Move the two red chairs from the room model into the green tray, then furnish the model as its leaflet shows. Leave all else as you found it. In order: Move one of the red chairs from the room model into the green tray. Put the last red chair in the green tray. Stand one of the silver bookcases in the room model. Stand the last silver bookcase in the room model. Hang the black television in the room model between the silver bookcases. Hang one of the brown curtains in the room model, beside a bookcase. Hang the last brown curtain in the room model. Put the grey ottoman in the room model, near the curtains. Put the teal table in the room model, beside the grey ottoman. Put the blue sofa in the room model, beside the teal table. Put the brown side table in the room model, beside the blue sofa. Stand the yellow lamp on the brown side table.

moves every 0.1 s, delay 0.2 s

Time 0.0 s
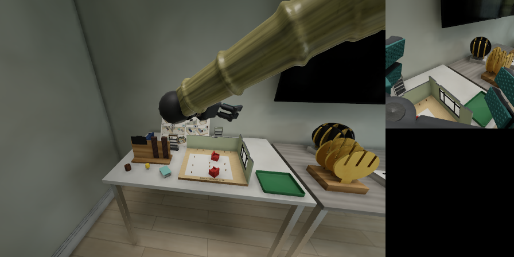C524 R536531368576511564560528425112e576470265 E520525

hold
R501506501499499500500
R502516504498498500460
R502524506496494499500
R502528507492489499500
R502528506490486499500
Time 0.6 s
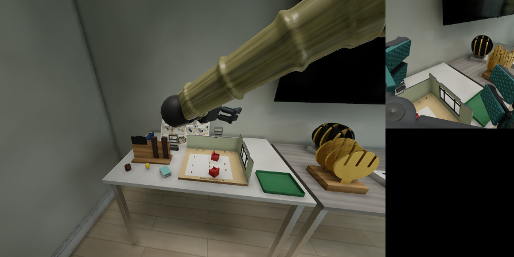C524 R536536369574512566562527426093e577470266 E520525

R503526506489485499500
R502525507489485498500
R502525506489485498500
R501525505489485499500
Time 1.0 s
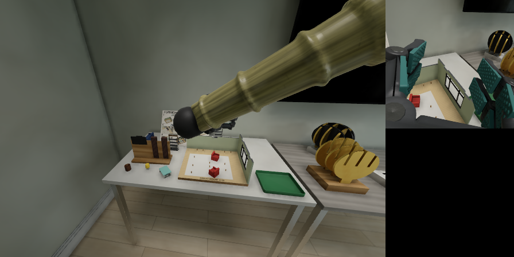C524 R537547372560522577576515437072e586474268 E520525

R502525505489485499500
R502525506489485499500
R501524506489485499500
R502524505489485499500
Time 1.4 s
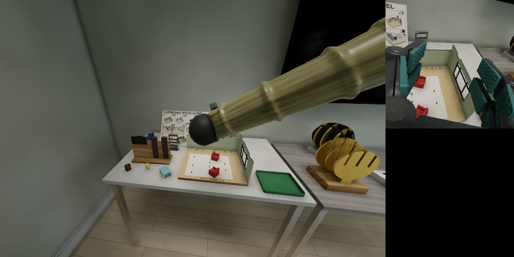C524 R538558375542533584589504454072e599478269 E520525

R502524505490485498500
R502525506490485498500
R501525506489485499500
R502525505489485499500
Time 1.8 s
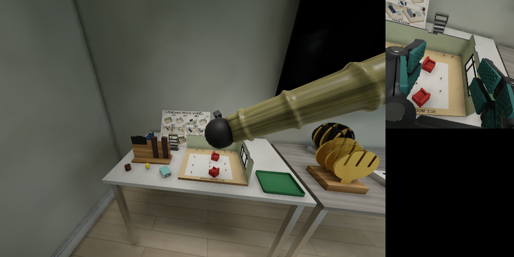C524 R539569377525546585597495475072e611484270 E520525

R502524505489485499500
R501525505489485499500
R501525505489485498500
R502525505489485498500
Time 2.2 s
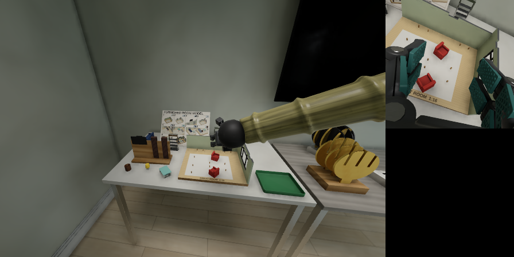C524 R539580380507559580600491498072e621491271 E520525

R502525505489485499500
R502524505489486499500
R502524505489486498500
R500524505489485498500
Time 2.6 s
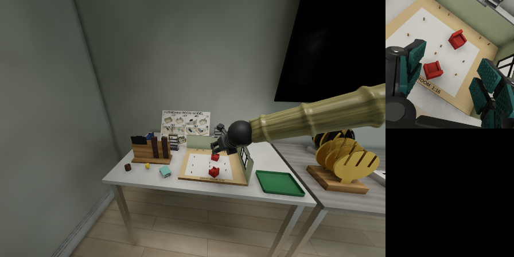C524 R540591382492572569597490521072e627496272 E520525

R501524505489485498500
R501525505489485499500
R501525505489485499500
R500527506490486498500
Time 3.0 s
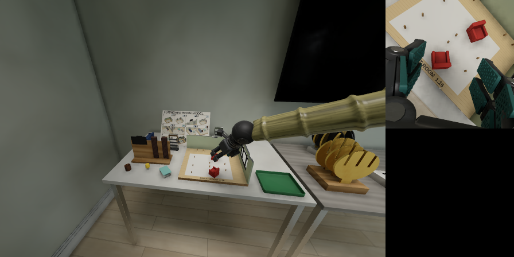C524 R541600384482581556591492540072e631503277 E520525

R500531507490486498500
R498530507493490499500
R498528508497495500500
R497518505
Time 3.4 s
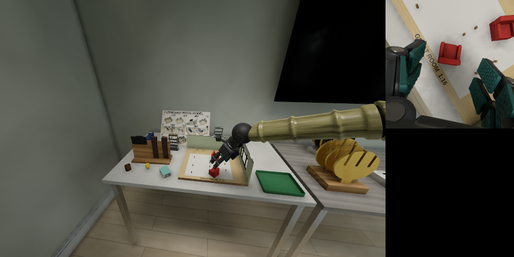C524 R541614387473590536579499561072e636518286 E520525

R498507502
hold
hold
R500501500
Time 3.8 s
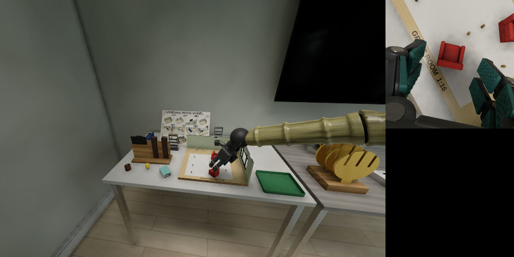C524 R540621389472590534577500563072e636524291 E520525

R499507503500498500500
R498514506500496500500
R496520509500496500500
R495523509500497500500
R494521508
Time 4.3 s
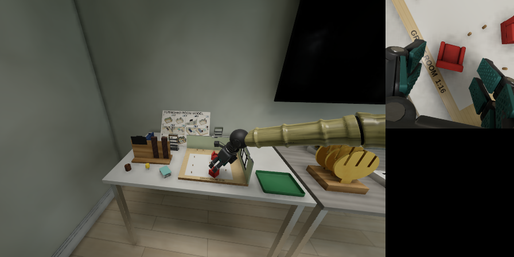C524 R540624390471590533576500565072e636527293 E520525

R495516506
R496510504
R497507503
R499504502
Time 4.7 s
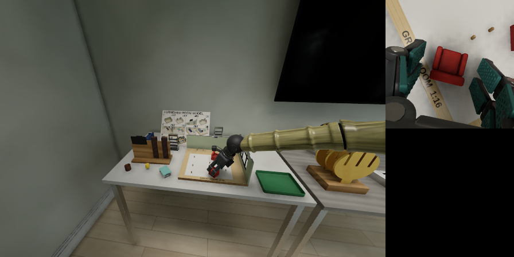C524 R538633393470590532574500567072e634532299 E520525

R500502500
hold
R500499499500500500463
R500500500
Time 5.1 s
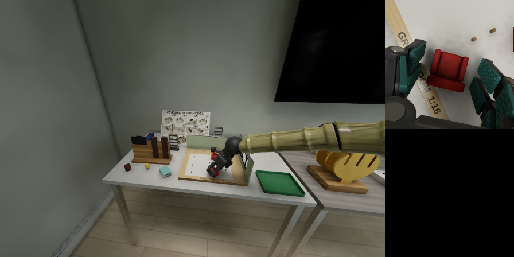C524 R537635394470590532574500567072e633533300 E520525

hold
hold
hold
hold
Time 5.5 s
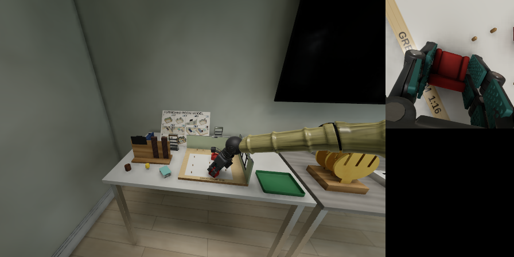C524 R537635394470590532574500567045e633533300 E520525

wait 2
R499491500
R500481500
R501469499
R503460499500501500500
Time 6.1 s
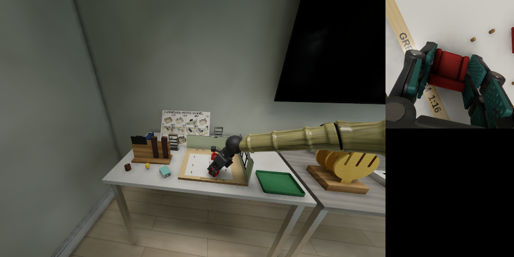C525 R537632394470590532574500567045e633533299 E520525

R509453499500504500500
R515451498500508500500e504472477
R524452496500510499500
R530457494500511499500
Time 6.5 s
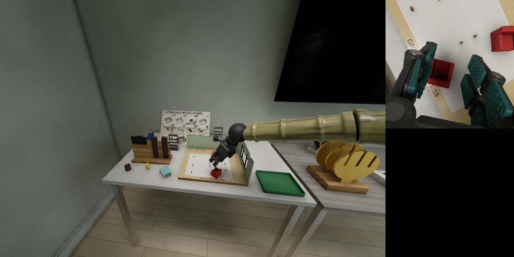C525 R540615394472590534577500564045e635526294 E520525

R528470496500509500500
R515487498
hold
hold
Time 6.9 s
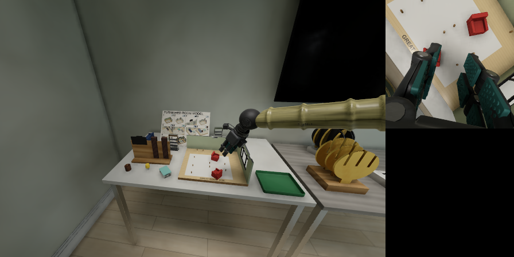C524 R550600392477590537584500554035e639516282 E520525

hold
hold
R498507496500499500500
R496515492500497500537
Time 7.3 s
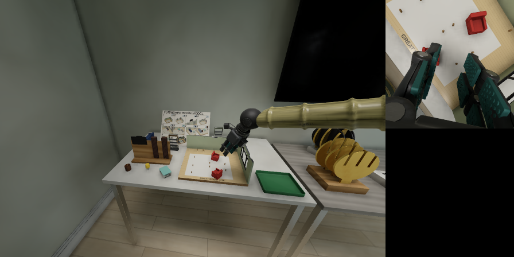C524 R551599392477590537585500553035e639516282 E520525

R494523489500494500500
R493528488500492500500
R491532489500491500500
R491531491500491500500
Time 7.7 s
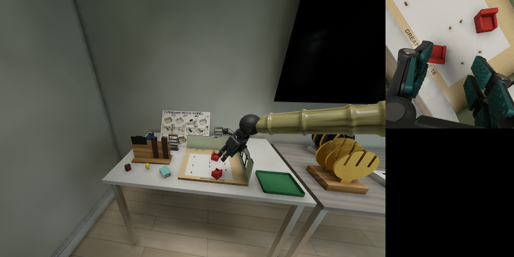C524 R549607388475590536581500558066e640518282 E520525

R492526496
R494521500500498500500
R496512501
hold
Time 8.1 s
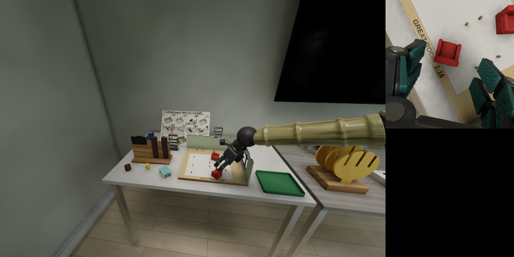C524 R545619386471590533575500566072e642525286 E520525

hold
hold
hold
hold
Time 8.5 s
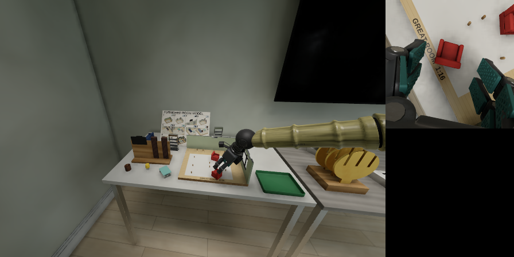C524 R545621386471590533575500566072e641526288 E520525

R498507502
R495514505500499501500
R493520508
R493522509500499500500
R493520508
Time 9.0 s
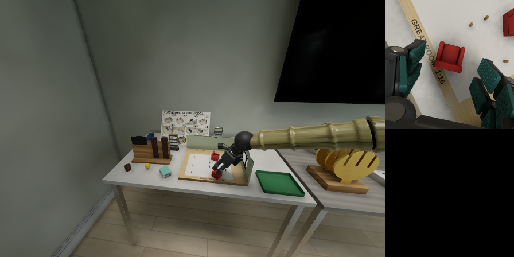C524 R544625387470590533574500567072e640528290 E520525

R494516506
R496512504
R498508502
R498504501
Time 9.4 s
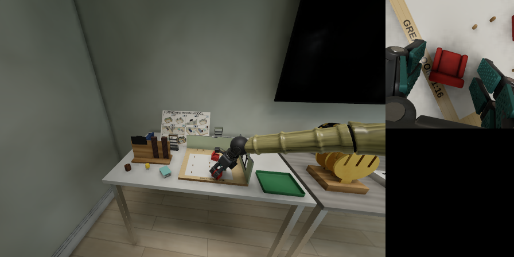C524 R541633390470590532574500567072e637532295 E520525

hold
hold
R500500500500500500463
hold
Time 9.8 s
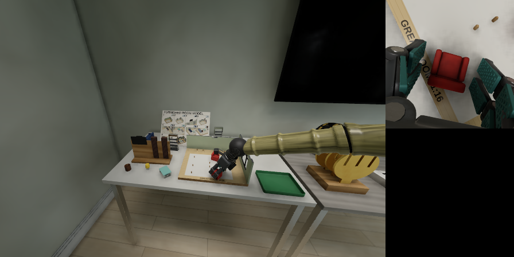C524 R540635391470590532574500567072e636533297 E520525

hold
R500499500
hold
hold
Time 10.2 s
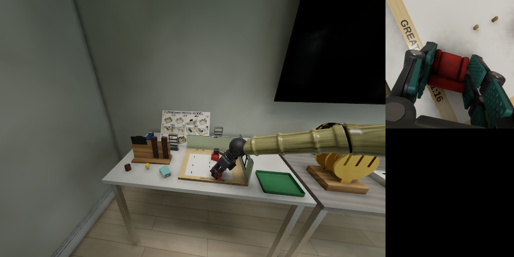C524 R541635391470590532574500567045e636533297 E520525

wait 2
R500491500
R500481500
R500469499
R501461499500501500500
R504454499500504500500
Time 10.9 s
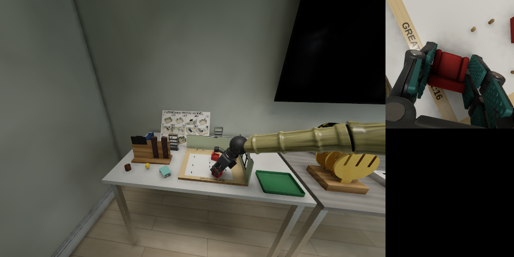C524 R541631391470590533574500567045e637531295 E520525

R508449499500508500500
R514448498500510500500
R521452497499511500500
R532458496499511500500e508477470
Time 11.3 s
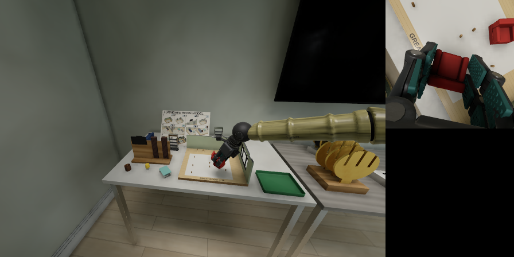C524 R543612391472590535578500562045e638523288 E520525

R540464495500512500500e512481468
R545473494500512499500
R550482493500512499500
R553491493500511500500
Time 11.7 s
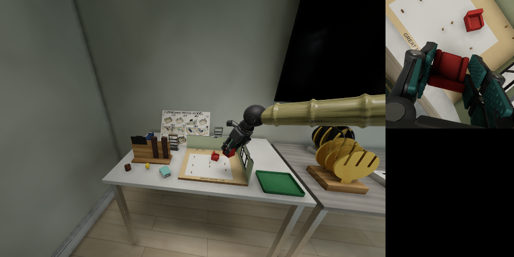C524 R555593389478590538587501548045e642514276 E520525

R553497493500511500500
R553503493500512499500
R552510493500512499500
R551517493499512499500
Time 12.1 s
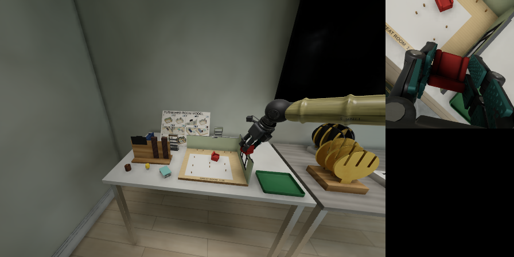C524 R578588386485590542594501533045e650513263 E520525

R550522493499512500500
R546526494500511500500
R544529494500511499500
R543533494500512499500
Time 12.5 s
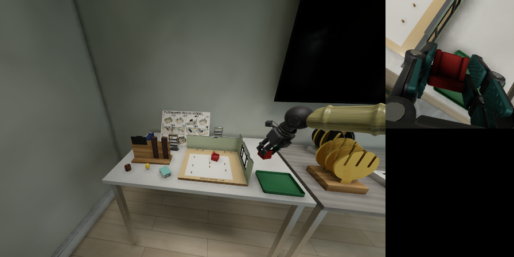C524 R600595382492590543599501515045e657516253 E520525

R541534494500512499500
R539536494500511499500
R537536495500510500500
R532537495500508500500
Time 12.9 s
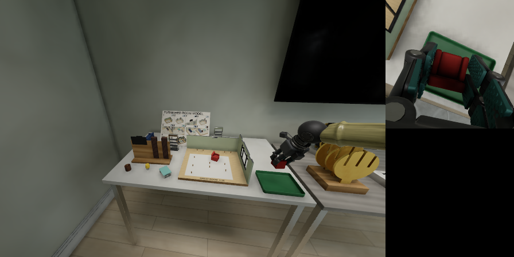C524 R619609380500590544600501498045e663521248 E520525

R526535496500505499500
R517529498
R509522498500501500500
R503512499
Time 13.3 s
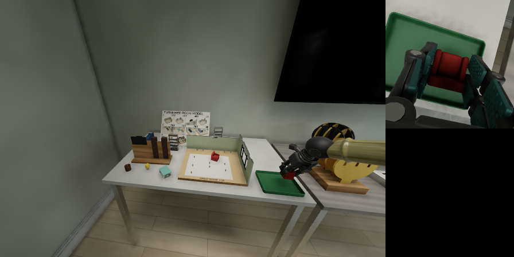C524 R633625377505590543599500487045e666527247 E520525

hold
hold
hold
hold
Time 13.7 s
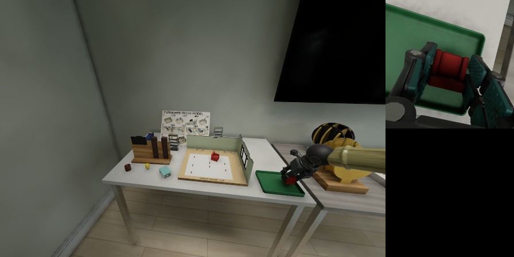C524 R636631377506590543599501486045e667530248 E520525

hold
R499499500
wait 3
R499507501
R498514502
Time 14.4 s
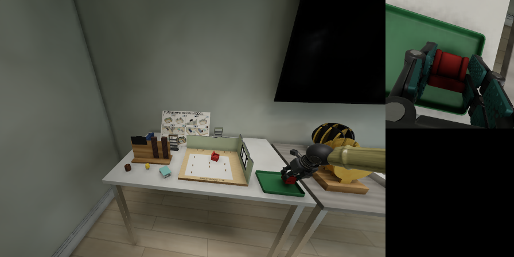C524 R636631377506590543599500486045e667530248 E520525

R499516502
R500513501
R500508500
R499506500
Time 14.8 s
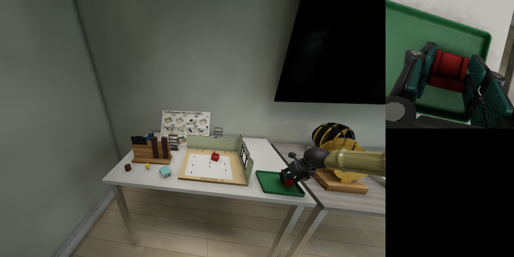C524 R635636378506590543599500486045e667531250 E520525

hold
hold
hold
R500500499500500500518
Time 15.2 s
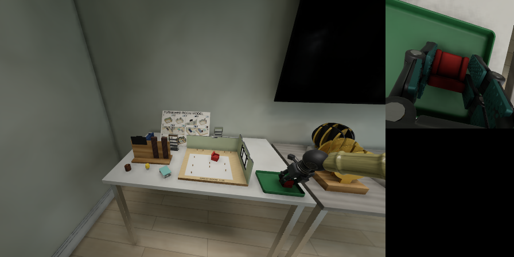C524 R635639378506590543599500486045e667532252 E520525

hold
hold
hold
R499494499
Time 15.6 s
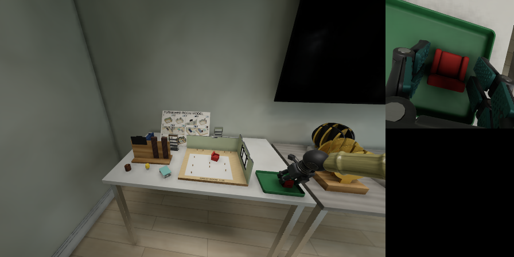C524 R635639378506590543599500486063e667532251 E520525

R499484497
R499471494
R498459492
R493454495500501499508
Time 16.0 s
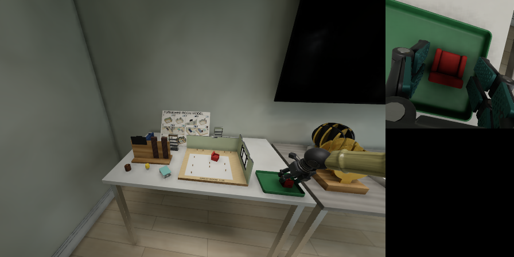C524 R635634377506590543599500486063e667531250 E520525

R485455502500502499500
R475459511500503500500
R466465517500504500500
R460471520500504500500
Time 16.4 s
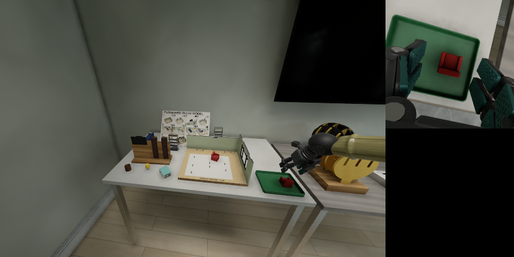C524 R632617376507590544599500484071e665524244 E520525

R457473521500504500500
R457474521500504500500
R457475521500504500500
R456479521500504500500
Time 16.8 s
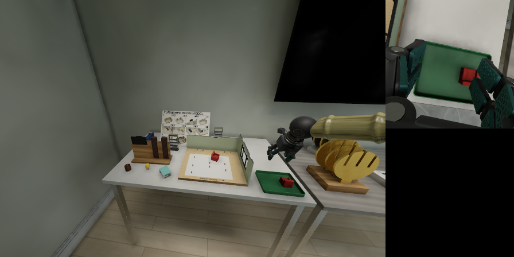C524 R614602385510590543597500478071e655514254 E520525

R455483522500504500500
R453487523501504500500
R452492524501504500500
R451498523500504500500
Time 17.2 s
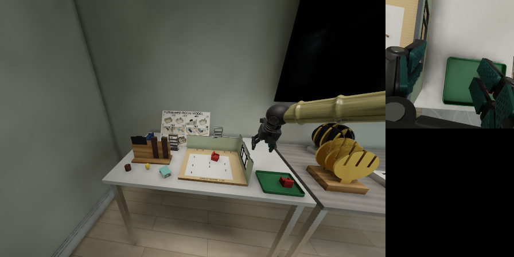C524 R595594394513590542596500472071e641505266 E520525

R452503523500504500500
R453508523501504500500
R454513523501504500500
R454517522501504500500
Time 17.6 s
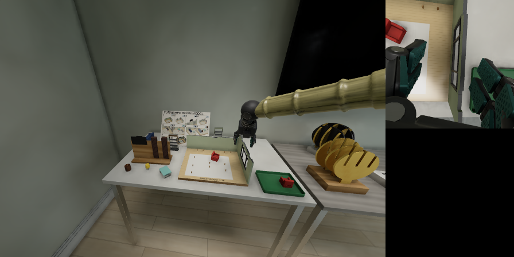C524 R574593405516590541594500465071e625502281 E520525

R454520522501504500500
R456522521501504500500
R456523521501504500500
R464527519500503500500
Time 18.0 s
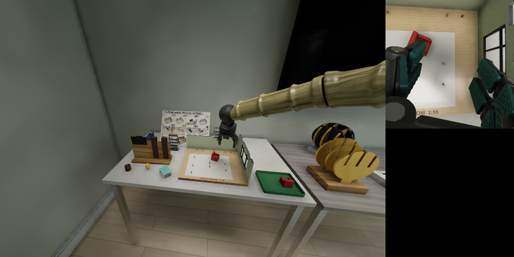C524 R554601415518589541591500459071e607504296 E520525

R477534514500502500500
R491535511501502500500
R500530510
R502520507
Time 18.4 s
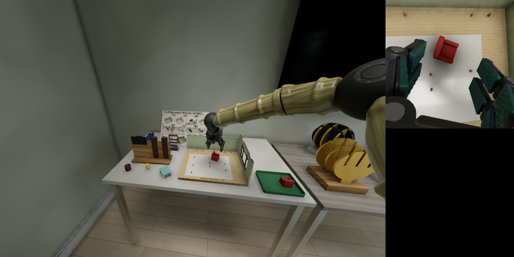C524 R541614422521589540589499455071e593511309 E520525

R502509503
R502501500
hold
hold
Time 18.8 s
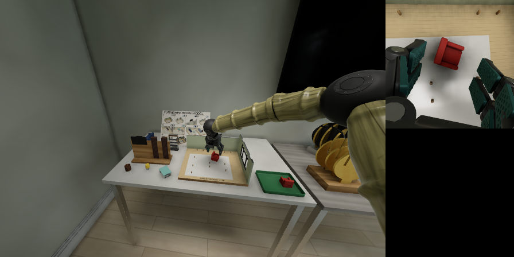C525 R541621425521589540589500455071e590516313 E520525

hold
R501506503500501500500
R503514507500503500500
R504521510500504500500
R504522510500503501500
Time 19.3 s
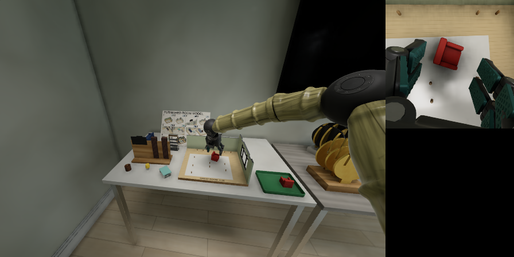C524 R542622425521589540589500454071e590517314 E520525

R503519508500502501500
R504515506
R503511505e495506504
R502508503e496504503
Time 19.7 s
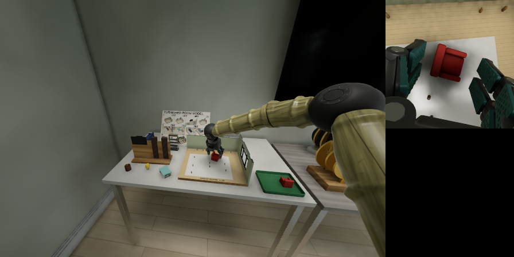C524 R543631429522589539587501450071e589523318 E520525

hold
hold
R500500500
R500500500500500500463
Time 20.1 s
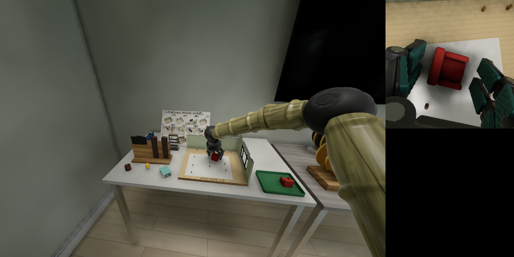C524 R544634431522589539586500450071e588525319 E520525

hold
hold
R499499500
hold
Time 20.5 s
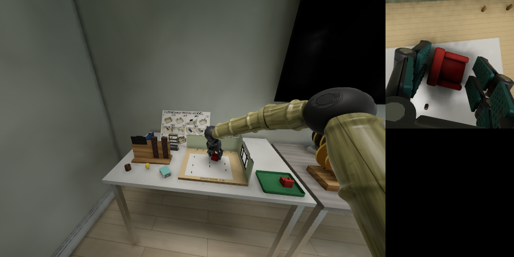C524 R544635431522589539586501450049e588525319 E520525

hold
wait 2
R500491500
R500482500
R502470499
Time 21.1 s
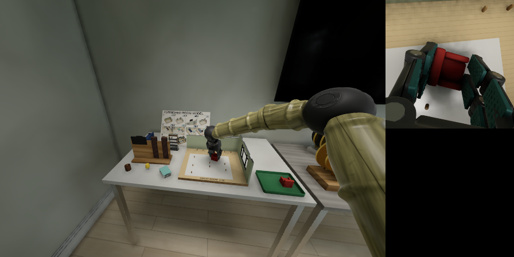C524 R544634431522589539586501450045e588525319 E520525

R504462497500499500500
R508454494500498500500
R513452490500497500500
R521453486500496500500
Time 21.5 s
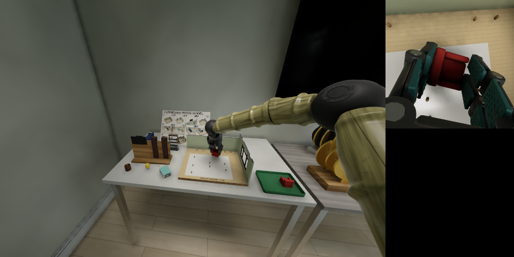C525 R545623430522589539587501450045e590520315 E520525

R525458482499495500500
R531462479499495500500
R534467477500495500500
R536470475500495500500
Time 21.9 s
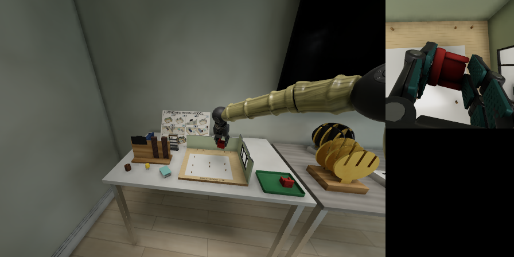C524 R553603424519589541590501456045e600510305 E520525

R537474473499495500500
R539479472499495500500e535489464
R542485471500495500500e535492463
R543492470500496500500e538499463
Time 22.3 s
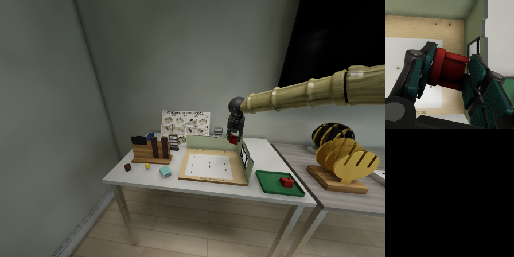C524 R568590414516589542593501463045e617503290 E520525

R544499470499496499500
R543508471499495499500
R541514471499495500500
R538521473500495500500
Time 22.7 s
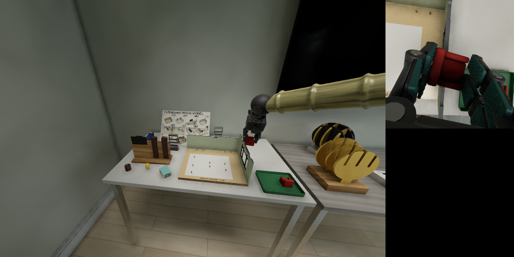C524 R586586401514589543595500469045e632502273 E520525

R536528475500495500500
R531536478499495500500
R527542481499495500500
R520546486500496500500
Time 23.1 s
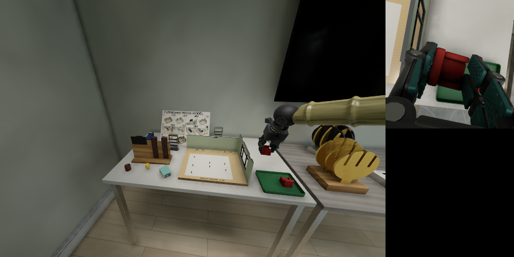C524 R603595389510589544597500477045e648508260 E520525

R515548489500496500500
R509546493500497500500
R504541496500498500500
R501533498
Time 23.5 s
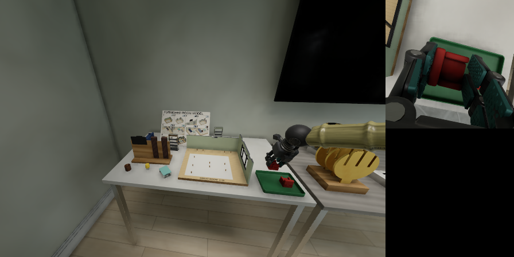C524 R613614382507589544599500484045e657517256 E520525

R500524499
R500512499
R500503500
hold
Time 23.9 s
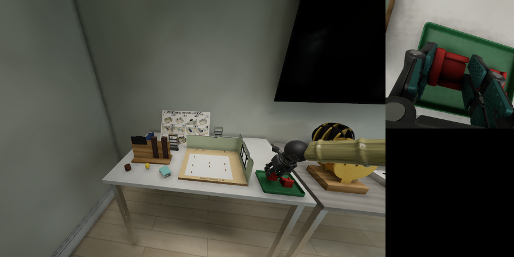C524 R614629381506589544599500486045e658523260 E520525

hold
R500508500
R500515499
R499517499
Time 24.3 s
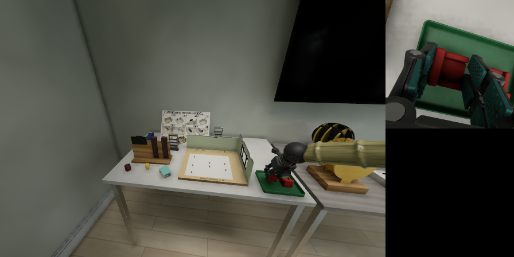C524 R614630381506589544599500486045e658523260 E520525

R499513500500499500500
R499508500
R500505500
R500503500
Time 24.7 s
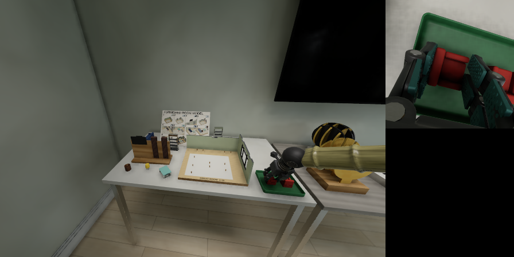C524 R614637381506589544599500486045e659525263 E520525

hold
hold
R500500500500500500518
hold
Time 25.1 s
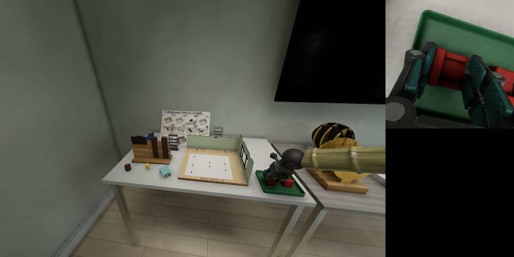C524 R614638381506589544599500486045e659526263 E520525

hold
hold
R499498499
R499490497
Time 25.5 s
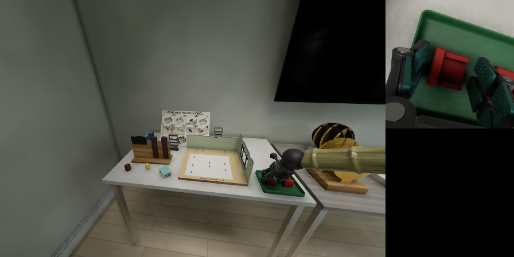C524 R614638381506589544599500486063e659526263 E520525

R499479495
R501467491
R504460487500501500535
R515461482500504500500
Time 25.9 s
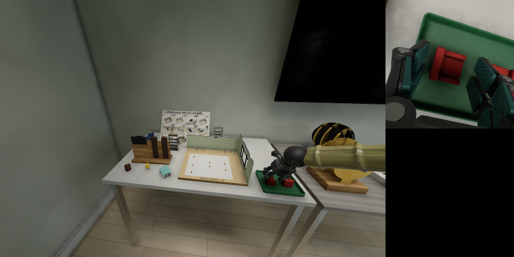C524 R614632379506589544599500486063e659524261 E520525

R526465477500506500500
R533470474501508500500
R535473473501510499500
R536474474501511499500
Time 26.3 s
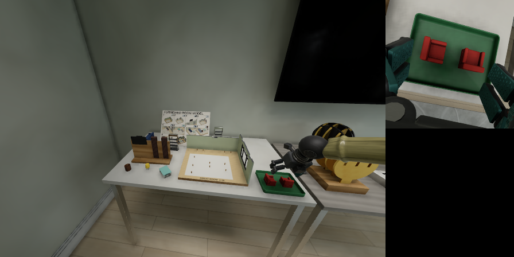C524 R622616371508589545598501480098e662519246 E520525

R537473475500511499500
R539473477500511499500
R540473480501511499500
R541472484501511499500
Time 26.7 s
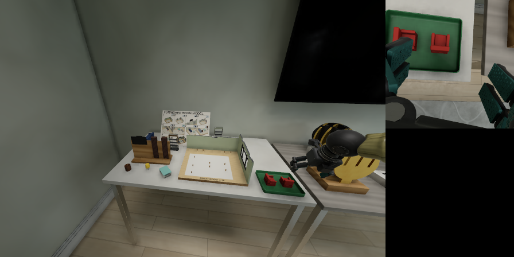C524 R638605359516588544594500465098e667518228 E520525

R543472487501511499500
R544472491500510499500
R545472494500511499500e502503486
R546472498501511499500
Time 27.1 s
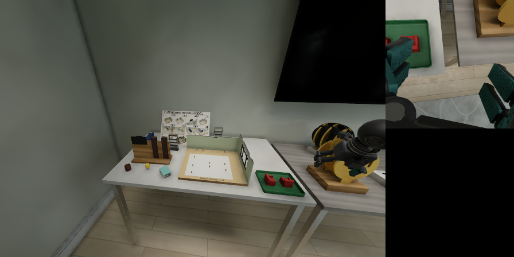C524 R653594353522587544588501453098e669520214 E520525

R546473501501511498500
R545473504501511498500
R544473505500511498500
R542475505500509498500
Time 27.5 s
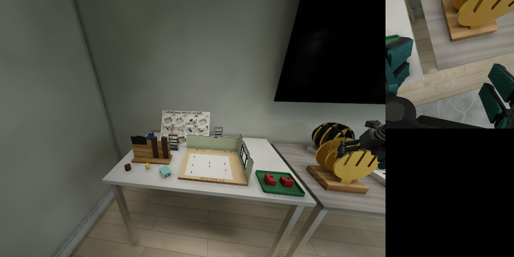C524 R675581351530586540579501438098e669521209 E520525

R538477505501507499500
R532481505501505499500
R524485503
R512492502500501499500
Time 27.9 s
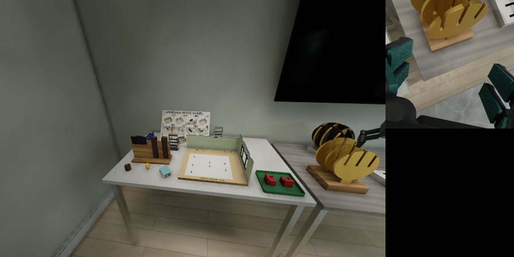C524 R693570353536586537571501429098e668518212 E520525

hold
R500499500
hold
B500500501
B503500507
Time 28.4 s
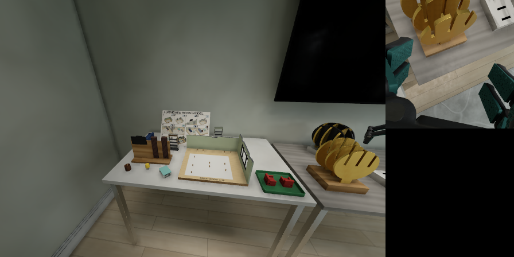C524 R698568354537586536570500428098e668518213 E520525

B507500517
B512500529
R498501503 B516501541
R498500503 B520501552
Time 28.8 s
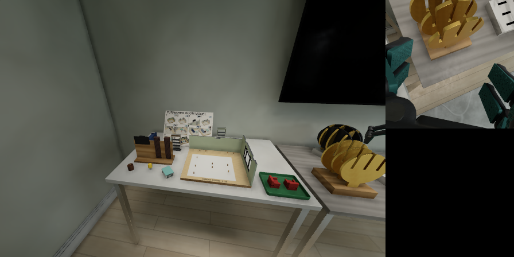C524 R698567354537586536570500428098e667518211 E520525

R498499503 B524501561
B527502567
R498500501 B529502573
B531502576
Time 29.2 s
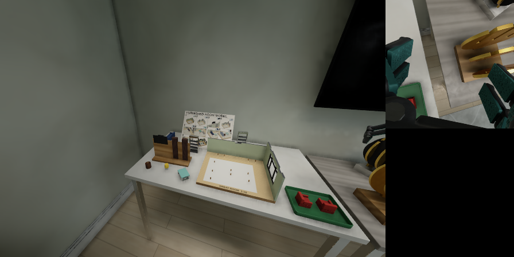C524 R697567354537586536570500428098e667517214 E520525

B531502577
R499499500 B530502576
B530502573
B528502568
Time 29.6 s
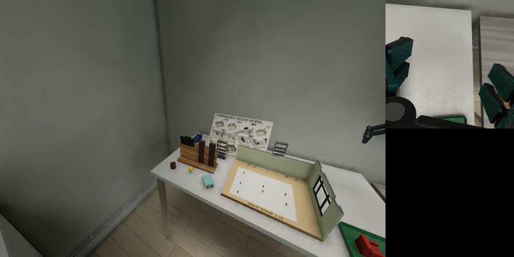C524 R697568355537586536570500428098e666517207 E520525

B525502561
B521501551
R500498497 B517501542
B512501532
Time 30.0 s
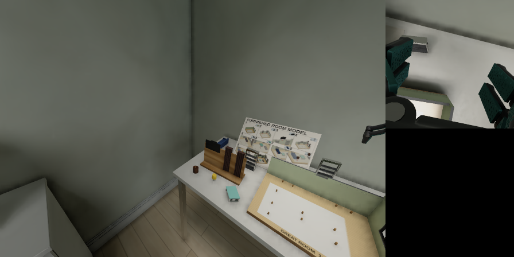C525 R697568354537586536570500428098e667517213 E520525

R499497495 B507501519
hold
R499498495
hold
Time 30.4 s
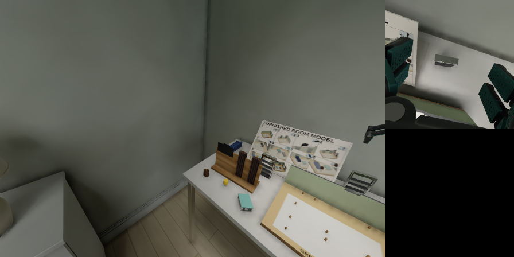C525 R697568353537586536569500428098e667517211 E520525

hold
R499500500
hold
hold
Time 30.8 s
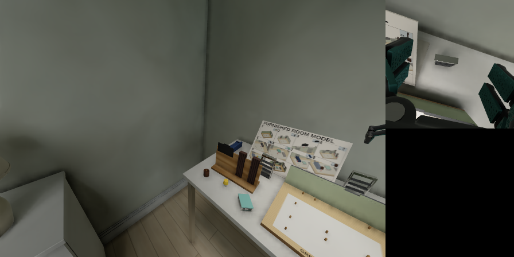C525 R697568353537586536570500428098e667518211 E520525

hold
hold
E489500
E463500
E429500
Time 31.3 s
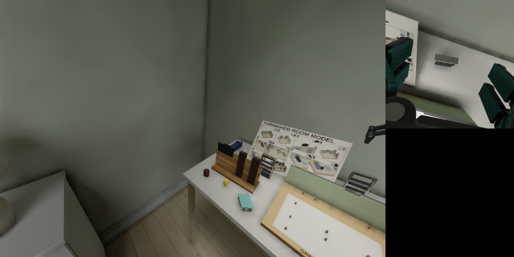C525 R697568353537586536570500428098e667518211 E520525

E397500
E377500
E371500
E382500
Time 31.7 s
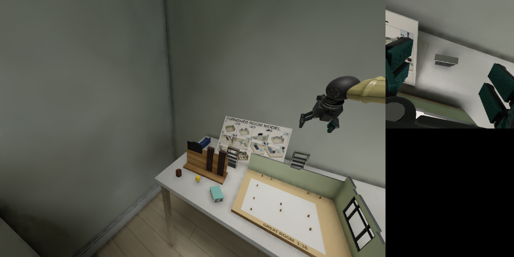C525 R648568406524586546588500453098e663518261 E503525

E408500
E443500
hold
hold
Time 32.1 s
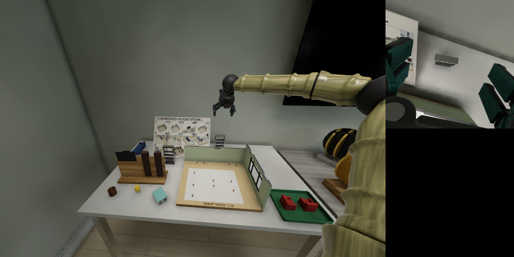C525 R547568452500586552600500499098e627518331 E475525

hold
hold
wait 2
R501508497
R502518496
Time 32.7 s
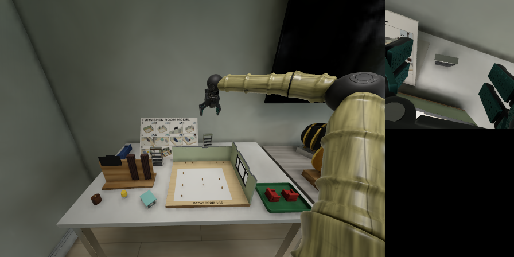C525 R533568455497586552600500505098e620518339 E471525

R504528495
R506535494500501500500
R506541494
R505543495
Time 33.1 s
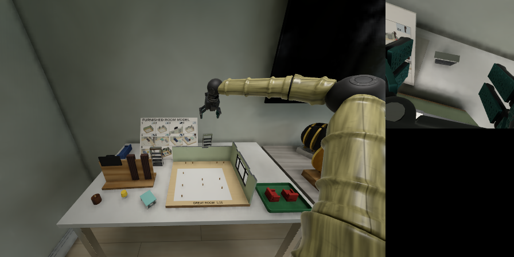C525 R533574454497586552600500505098e622520339 E471525

R504541497
R504536499500501500500
R503529501
R501523503
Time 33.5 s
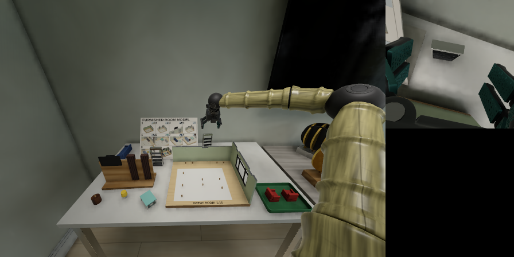C525 R535593452498586552600500504098e625526341 E471525

R500512502
R500504500
hold
hold
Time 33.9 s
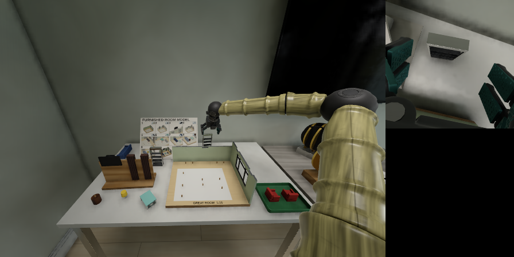C525 R536603453498586551600500503098e624529343 E471525

R500499499
hold
hold
R501499498
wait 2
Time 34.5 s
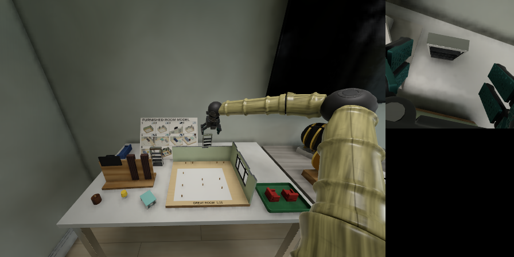C525 R536603453498586551600500504098e625529343 E471525

hold
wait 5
R498507504500495500500
R496516510500491500500
R496525515500492501500
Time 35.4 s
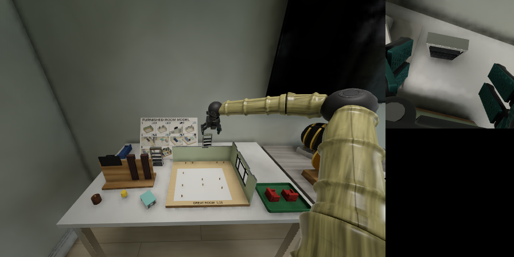C525 R536603453498586552600500504098e625529343 E471525

R497527516500495501500
R497525513
R498520511
R499515507
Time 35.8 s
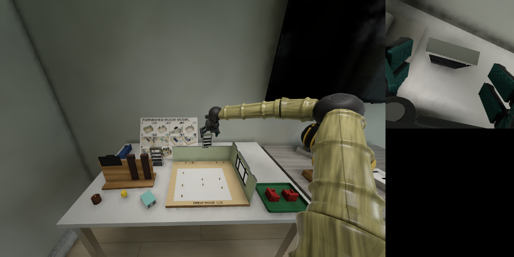C525 R535613460492586550599501514098e623533347 E471525

R499509505
R499504502
hold
hold
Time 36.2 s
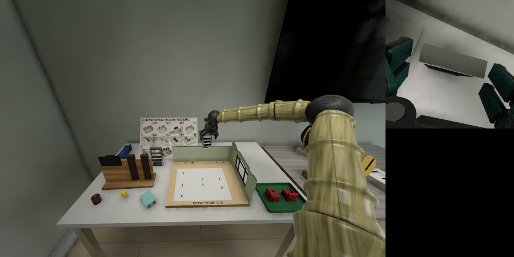C525 R534619463492586551599501514098e620535350 E471525

R500499498500500500463
hold
hold
hold
hold
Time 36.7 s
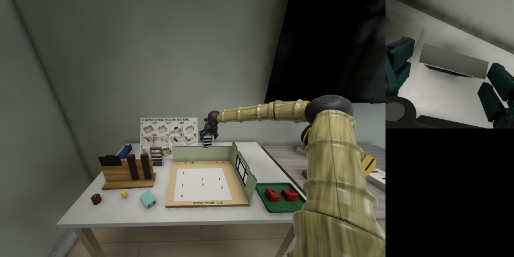C525 R534619463492586551599501514088e619535350 E471525

hold
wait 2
R500491499
R500482499
R500470499
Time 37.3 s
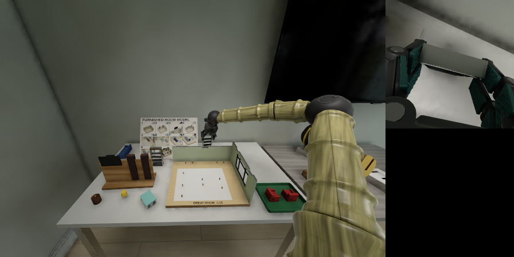C525 R534619463492586551599501514071e619535350 E471525

R500461499
R500453499
R500449499
R500446499501501499500
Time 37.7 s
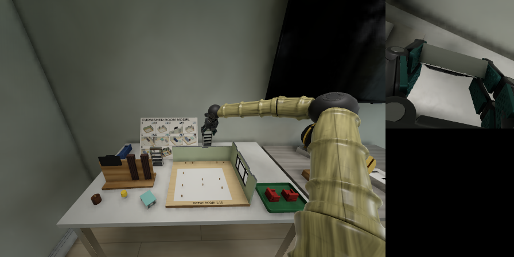C525 R534607463492586551599501515071e620532348 E471525

R500446498501502499500
R500446499500502500500
R500447498
R501448496500502500500
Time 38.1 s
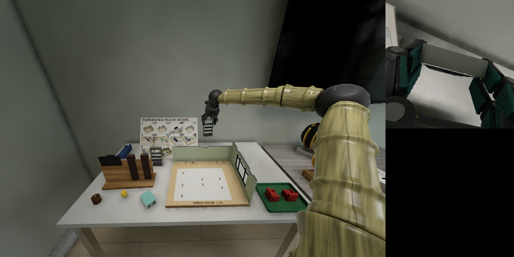C525 R534585463493586551599500513071e620525344 E471525

R503448490
R506452480500502499500
R509459471
R513472461500502500500
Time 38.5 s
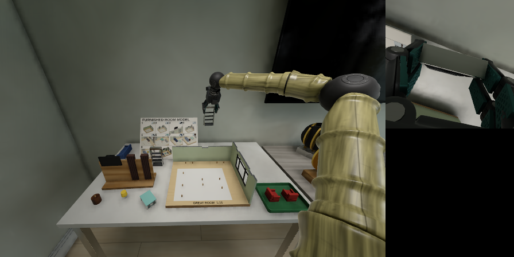C525 R535562462494586551599501511071e618518340 E471525

R515486453e533520487
R517499449500501500500e540543496
R518509451500502500500e539554500
R517516452499502500500e533556502
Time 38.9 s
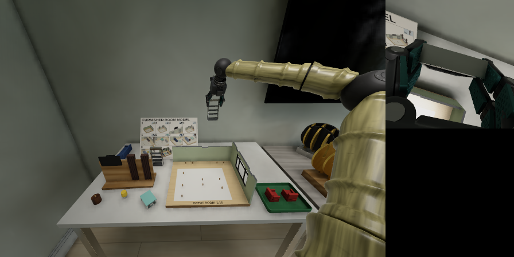C525 R540549446495586552600500509071e628518333 E471525

R515519450499502500500e529558502
R515524453e525556500
R516531458499502500500e522548495
R514540467499502500500e519541492
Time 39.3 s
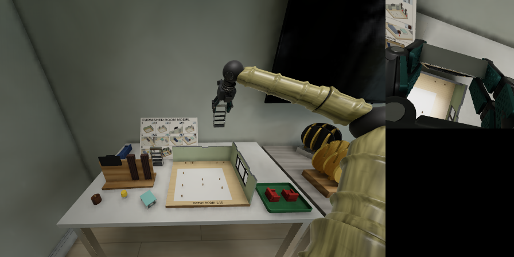C525 R546554425496585552600500506071e644543332 E471525

R510546476499502499500
R505551489
R502553500500501500500
R501554506500502500500
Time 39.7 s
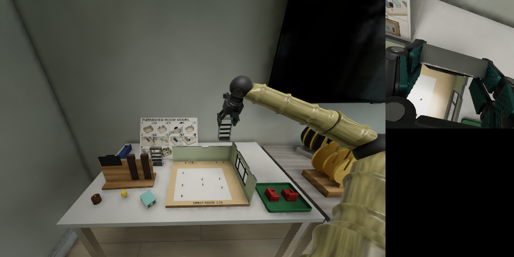C525 R551567412498585552600500504071e653562328 E471525

R501551507
R500546506
R500541504
R500533502
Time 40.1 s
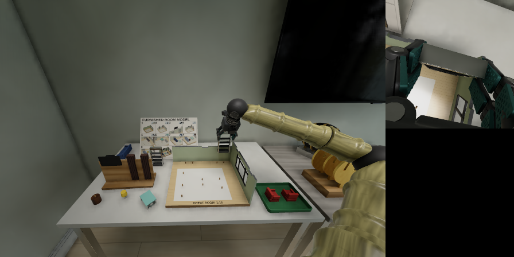C525 R552593413500586551600499501071e656572327 E471525

R500525501
R500513499
hold
hold
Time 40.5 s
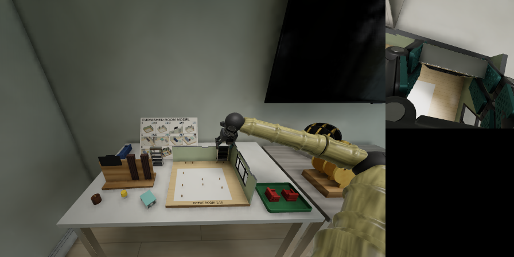C525 R552608415500586551600500502071e657576326 E471525

hold
hold
R499501500500501501500
R497502502
R496502502
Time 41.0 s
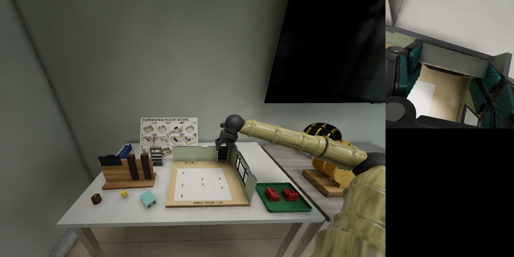C525 R552609415500586551600500502071e657577326 E471525

R497502502499500500500
R499503500
R500504499
R500505499
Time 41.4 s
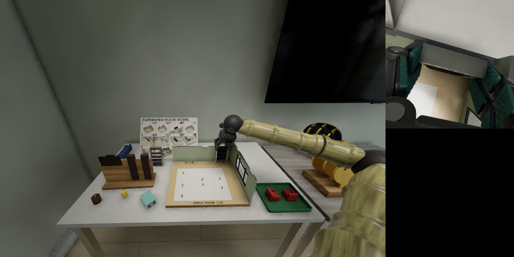C525 R551610416499586551600500501071e656575327 E471525

R500505499
R500505499
R500505499
R500506499
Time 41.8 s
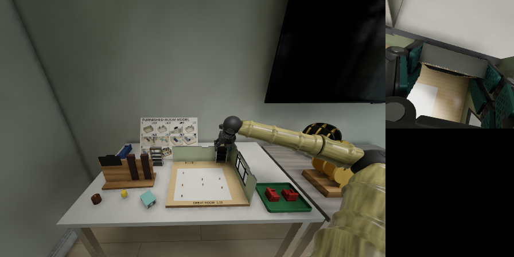C525 R551612416499586550600500501071e656575327 E471525

R500505498
R500503498
hold
hold
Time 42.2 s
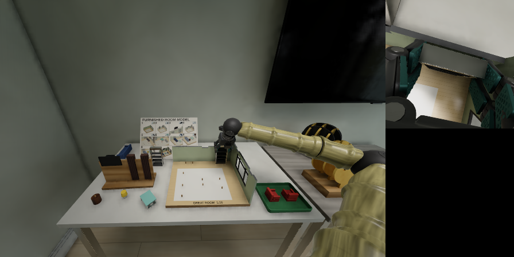C525 R551615416499586550600500501071e656576327 E471525

R500500499500500500518
hold
hold
hold
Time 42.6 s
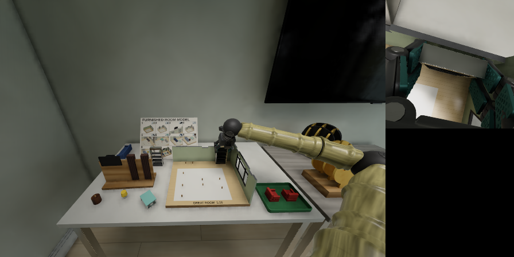C525 R551615416499586551600500501073e656576327 E471525

R500498499
R500490496
R500479493
R499467489
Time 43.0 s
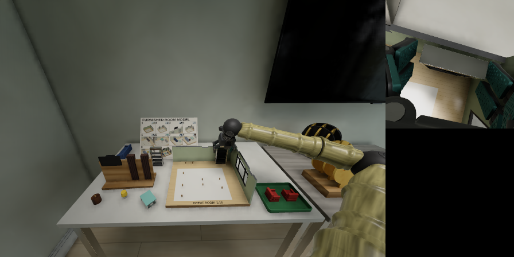C525 R551615416499586551600500501089e656576327 E471525

R495460487500500500508
R479466488
R461478490
R450489492
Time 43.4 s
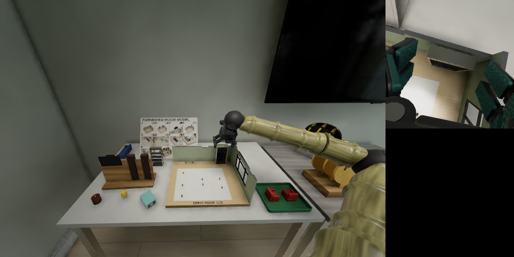C525 R550602412499586551600501501089e656573327 E471525

R448497493
R447500494e457456529
R446500495500501500500e455460529
R445501495
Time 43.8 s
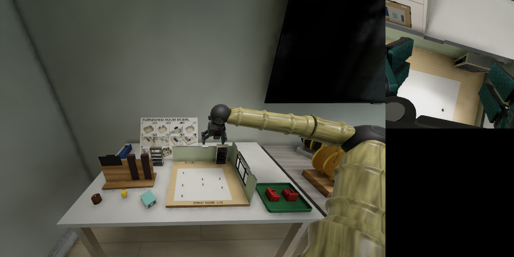C525 R531596409500586551600500500097e644553337 E471525

R445500495
R446500494
R447500494
R447500495
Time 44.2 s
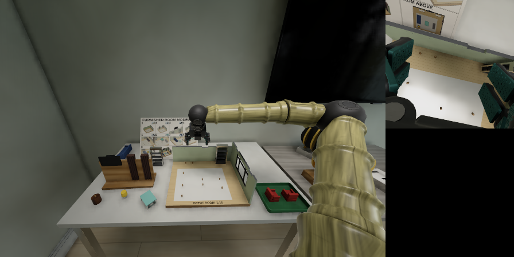C525 R508596408501586551600500499097e624537348 E471525

R447500495500500501500
R447500495e447485517
R447500495e446489516
R448502495
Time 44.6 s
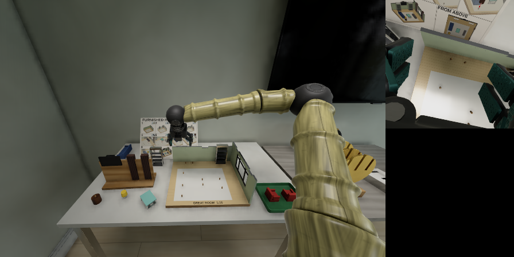C525 R484596406501586550600500499097e601525356 E471525

R447503496
R450505498
R456509501
R468512504501500501500
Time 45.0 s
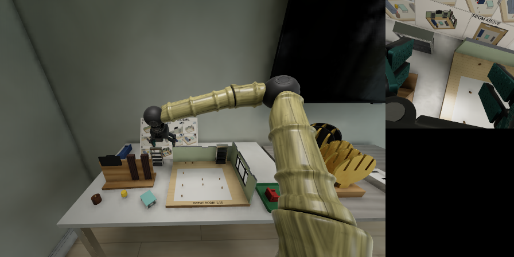C525 R461597404501586550600500499097e578520362 E471525

R480515506
R492510505
hold
R501499499
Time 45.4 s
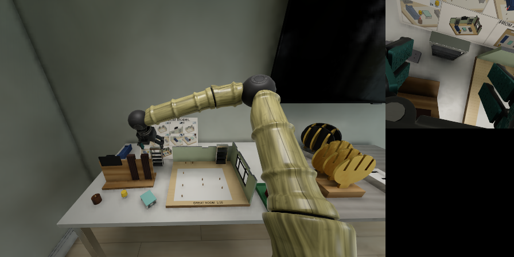C525 R446602406501586551600500498097e562520365 E471525

R500499498500500500500
hold
R500501500
R501508504
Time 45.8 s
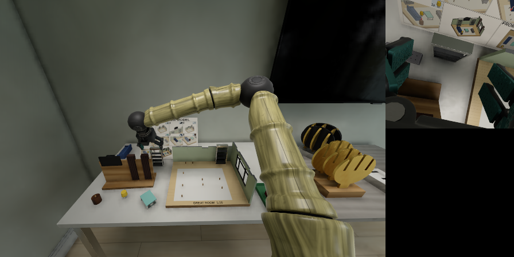C525 R446603407501586551600500498097e561521365 E471525

R501516509500499500500
R500523513
R500526515500499500500
R500524514
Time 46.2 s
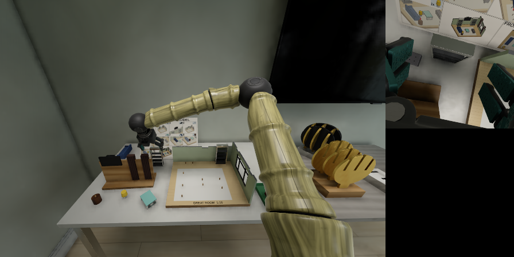C525 R446606409500586551600500499097e561522366 E471525

R501520511e497516508
R501514507
R501509505
R500504502
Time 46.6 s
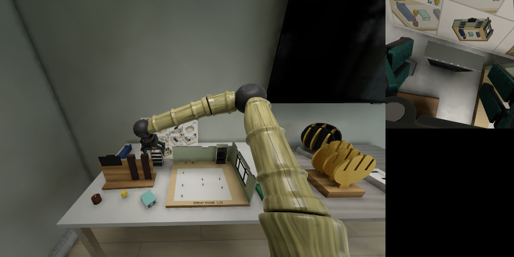C525 R446616415500586551600500500097e559528369 E471525

R500501499
hold
R501500499500500500463
hold
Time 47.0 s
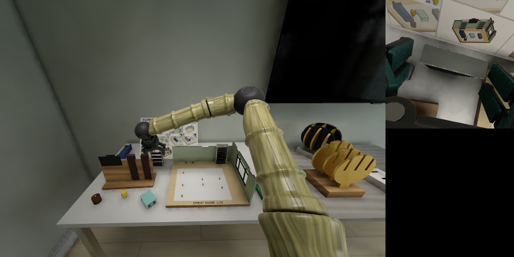C525 R446619416500586551600500500097e559530370 E471525

R500500499
hold
hold
hold
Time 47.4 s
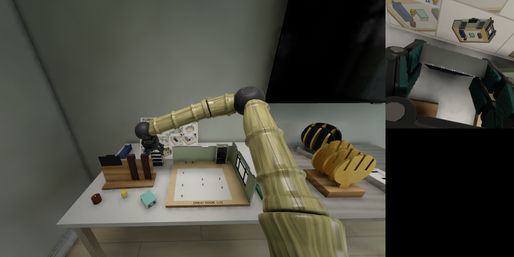C525 R446619416500586551600500500071e559530370 E471525

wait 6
R500493499
R501484499
R502474499
R504469496
R515469489
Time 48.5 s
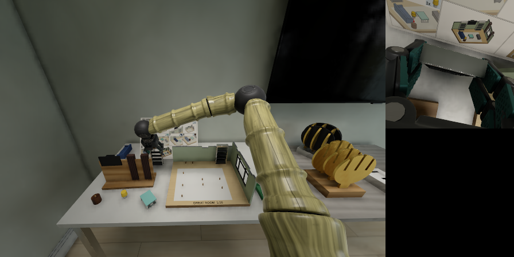C525 R446616416500586551600500500071e560528369 E471525

R528474481
R537484475
R541494474500500500500
R544499479
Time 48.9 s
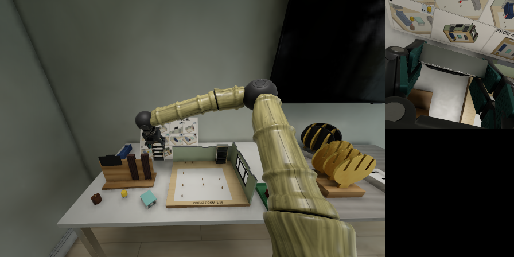C525 R450605413500586551600500500071e568523365 E471525

R547498486e547509492
R548498497
R549499508
R546500517500499500500
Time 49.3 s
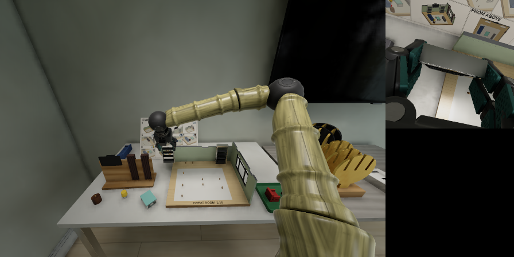C525 R470601403499586551600501500071e587523361 E471525

R542502522
R535507521
R529513517
R518517510
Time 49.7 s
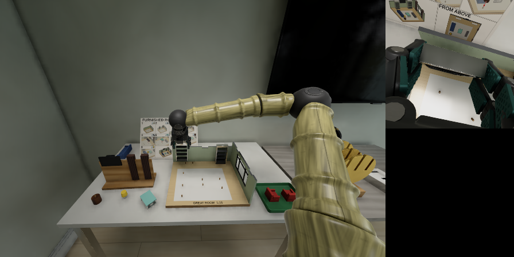C525 R490602409498586551600501501071e607530356 E471525

R509517504
R502511501
hold
hold
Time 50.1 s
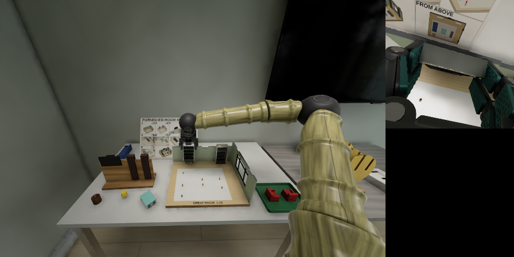C525 R498608415499586551600501501071e614536354 E471525

hold
R501500499
R501502499
R500503500499500500500
R500504500
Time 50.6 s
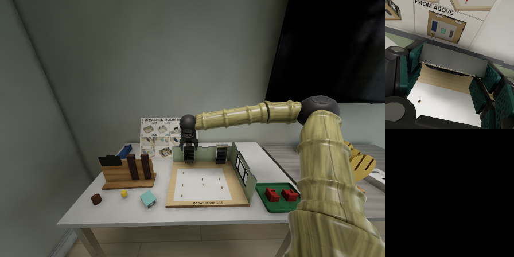C525 R499609415499586551600501501071e614536355 E471525

R500505499
R500506499
R500506499
R500505499
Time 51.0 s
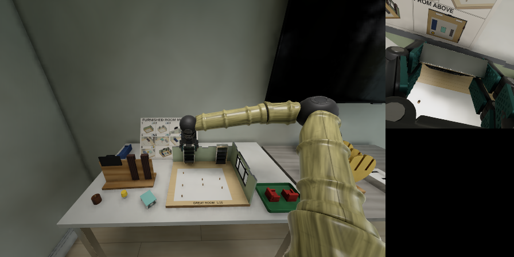C525 R499611415499587550600501501071e614537355 E471525

R500505499
R500505499
R500505499
hold
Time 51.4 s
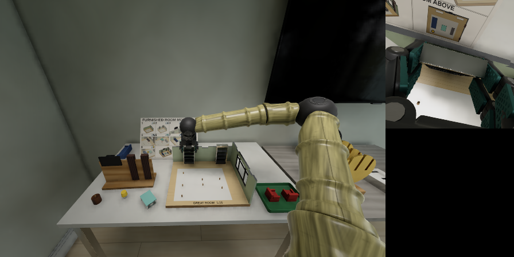C525 R499613415499587550600501501071e613538356 E471525

hold
R501501499500500500519
hold
hold
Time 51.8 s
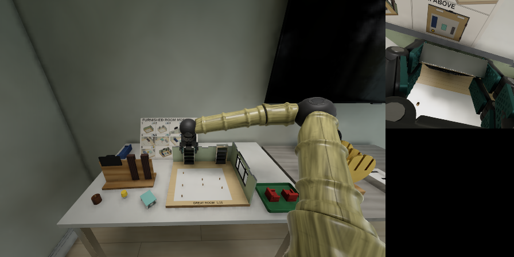C525 R499615415499586550600501501071e613538356 E471525

R500500499
R500494497
R500484494e500498499
R499472491e501493496
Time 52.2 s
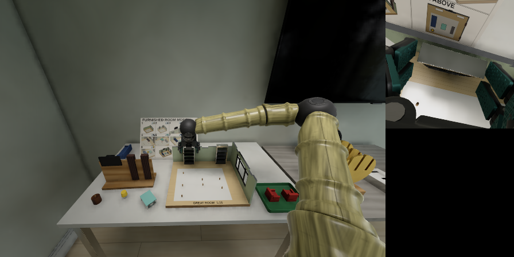C525 R499615415499586550600501501090e613538356 E471525

R498462488e500488494
R489460486499496499460
R475469484498491499460
R465481485497486500460
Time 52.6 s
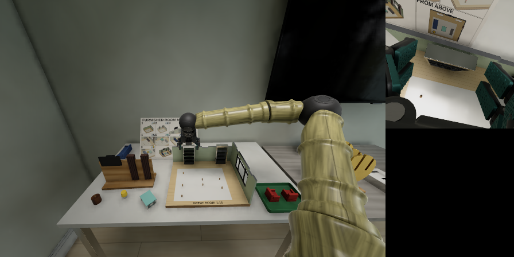C525 R498604412499586550600501501090e615535353 E471525

R463490487497483499476
R465494489497482499500
R465496490496481499500
R465497490496481499500
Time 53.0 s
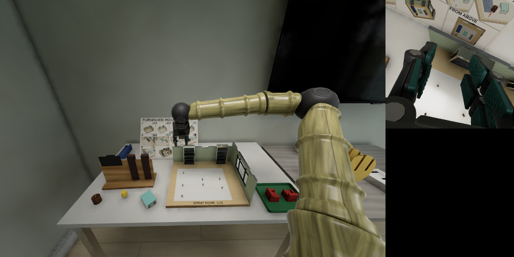C525 R485595406491588546598500520045e608529354 E471525

R465497489497481499500e478501511
R465496489497481499500
R465496489497482499500
R465496489497482499500
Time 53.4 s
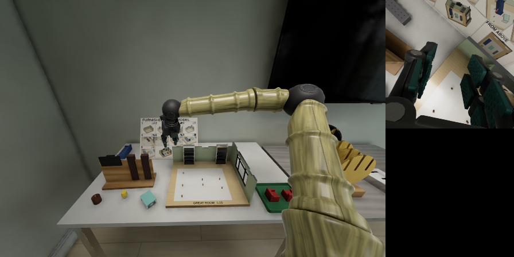C525 R470593402481591537589499546045e599527358 E471525

R466496489497481498500
R466496489497481498500
R465496489498482498500
R465496490498482498500
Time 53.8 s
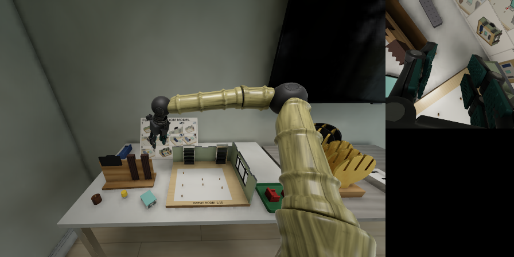C525 R455591398475593527572500569045e588526362 E471525

R466496489498481497500
R466496489498481497500
R466496489499482497500e464508510
R466496489499482497500e463508509
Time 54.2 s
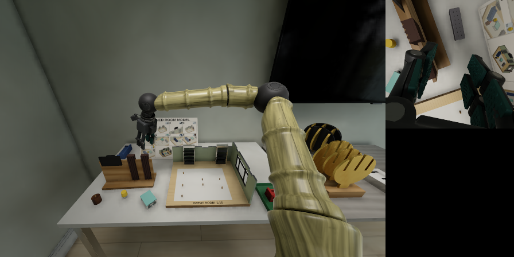C525 R440589394473595516551500586045e575526366 E471525

R466497489499482497500
R466497489499482497500
R466499489500482497500
R465501489500483497500
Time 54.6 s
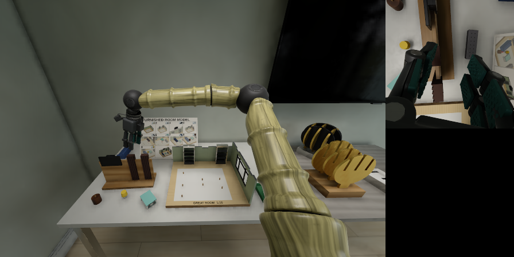C525 R425588389475596507525500597045e559528369 E471525

R463504489500485497500
R464508489500489498500
R473513492500494500500
R484512495
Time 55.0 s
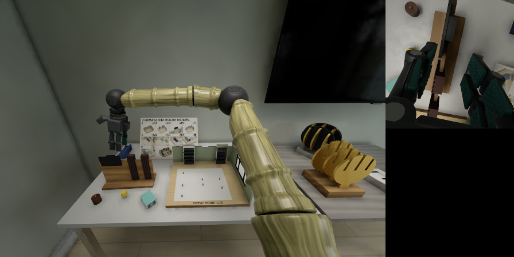C525 R409588385479598500500500600045e541530370 E471525

hold
hold
hold
hold
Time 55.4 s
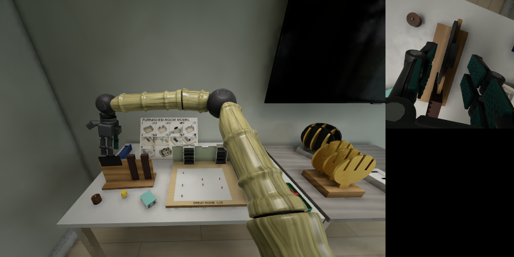C525 R401592383479598498494500600045e533532370 E471525

R500500500
R500502500
R497511499501500500500
R495520498502501500500
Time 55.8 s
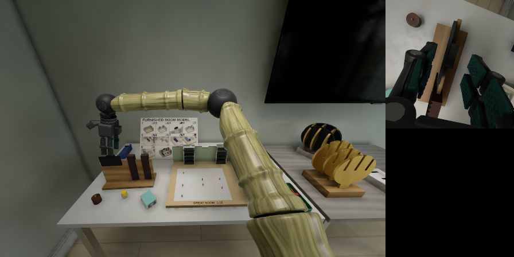C525 R401592383479598499494500600045e533532370 E471525

R493526498
R494526499501500500500
R496520499
R498513499
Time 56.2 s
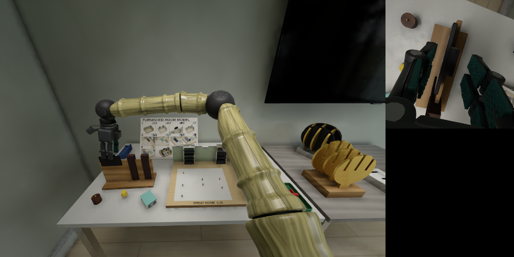C525 R399598383479598500495499600045e531534371 E471525

R499506499
hold
hold
R501499499500500500464
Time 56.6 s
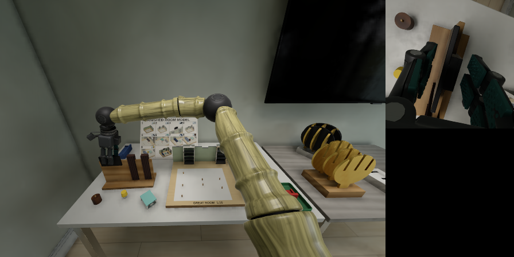C525 R397606383479598501495498600045e529537372 E471525

hold
hold
hold
hold
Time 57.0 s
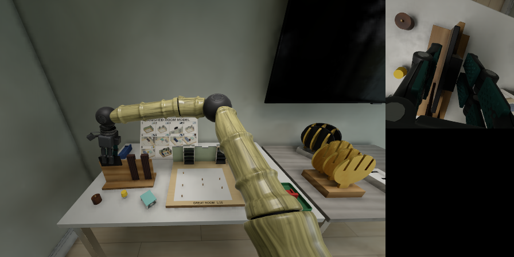C525 R397606383479598501495498600022e529537372 E471525

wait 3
R501492499
R501481499
R503469500
R507461501
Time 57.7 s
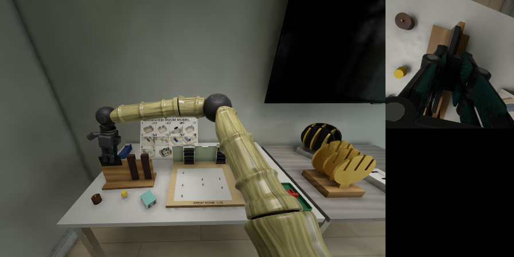C525 R398605383479598501495498600018e529537372 E471525

R518459505
R530462509
R541473513
R548485515500501499500
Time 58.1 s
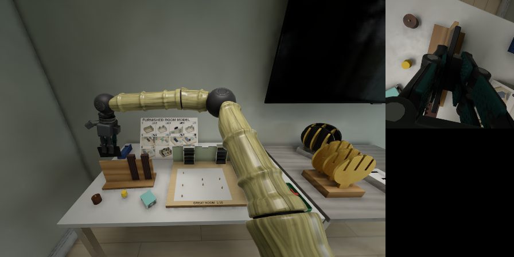C525 R401590384479598501495498600018e534530370 E471525

R551495517
R553500517
R553502516
R553502516499501500500
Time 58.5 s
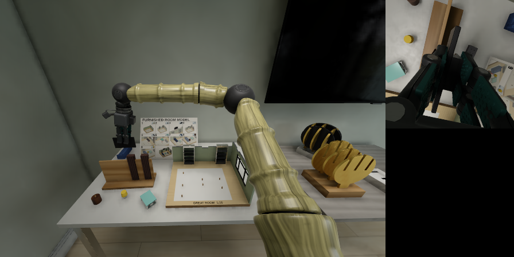C525 R420582391479598501496498600018e552528370 E471525

R553502517
R552501516
R552501517e542514496
R552502516e540515495
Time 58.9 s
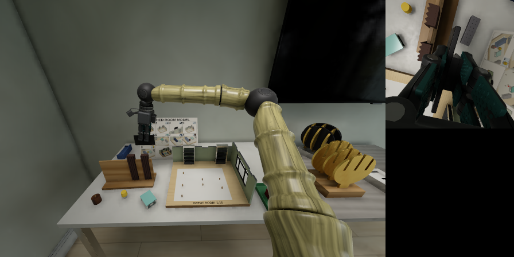C525 R441583397479598501497499600018e573532369 E471525

R552503516500501499500e539514493
R552501516e538514492
R552501517
R552502517
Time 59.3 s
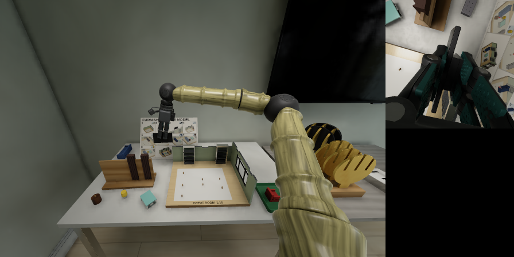C525 R466583405479598501497499600018e592537366 E471525

R551502516499501500500
R552501516
R552502516
R551505516
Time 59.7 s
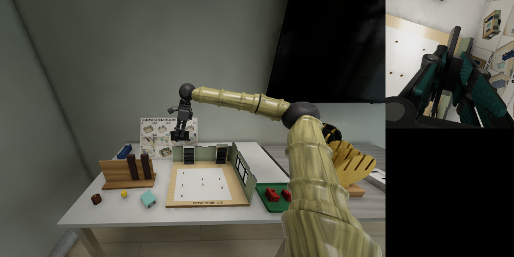C525 R489584413479598500498499600018e609544361 E471525

R550511516
R548517515500501499500
R540523512
R528528508
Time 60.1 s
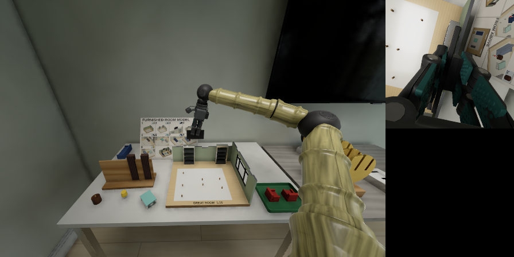C525 R508586419478598500498500600018e623551354 E471525

R517528505
R508523501
R502513499
hold
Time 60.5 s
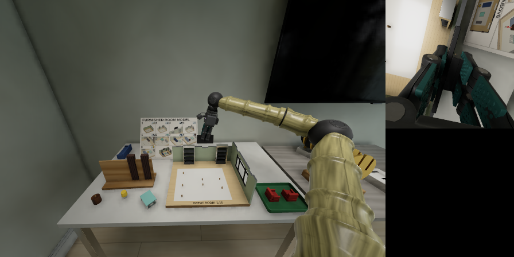C525 R524598424479598500499500600018e631558350 E471525

hold
hold
R500500499
R500501499
R500502498
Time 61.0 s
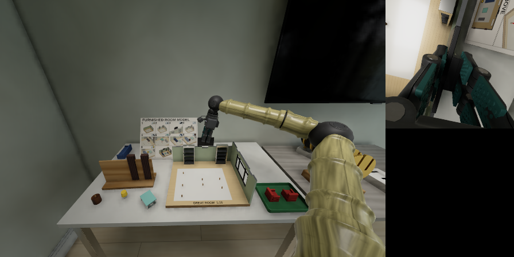C525 R525602425479598500499500600018e632559350 E471525

R499502497
R499502497
R500503497
R500504498
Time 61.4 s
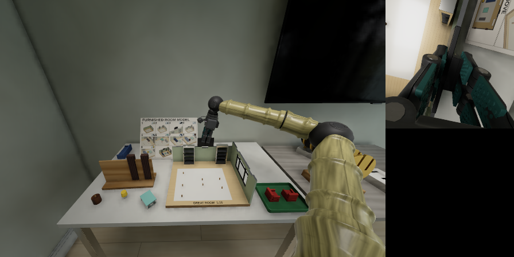C525 R525602424479598500499500600018e632559350 E471525

R500504499
R500504499
R500504499
R500504499e498505503
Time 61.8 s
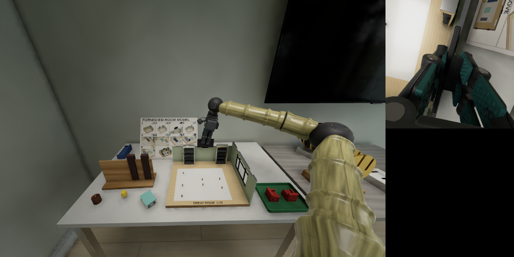C525 R525604424479598500499500600018e632559350 E471525

R500504499
R500505500
R500504500
R500504499
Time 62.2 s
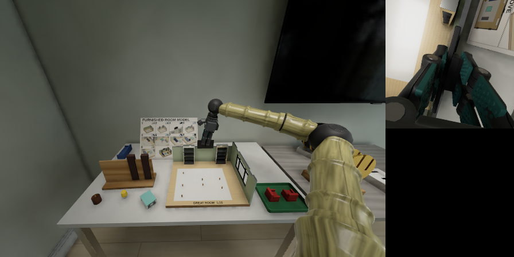C525 R525606424479598500499500600018e632561350 E471525

R500504499
R500505499
R500505499
R500505498
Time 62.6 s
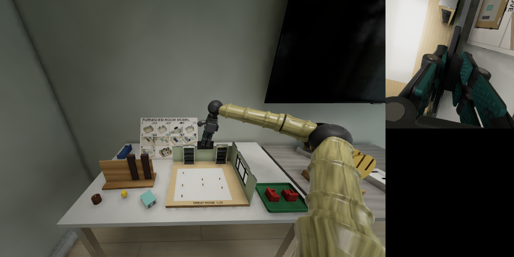C525 R525608424479598500499500600018e632562350 E471525

R500505498
R499505499
R499504499
R500504499
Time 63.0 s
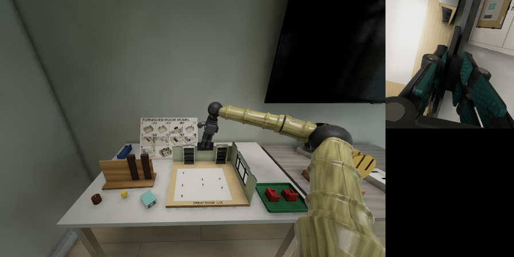C525 R525611424479598500499500600018e633562350 E471525

R501505499
R500505499
R500504499
hold
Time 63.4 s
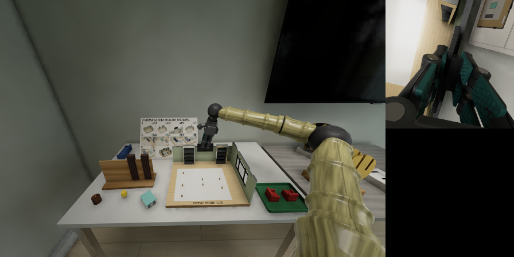C525 R525613424479598500499500600018e633563351 E471525

R500501498499500500500
hold
hold
R500501499500500500518
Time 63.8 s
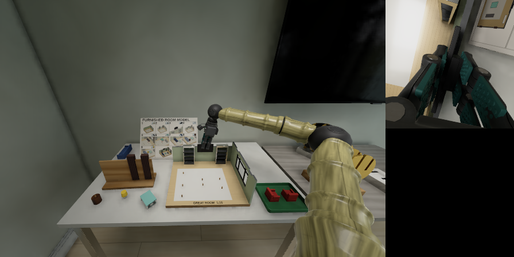C525 R525614424479598500499500600018e633563351 E471525

hold
hold
hold
R500494499
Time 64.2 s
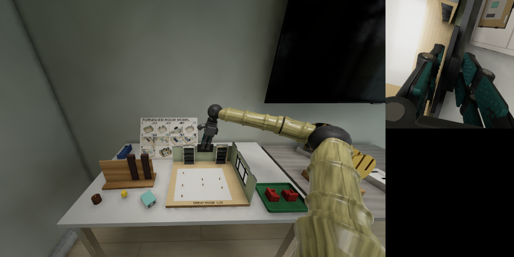C525 R525614424479598499499500600034e633563351 E471525

R501484499
R501471497
R498460495
R486462490500500501510
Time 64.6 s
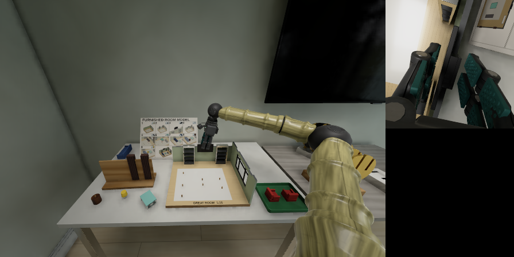C525 R525612424479598499499501600037e633562350 E471525

R469473483500499502500
R457485476500499503500
R453490474500499504500
R452492474500499505500e480492512
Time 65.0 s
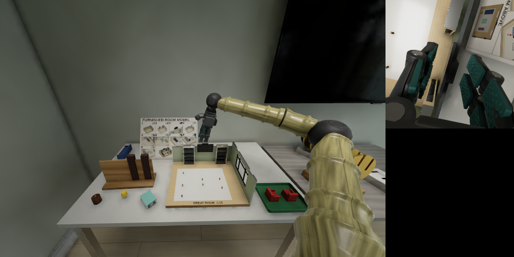C525 R519596420478597499499500600046e630557351 E471525

R451492474499499505500e478492513
R451493474499499505500e476490513
R451492474500499505500e476489512
R453492473500499505500e475490512
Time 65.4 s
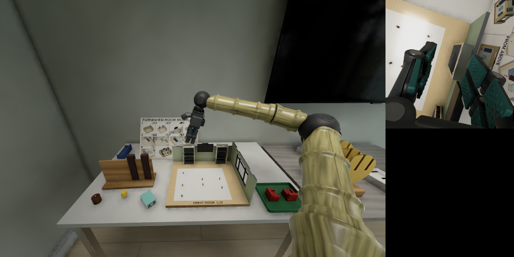C525 R498592410472596499497500600046e621552356 E471525

R452492473500499505500
R452494475499499505500
R451495475499499506500
R453498476500499505500
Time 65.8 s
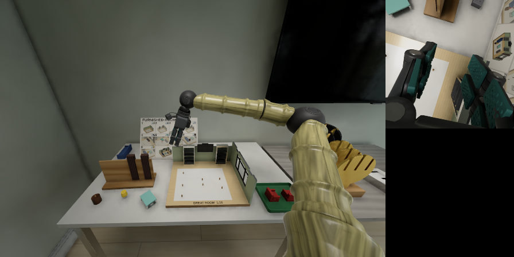C525 R477589399466594498496500600047e611547361 E471525

R455501477500499504500
R462505481500500503500
R471511486500500502500
R483511492
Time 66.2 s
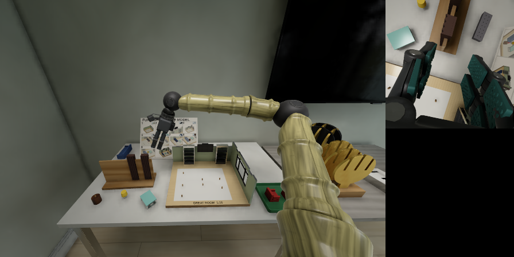C525 R457588389460592497494500600047e598542366 E471525

R493506497
R499501499500500501500
hold
hold
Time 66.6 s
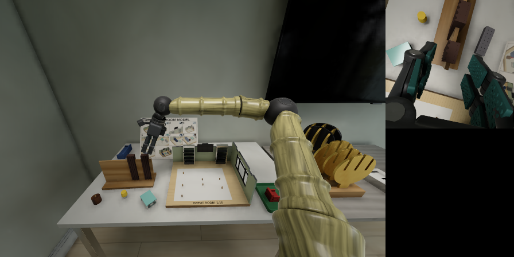C525 R448592386459591497494501600047e591541368 E471525

R496507499
R493515499
R490522499e490510507
R489523499501500501500e489510507
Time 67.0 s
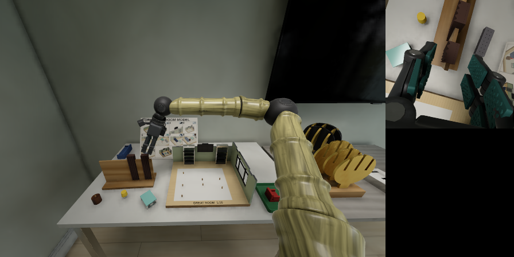C525 R448593386459591497495501600046e591541368 E471525

R490522499e490508506
R492517498e491507505
R495512498
R497509499
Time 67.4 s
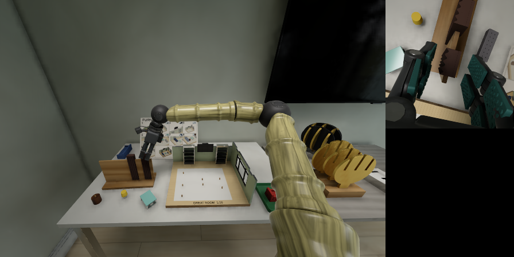C525 R443602386458591498494500600047e587544370 E471525

hold
R499501499
R500499499500500500463
hold
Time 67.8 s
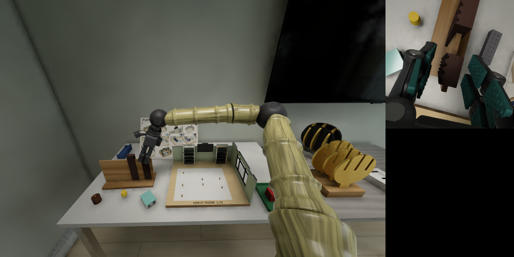C525 R441606386458591498494500600047e585545371 E471525

hold
hold
hold
R500500499
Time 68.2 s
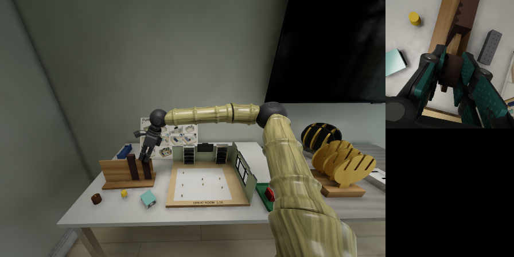C525 R441606386458591498494500600020e585545371 E471525

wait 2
R500492499
R502482499
R511475497500501500500
R522475496500503500500
R536482495500508500500
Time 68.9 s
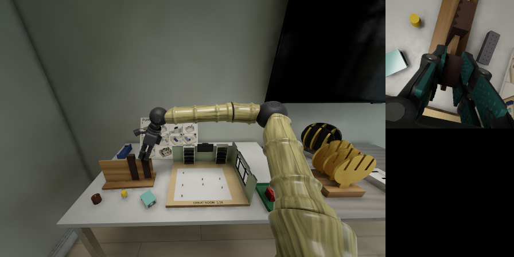C525 R442602386458591498494500600020e585544371 E471525

R547491494500514500500
R551496493500517500500
R548496493500518499500
R546497494500519499500
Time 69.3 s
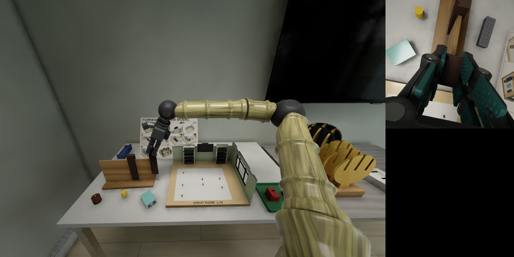C525 R456595384458590503507500600020e600542365 E471525

R547497494500519499500
R548496495499519499500e538514481
R548496497499519500500
R547497499500519500500
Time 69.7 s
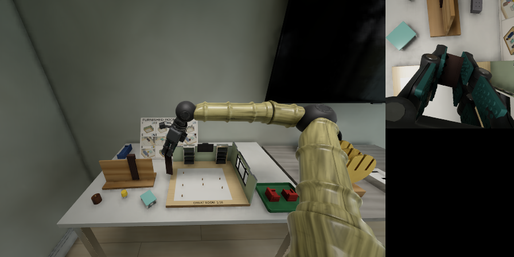C525 R476593381460590515534500594020e619544355 E471525

R547497500500519499500
R547496502500519499500
R548496504500520499500
R547496507500520499500
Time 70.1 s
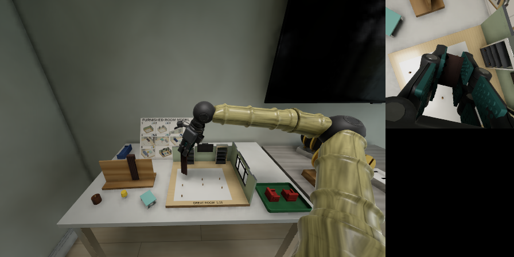C525 R497592381465590525559501581020e635553345 E471525

R547496510500519499500
R546496512500519499500
R546496514500519499500
R545496516500519499500
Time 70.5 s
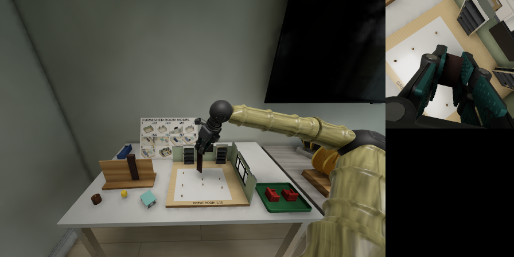C525 R517590384473591533579501561020e648562336 E471525

R544496517500520499500
R545496518500520499500
R545497518500520499500
R545499519500519499500
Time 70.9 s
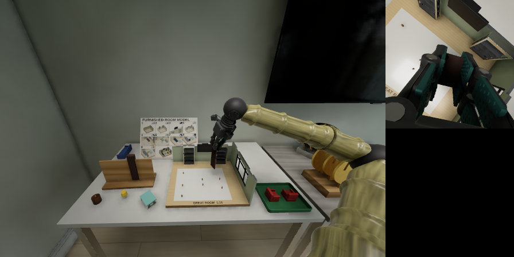C525 R537589390484591539593501536020e655571328 E471525

R545501519501518499500
R543505518501514499500
R539509516500510499500
R528514512
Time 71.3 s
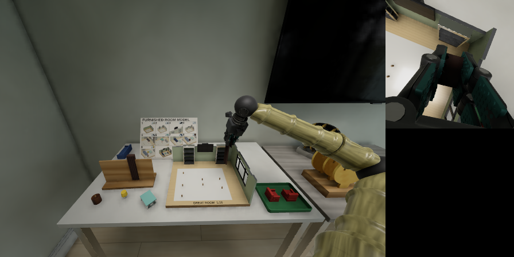C525 R556588398495591542600501510020e660580323 E471525

R516516507
R507510502
R502503500
hold
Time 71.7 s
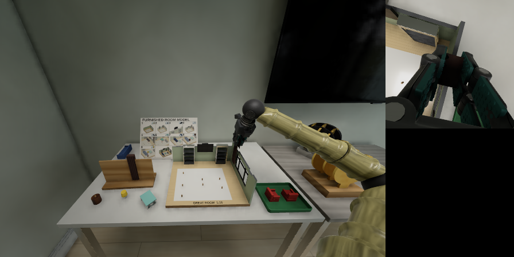C525 R569594403499591542600500501020e662587318 E471525

hold
R500500499
R501501499
R501502499
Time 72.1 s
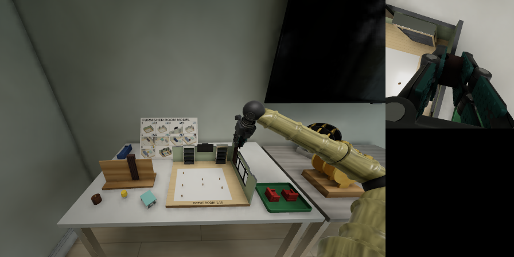C525 R569595404500591542600500501020e663588318 E471525

R501502498500500501500
R501502498
R501503499
R500505499
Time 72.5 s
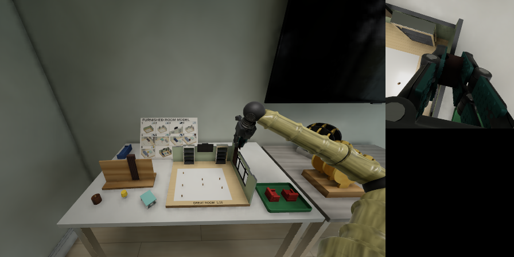C525 R570596404499591542600501501020e663589317 E471525

R500505499
R500504498
R500504498
R500505499
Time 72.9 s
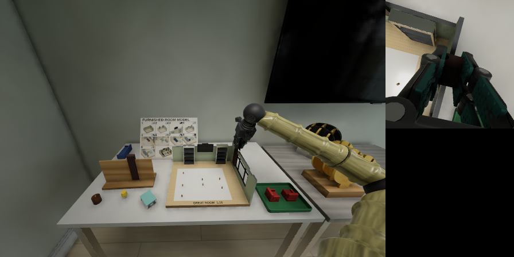C525 R570598404499591542600501501020e663590316 E471525

R500505499
R500505499
R500505499
R500505499
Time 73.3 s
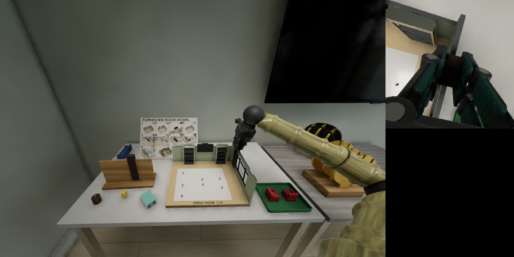C525 R570600404499591542600501501020e664590316 E471525

R500505498
R500505498
R500505499
R500505499
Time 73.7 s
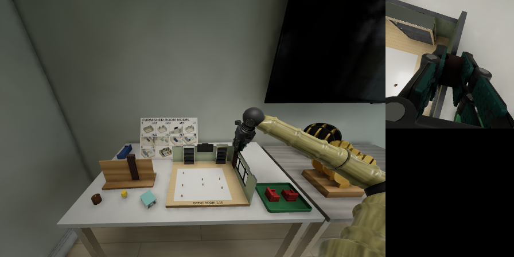C525 R570602404499591542600501501020e664591315 E471525

R500505499
R500504499
R500504499
R500504499
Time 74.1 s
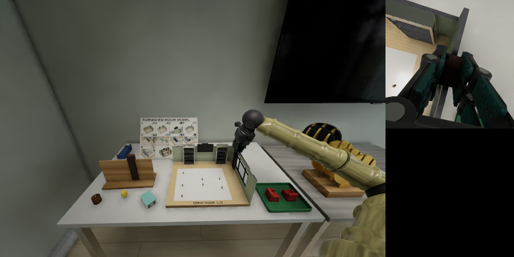C525 R570605404499591542600501501020e664592315 E471525

R500503499
hold
R500500499
hold
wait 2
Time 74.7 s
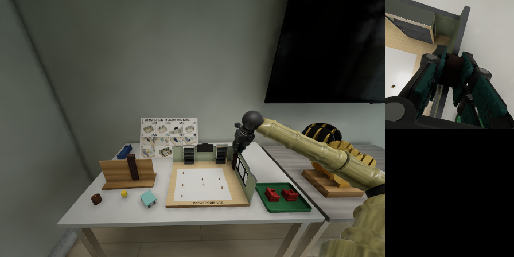C525 R570606404499591542600501501020e664593314 E471525

hold
hold
R500500499500500500519
hold
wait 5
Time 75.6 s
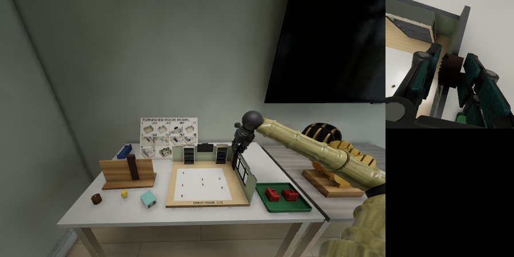C525 R570606404499591542600501501038e664593314 E471525

R501493498
R501483496
R498472492
R495463490500500500508
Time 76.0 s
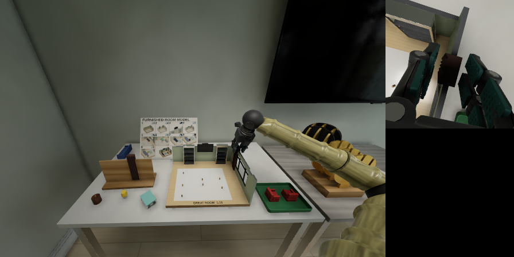C525 R570604403499591542600501501039e664592314 E471525

R483465490500498500500
R466476490499494500500
R454488491498489499500
R450494492498485499500
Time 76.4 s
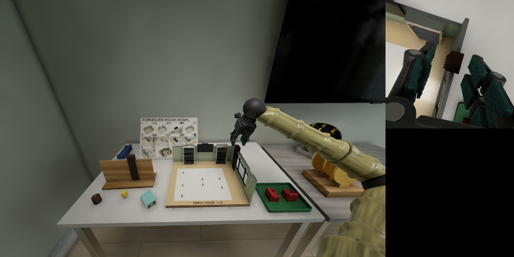C525 R565590400498591541600501503047e662587318 E471525

R450498493498482500500
R451500493497481500500
R450500494497481500500
R449499494498482500500
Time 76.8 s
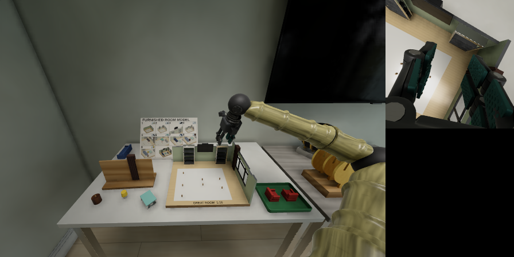C525 R544587397490592537597500526047e656572328 E471525

R449499493498482500500
R450499492498481500500
R451499493498481499500e468474524
R450499493498481499500
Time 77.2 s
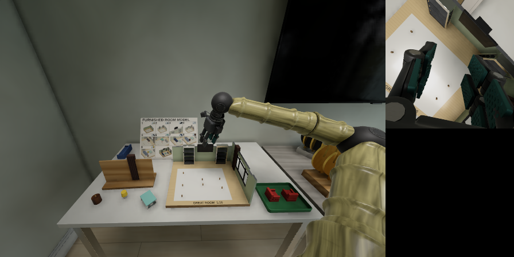C525 R522587395482594530586500550047e645558337 E471525

R449500494498481499500
R450499493498482499500
R450499493498482499500
R450499493499481499500
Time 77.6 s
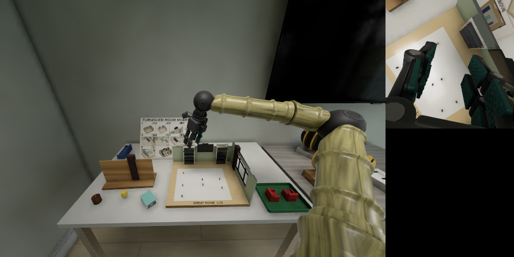C525 R500587392478595521569500572047e631546347 E471525

R451499494499481499500
R452499494499482499500e455489521
R450499493499482498500e452491521
R451500493499482498500
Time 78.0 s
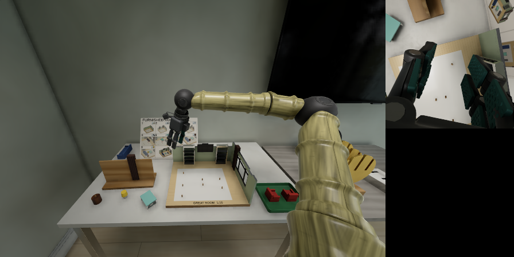C525 R479586390476596513547500588047e613537356 E471525

R450499493499482498500
R451499493500482499500
R451500494500482499500
R451502494500482498500
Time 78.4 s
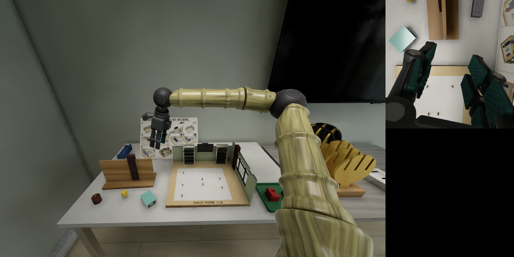C525 R457585388477597504522501598047e592532364 E471525

R452504494500485498500
R455508493500490499500
R464512494501495500500
R475515496501498501500
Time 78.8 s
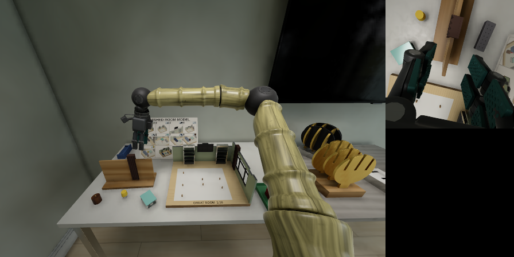C525 R436587385480598499498501600047e570530369 E471525

R487512498
R496506499
hold
hold
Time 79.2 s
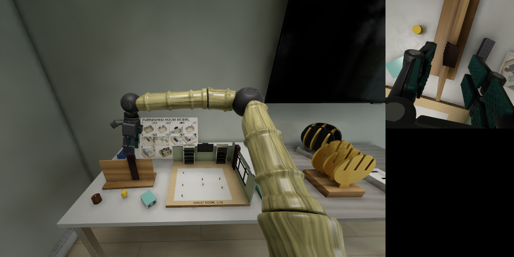C525 R427592384480598498494501600047e558531371 E471525

R500500499500500500500
hold
R499507500
R498517500
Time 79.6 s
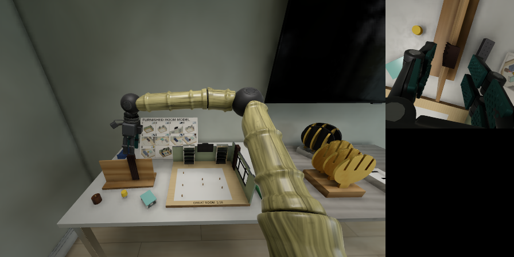C525 R426592384480598498495500600047e558531371 E471525

R496525500
R495527500
R495522499
R496515498501500501500e496511505
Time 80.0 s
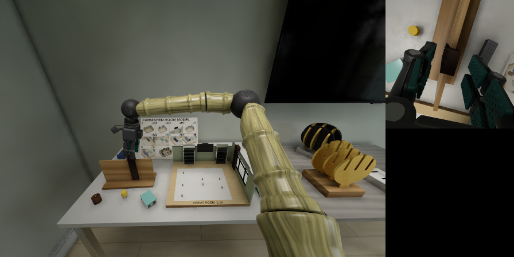C525 R425600385480598498495501600047e557533372 E471525

R499509498
hold
hold
R500499499500500500463
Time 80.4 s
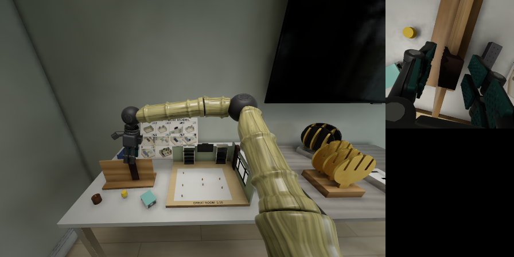C525 R424606385479598499495500600047e555537374 E471525

hold
hold
hold
hold
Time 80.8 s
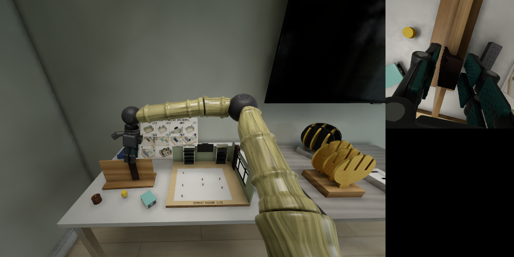C525 R424606385479598499495500600024e555537374 E471525

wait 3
R500492499
R501483499
R509476497
R519475495500502500500
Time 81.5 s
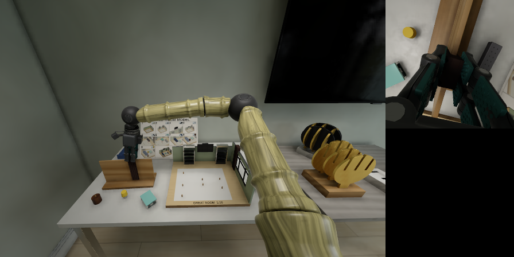C525 R424605385479598499495500600020e555537373 E471525

R534482494500506500500
R546491492500510500500
R552496491500514500500
R551496491499516499500
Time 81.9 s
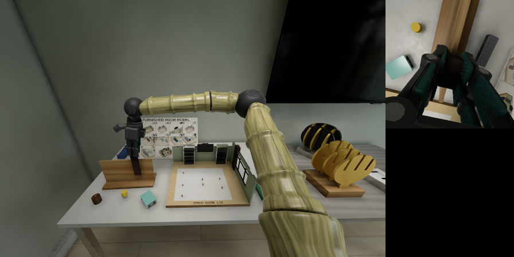C525 R431596383479598500499500600020e564533371 E471525

R551496491499518499500
R551496490500518499500
R552496490500518499500
R551497491500519499500
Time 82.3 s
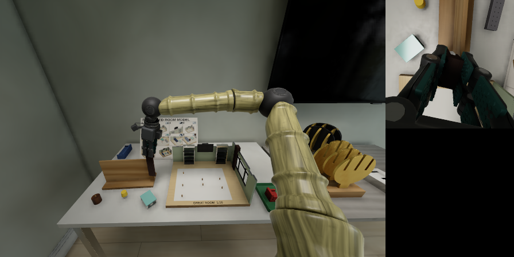C525 R453594380479598505522500598020e586531366 E471525

R551497491499519499500e545510484
R551496491499518499500
R551497491500518499500
R551497491500518499500
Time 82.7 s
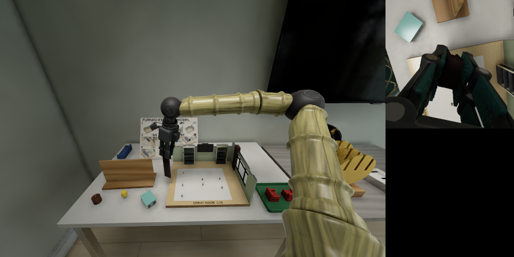C525 R475592376481598510548500588020e606533358 E471525

R550496491500518499500
R551496491500519499500
R551497491500519499500
R552497491500519499500
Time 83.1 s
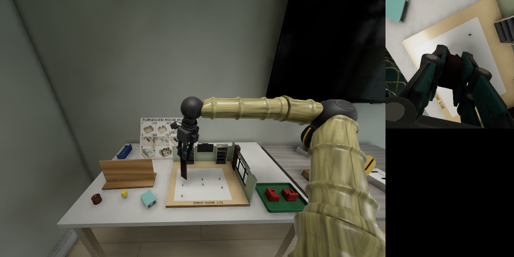C525 R497591372484598515569500572020e626539348 E471525

R551497491500518499500
R551496491500518499500
R551496491499518499500
R552496491499519499500
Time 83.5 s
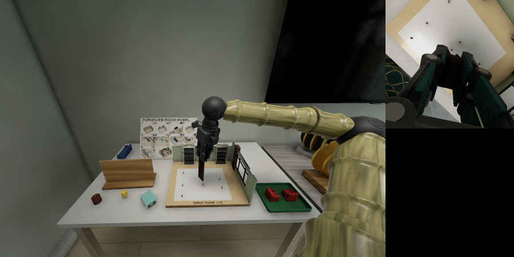C525 R519590368489598518586500551020e643551337 E471525

R552497490500519499500
R552498490500519499500
R551500491500517499500
R550502491500516499500
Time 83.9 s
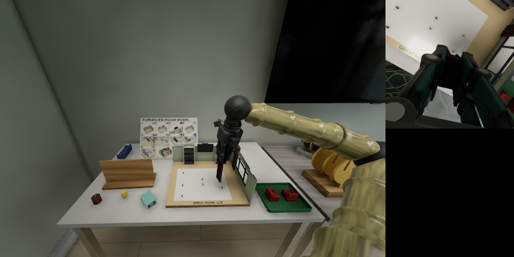C525 R541588364494598520597501526020e656570326 E471525

R546506492500512499500e513540477
R539510493499507499500
R529514494
R518515496500501499500
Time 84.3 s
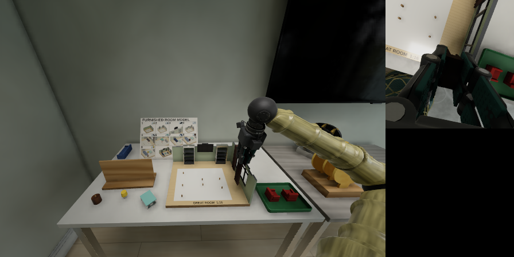C525 R561589361498598521600501504020e663590316 E471525

R507511498
hold
hold
hold
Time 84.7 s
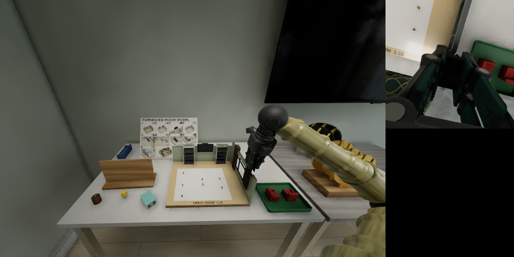C525 R570595359499598521600501501020e666601309 E471525

hold
R501501499
R502502499e501496497
R502502499
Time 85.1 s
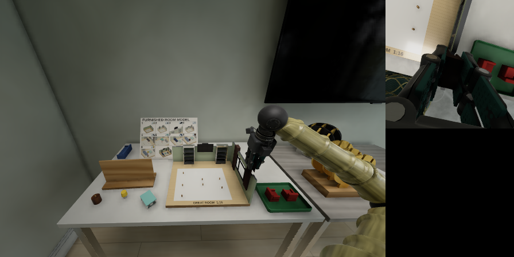C525 R570595359499598521600500501020e666600309 E471525

R502502498
R501503498
R500505499
R500505499
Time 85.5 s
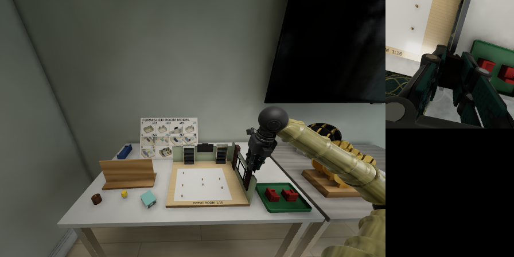C525 R571596359499598521600500501020e667601308 E471525

R500505499
R500505499
R500505499
R500505498
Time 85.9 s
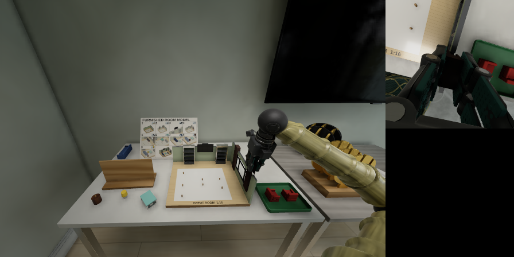C525 R570598359499598521600500501020e667602307 E471525

R500505498
R500505499
R500505500
R500505499
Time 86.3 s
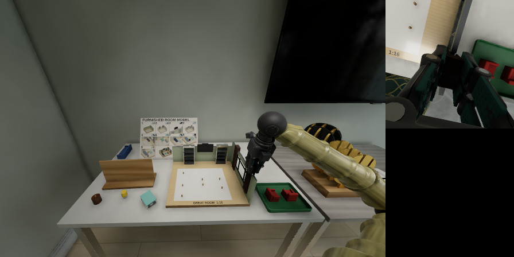C525 R570601359499598521600500501020e667603306 E471525

R500505499
R501505499
R501505499
R500505498
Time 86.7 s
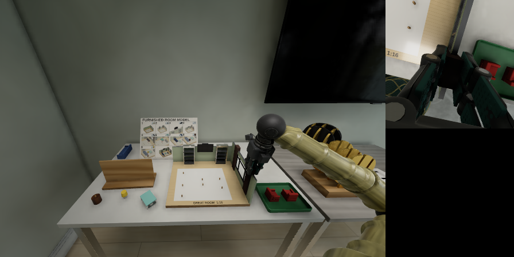C525 R570603359499598521600500501020e668604305 E471525

R500505498
R500505499
R500504499
R500502499
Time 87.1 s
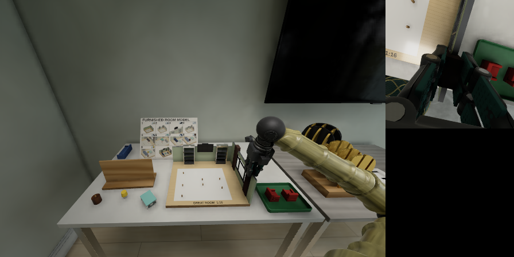C525 R571605359499598521600500501020e668606304 E471525

hold
hold
R500501499500500500519
hold
hold
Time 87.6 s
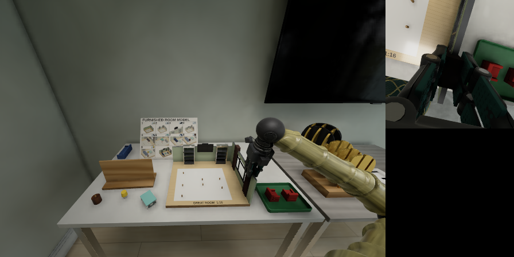C525 R571606359499598521600500501020e668606303 E471525

hold
R500494498
R500484497
R498473498
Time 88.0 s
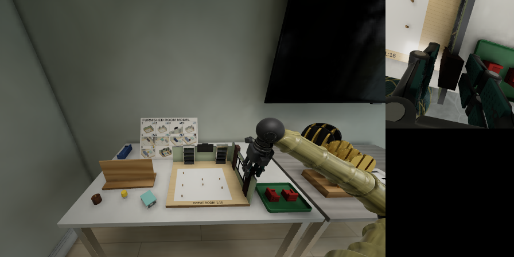C525 R571606359499598520600500501039e668606303 E471525

R494464499
R482469504500498500519
R467487513500495500500
R457501520500492500500
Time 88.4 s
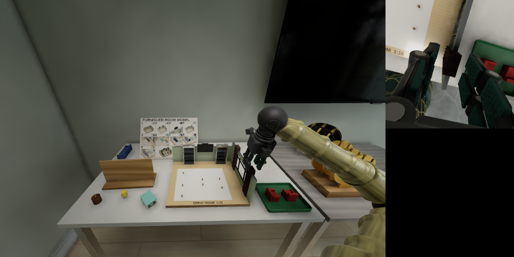C525 R568594359499598521600501502039e667600308 E471525

R454508522501488500500
R454510522502486501500
R454510521502485501500
R453511522501484501500
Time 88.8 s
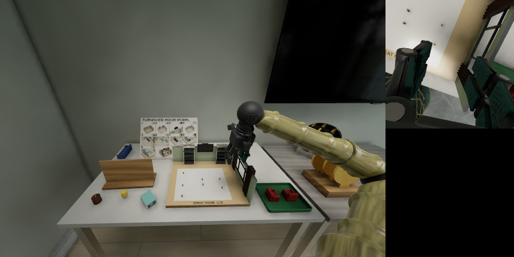C525 R553593366498598520599500513058e661582320 E471525

R453511522501484501500
R454510522502484502500e471475529
R454510522502484502500e470476528
R453511522501484502500e468477528
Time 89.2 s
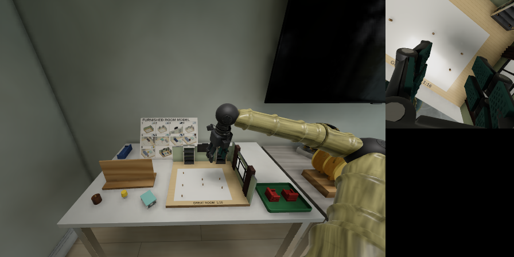C525 R530598377492598520593500538058e651566333 E471525

R453510521502484502500
R453511520502484502500
R453511519501484501500
R452511518501484501500
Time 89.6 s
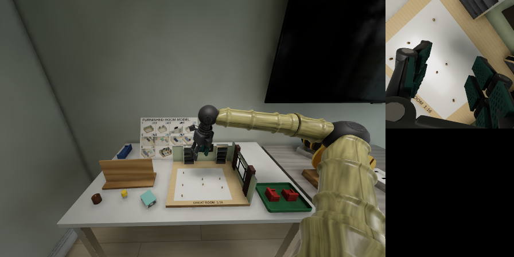C525 R510602387486597519581500558058e637556345 E471525

R451512518502484502500
R452512516502484502500
R452512515501484502500e459497524
R451512514501484502500e457501524
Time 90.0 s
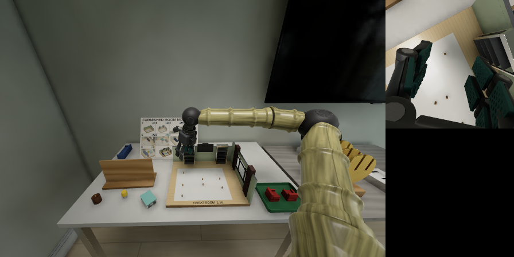C525 R490607396481597516566500575058e620549356 E471525

R450513513501484502500
R450512512501484502500
R451512510501484502500
R451513510501484502500
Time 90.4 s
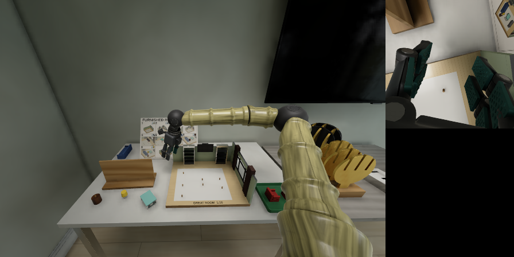C525 R468613402476596511546501589058e602547366 E471525

R451514510501484502500
R451514511501485502500
R451515510501486502500
R454517509501488502500
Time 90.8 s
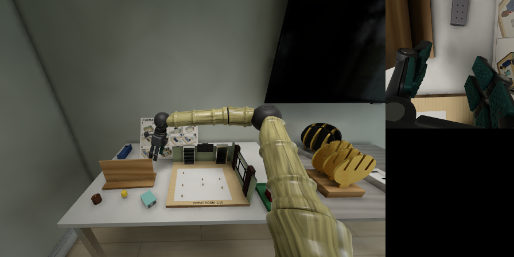C525 R450617406473596506527501596058e582549373 E471525

R458519508501491501500
R466520507501495501500
R475520505
R486516503
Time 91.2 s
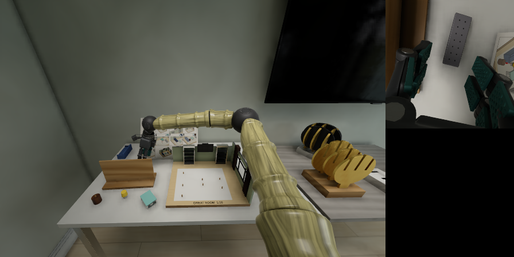C525 R428625411471596501508501600058e562553378 E471525

R495507501
hold
R501500499
hold
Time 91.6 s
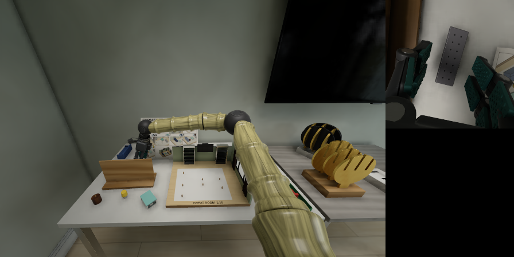C525 R422631412470595502508501600058e555556380 E471525

hold
R499510501e498510502
R497519502
R494524502500499501500
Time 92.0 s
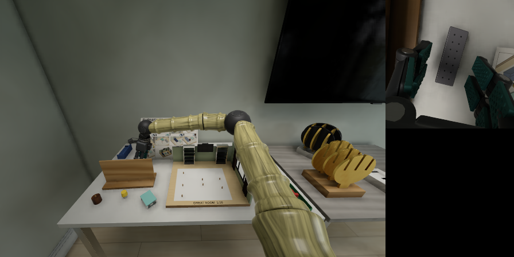C525 R422631412470595502508500600058e555557380 E471525

R493521501
R495516500
R497511500
R499506499
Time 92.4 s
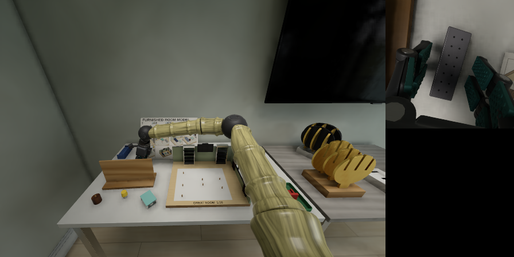C525 R420641413469595501507501600058e552562381 E471525

hold
hold
R500499499500500500463
R500500499
hold
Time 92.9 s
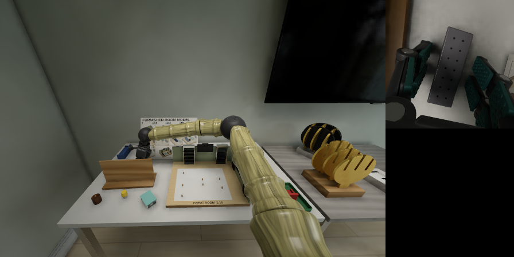C525 R419643413469595502507501600058e551563381 E471525

hold
hold
hold
R500491499
R502482499
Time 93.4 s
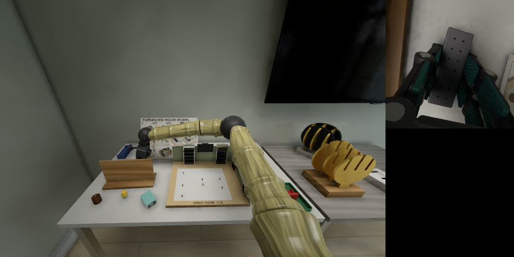C525 R419643413469595502507501600031e551563381 E471525

R511475497500502500500
R523474496500504500500
R539480495500508500500
R549491493500513500500
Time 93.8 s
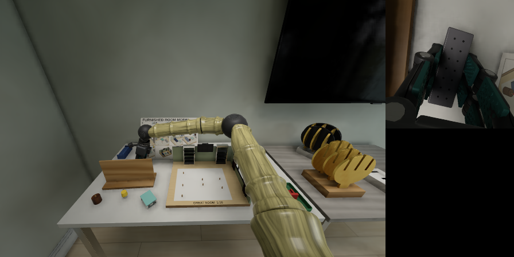C525 R420638413469595502507501600031e554560380 E471525

R553496493500517500500
R552495493500518499500
R552495492499519499500e544496489
R551496491499519499500
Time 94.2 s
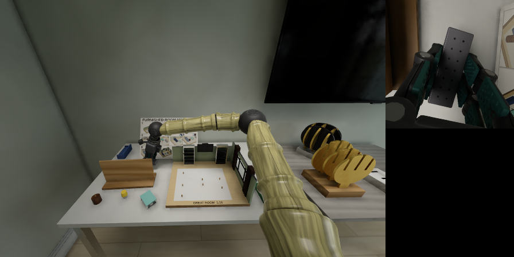C525 R440631410469595508526500597031e573554377 E471525

R551497490500519499500
R551496489500519499500
R550496487500519500500
R550496486500520500500
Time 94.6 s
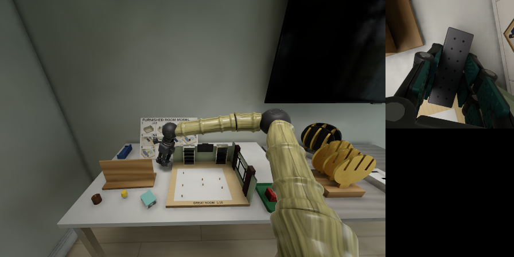C525 R462630406473595516552500585031e593552371 E471525

R550496485500520499500
R550497483499519499500
R549497481499519499500e539512479
R549497481500520499500
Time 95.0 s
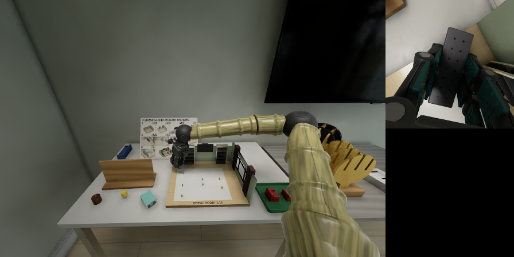C525 R483628401478595523574501567031e612553362 E471525

R548497481500520499500
R548496479500519499500
R548496478500519499500
R548498478499520499500
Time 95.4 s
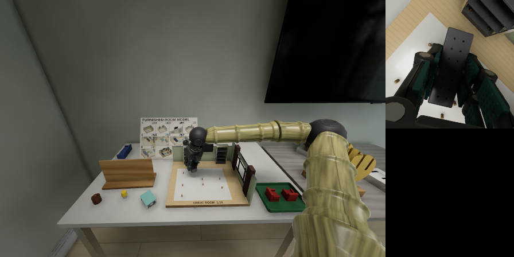C525 R505627392486595528590501543031e630558351 E471525

R549500478499520499500
R549501479500518499500
R545506480500514499500
R540511482500510499500
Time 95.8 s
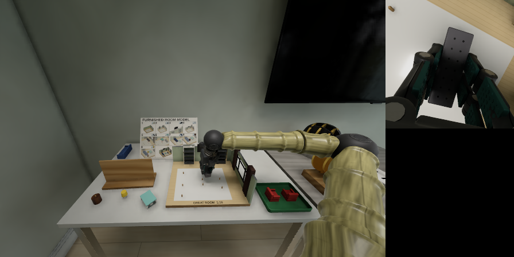C525 R525626383494595531599501516031e646568339 E471525

R528515487
R517516493
R507511497
hold
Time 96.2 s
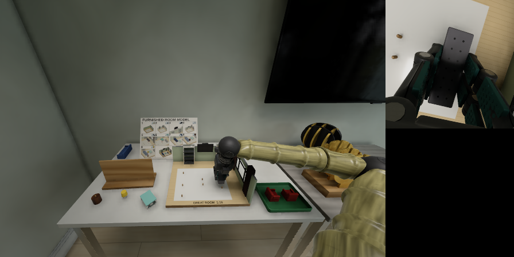C525 R541630376499595531600501501031e658582325 E471525

hold
R500500499
hold
R500502499
R499504498499500500500
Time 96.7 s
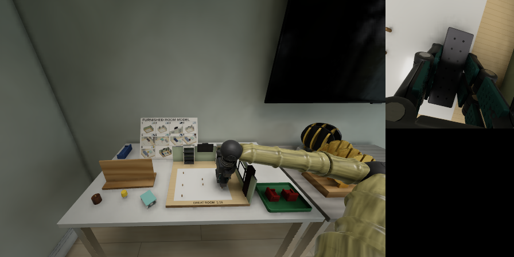C525 R543633375500595531600500501031e659584323 E471525

R499505498
R500505499
R501506499
R501506499
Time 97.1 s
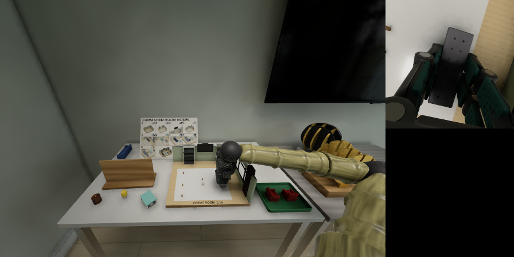C525 R543634375500595530600500501031e659584324 E471525

R500505499
R500505499
R500505499
R500505499
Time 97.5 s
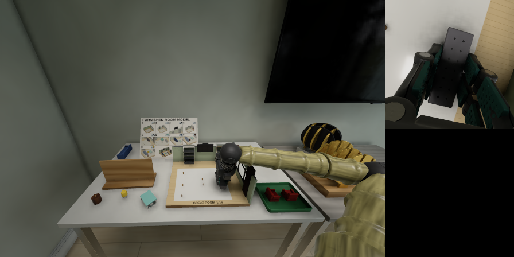C525 R543637375500595530600500501031e659584323 E471525

hold
R500500499
hold
hold
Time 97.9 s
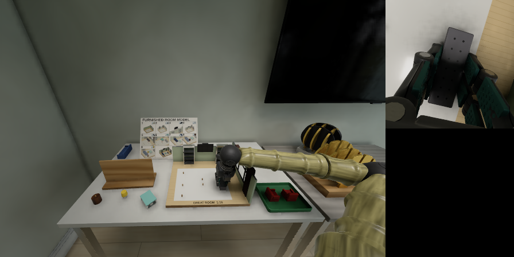C525 R543638375500595531600500501031e659584323 E471525

hold
hold
hold
R500500499500500500519
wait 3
R500498499
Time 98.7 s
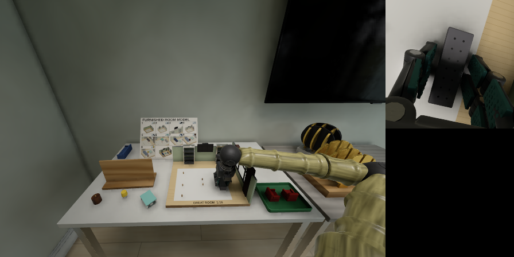C525 R543638375500595530600500501050e659584323 E471525

R501491498
R500481496
R494471494
R486467493500498500528
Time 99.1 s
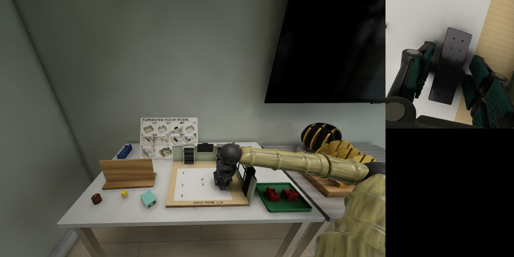C525 R543636374499595530600500501050e659584323 E471525

R471475495501495500500
R457488496501491500500
R450496497501489500500
R449499497501487500500
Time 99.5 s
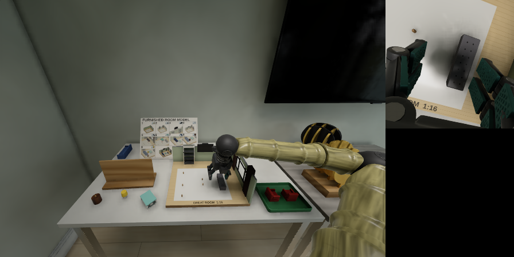C525 R534624373498595531600500506077e655577329 E471525

R449500496501487501500
R448501494502486501500e457472533
R449501491502486501500
R449500488501486502500
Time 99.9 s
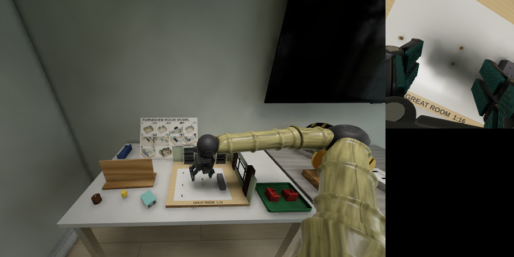C525 R512624372492594532597500524078e639559344 E471525

R450500485501486502500
R451500483502487502500
R453500479502487502500
R454500475501486502500e454485518
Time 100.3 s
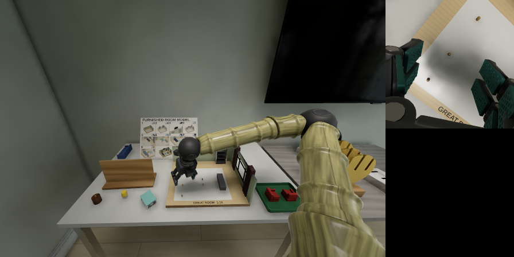C525 R490624366485594532590500543078e619548357 E471525

R455501473501486502500e454489517
R455502473501486502500e453491516
R458506475501489501500e453494516
R463509479501492501500e455498514
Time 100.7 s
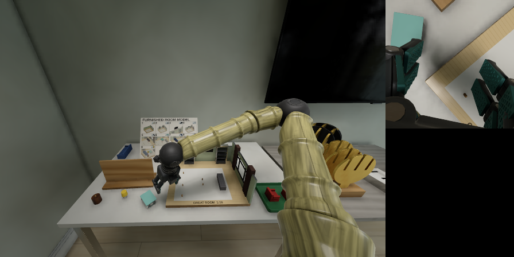C525 R470624356477593530580500560078e599541365 E471525

R470514487500495501500e464502512
R479516494e473505509
R490512498500499501500e486504505
hold
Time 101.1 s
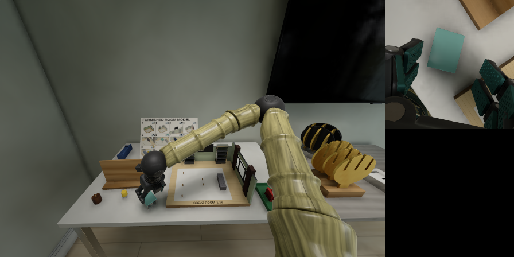C525 R455628349474592528573500568078e580538371 E471525

hold
hold
hold
hold
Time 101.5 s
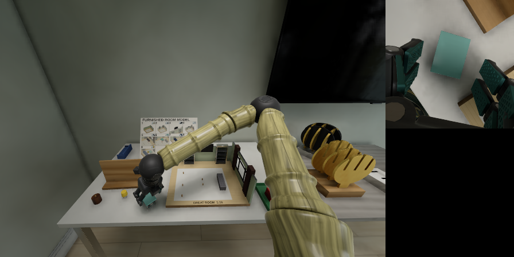C525 R454630349473592528573500569078e577539372 E471525

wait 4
R497509503
R494518506
R493523507
R494522507
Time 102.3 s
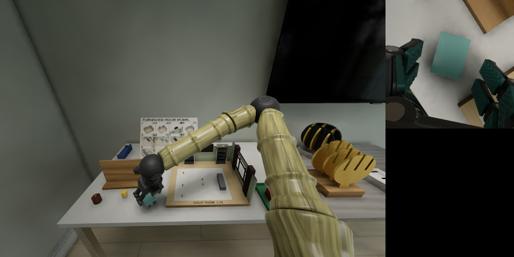C525 R453632350473592528573500569078e576540372 E471525

R496517504
R497510503
R499505501
hold
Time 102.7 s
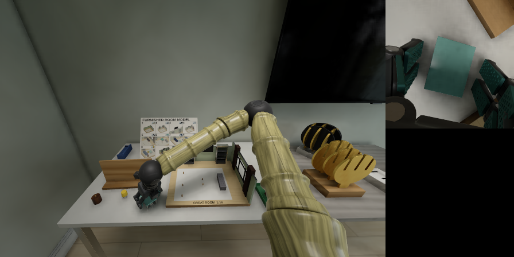C525 R451641353473592528573500569078e572544374 E471525

hold
R500500499500500501463
hold
hold
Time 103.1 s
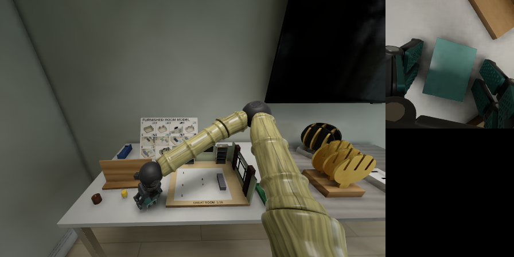C525 R450642353473592528573500569078e571545375 E471525

hold
hold
hold
hold
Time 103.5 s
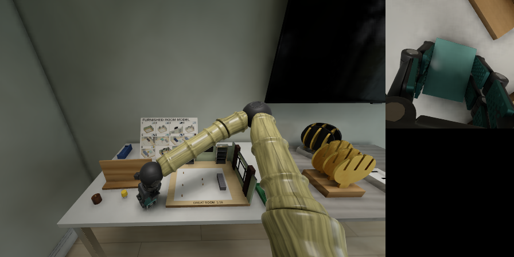C525 R450642353472592528573501569051e572545375 E471525

hold
R500491499
R502483500
R509476502500501499500e515491494
R518474506500503499500e525493492
R531480511500508500500
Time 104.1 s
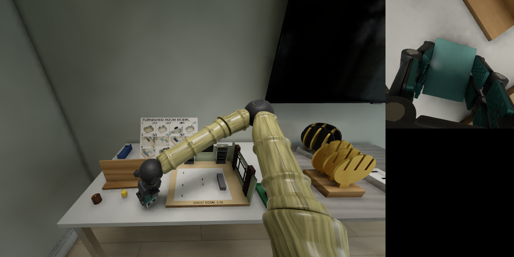C525 R451638353473592528573501568051e573543374 E471525

R544488515500514500500
R549493517500517500500
R549494518501518499500
R549495518501518499500e543510485
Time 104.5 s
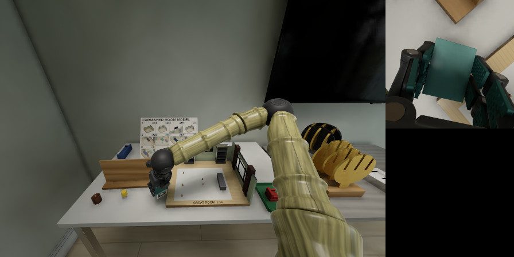C525 R466630359477592531582501557051e588541369 E471525

R549493518500518499500e544513484
R550494517500518499500
R550495517501518499500
R550497517501518499500
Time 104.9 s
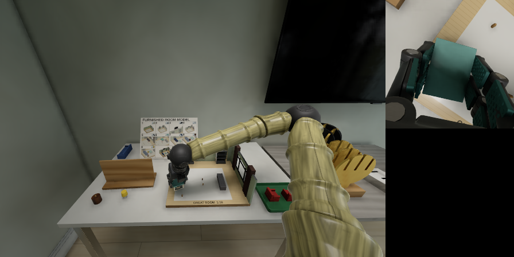C525 R487627367486592536594501534051e609546362 E471525

R549499518500518499500
R544504516500515499500
R537508513500510499500
R526513509501505499500
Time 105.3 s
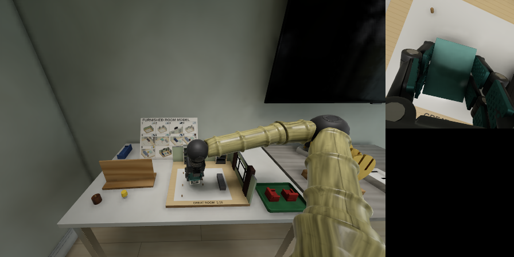C525 R508627374496592538600501508051e627553352 E471525

R516515505
R507510502
R501503500500501500500
R499500499
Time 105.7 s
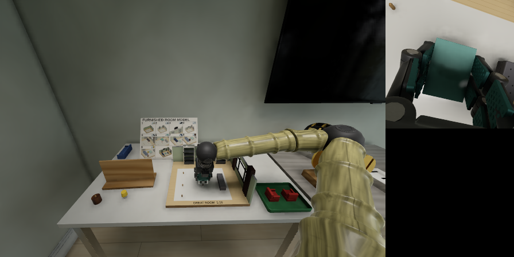C525 R518632378499592539600500502051e637560346 E471525

hold
hold
R501501499
R500503498
R500503498
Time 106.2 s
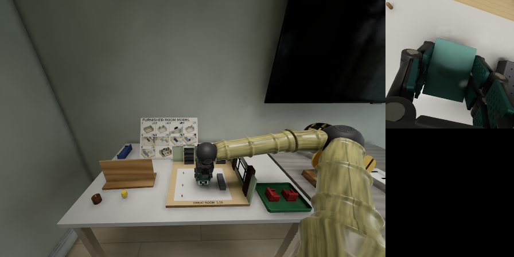C525 R518632378500592539600500501051e637561346 E471525

R500503499
R500504499
R500505499
R500505499e499505502
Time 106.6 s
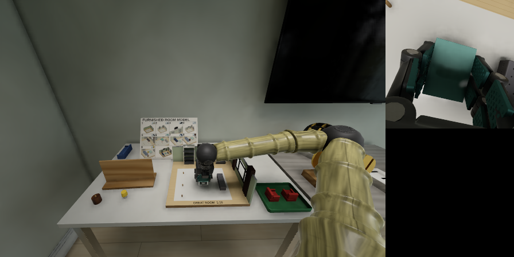C525 R518634378500592539600500501051e637561346 E471525

R500505499
R500505499
R500505499
R500505499
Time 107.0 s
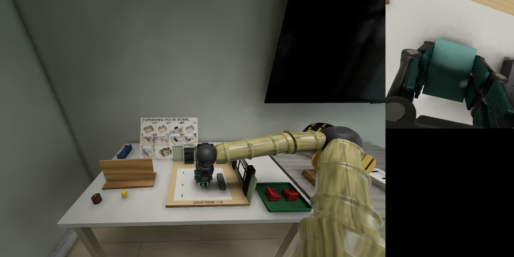C525 R518636378500592539600500501051e637562347 E471525

R500505499
R500503499
R500500499
hold
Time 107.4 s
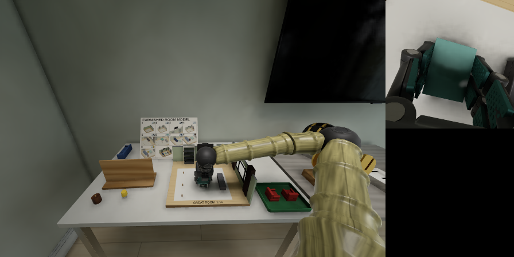C525 R518638378500592539600500501051e636563347 E471525

hold
hold
hold
hold
R500500499500500500519
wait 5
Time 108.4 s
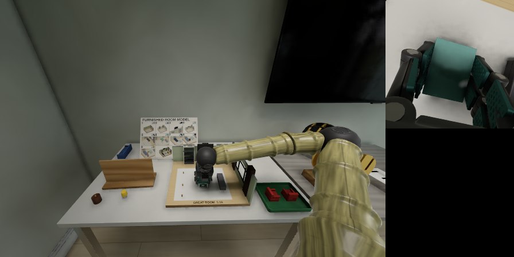C525 R518638378500592539600500501051e636563347 E471525

hold
hold
R500498499
R500490497
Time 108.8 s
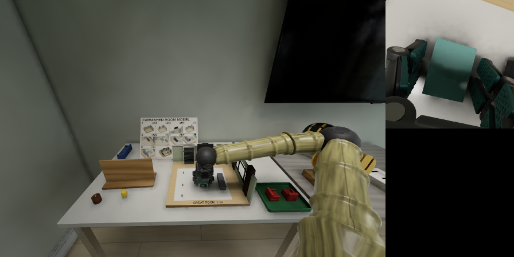C525 R518638378500592539600500501070e636563347 E471525

R500479495
R495468495
R487463498500500500510
R473468506499500500500
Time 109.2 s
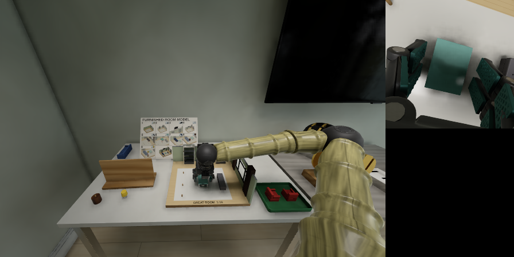C525 R518632377500592539600500501070e637561347 E471525

R461476514
R455482518498500500500
R455484519498500500500e452474523
R455484519498500500500e453478521
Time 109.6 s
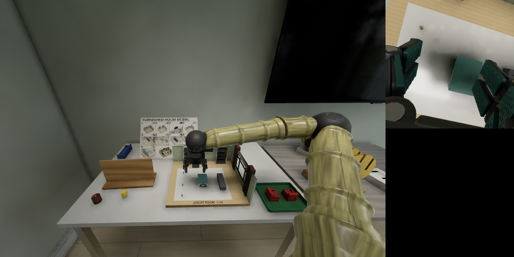C525 R505619381500593538600500501080e627550352 E471525

R455485519e454482519
R454484519499500501500
R454484518498500501500
R454485518
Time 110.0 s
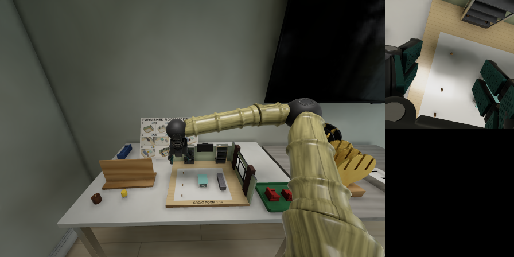C525 R485612389500594535600500501080e606540361 E471525

R454488519498499500500
R453490520
R453493520499500501500e452497511
R453497520498500501500e452503511
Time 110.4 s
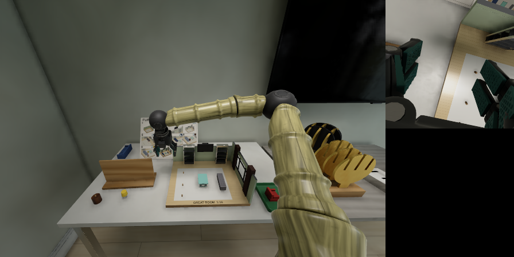C525 R465606398500595531600499501080e586533366 E471525

R453501520e451505510
R453505520499500501500
R453507520499500501500
R454510520498500500500
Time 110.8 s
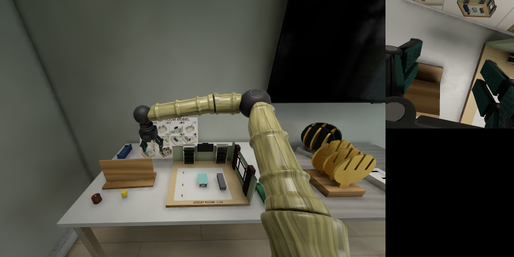C525 R444605407500596528600500501080e565532371 E471525

R455514519
R455516519499500501500
R456517519499500501500
R457518520499500501500
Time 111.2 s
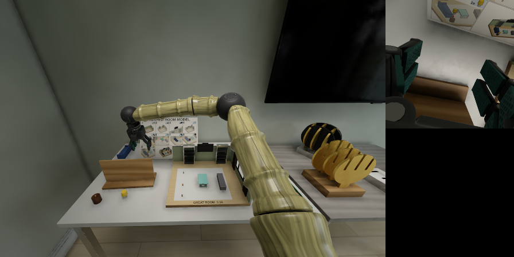C525 R424610416500597525600500501080e543536373 E471525

R457519520499500501500
R456518519499500500500
R456518519499500500500
R458517518
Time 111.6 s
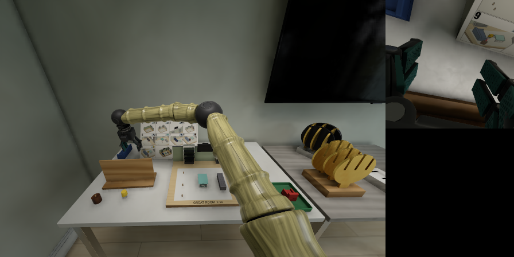C525 R405618425500598522600500500080e521545373 E471525

R463516517500500501500
R470513514
R477510511
R488505507
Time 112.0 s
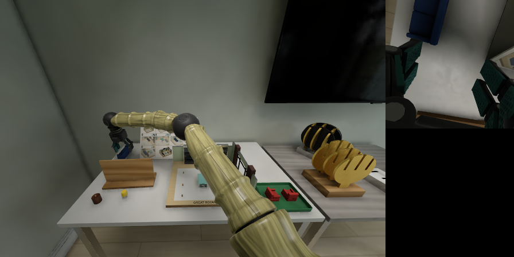C525 R387624432500598519600500500080e498556369 E471525

hold
hold
hold
hold
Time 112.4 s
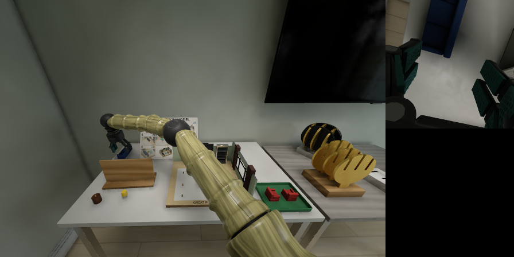C525 R382627435500598520600500500080e488561365 E471525

hold
B504500500
B515500500
B527500500
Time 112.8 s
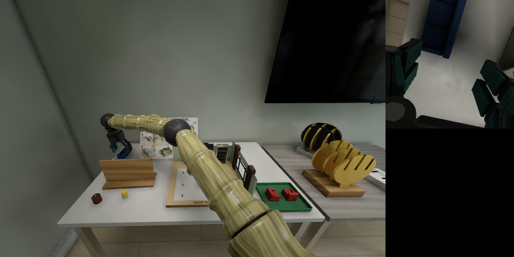C525 R382626435499598521600501500080e489561365 E471525

B533500500
B531500500
B520500500
hold
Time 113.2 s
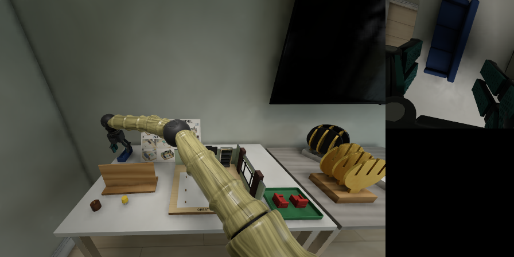C525 R382627435499598520600500500080e488562365 E471525

hold
hold
hold
hold
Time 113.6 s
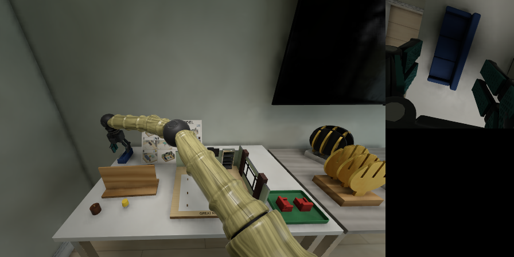C524 R382626435499598521600501500080e487562366 E471525

hold
R500507502
R500517506
R499525507
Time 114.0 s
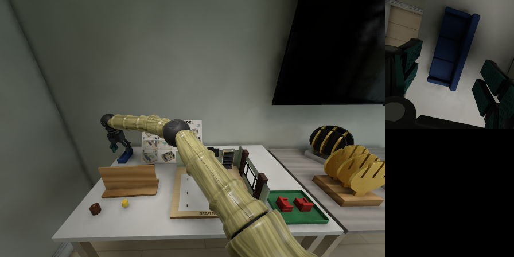C524 R382627436499598521600501500080e488562366 E471525

R499527507
R500524506
R500519505
R500514503
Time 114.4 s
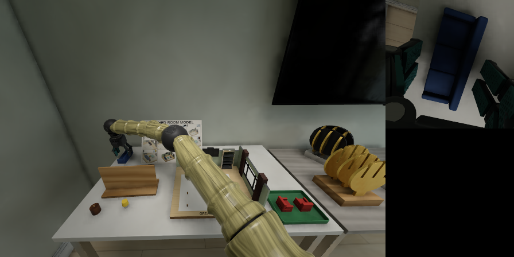C524 R382637439500598520600500500080e485568366 E471525

R500509501
R500505500
hold
hold
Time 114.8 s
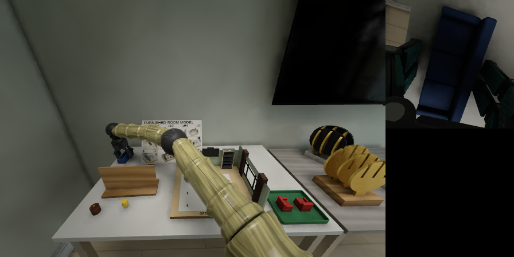C524 R382643440499598520600500500080e484572366 E471525

R500499500500500500463
R500499500
hold
hold
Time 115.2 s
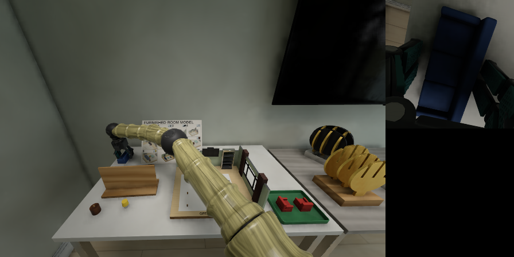C524 R382643440499598521600501500080e484572366 E471525

hold
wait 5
R499500500
hold
hold
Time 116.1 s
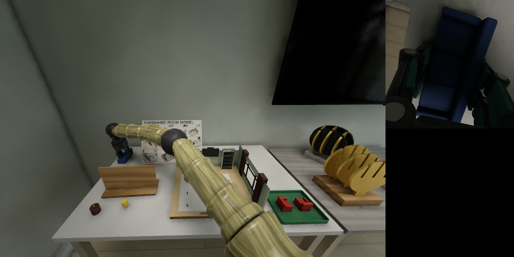C524 R382643440499598521600501500054e484572366 E471525

hold
R500491500
R501482499
R506472494501498500500
R513469489500495500500
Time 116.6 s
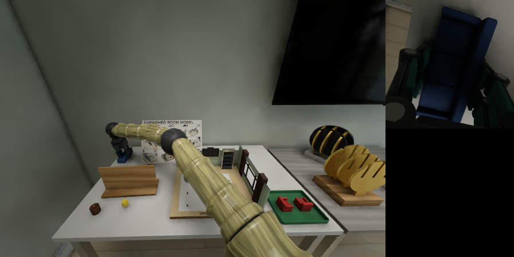C525 R382641440499598520600501500054e484572365 E471525

R520474485500489500500
R522483482499484500500
R521489483499482500500
R518491486499482500500
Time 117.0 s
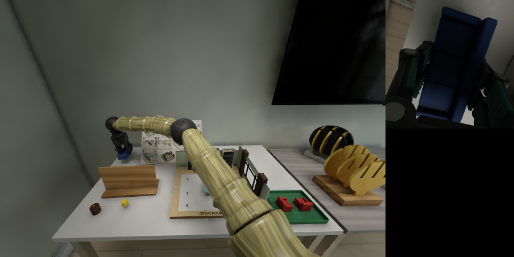C524 R388630435497598522599500512054e494562370 E471525

R517492487499481500500
R516492487499481500500
R517492486500481500500
R516492486500481499500
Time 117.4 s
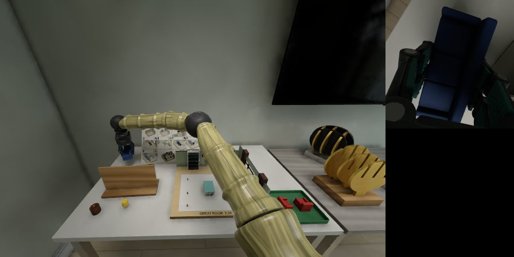C524 R395626428491598519592501539054e510556374 E471525

R516492486500481499500
R516492487499481500500
R516492487499482500500
R516492487499482500500
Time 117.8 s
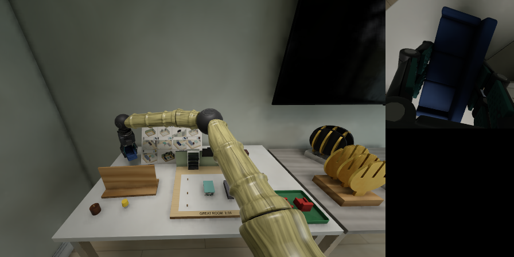C524 R402623422487598517577500563054e523553377 E471525

R516492487500481500500
R517492488500481500500
R517492489500482500500
R517492489499482500500
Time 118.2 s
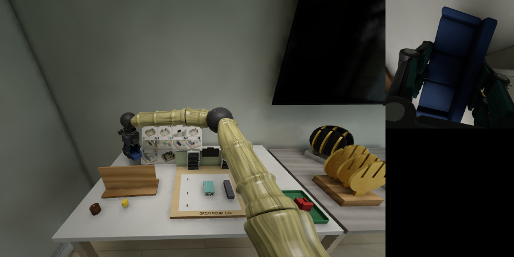C524 R409620417482598512557500582054e534553379 E471525

R518492489499481499500
R518492489500481499500
R518491490500482500500
R518491490500482500500
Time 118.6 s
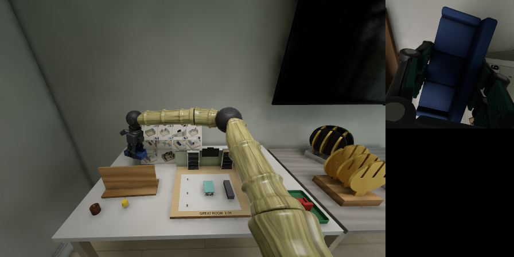C525 R417617412480598506532500595054e544553380 E471525

R518492491499482500500
R519492492499481500500
R519492492500481500500
R519492492500482499500
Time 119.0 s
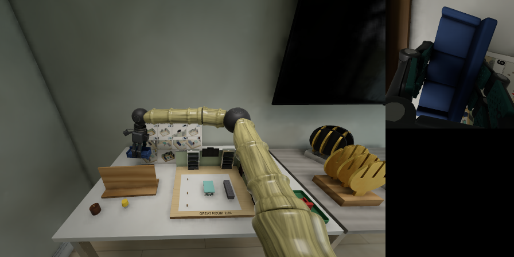C524 R425614408479598501504500600054e553553380 E471525

R519492493500482499500
R519491493500481500500
R520492494500482500500
R520492495500482499500e514507500
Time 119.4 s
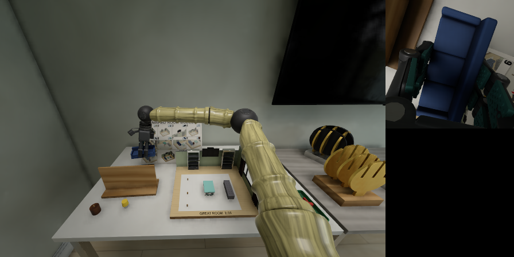C524 R433610405480598495476500597054e561554380 E471525

R519492495499481499500e514508500
R520492495499481500500e514504499
R520492496500482500500
R521492497500482500500
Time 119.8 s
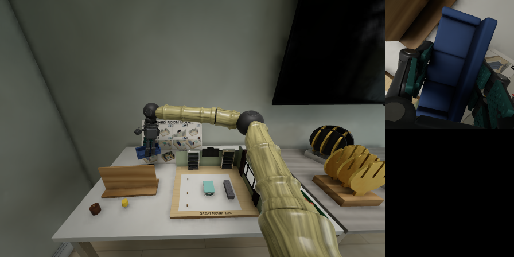C525 R441607403482598490453500588054e568556379 E471525

R520492497500481499500
R520493497500481499500
R521492497500482500500
R521492498500482500500
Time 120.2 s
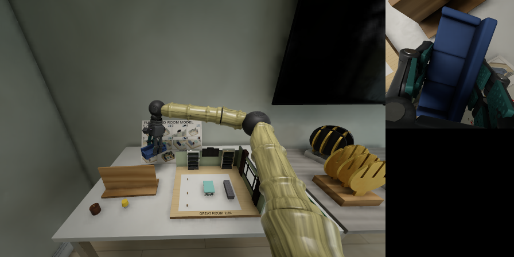C525 R451604401486598485428500569054e574557378 E471525

R521492499500481500500
R520492498499481499500
R520492498500482499500
R520492499500482499500
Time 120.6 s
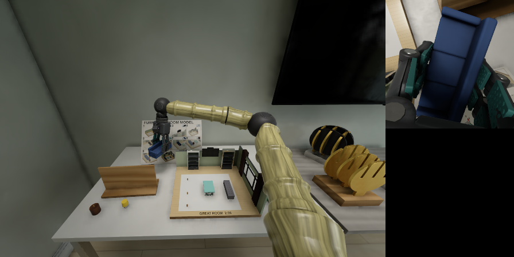C525 R460601400490598482412499547054e580558377 E471525

R521492498500482500500
R521492498500482500500
R525490498500482500500e515502496
R529488498500484499500e518503495
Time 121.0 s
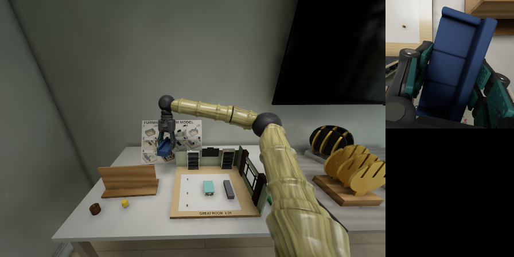C525 R469598399495598480402500521054e585558376 E471525

R527490498500489499500
R522492498500494499500
R512495499
hold
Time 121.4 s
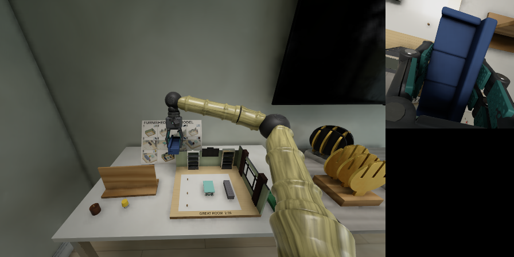C525 R481594399500598479400500500054e592559374 E471525

hold
hold
hold
B491500500
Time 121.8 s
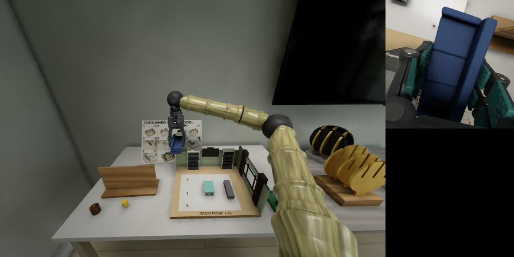C525 R483593399501598479400501500054e594558373 E471525

B476500500
R501497496 B461500500
B451500499
B448500499
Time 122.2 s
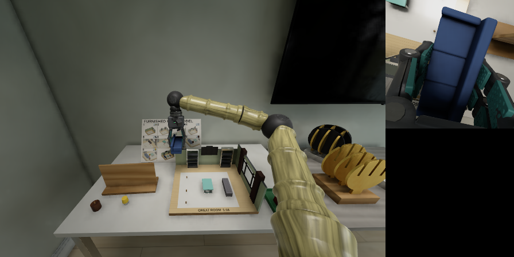C525 R483593399501598479400501500054e594558374 E471525

B453500500
B465500502
R505492489501500501500 B480500501
hold
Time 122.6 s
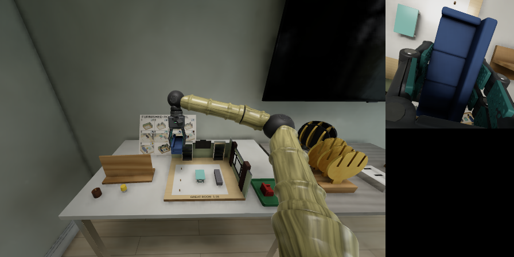C525 R485594395501598478400501500054e598558368 E471525

hold
R501502501
hold
hold
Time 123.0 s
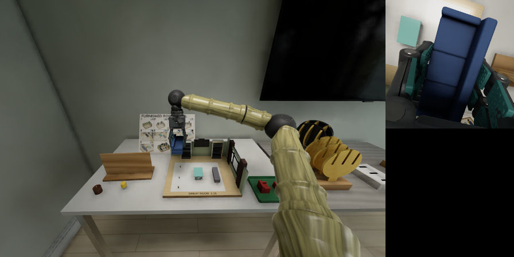C525 R485593394500598479400500500054e600558366 E471525

hold
hold
hold
hold
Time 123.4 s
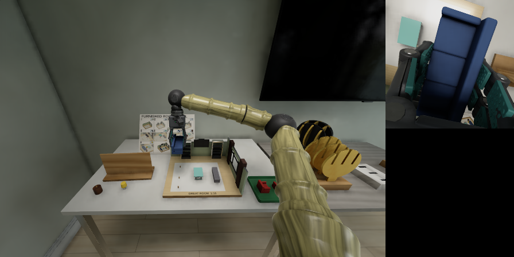C525 R485593394500598479400500500054e599558367 E471525

R500502499
R501510499
R501521499
R500533499
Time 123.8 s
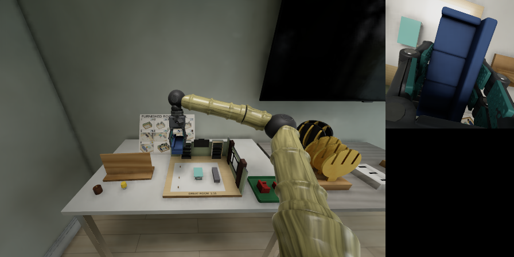C525 R485594394500598479400500500054e600558367 E471525

R500542499
R500549499
R500550498
R500545498e494523506
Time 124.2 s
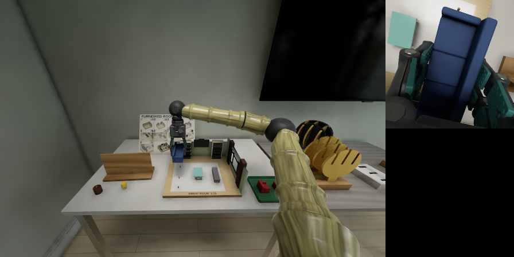C525 R485609394500598479400500500054e601563368 E471525

R501541499
R501533499
R500524499
R500511499
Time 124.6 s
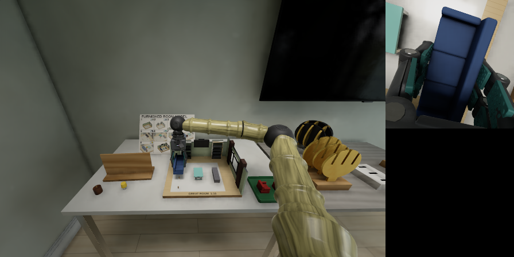C525 R485629394500598479400500500054e602571368 E471525

hold
hold
hold
hold
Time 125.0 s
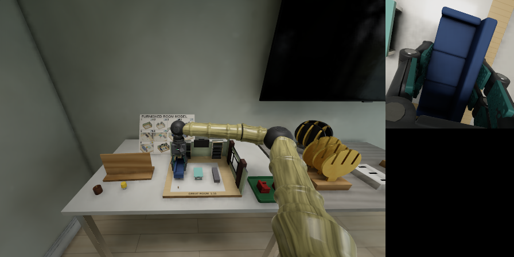C525 R485633394500598479400500500054e602573369 E471525

R500500499
R500500498
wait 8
R501501499
R501503499
R501504499501499501500
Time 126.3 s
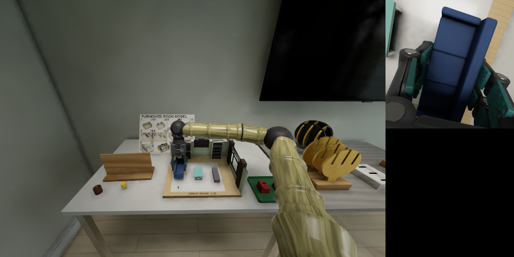C525 R485633394500598479400500500054e602573369 E471525

R501505500
R500505499500500500500
R500506499
R500506499
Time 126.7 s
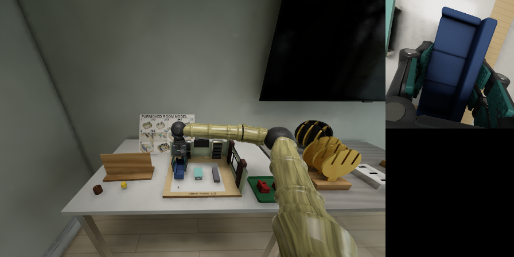C525 R486635394500598480400499499054e603574368 E471525

R500505499
R500504499
R500505499
R500504499
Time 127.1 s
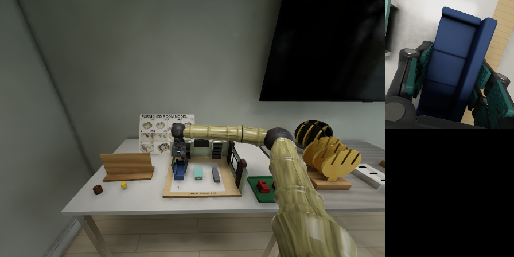C525 R486638394500598479400500499054e603575369 E471525

hold
R500501499
hold
hold
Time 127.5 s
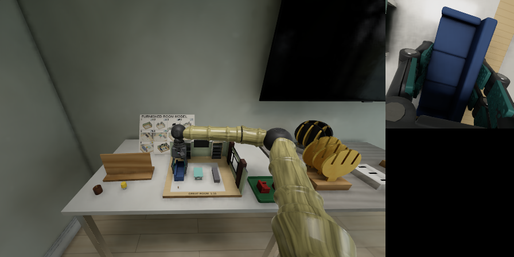C525 R486639394500598479400500499054e602575369 E471525

R500501499500500500518
hold
hold
hold
R500495499
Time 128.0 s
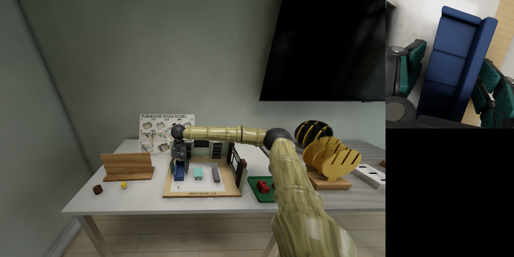C525 R486639394501598479400500499071e602575369 E471525

R500485501
R500473501
R498461501e490490503
R492460495500504500490e485492505
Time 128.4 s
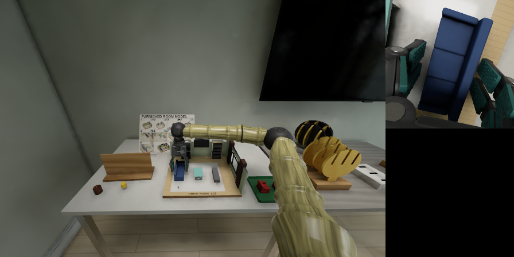C525 R486635395500598479400500499072e602574369 E471525

R481472484499510500500e480493507
R475486476498515500500
R475495475498518500500
R478499477498519501500
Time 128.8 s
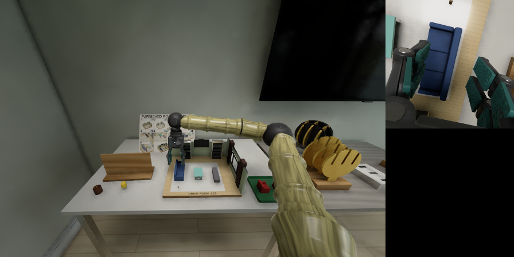C525 R480621391498598479400500509062e600569369 E471525

R479501479498519501500
R479501479498519501500
R478501478498519501500
R479500478498518501500
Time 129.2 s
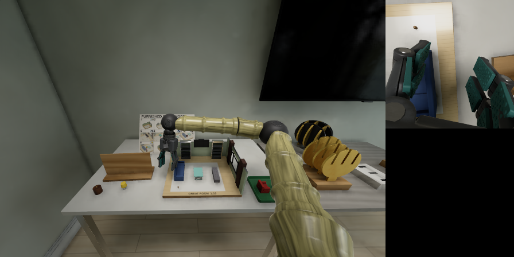C525 R470620382491597478407500537062e596567370 E471525

R478500480498518502500
R477500481498519502500e483504506
R476500482498519502500
R476500483499518502500
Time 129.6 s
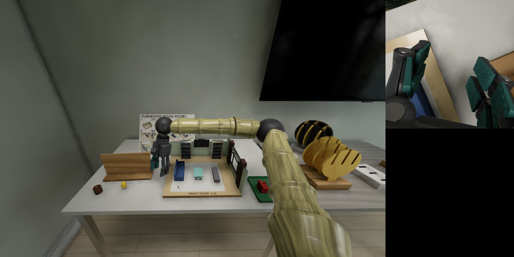C525 R461620373483596479421500561062e592565371 E471525

R476500483499519502500
R475500484499519502500
R474500486499519502500
R473501488499519502500
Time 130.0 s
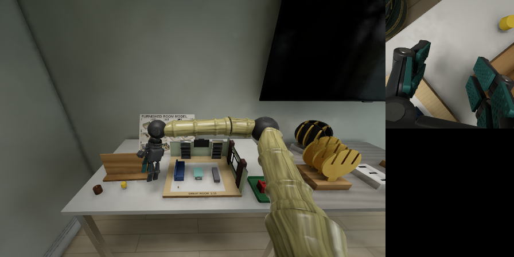C525 R451620367477596482438500579062e587563373 E471525

R473500489499519502500
R472500489499518503500e473499505
R473500491500518503500e473501505
R472501492500519502500
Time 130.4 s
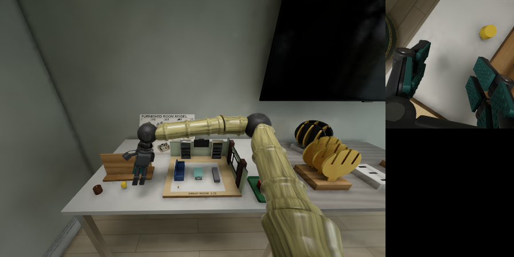C525 R438620362469595489466500594062e578559374 E471525

R472500494500519502500
R471500495500519503500
R471500496500519503500
R471500496500519503500
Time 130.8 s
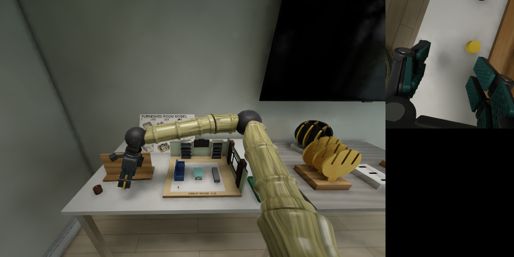C525 R426620359465594498494500600062e568556375 E471525

R472501497501519502500
R472501497501519502500
R471502497501519502500e461499499
R469504498501518502500e460503499
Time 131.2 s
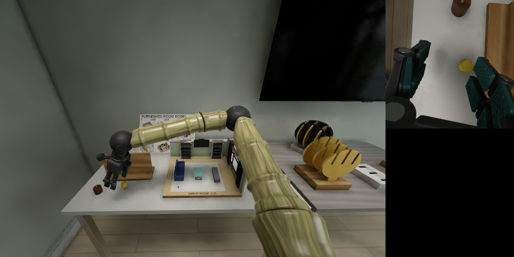C525 R413620358463592509522500598062e555551375 E471525

R466508498501516502500
R466511499501513502500
R472515500
R482513500500502501500
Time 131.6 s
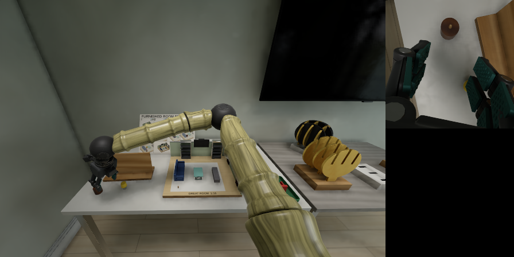C525 R401622358464591518544500590062e538548374 E471525

R494507500
hold
R501500499
hold
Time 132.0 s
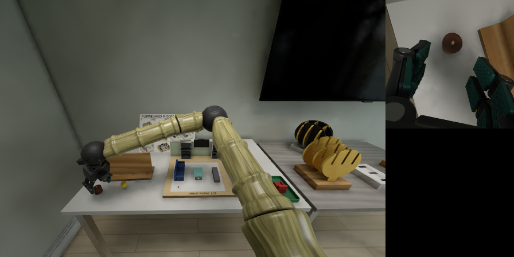C525 R392627359464591520550500587062e529550373 E471525

R499504500
R496511501
R493518503
R490524504
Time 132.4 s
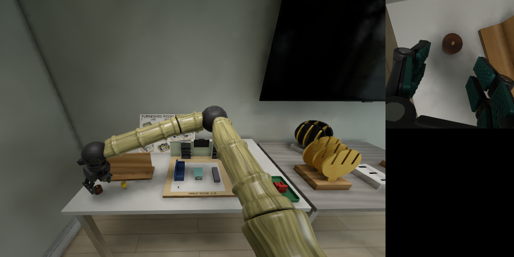C525 R392627359464591520549500587062e529551373 E471525

R490525504
R492522503
R494516502
R496511502
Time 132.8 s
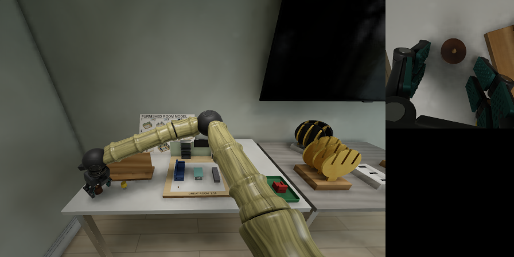C525 R388638361464591520549500587062e525555373 E471525

R498507501
hold
hold
R500500499501500500463
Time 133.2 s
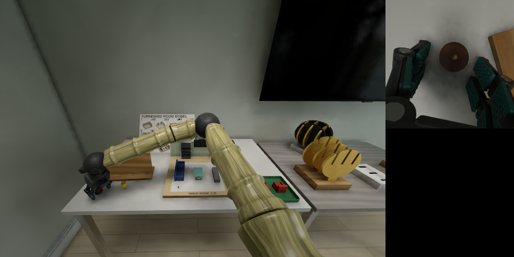C525 R386642362464591520549500587062e522558373 E471525

hold
hold
hold
hold
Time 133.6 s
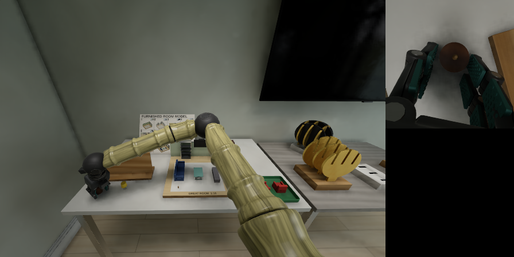C525 R386642362464591521549500587043e522558373 E471525

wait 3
R501491499
R501482499e501503501
R504471499e503497500
R511468499499501500500
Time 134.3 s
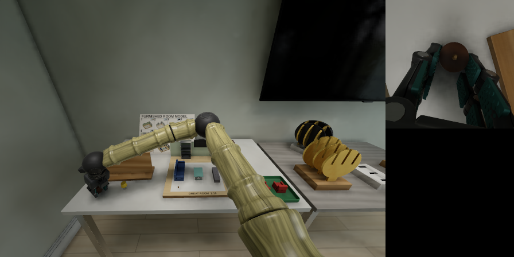C525 R386641362464591521549499587034e522558373 E471525

R525468500500502500500
R539475500500503500500
R549486501500504500500
R553496501500505500500
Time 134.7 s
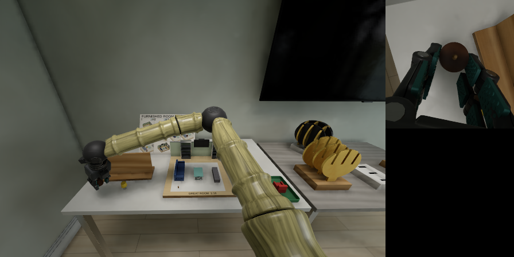C525 R394626362464591522551500586034e529551373 E471525

R554501501500505499500
R554500500499505499500e545507503
R553500500499504499500e545509502
R554501501500504499500e545507499
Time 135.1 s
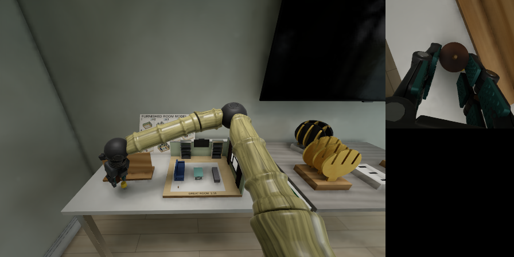C525 R416624362465590524557500582034e550547374 E471525

R554501501500505499500e546507497
R554501500500505499500e548509495
R554501500500505499500
R555501500500505499500
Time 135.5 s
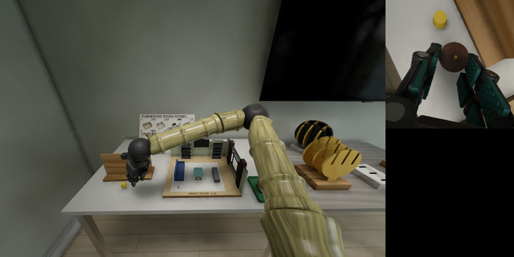C525 R439624363467591526562500578034e572549373 E471525

R554500500500505500500
R553502500500504499500
R553503501500504499500e548518485
R553506501499505499500
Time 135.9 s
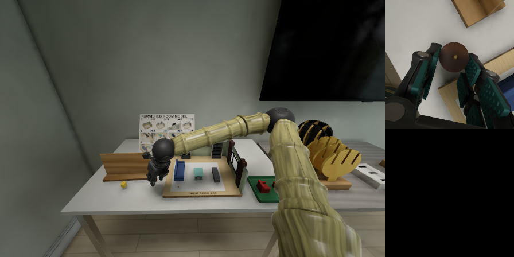C525 R462623363468590529567500574034e596551367 E471525

R548510500
R540514500500502499500
R527518500
R515518499
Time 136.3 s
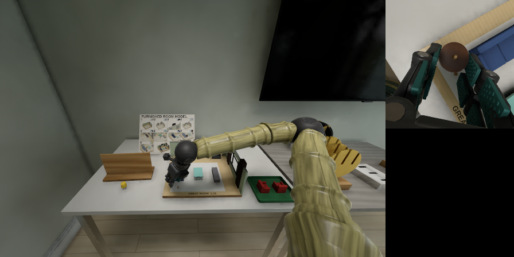C525 R483626363470591529571500571034e618558358 E471525

R507512499
hold
hold
hold
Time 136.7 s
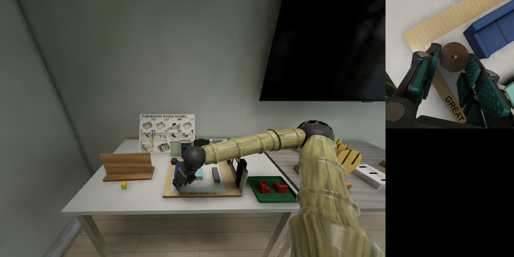C525 R489632363471591530571500570034e626563354 E471525

hold
R500501499
R500503498
R499504498
R499503499
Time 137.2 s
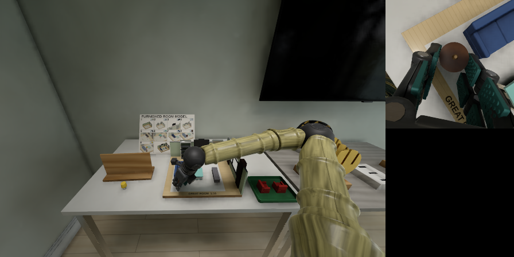C525 R489632363471591530571500570034e626563354 E471525

R500504499
R501505499
R501506499
R500506499
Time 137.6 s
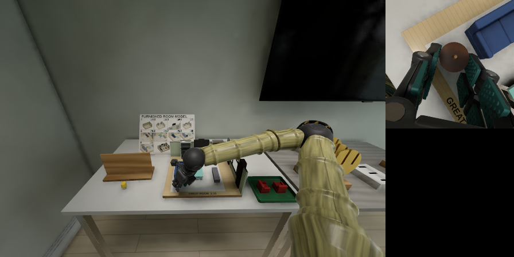C525 R489634363471591530571500570034e626564354 E471525

R500506498
R500506498
R500506499
R500506499
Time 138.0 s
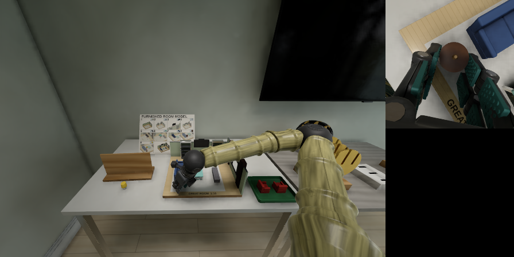C525 R489636363471591530571500570034e626565355 E471525

hold
R500500499
hold
hold
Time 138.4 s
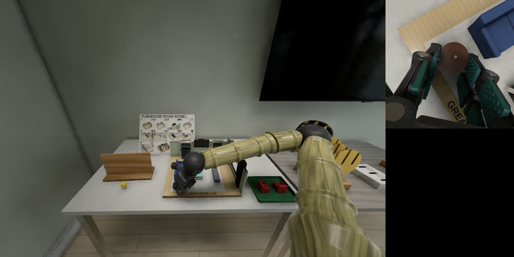C525 R489638363471591530571500570034e625565355 E471525

hold
hold
hold
R500500499500500500519
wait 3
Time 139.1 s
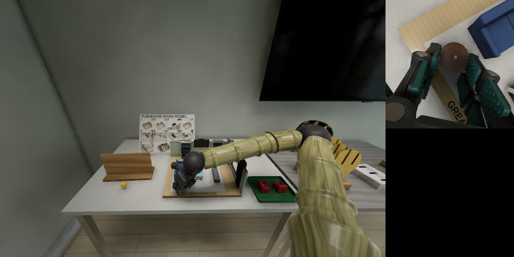C525 R489638363471591530571500570042e625565355 E471525

hold
R502493497
R503482496
R502469494
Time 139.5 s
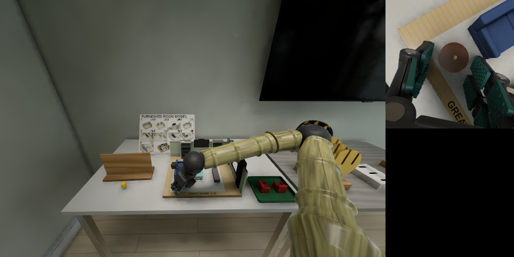C525 R489638363471591530571500570053e625565355 E471525

R499460493
R483466494500501500500
R462480498
R447494501500501500500e436480532
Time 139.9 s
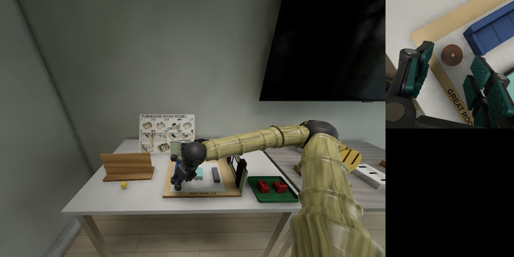C525 R489623361471591530572500570053e627560353 E471525

R444500501500502500500e432484531
R446501501e433488527
R445500501500502501500e433491523
R444501501e434494519
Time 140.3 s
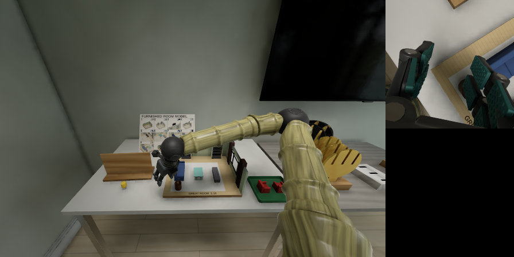C525 R467620362472591531573500568053e605550363 E471525

R445501501500501500500e435495515
R446503502500501500500e436498512
R445504503500502501500e439503510
R447506504
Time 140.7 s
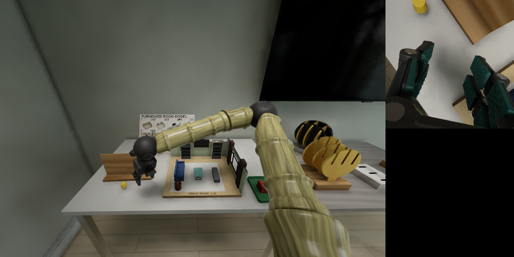C525 R443620363473591531575500566053e578545370 E471525

R451510504500501501500
R461513505
R473516506
R486513505
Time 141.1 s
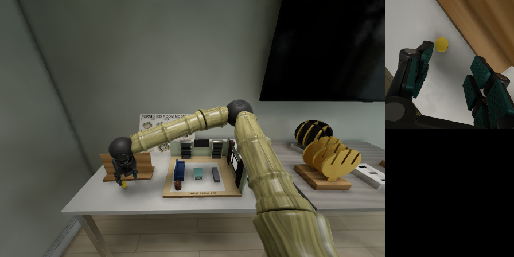C525 R421623365474592530576500565053e555544373 E471525

R495506502
hold
R501500499
hold
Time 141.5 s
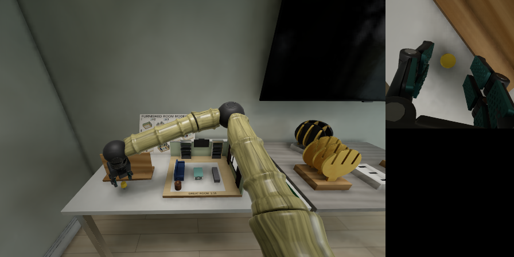C525 R416627367473591531576501565053e547546373 E471525

hold
hold
R501500499
hold
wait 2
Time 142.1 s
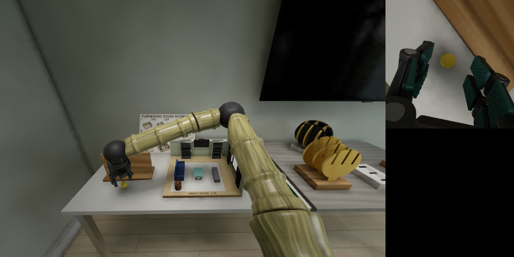C525 R416627367473591531576501565053e547546374 E471525

R498508501
R496516504
R494522506
R493523507
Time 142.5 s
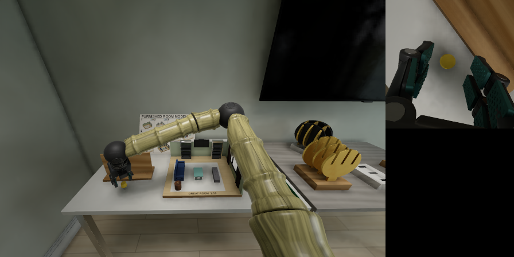C525 R415629368473591531576501565053e547547374 E471525

R493521506e487522505
R495517505
R497513503
R498508501
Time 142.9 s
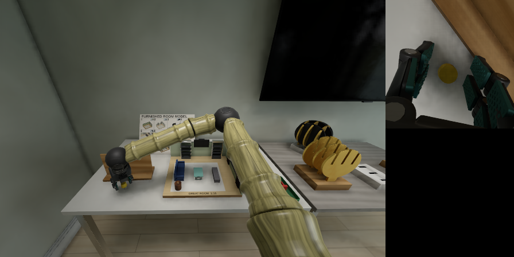C525 R412639371473591531576501565053e543553375 E471525

R499504500
hold
hold
R501500499500500499464
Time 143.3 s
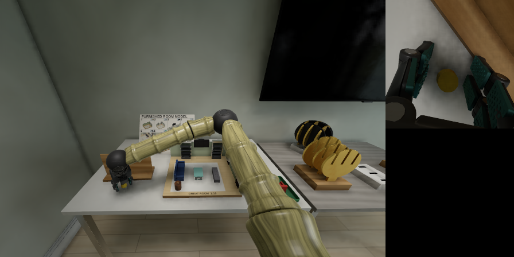C525 R412642372473591531576501565053e542555376 E471525

hold
hold
hold
R500501499
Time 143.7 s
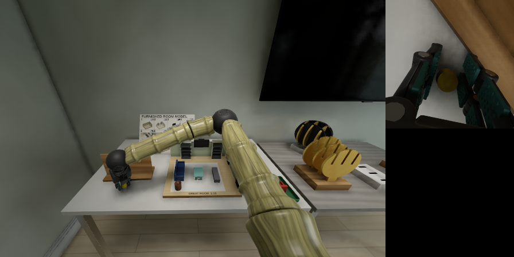C525 R412642372474591531576500565026e542555376 E471525

hold
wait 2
R500492499
R502483499
R509475498501501500500
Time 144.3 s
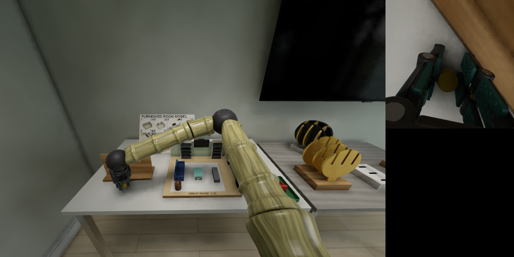C525 R412642372474591531576500565026e541555376 E471525

R520472498
R535477498500502500500
R546484498499504500500
R552488498500505500500e545502499
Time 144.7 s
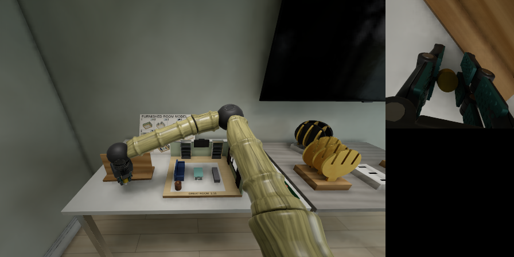C525 R417631372474591532577500564026e547549375 E471525

R553489498500505500500e547505498
R553490498499505499500
R553489498500505499500
R553489497500505499500
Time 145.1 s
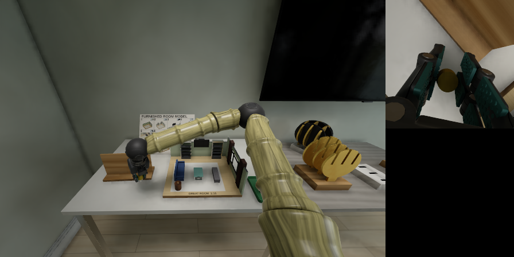C525 R436626371475591533581501559026e568547373 E471525

R553490497500505499500
R554491498500505499500e548510488
R553494498500504499500
R549499498499504499500
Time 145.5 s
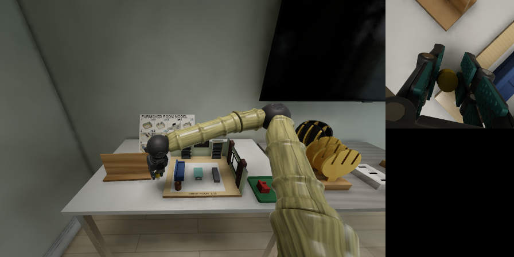C525 R462621370478591535585500553026e590546368 E471525

R542505498
R530511498500502499500
R518515499
R508511499
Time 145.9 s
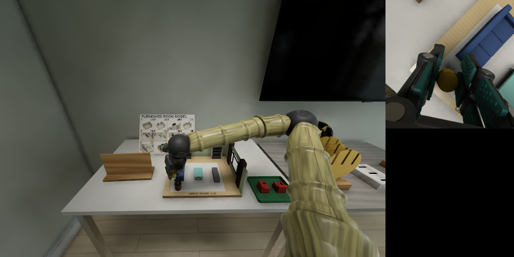C525 R481621369480591535587500549026e612551360 E471525

hold
R500500499
hold
hold
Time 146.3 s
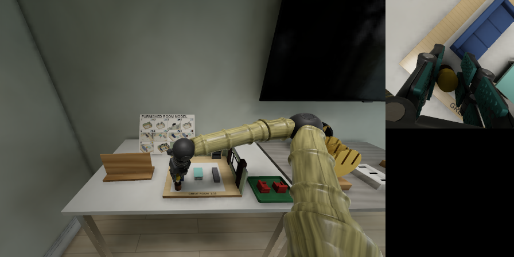C525 R484624369481591536588500548026e616554358 E471525

hold
hold
R499500499
hold
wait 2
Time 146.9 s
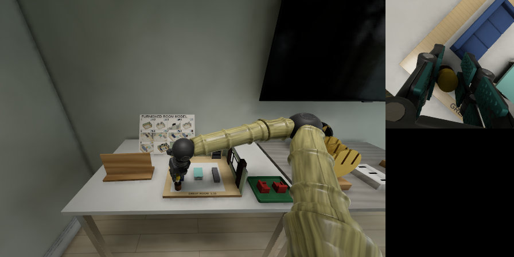C525 R484624369481591536588500548026e616554358 E471525

R501501498
R501503498500499501500
R501505498
R501505499
R500505499
R500505499
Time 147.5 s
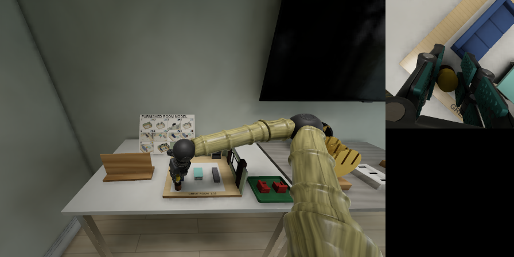C525 R484626369480591536587500549026e616555358 E471525

R500505499
R500505499
R500505498
R500504498
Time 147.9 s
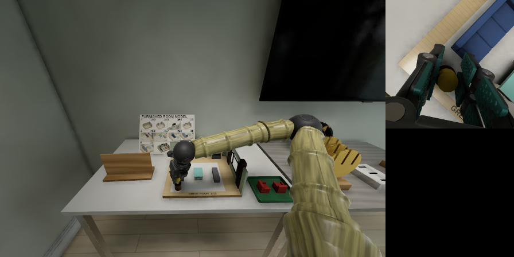C525 R484627369479591536587501549026e616556359 E471525

R501503499
R501502499
hold
R500502499
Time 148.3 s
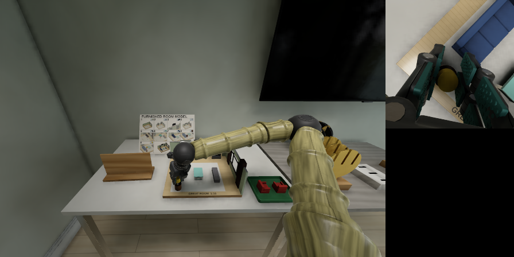C525 R484629369480591536587501549026e616556359 E471525

hold
R500500499
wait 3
R501501499500500500520
hold
hold
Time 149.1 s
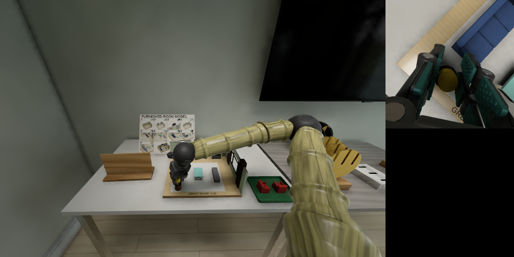C525 R484629369479591536587501549026e616556359 E471525

R500500499
R500496498
R501488496
R502478494
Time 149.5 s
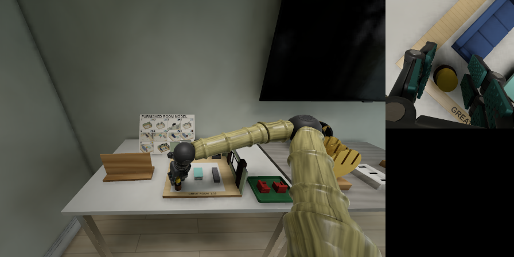C525 R485629369480591535587501549046e616556359 E471525

R504466493
R504457493
R503452494
R501451496500500499540e495485498
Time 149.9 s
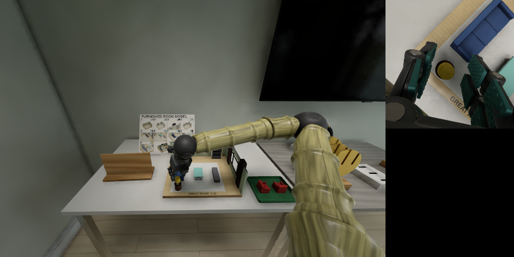C525 R486617367479591536587501549046e618552357 E471525

R500455498500500499540e493488500
R500462499500500500540e493487499
R500471499500500500540e493488500
R500480499500500500531e492493502
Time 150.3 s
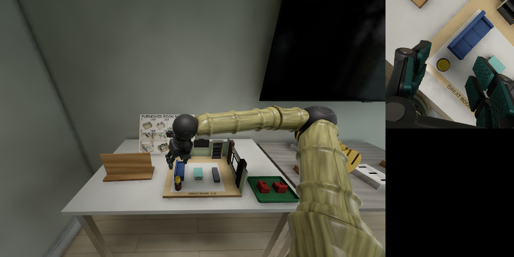C525 R486597366480591535587500549071e620546353 E471525

R499491499
R500498499
hold
hold
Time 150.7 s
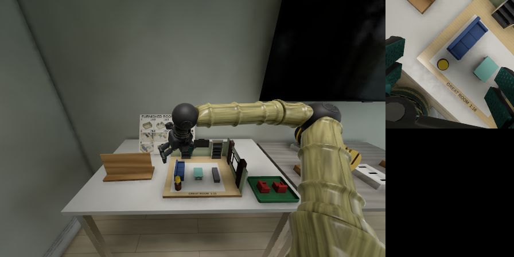C525 R486590366480591535587501549112e620542352 E471525

hold
hold
hold
hold
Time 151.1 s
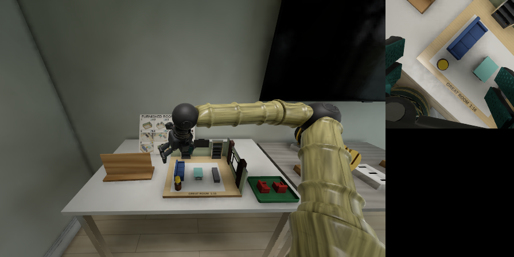C525 R486590366480591535587501549112e620542352 E471525

hold
hold
hold
hold
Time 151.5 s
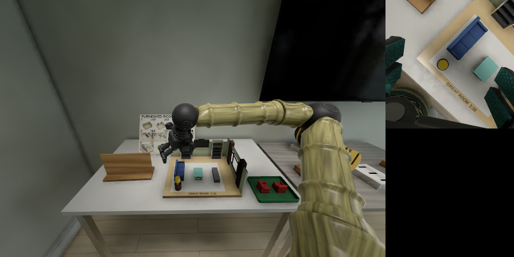C525 R486590366480591535587501549112e620542352 E471525

done
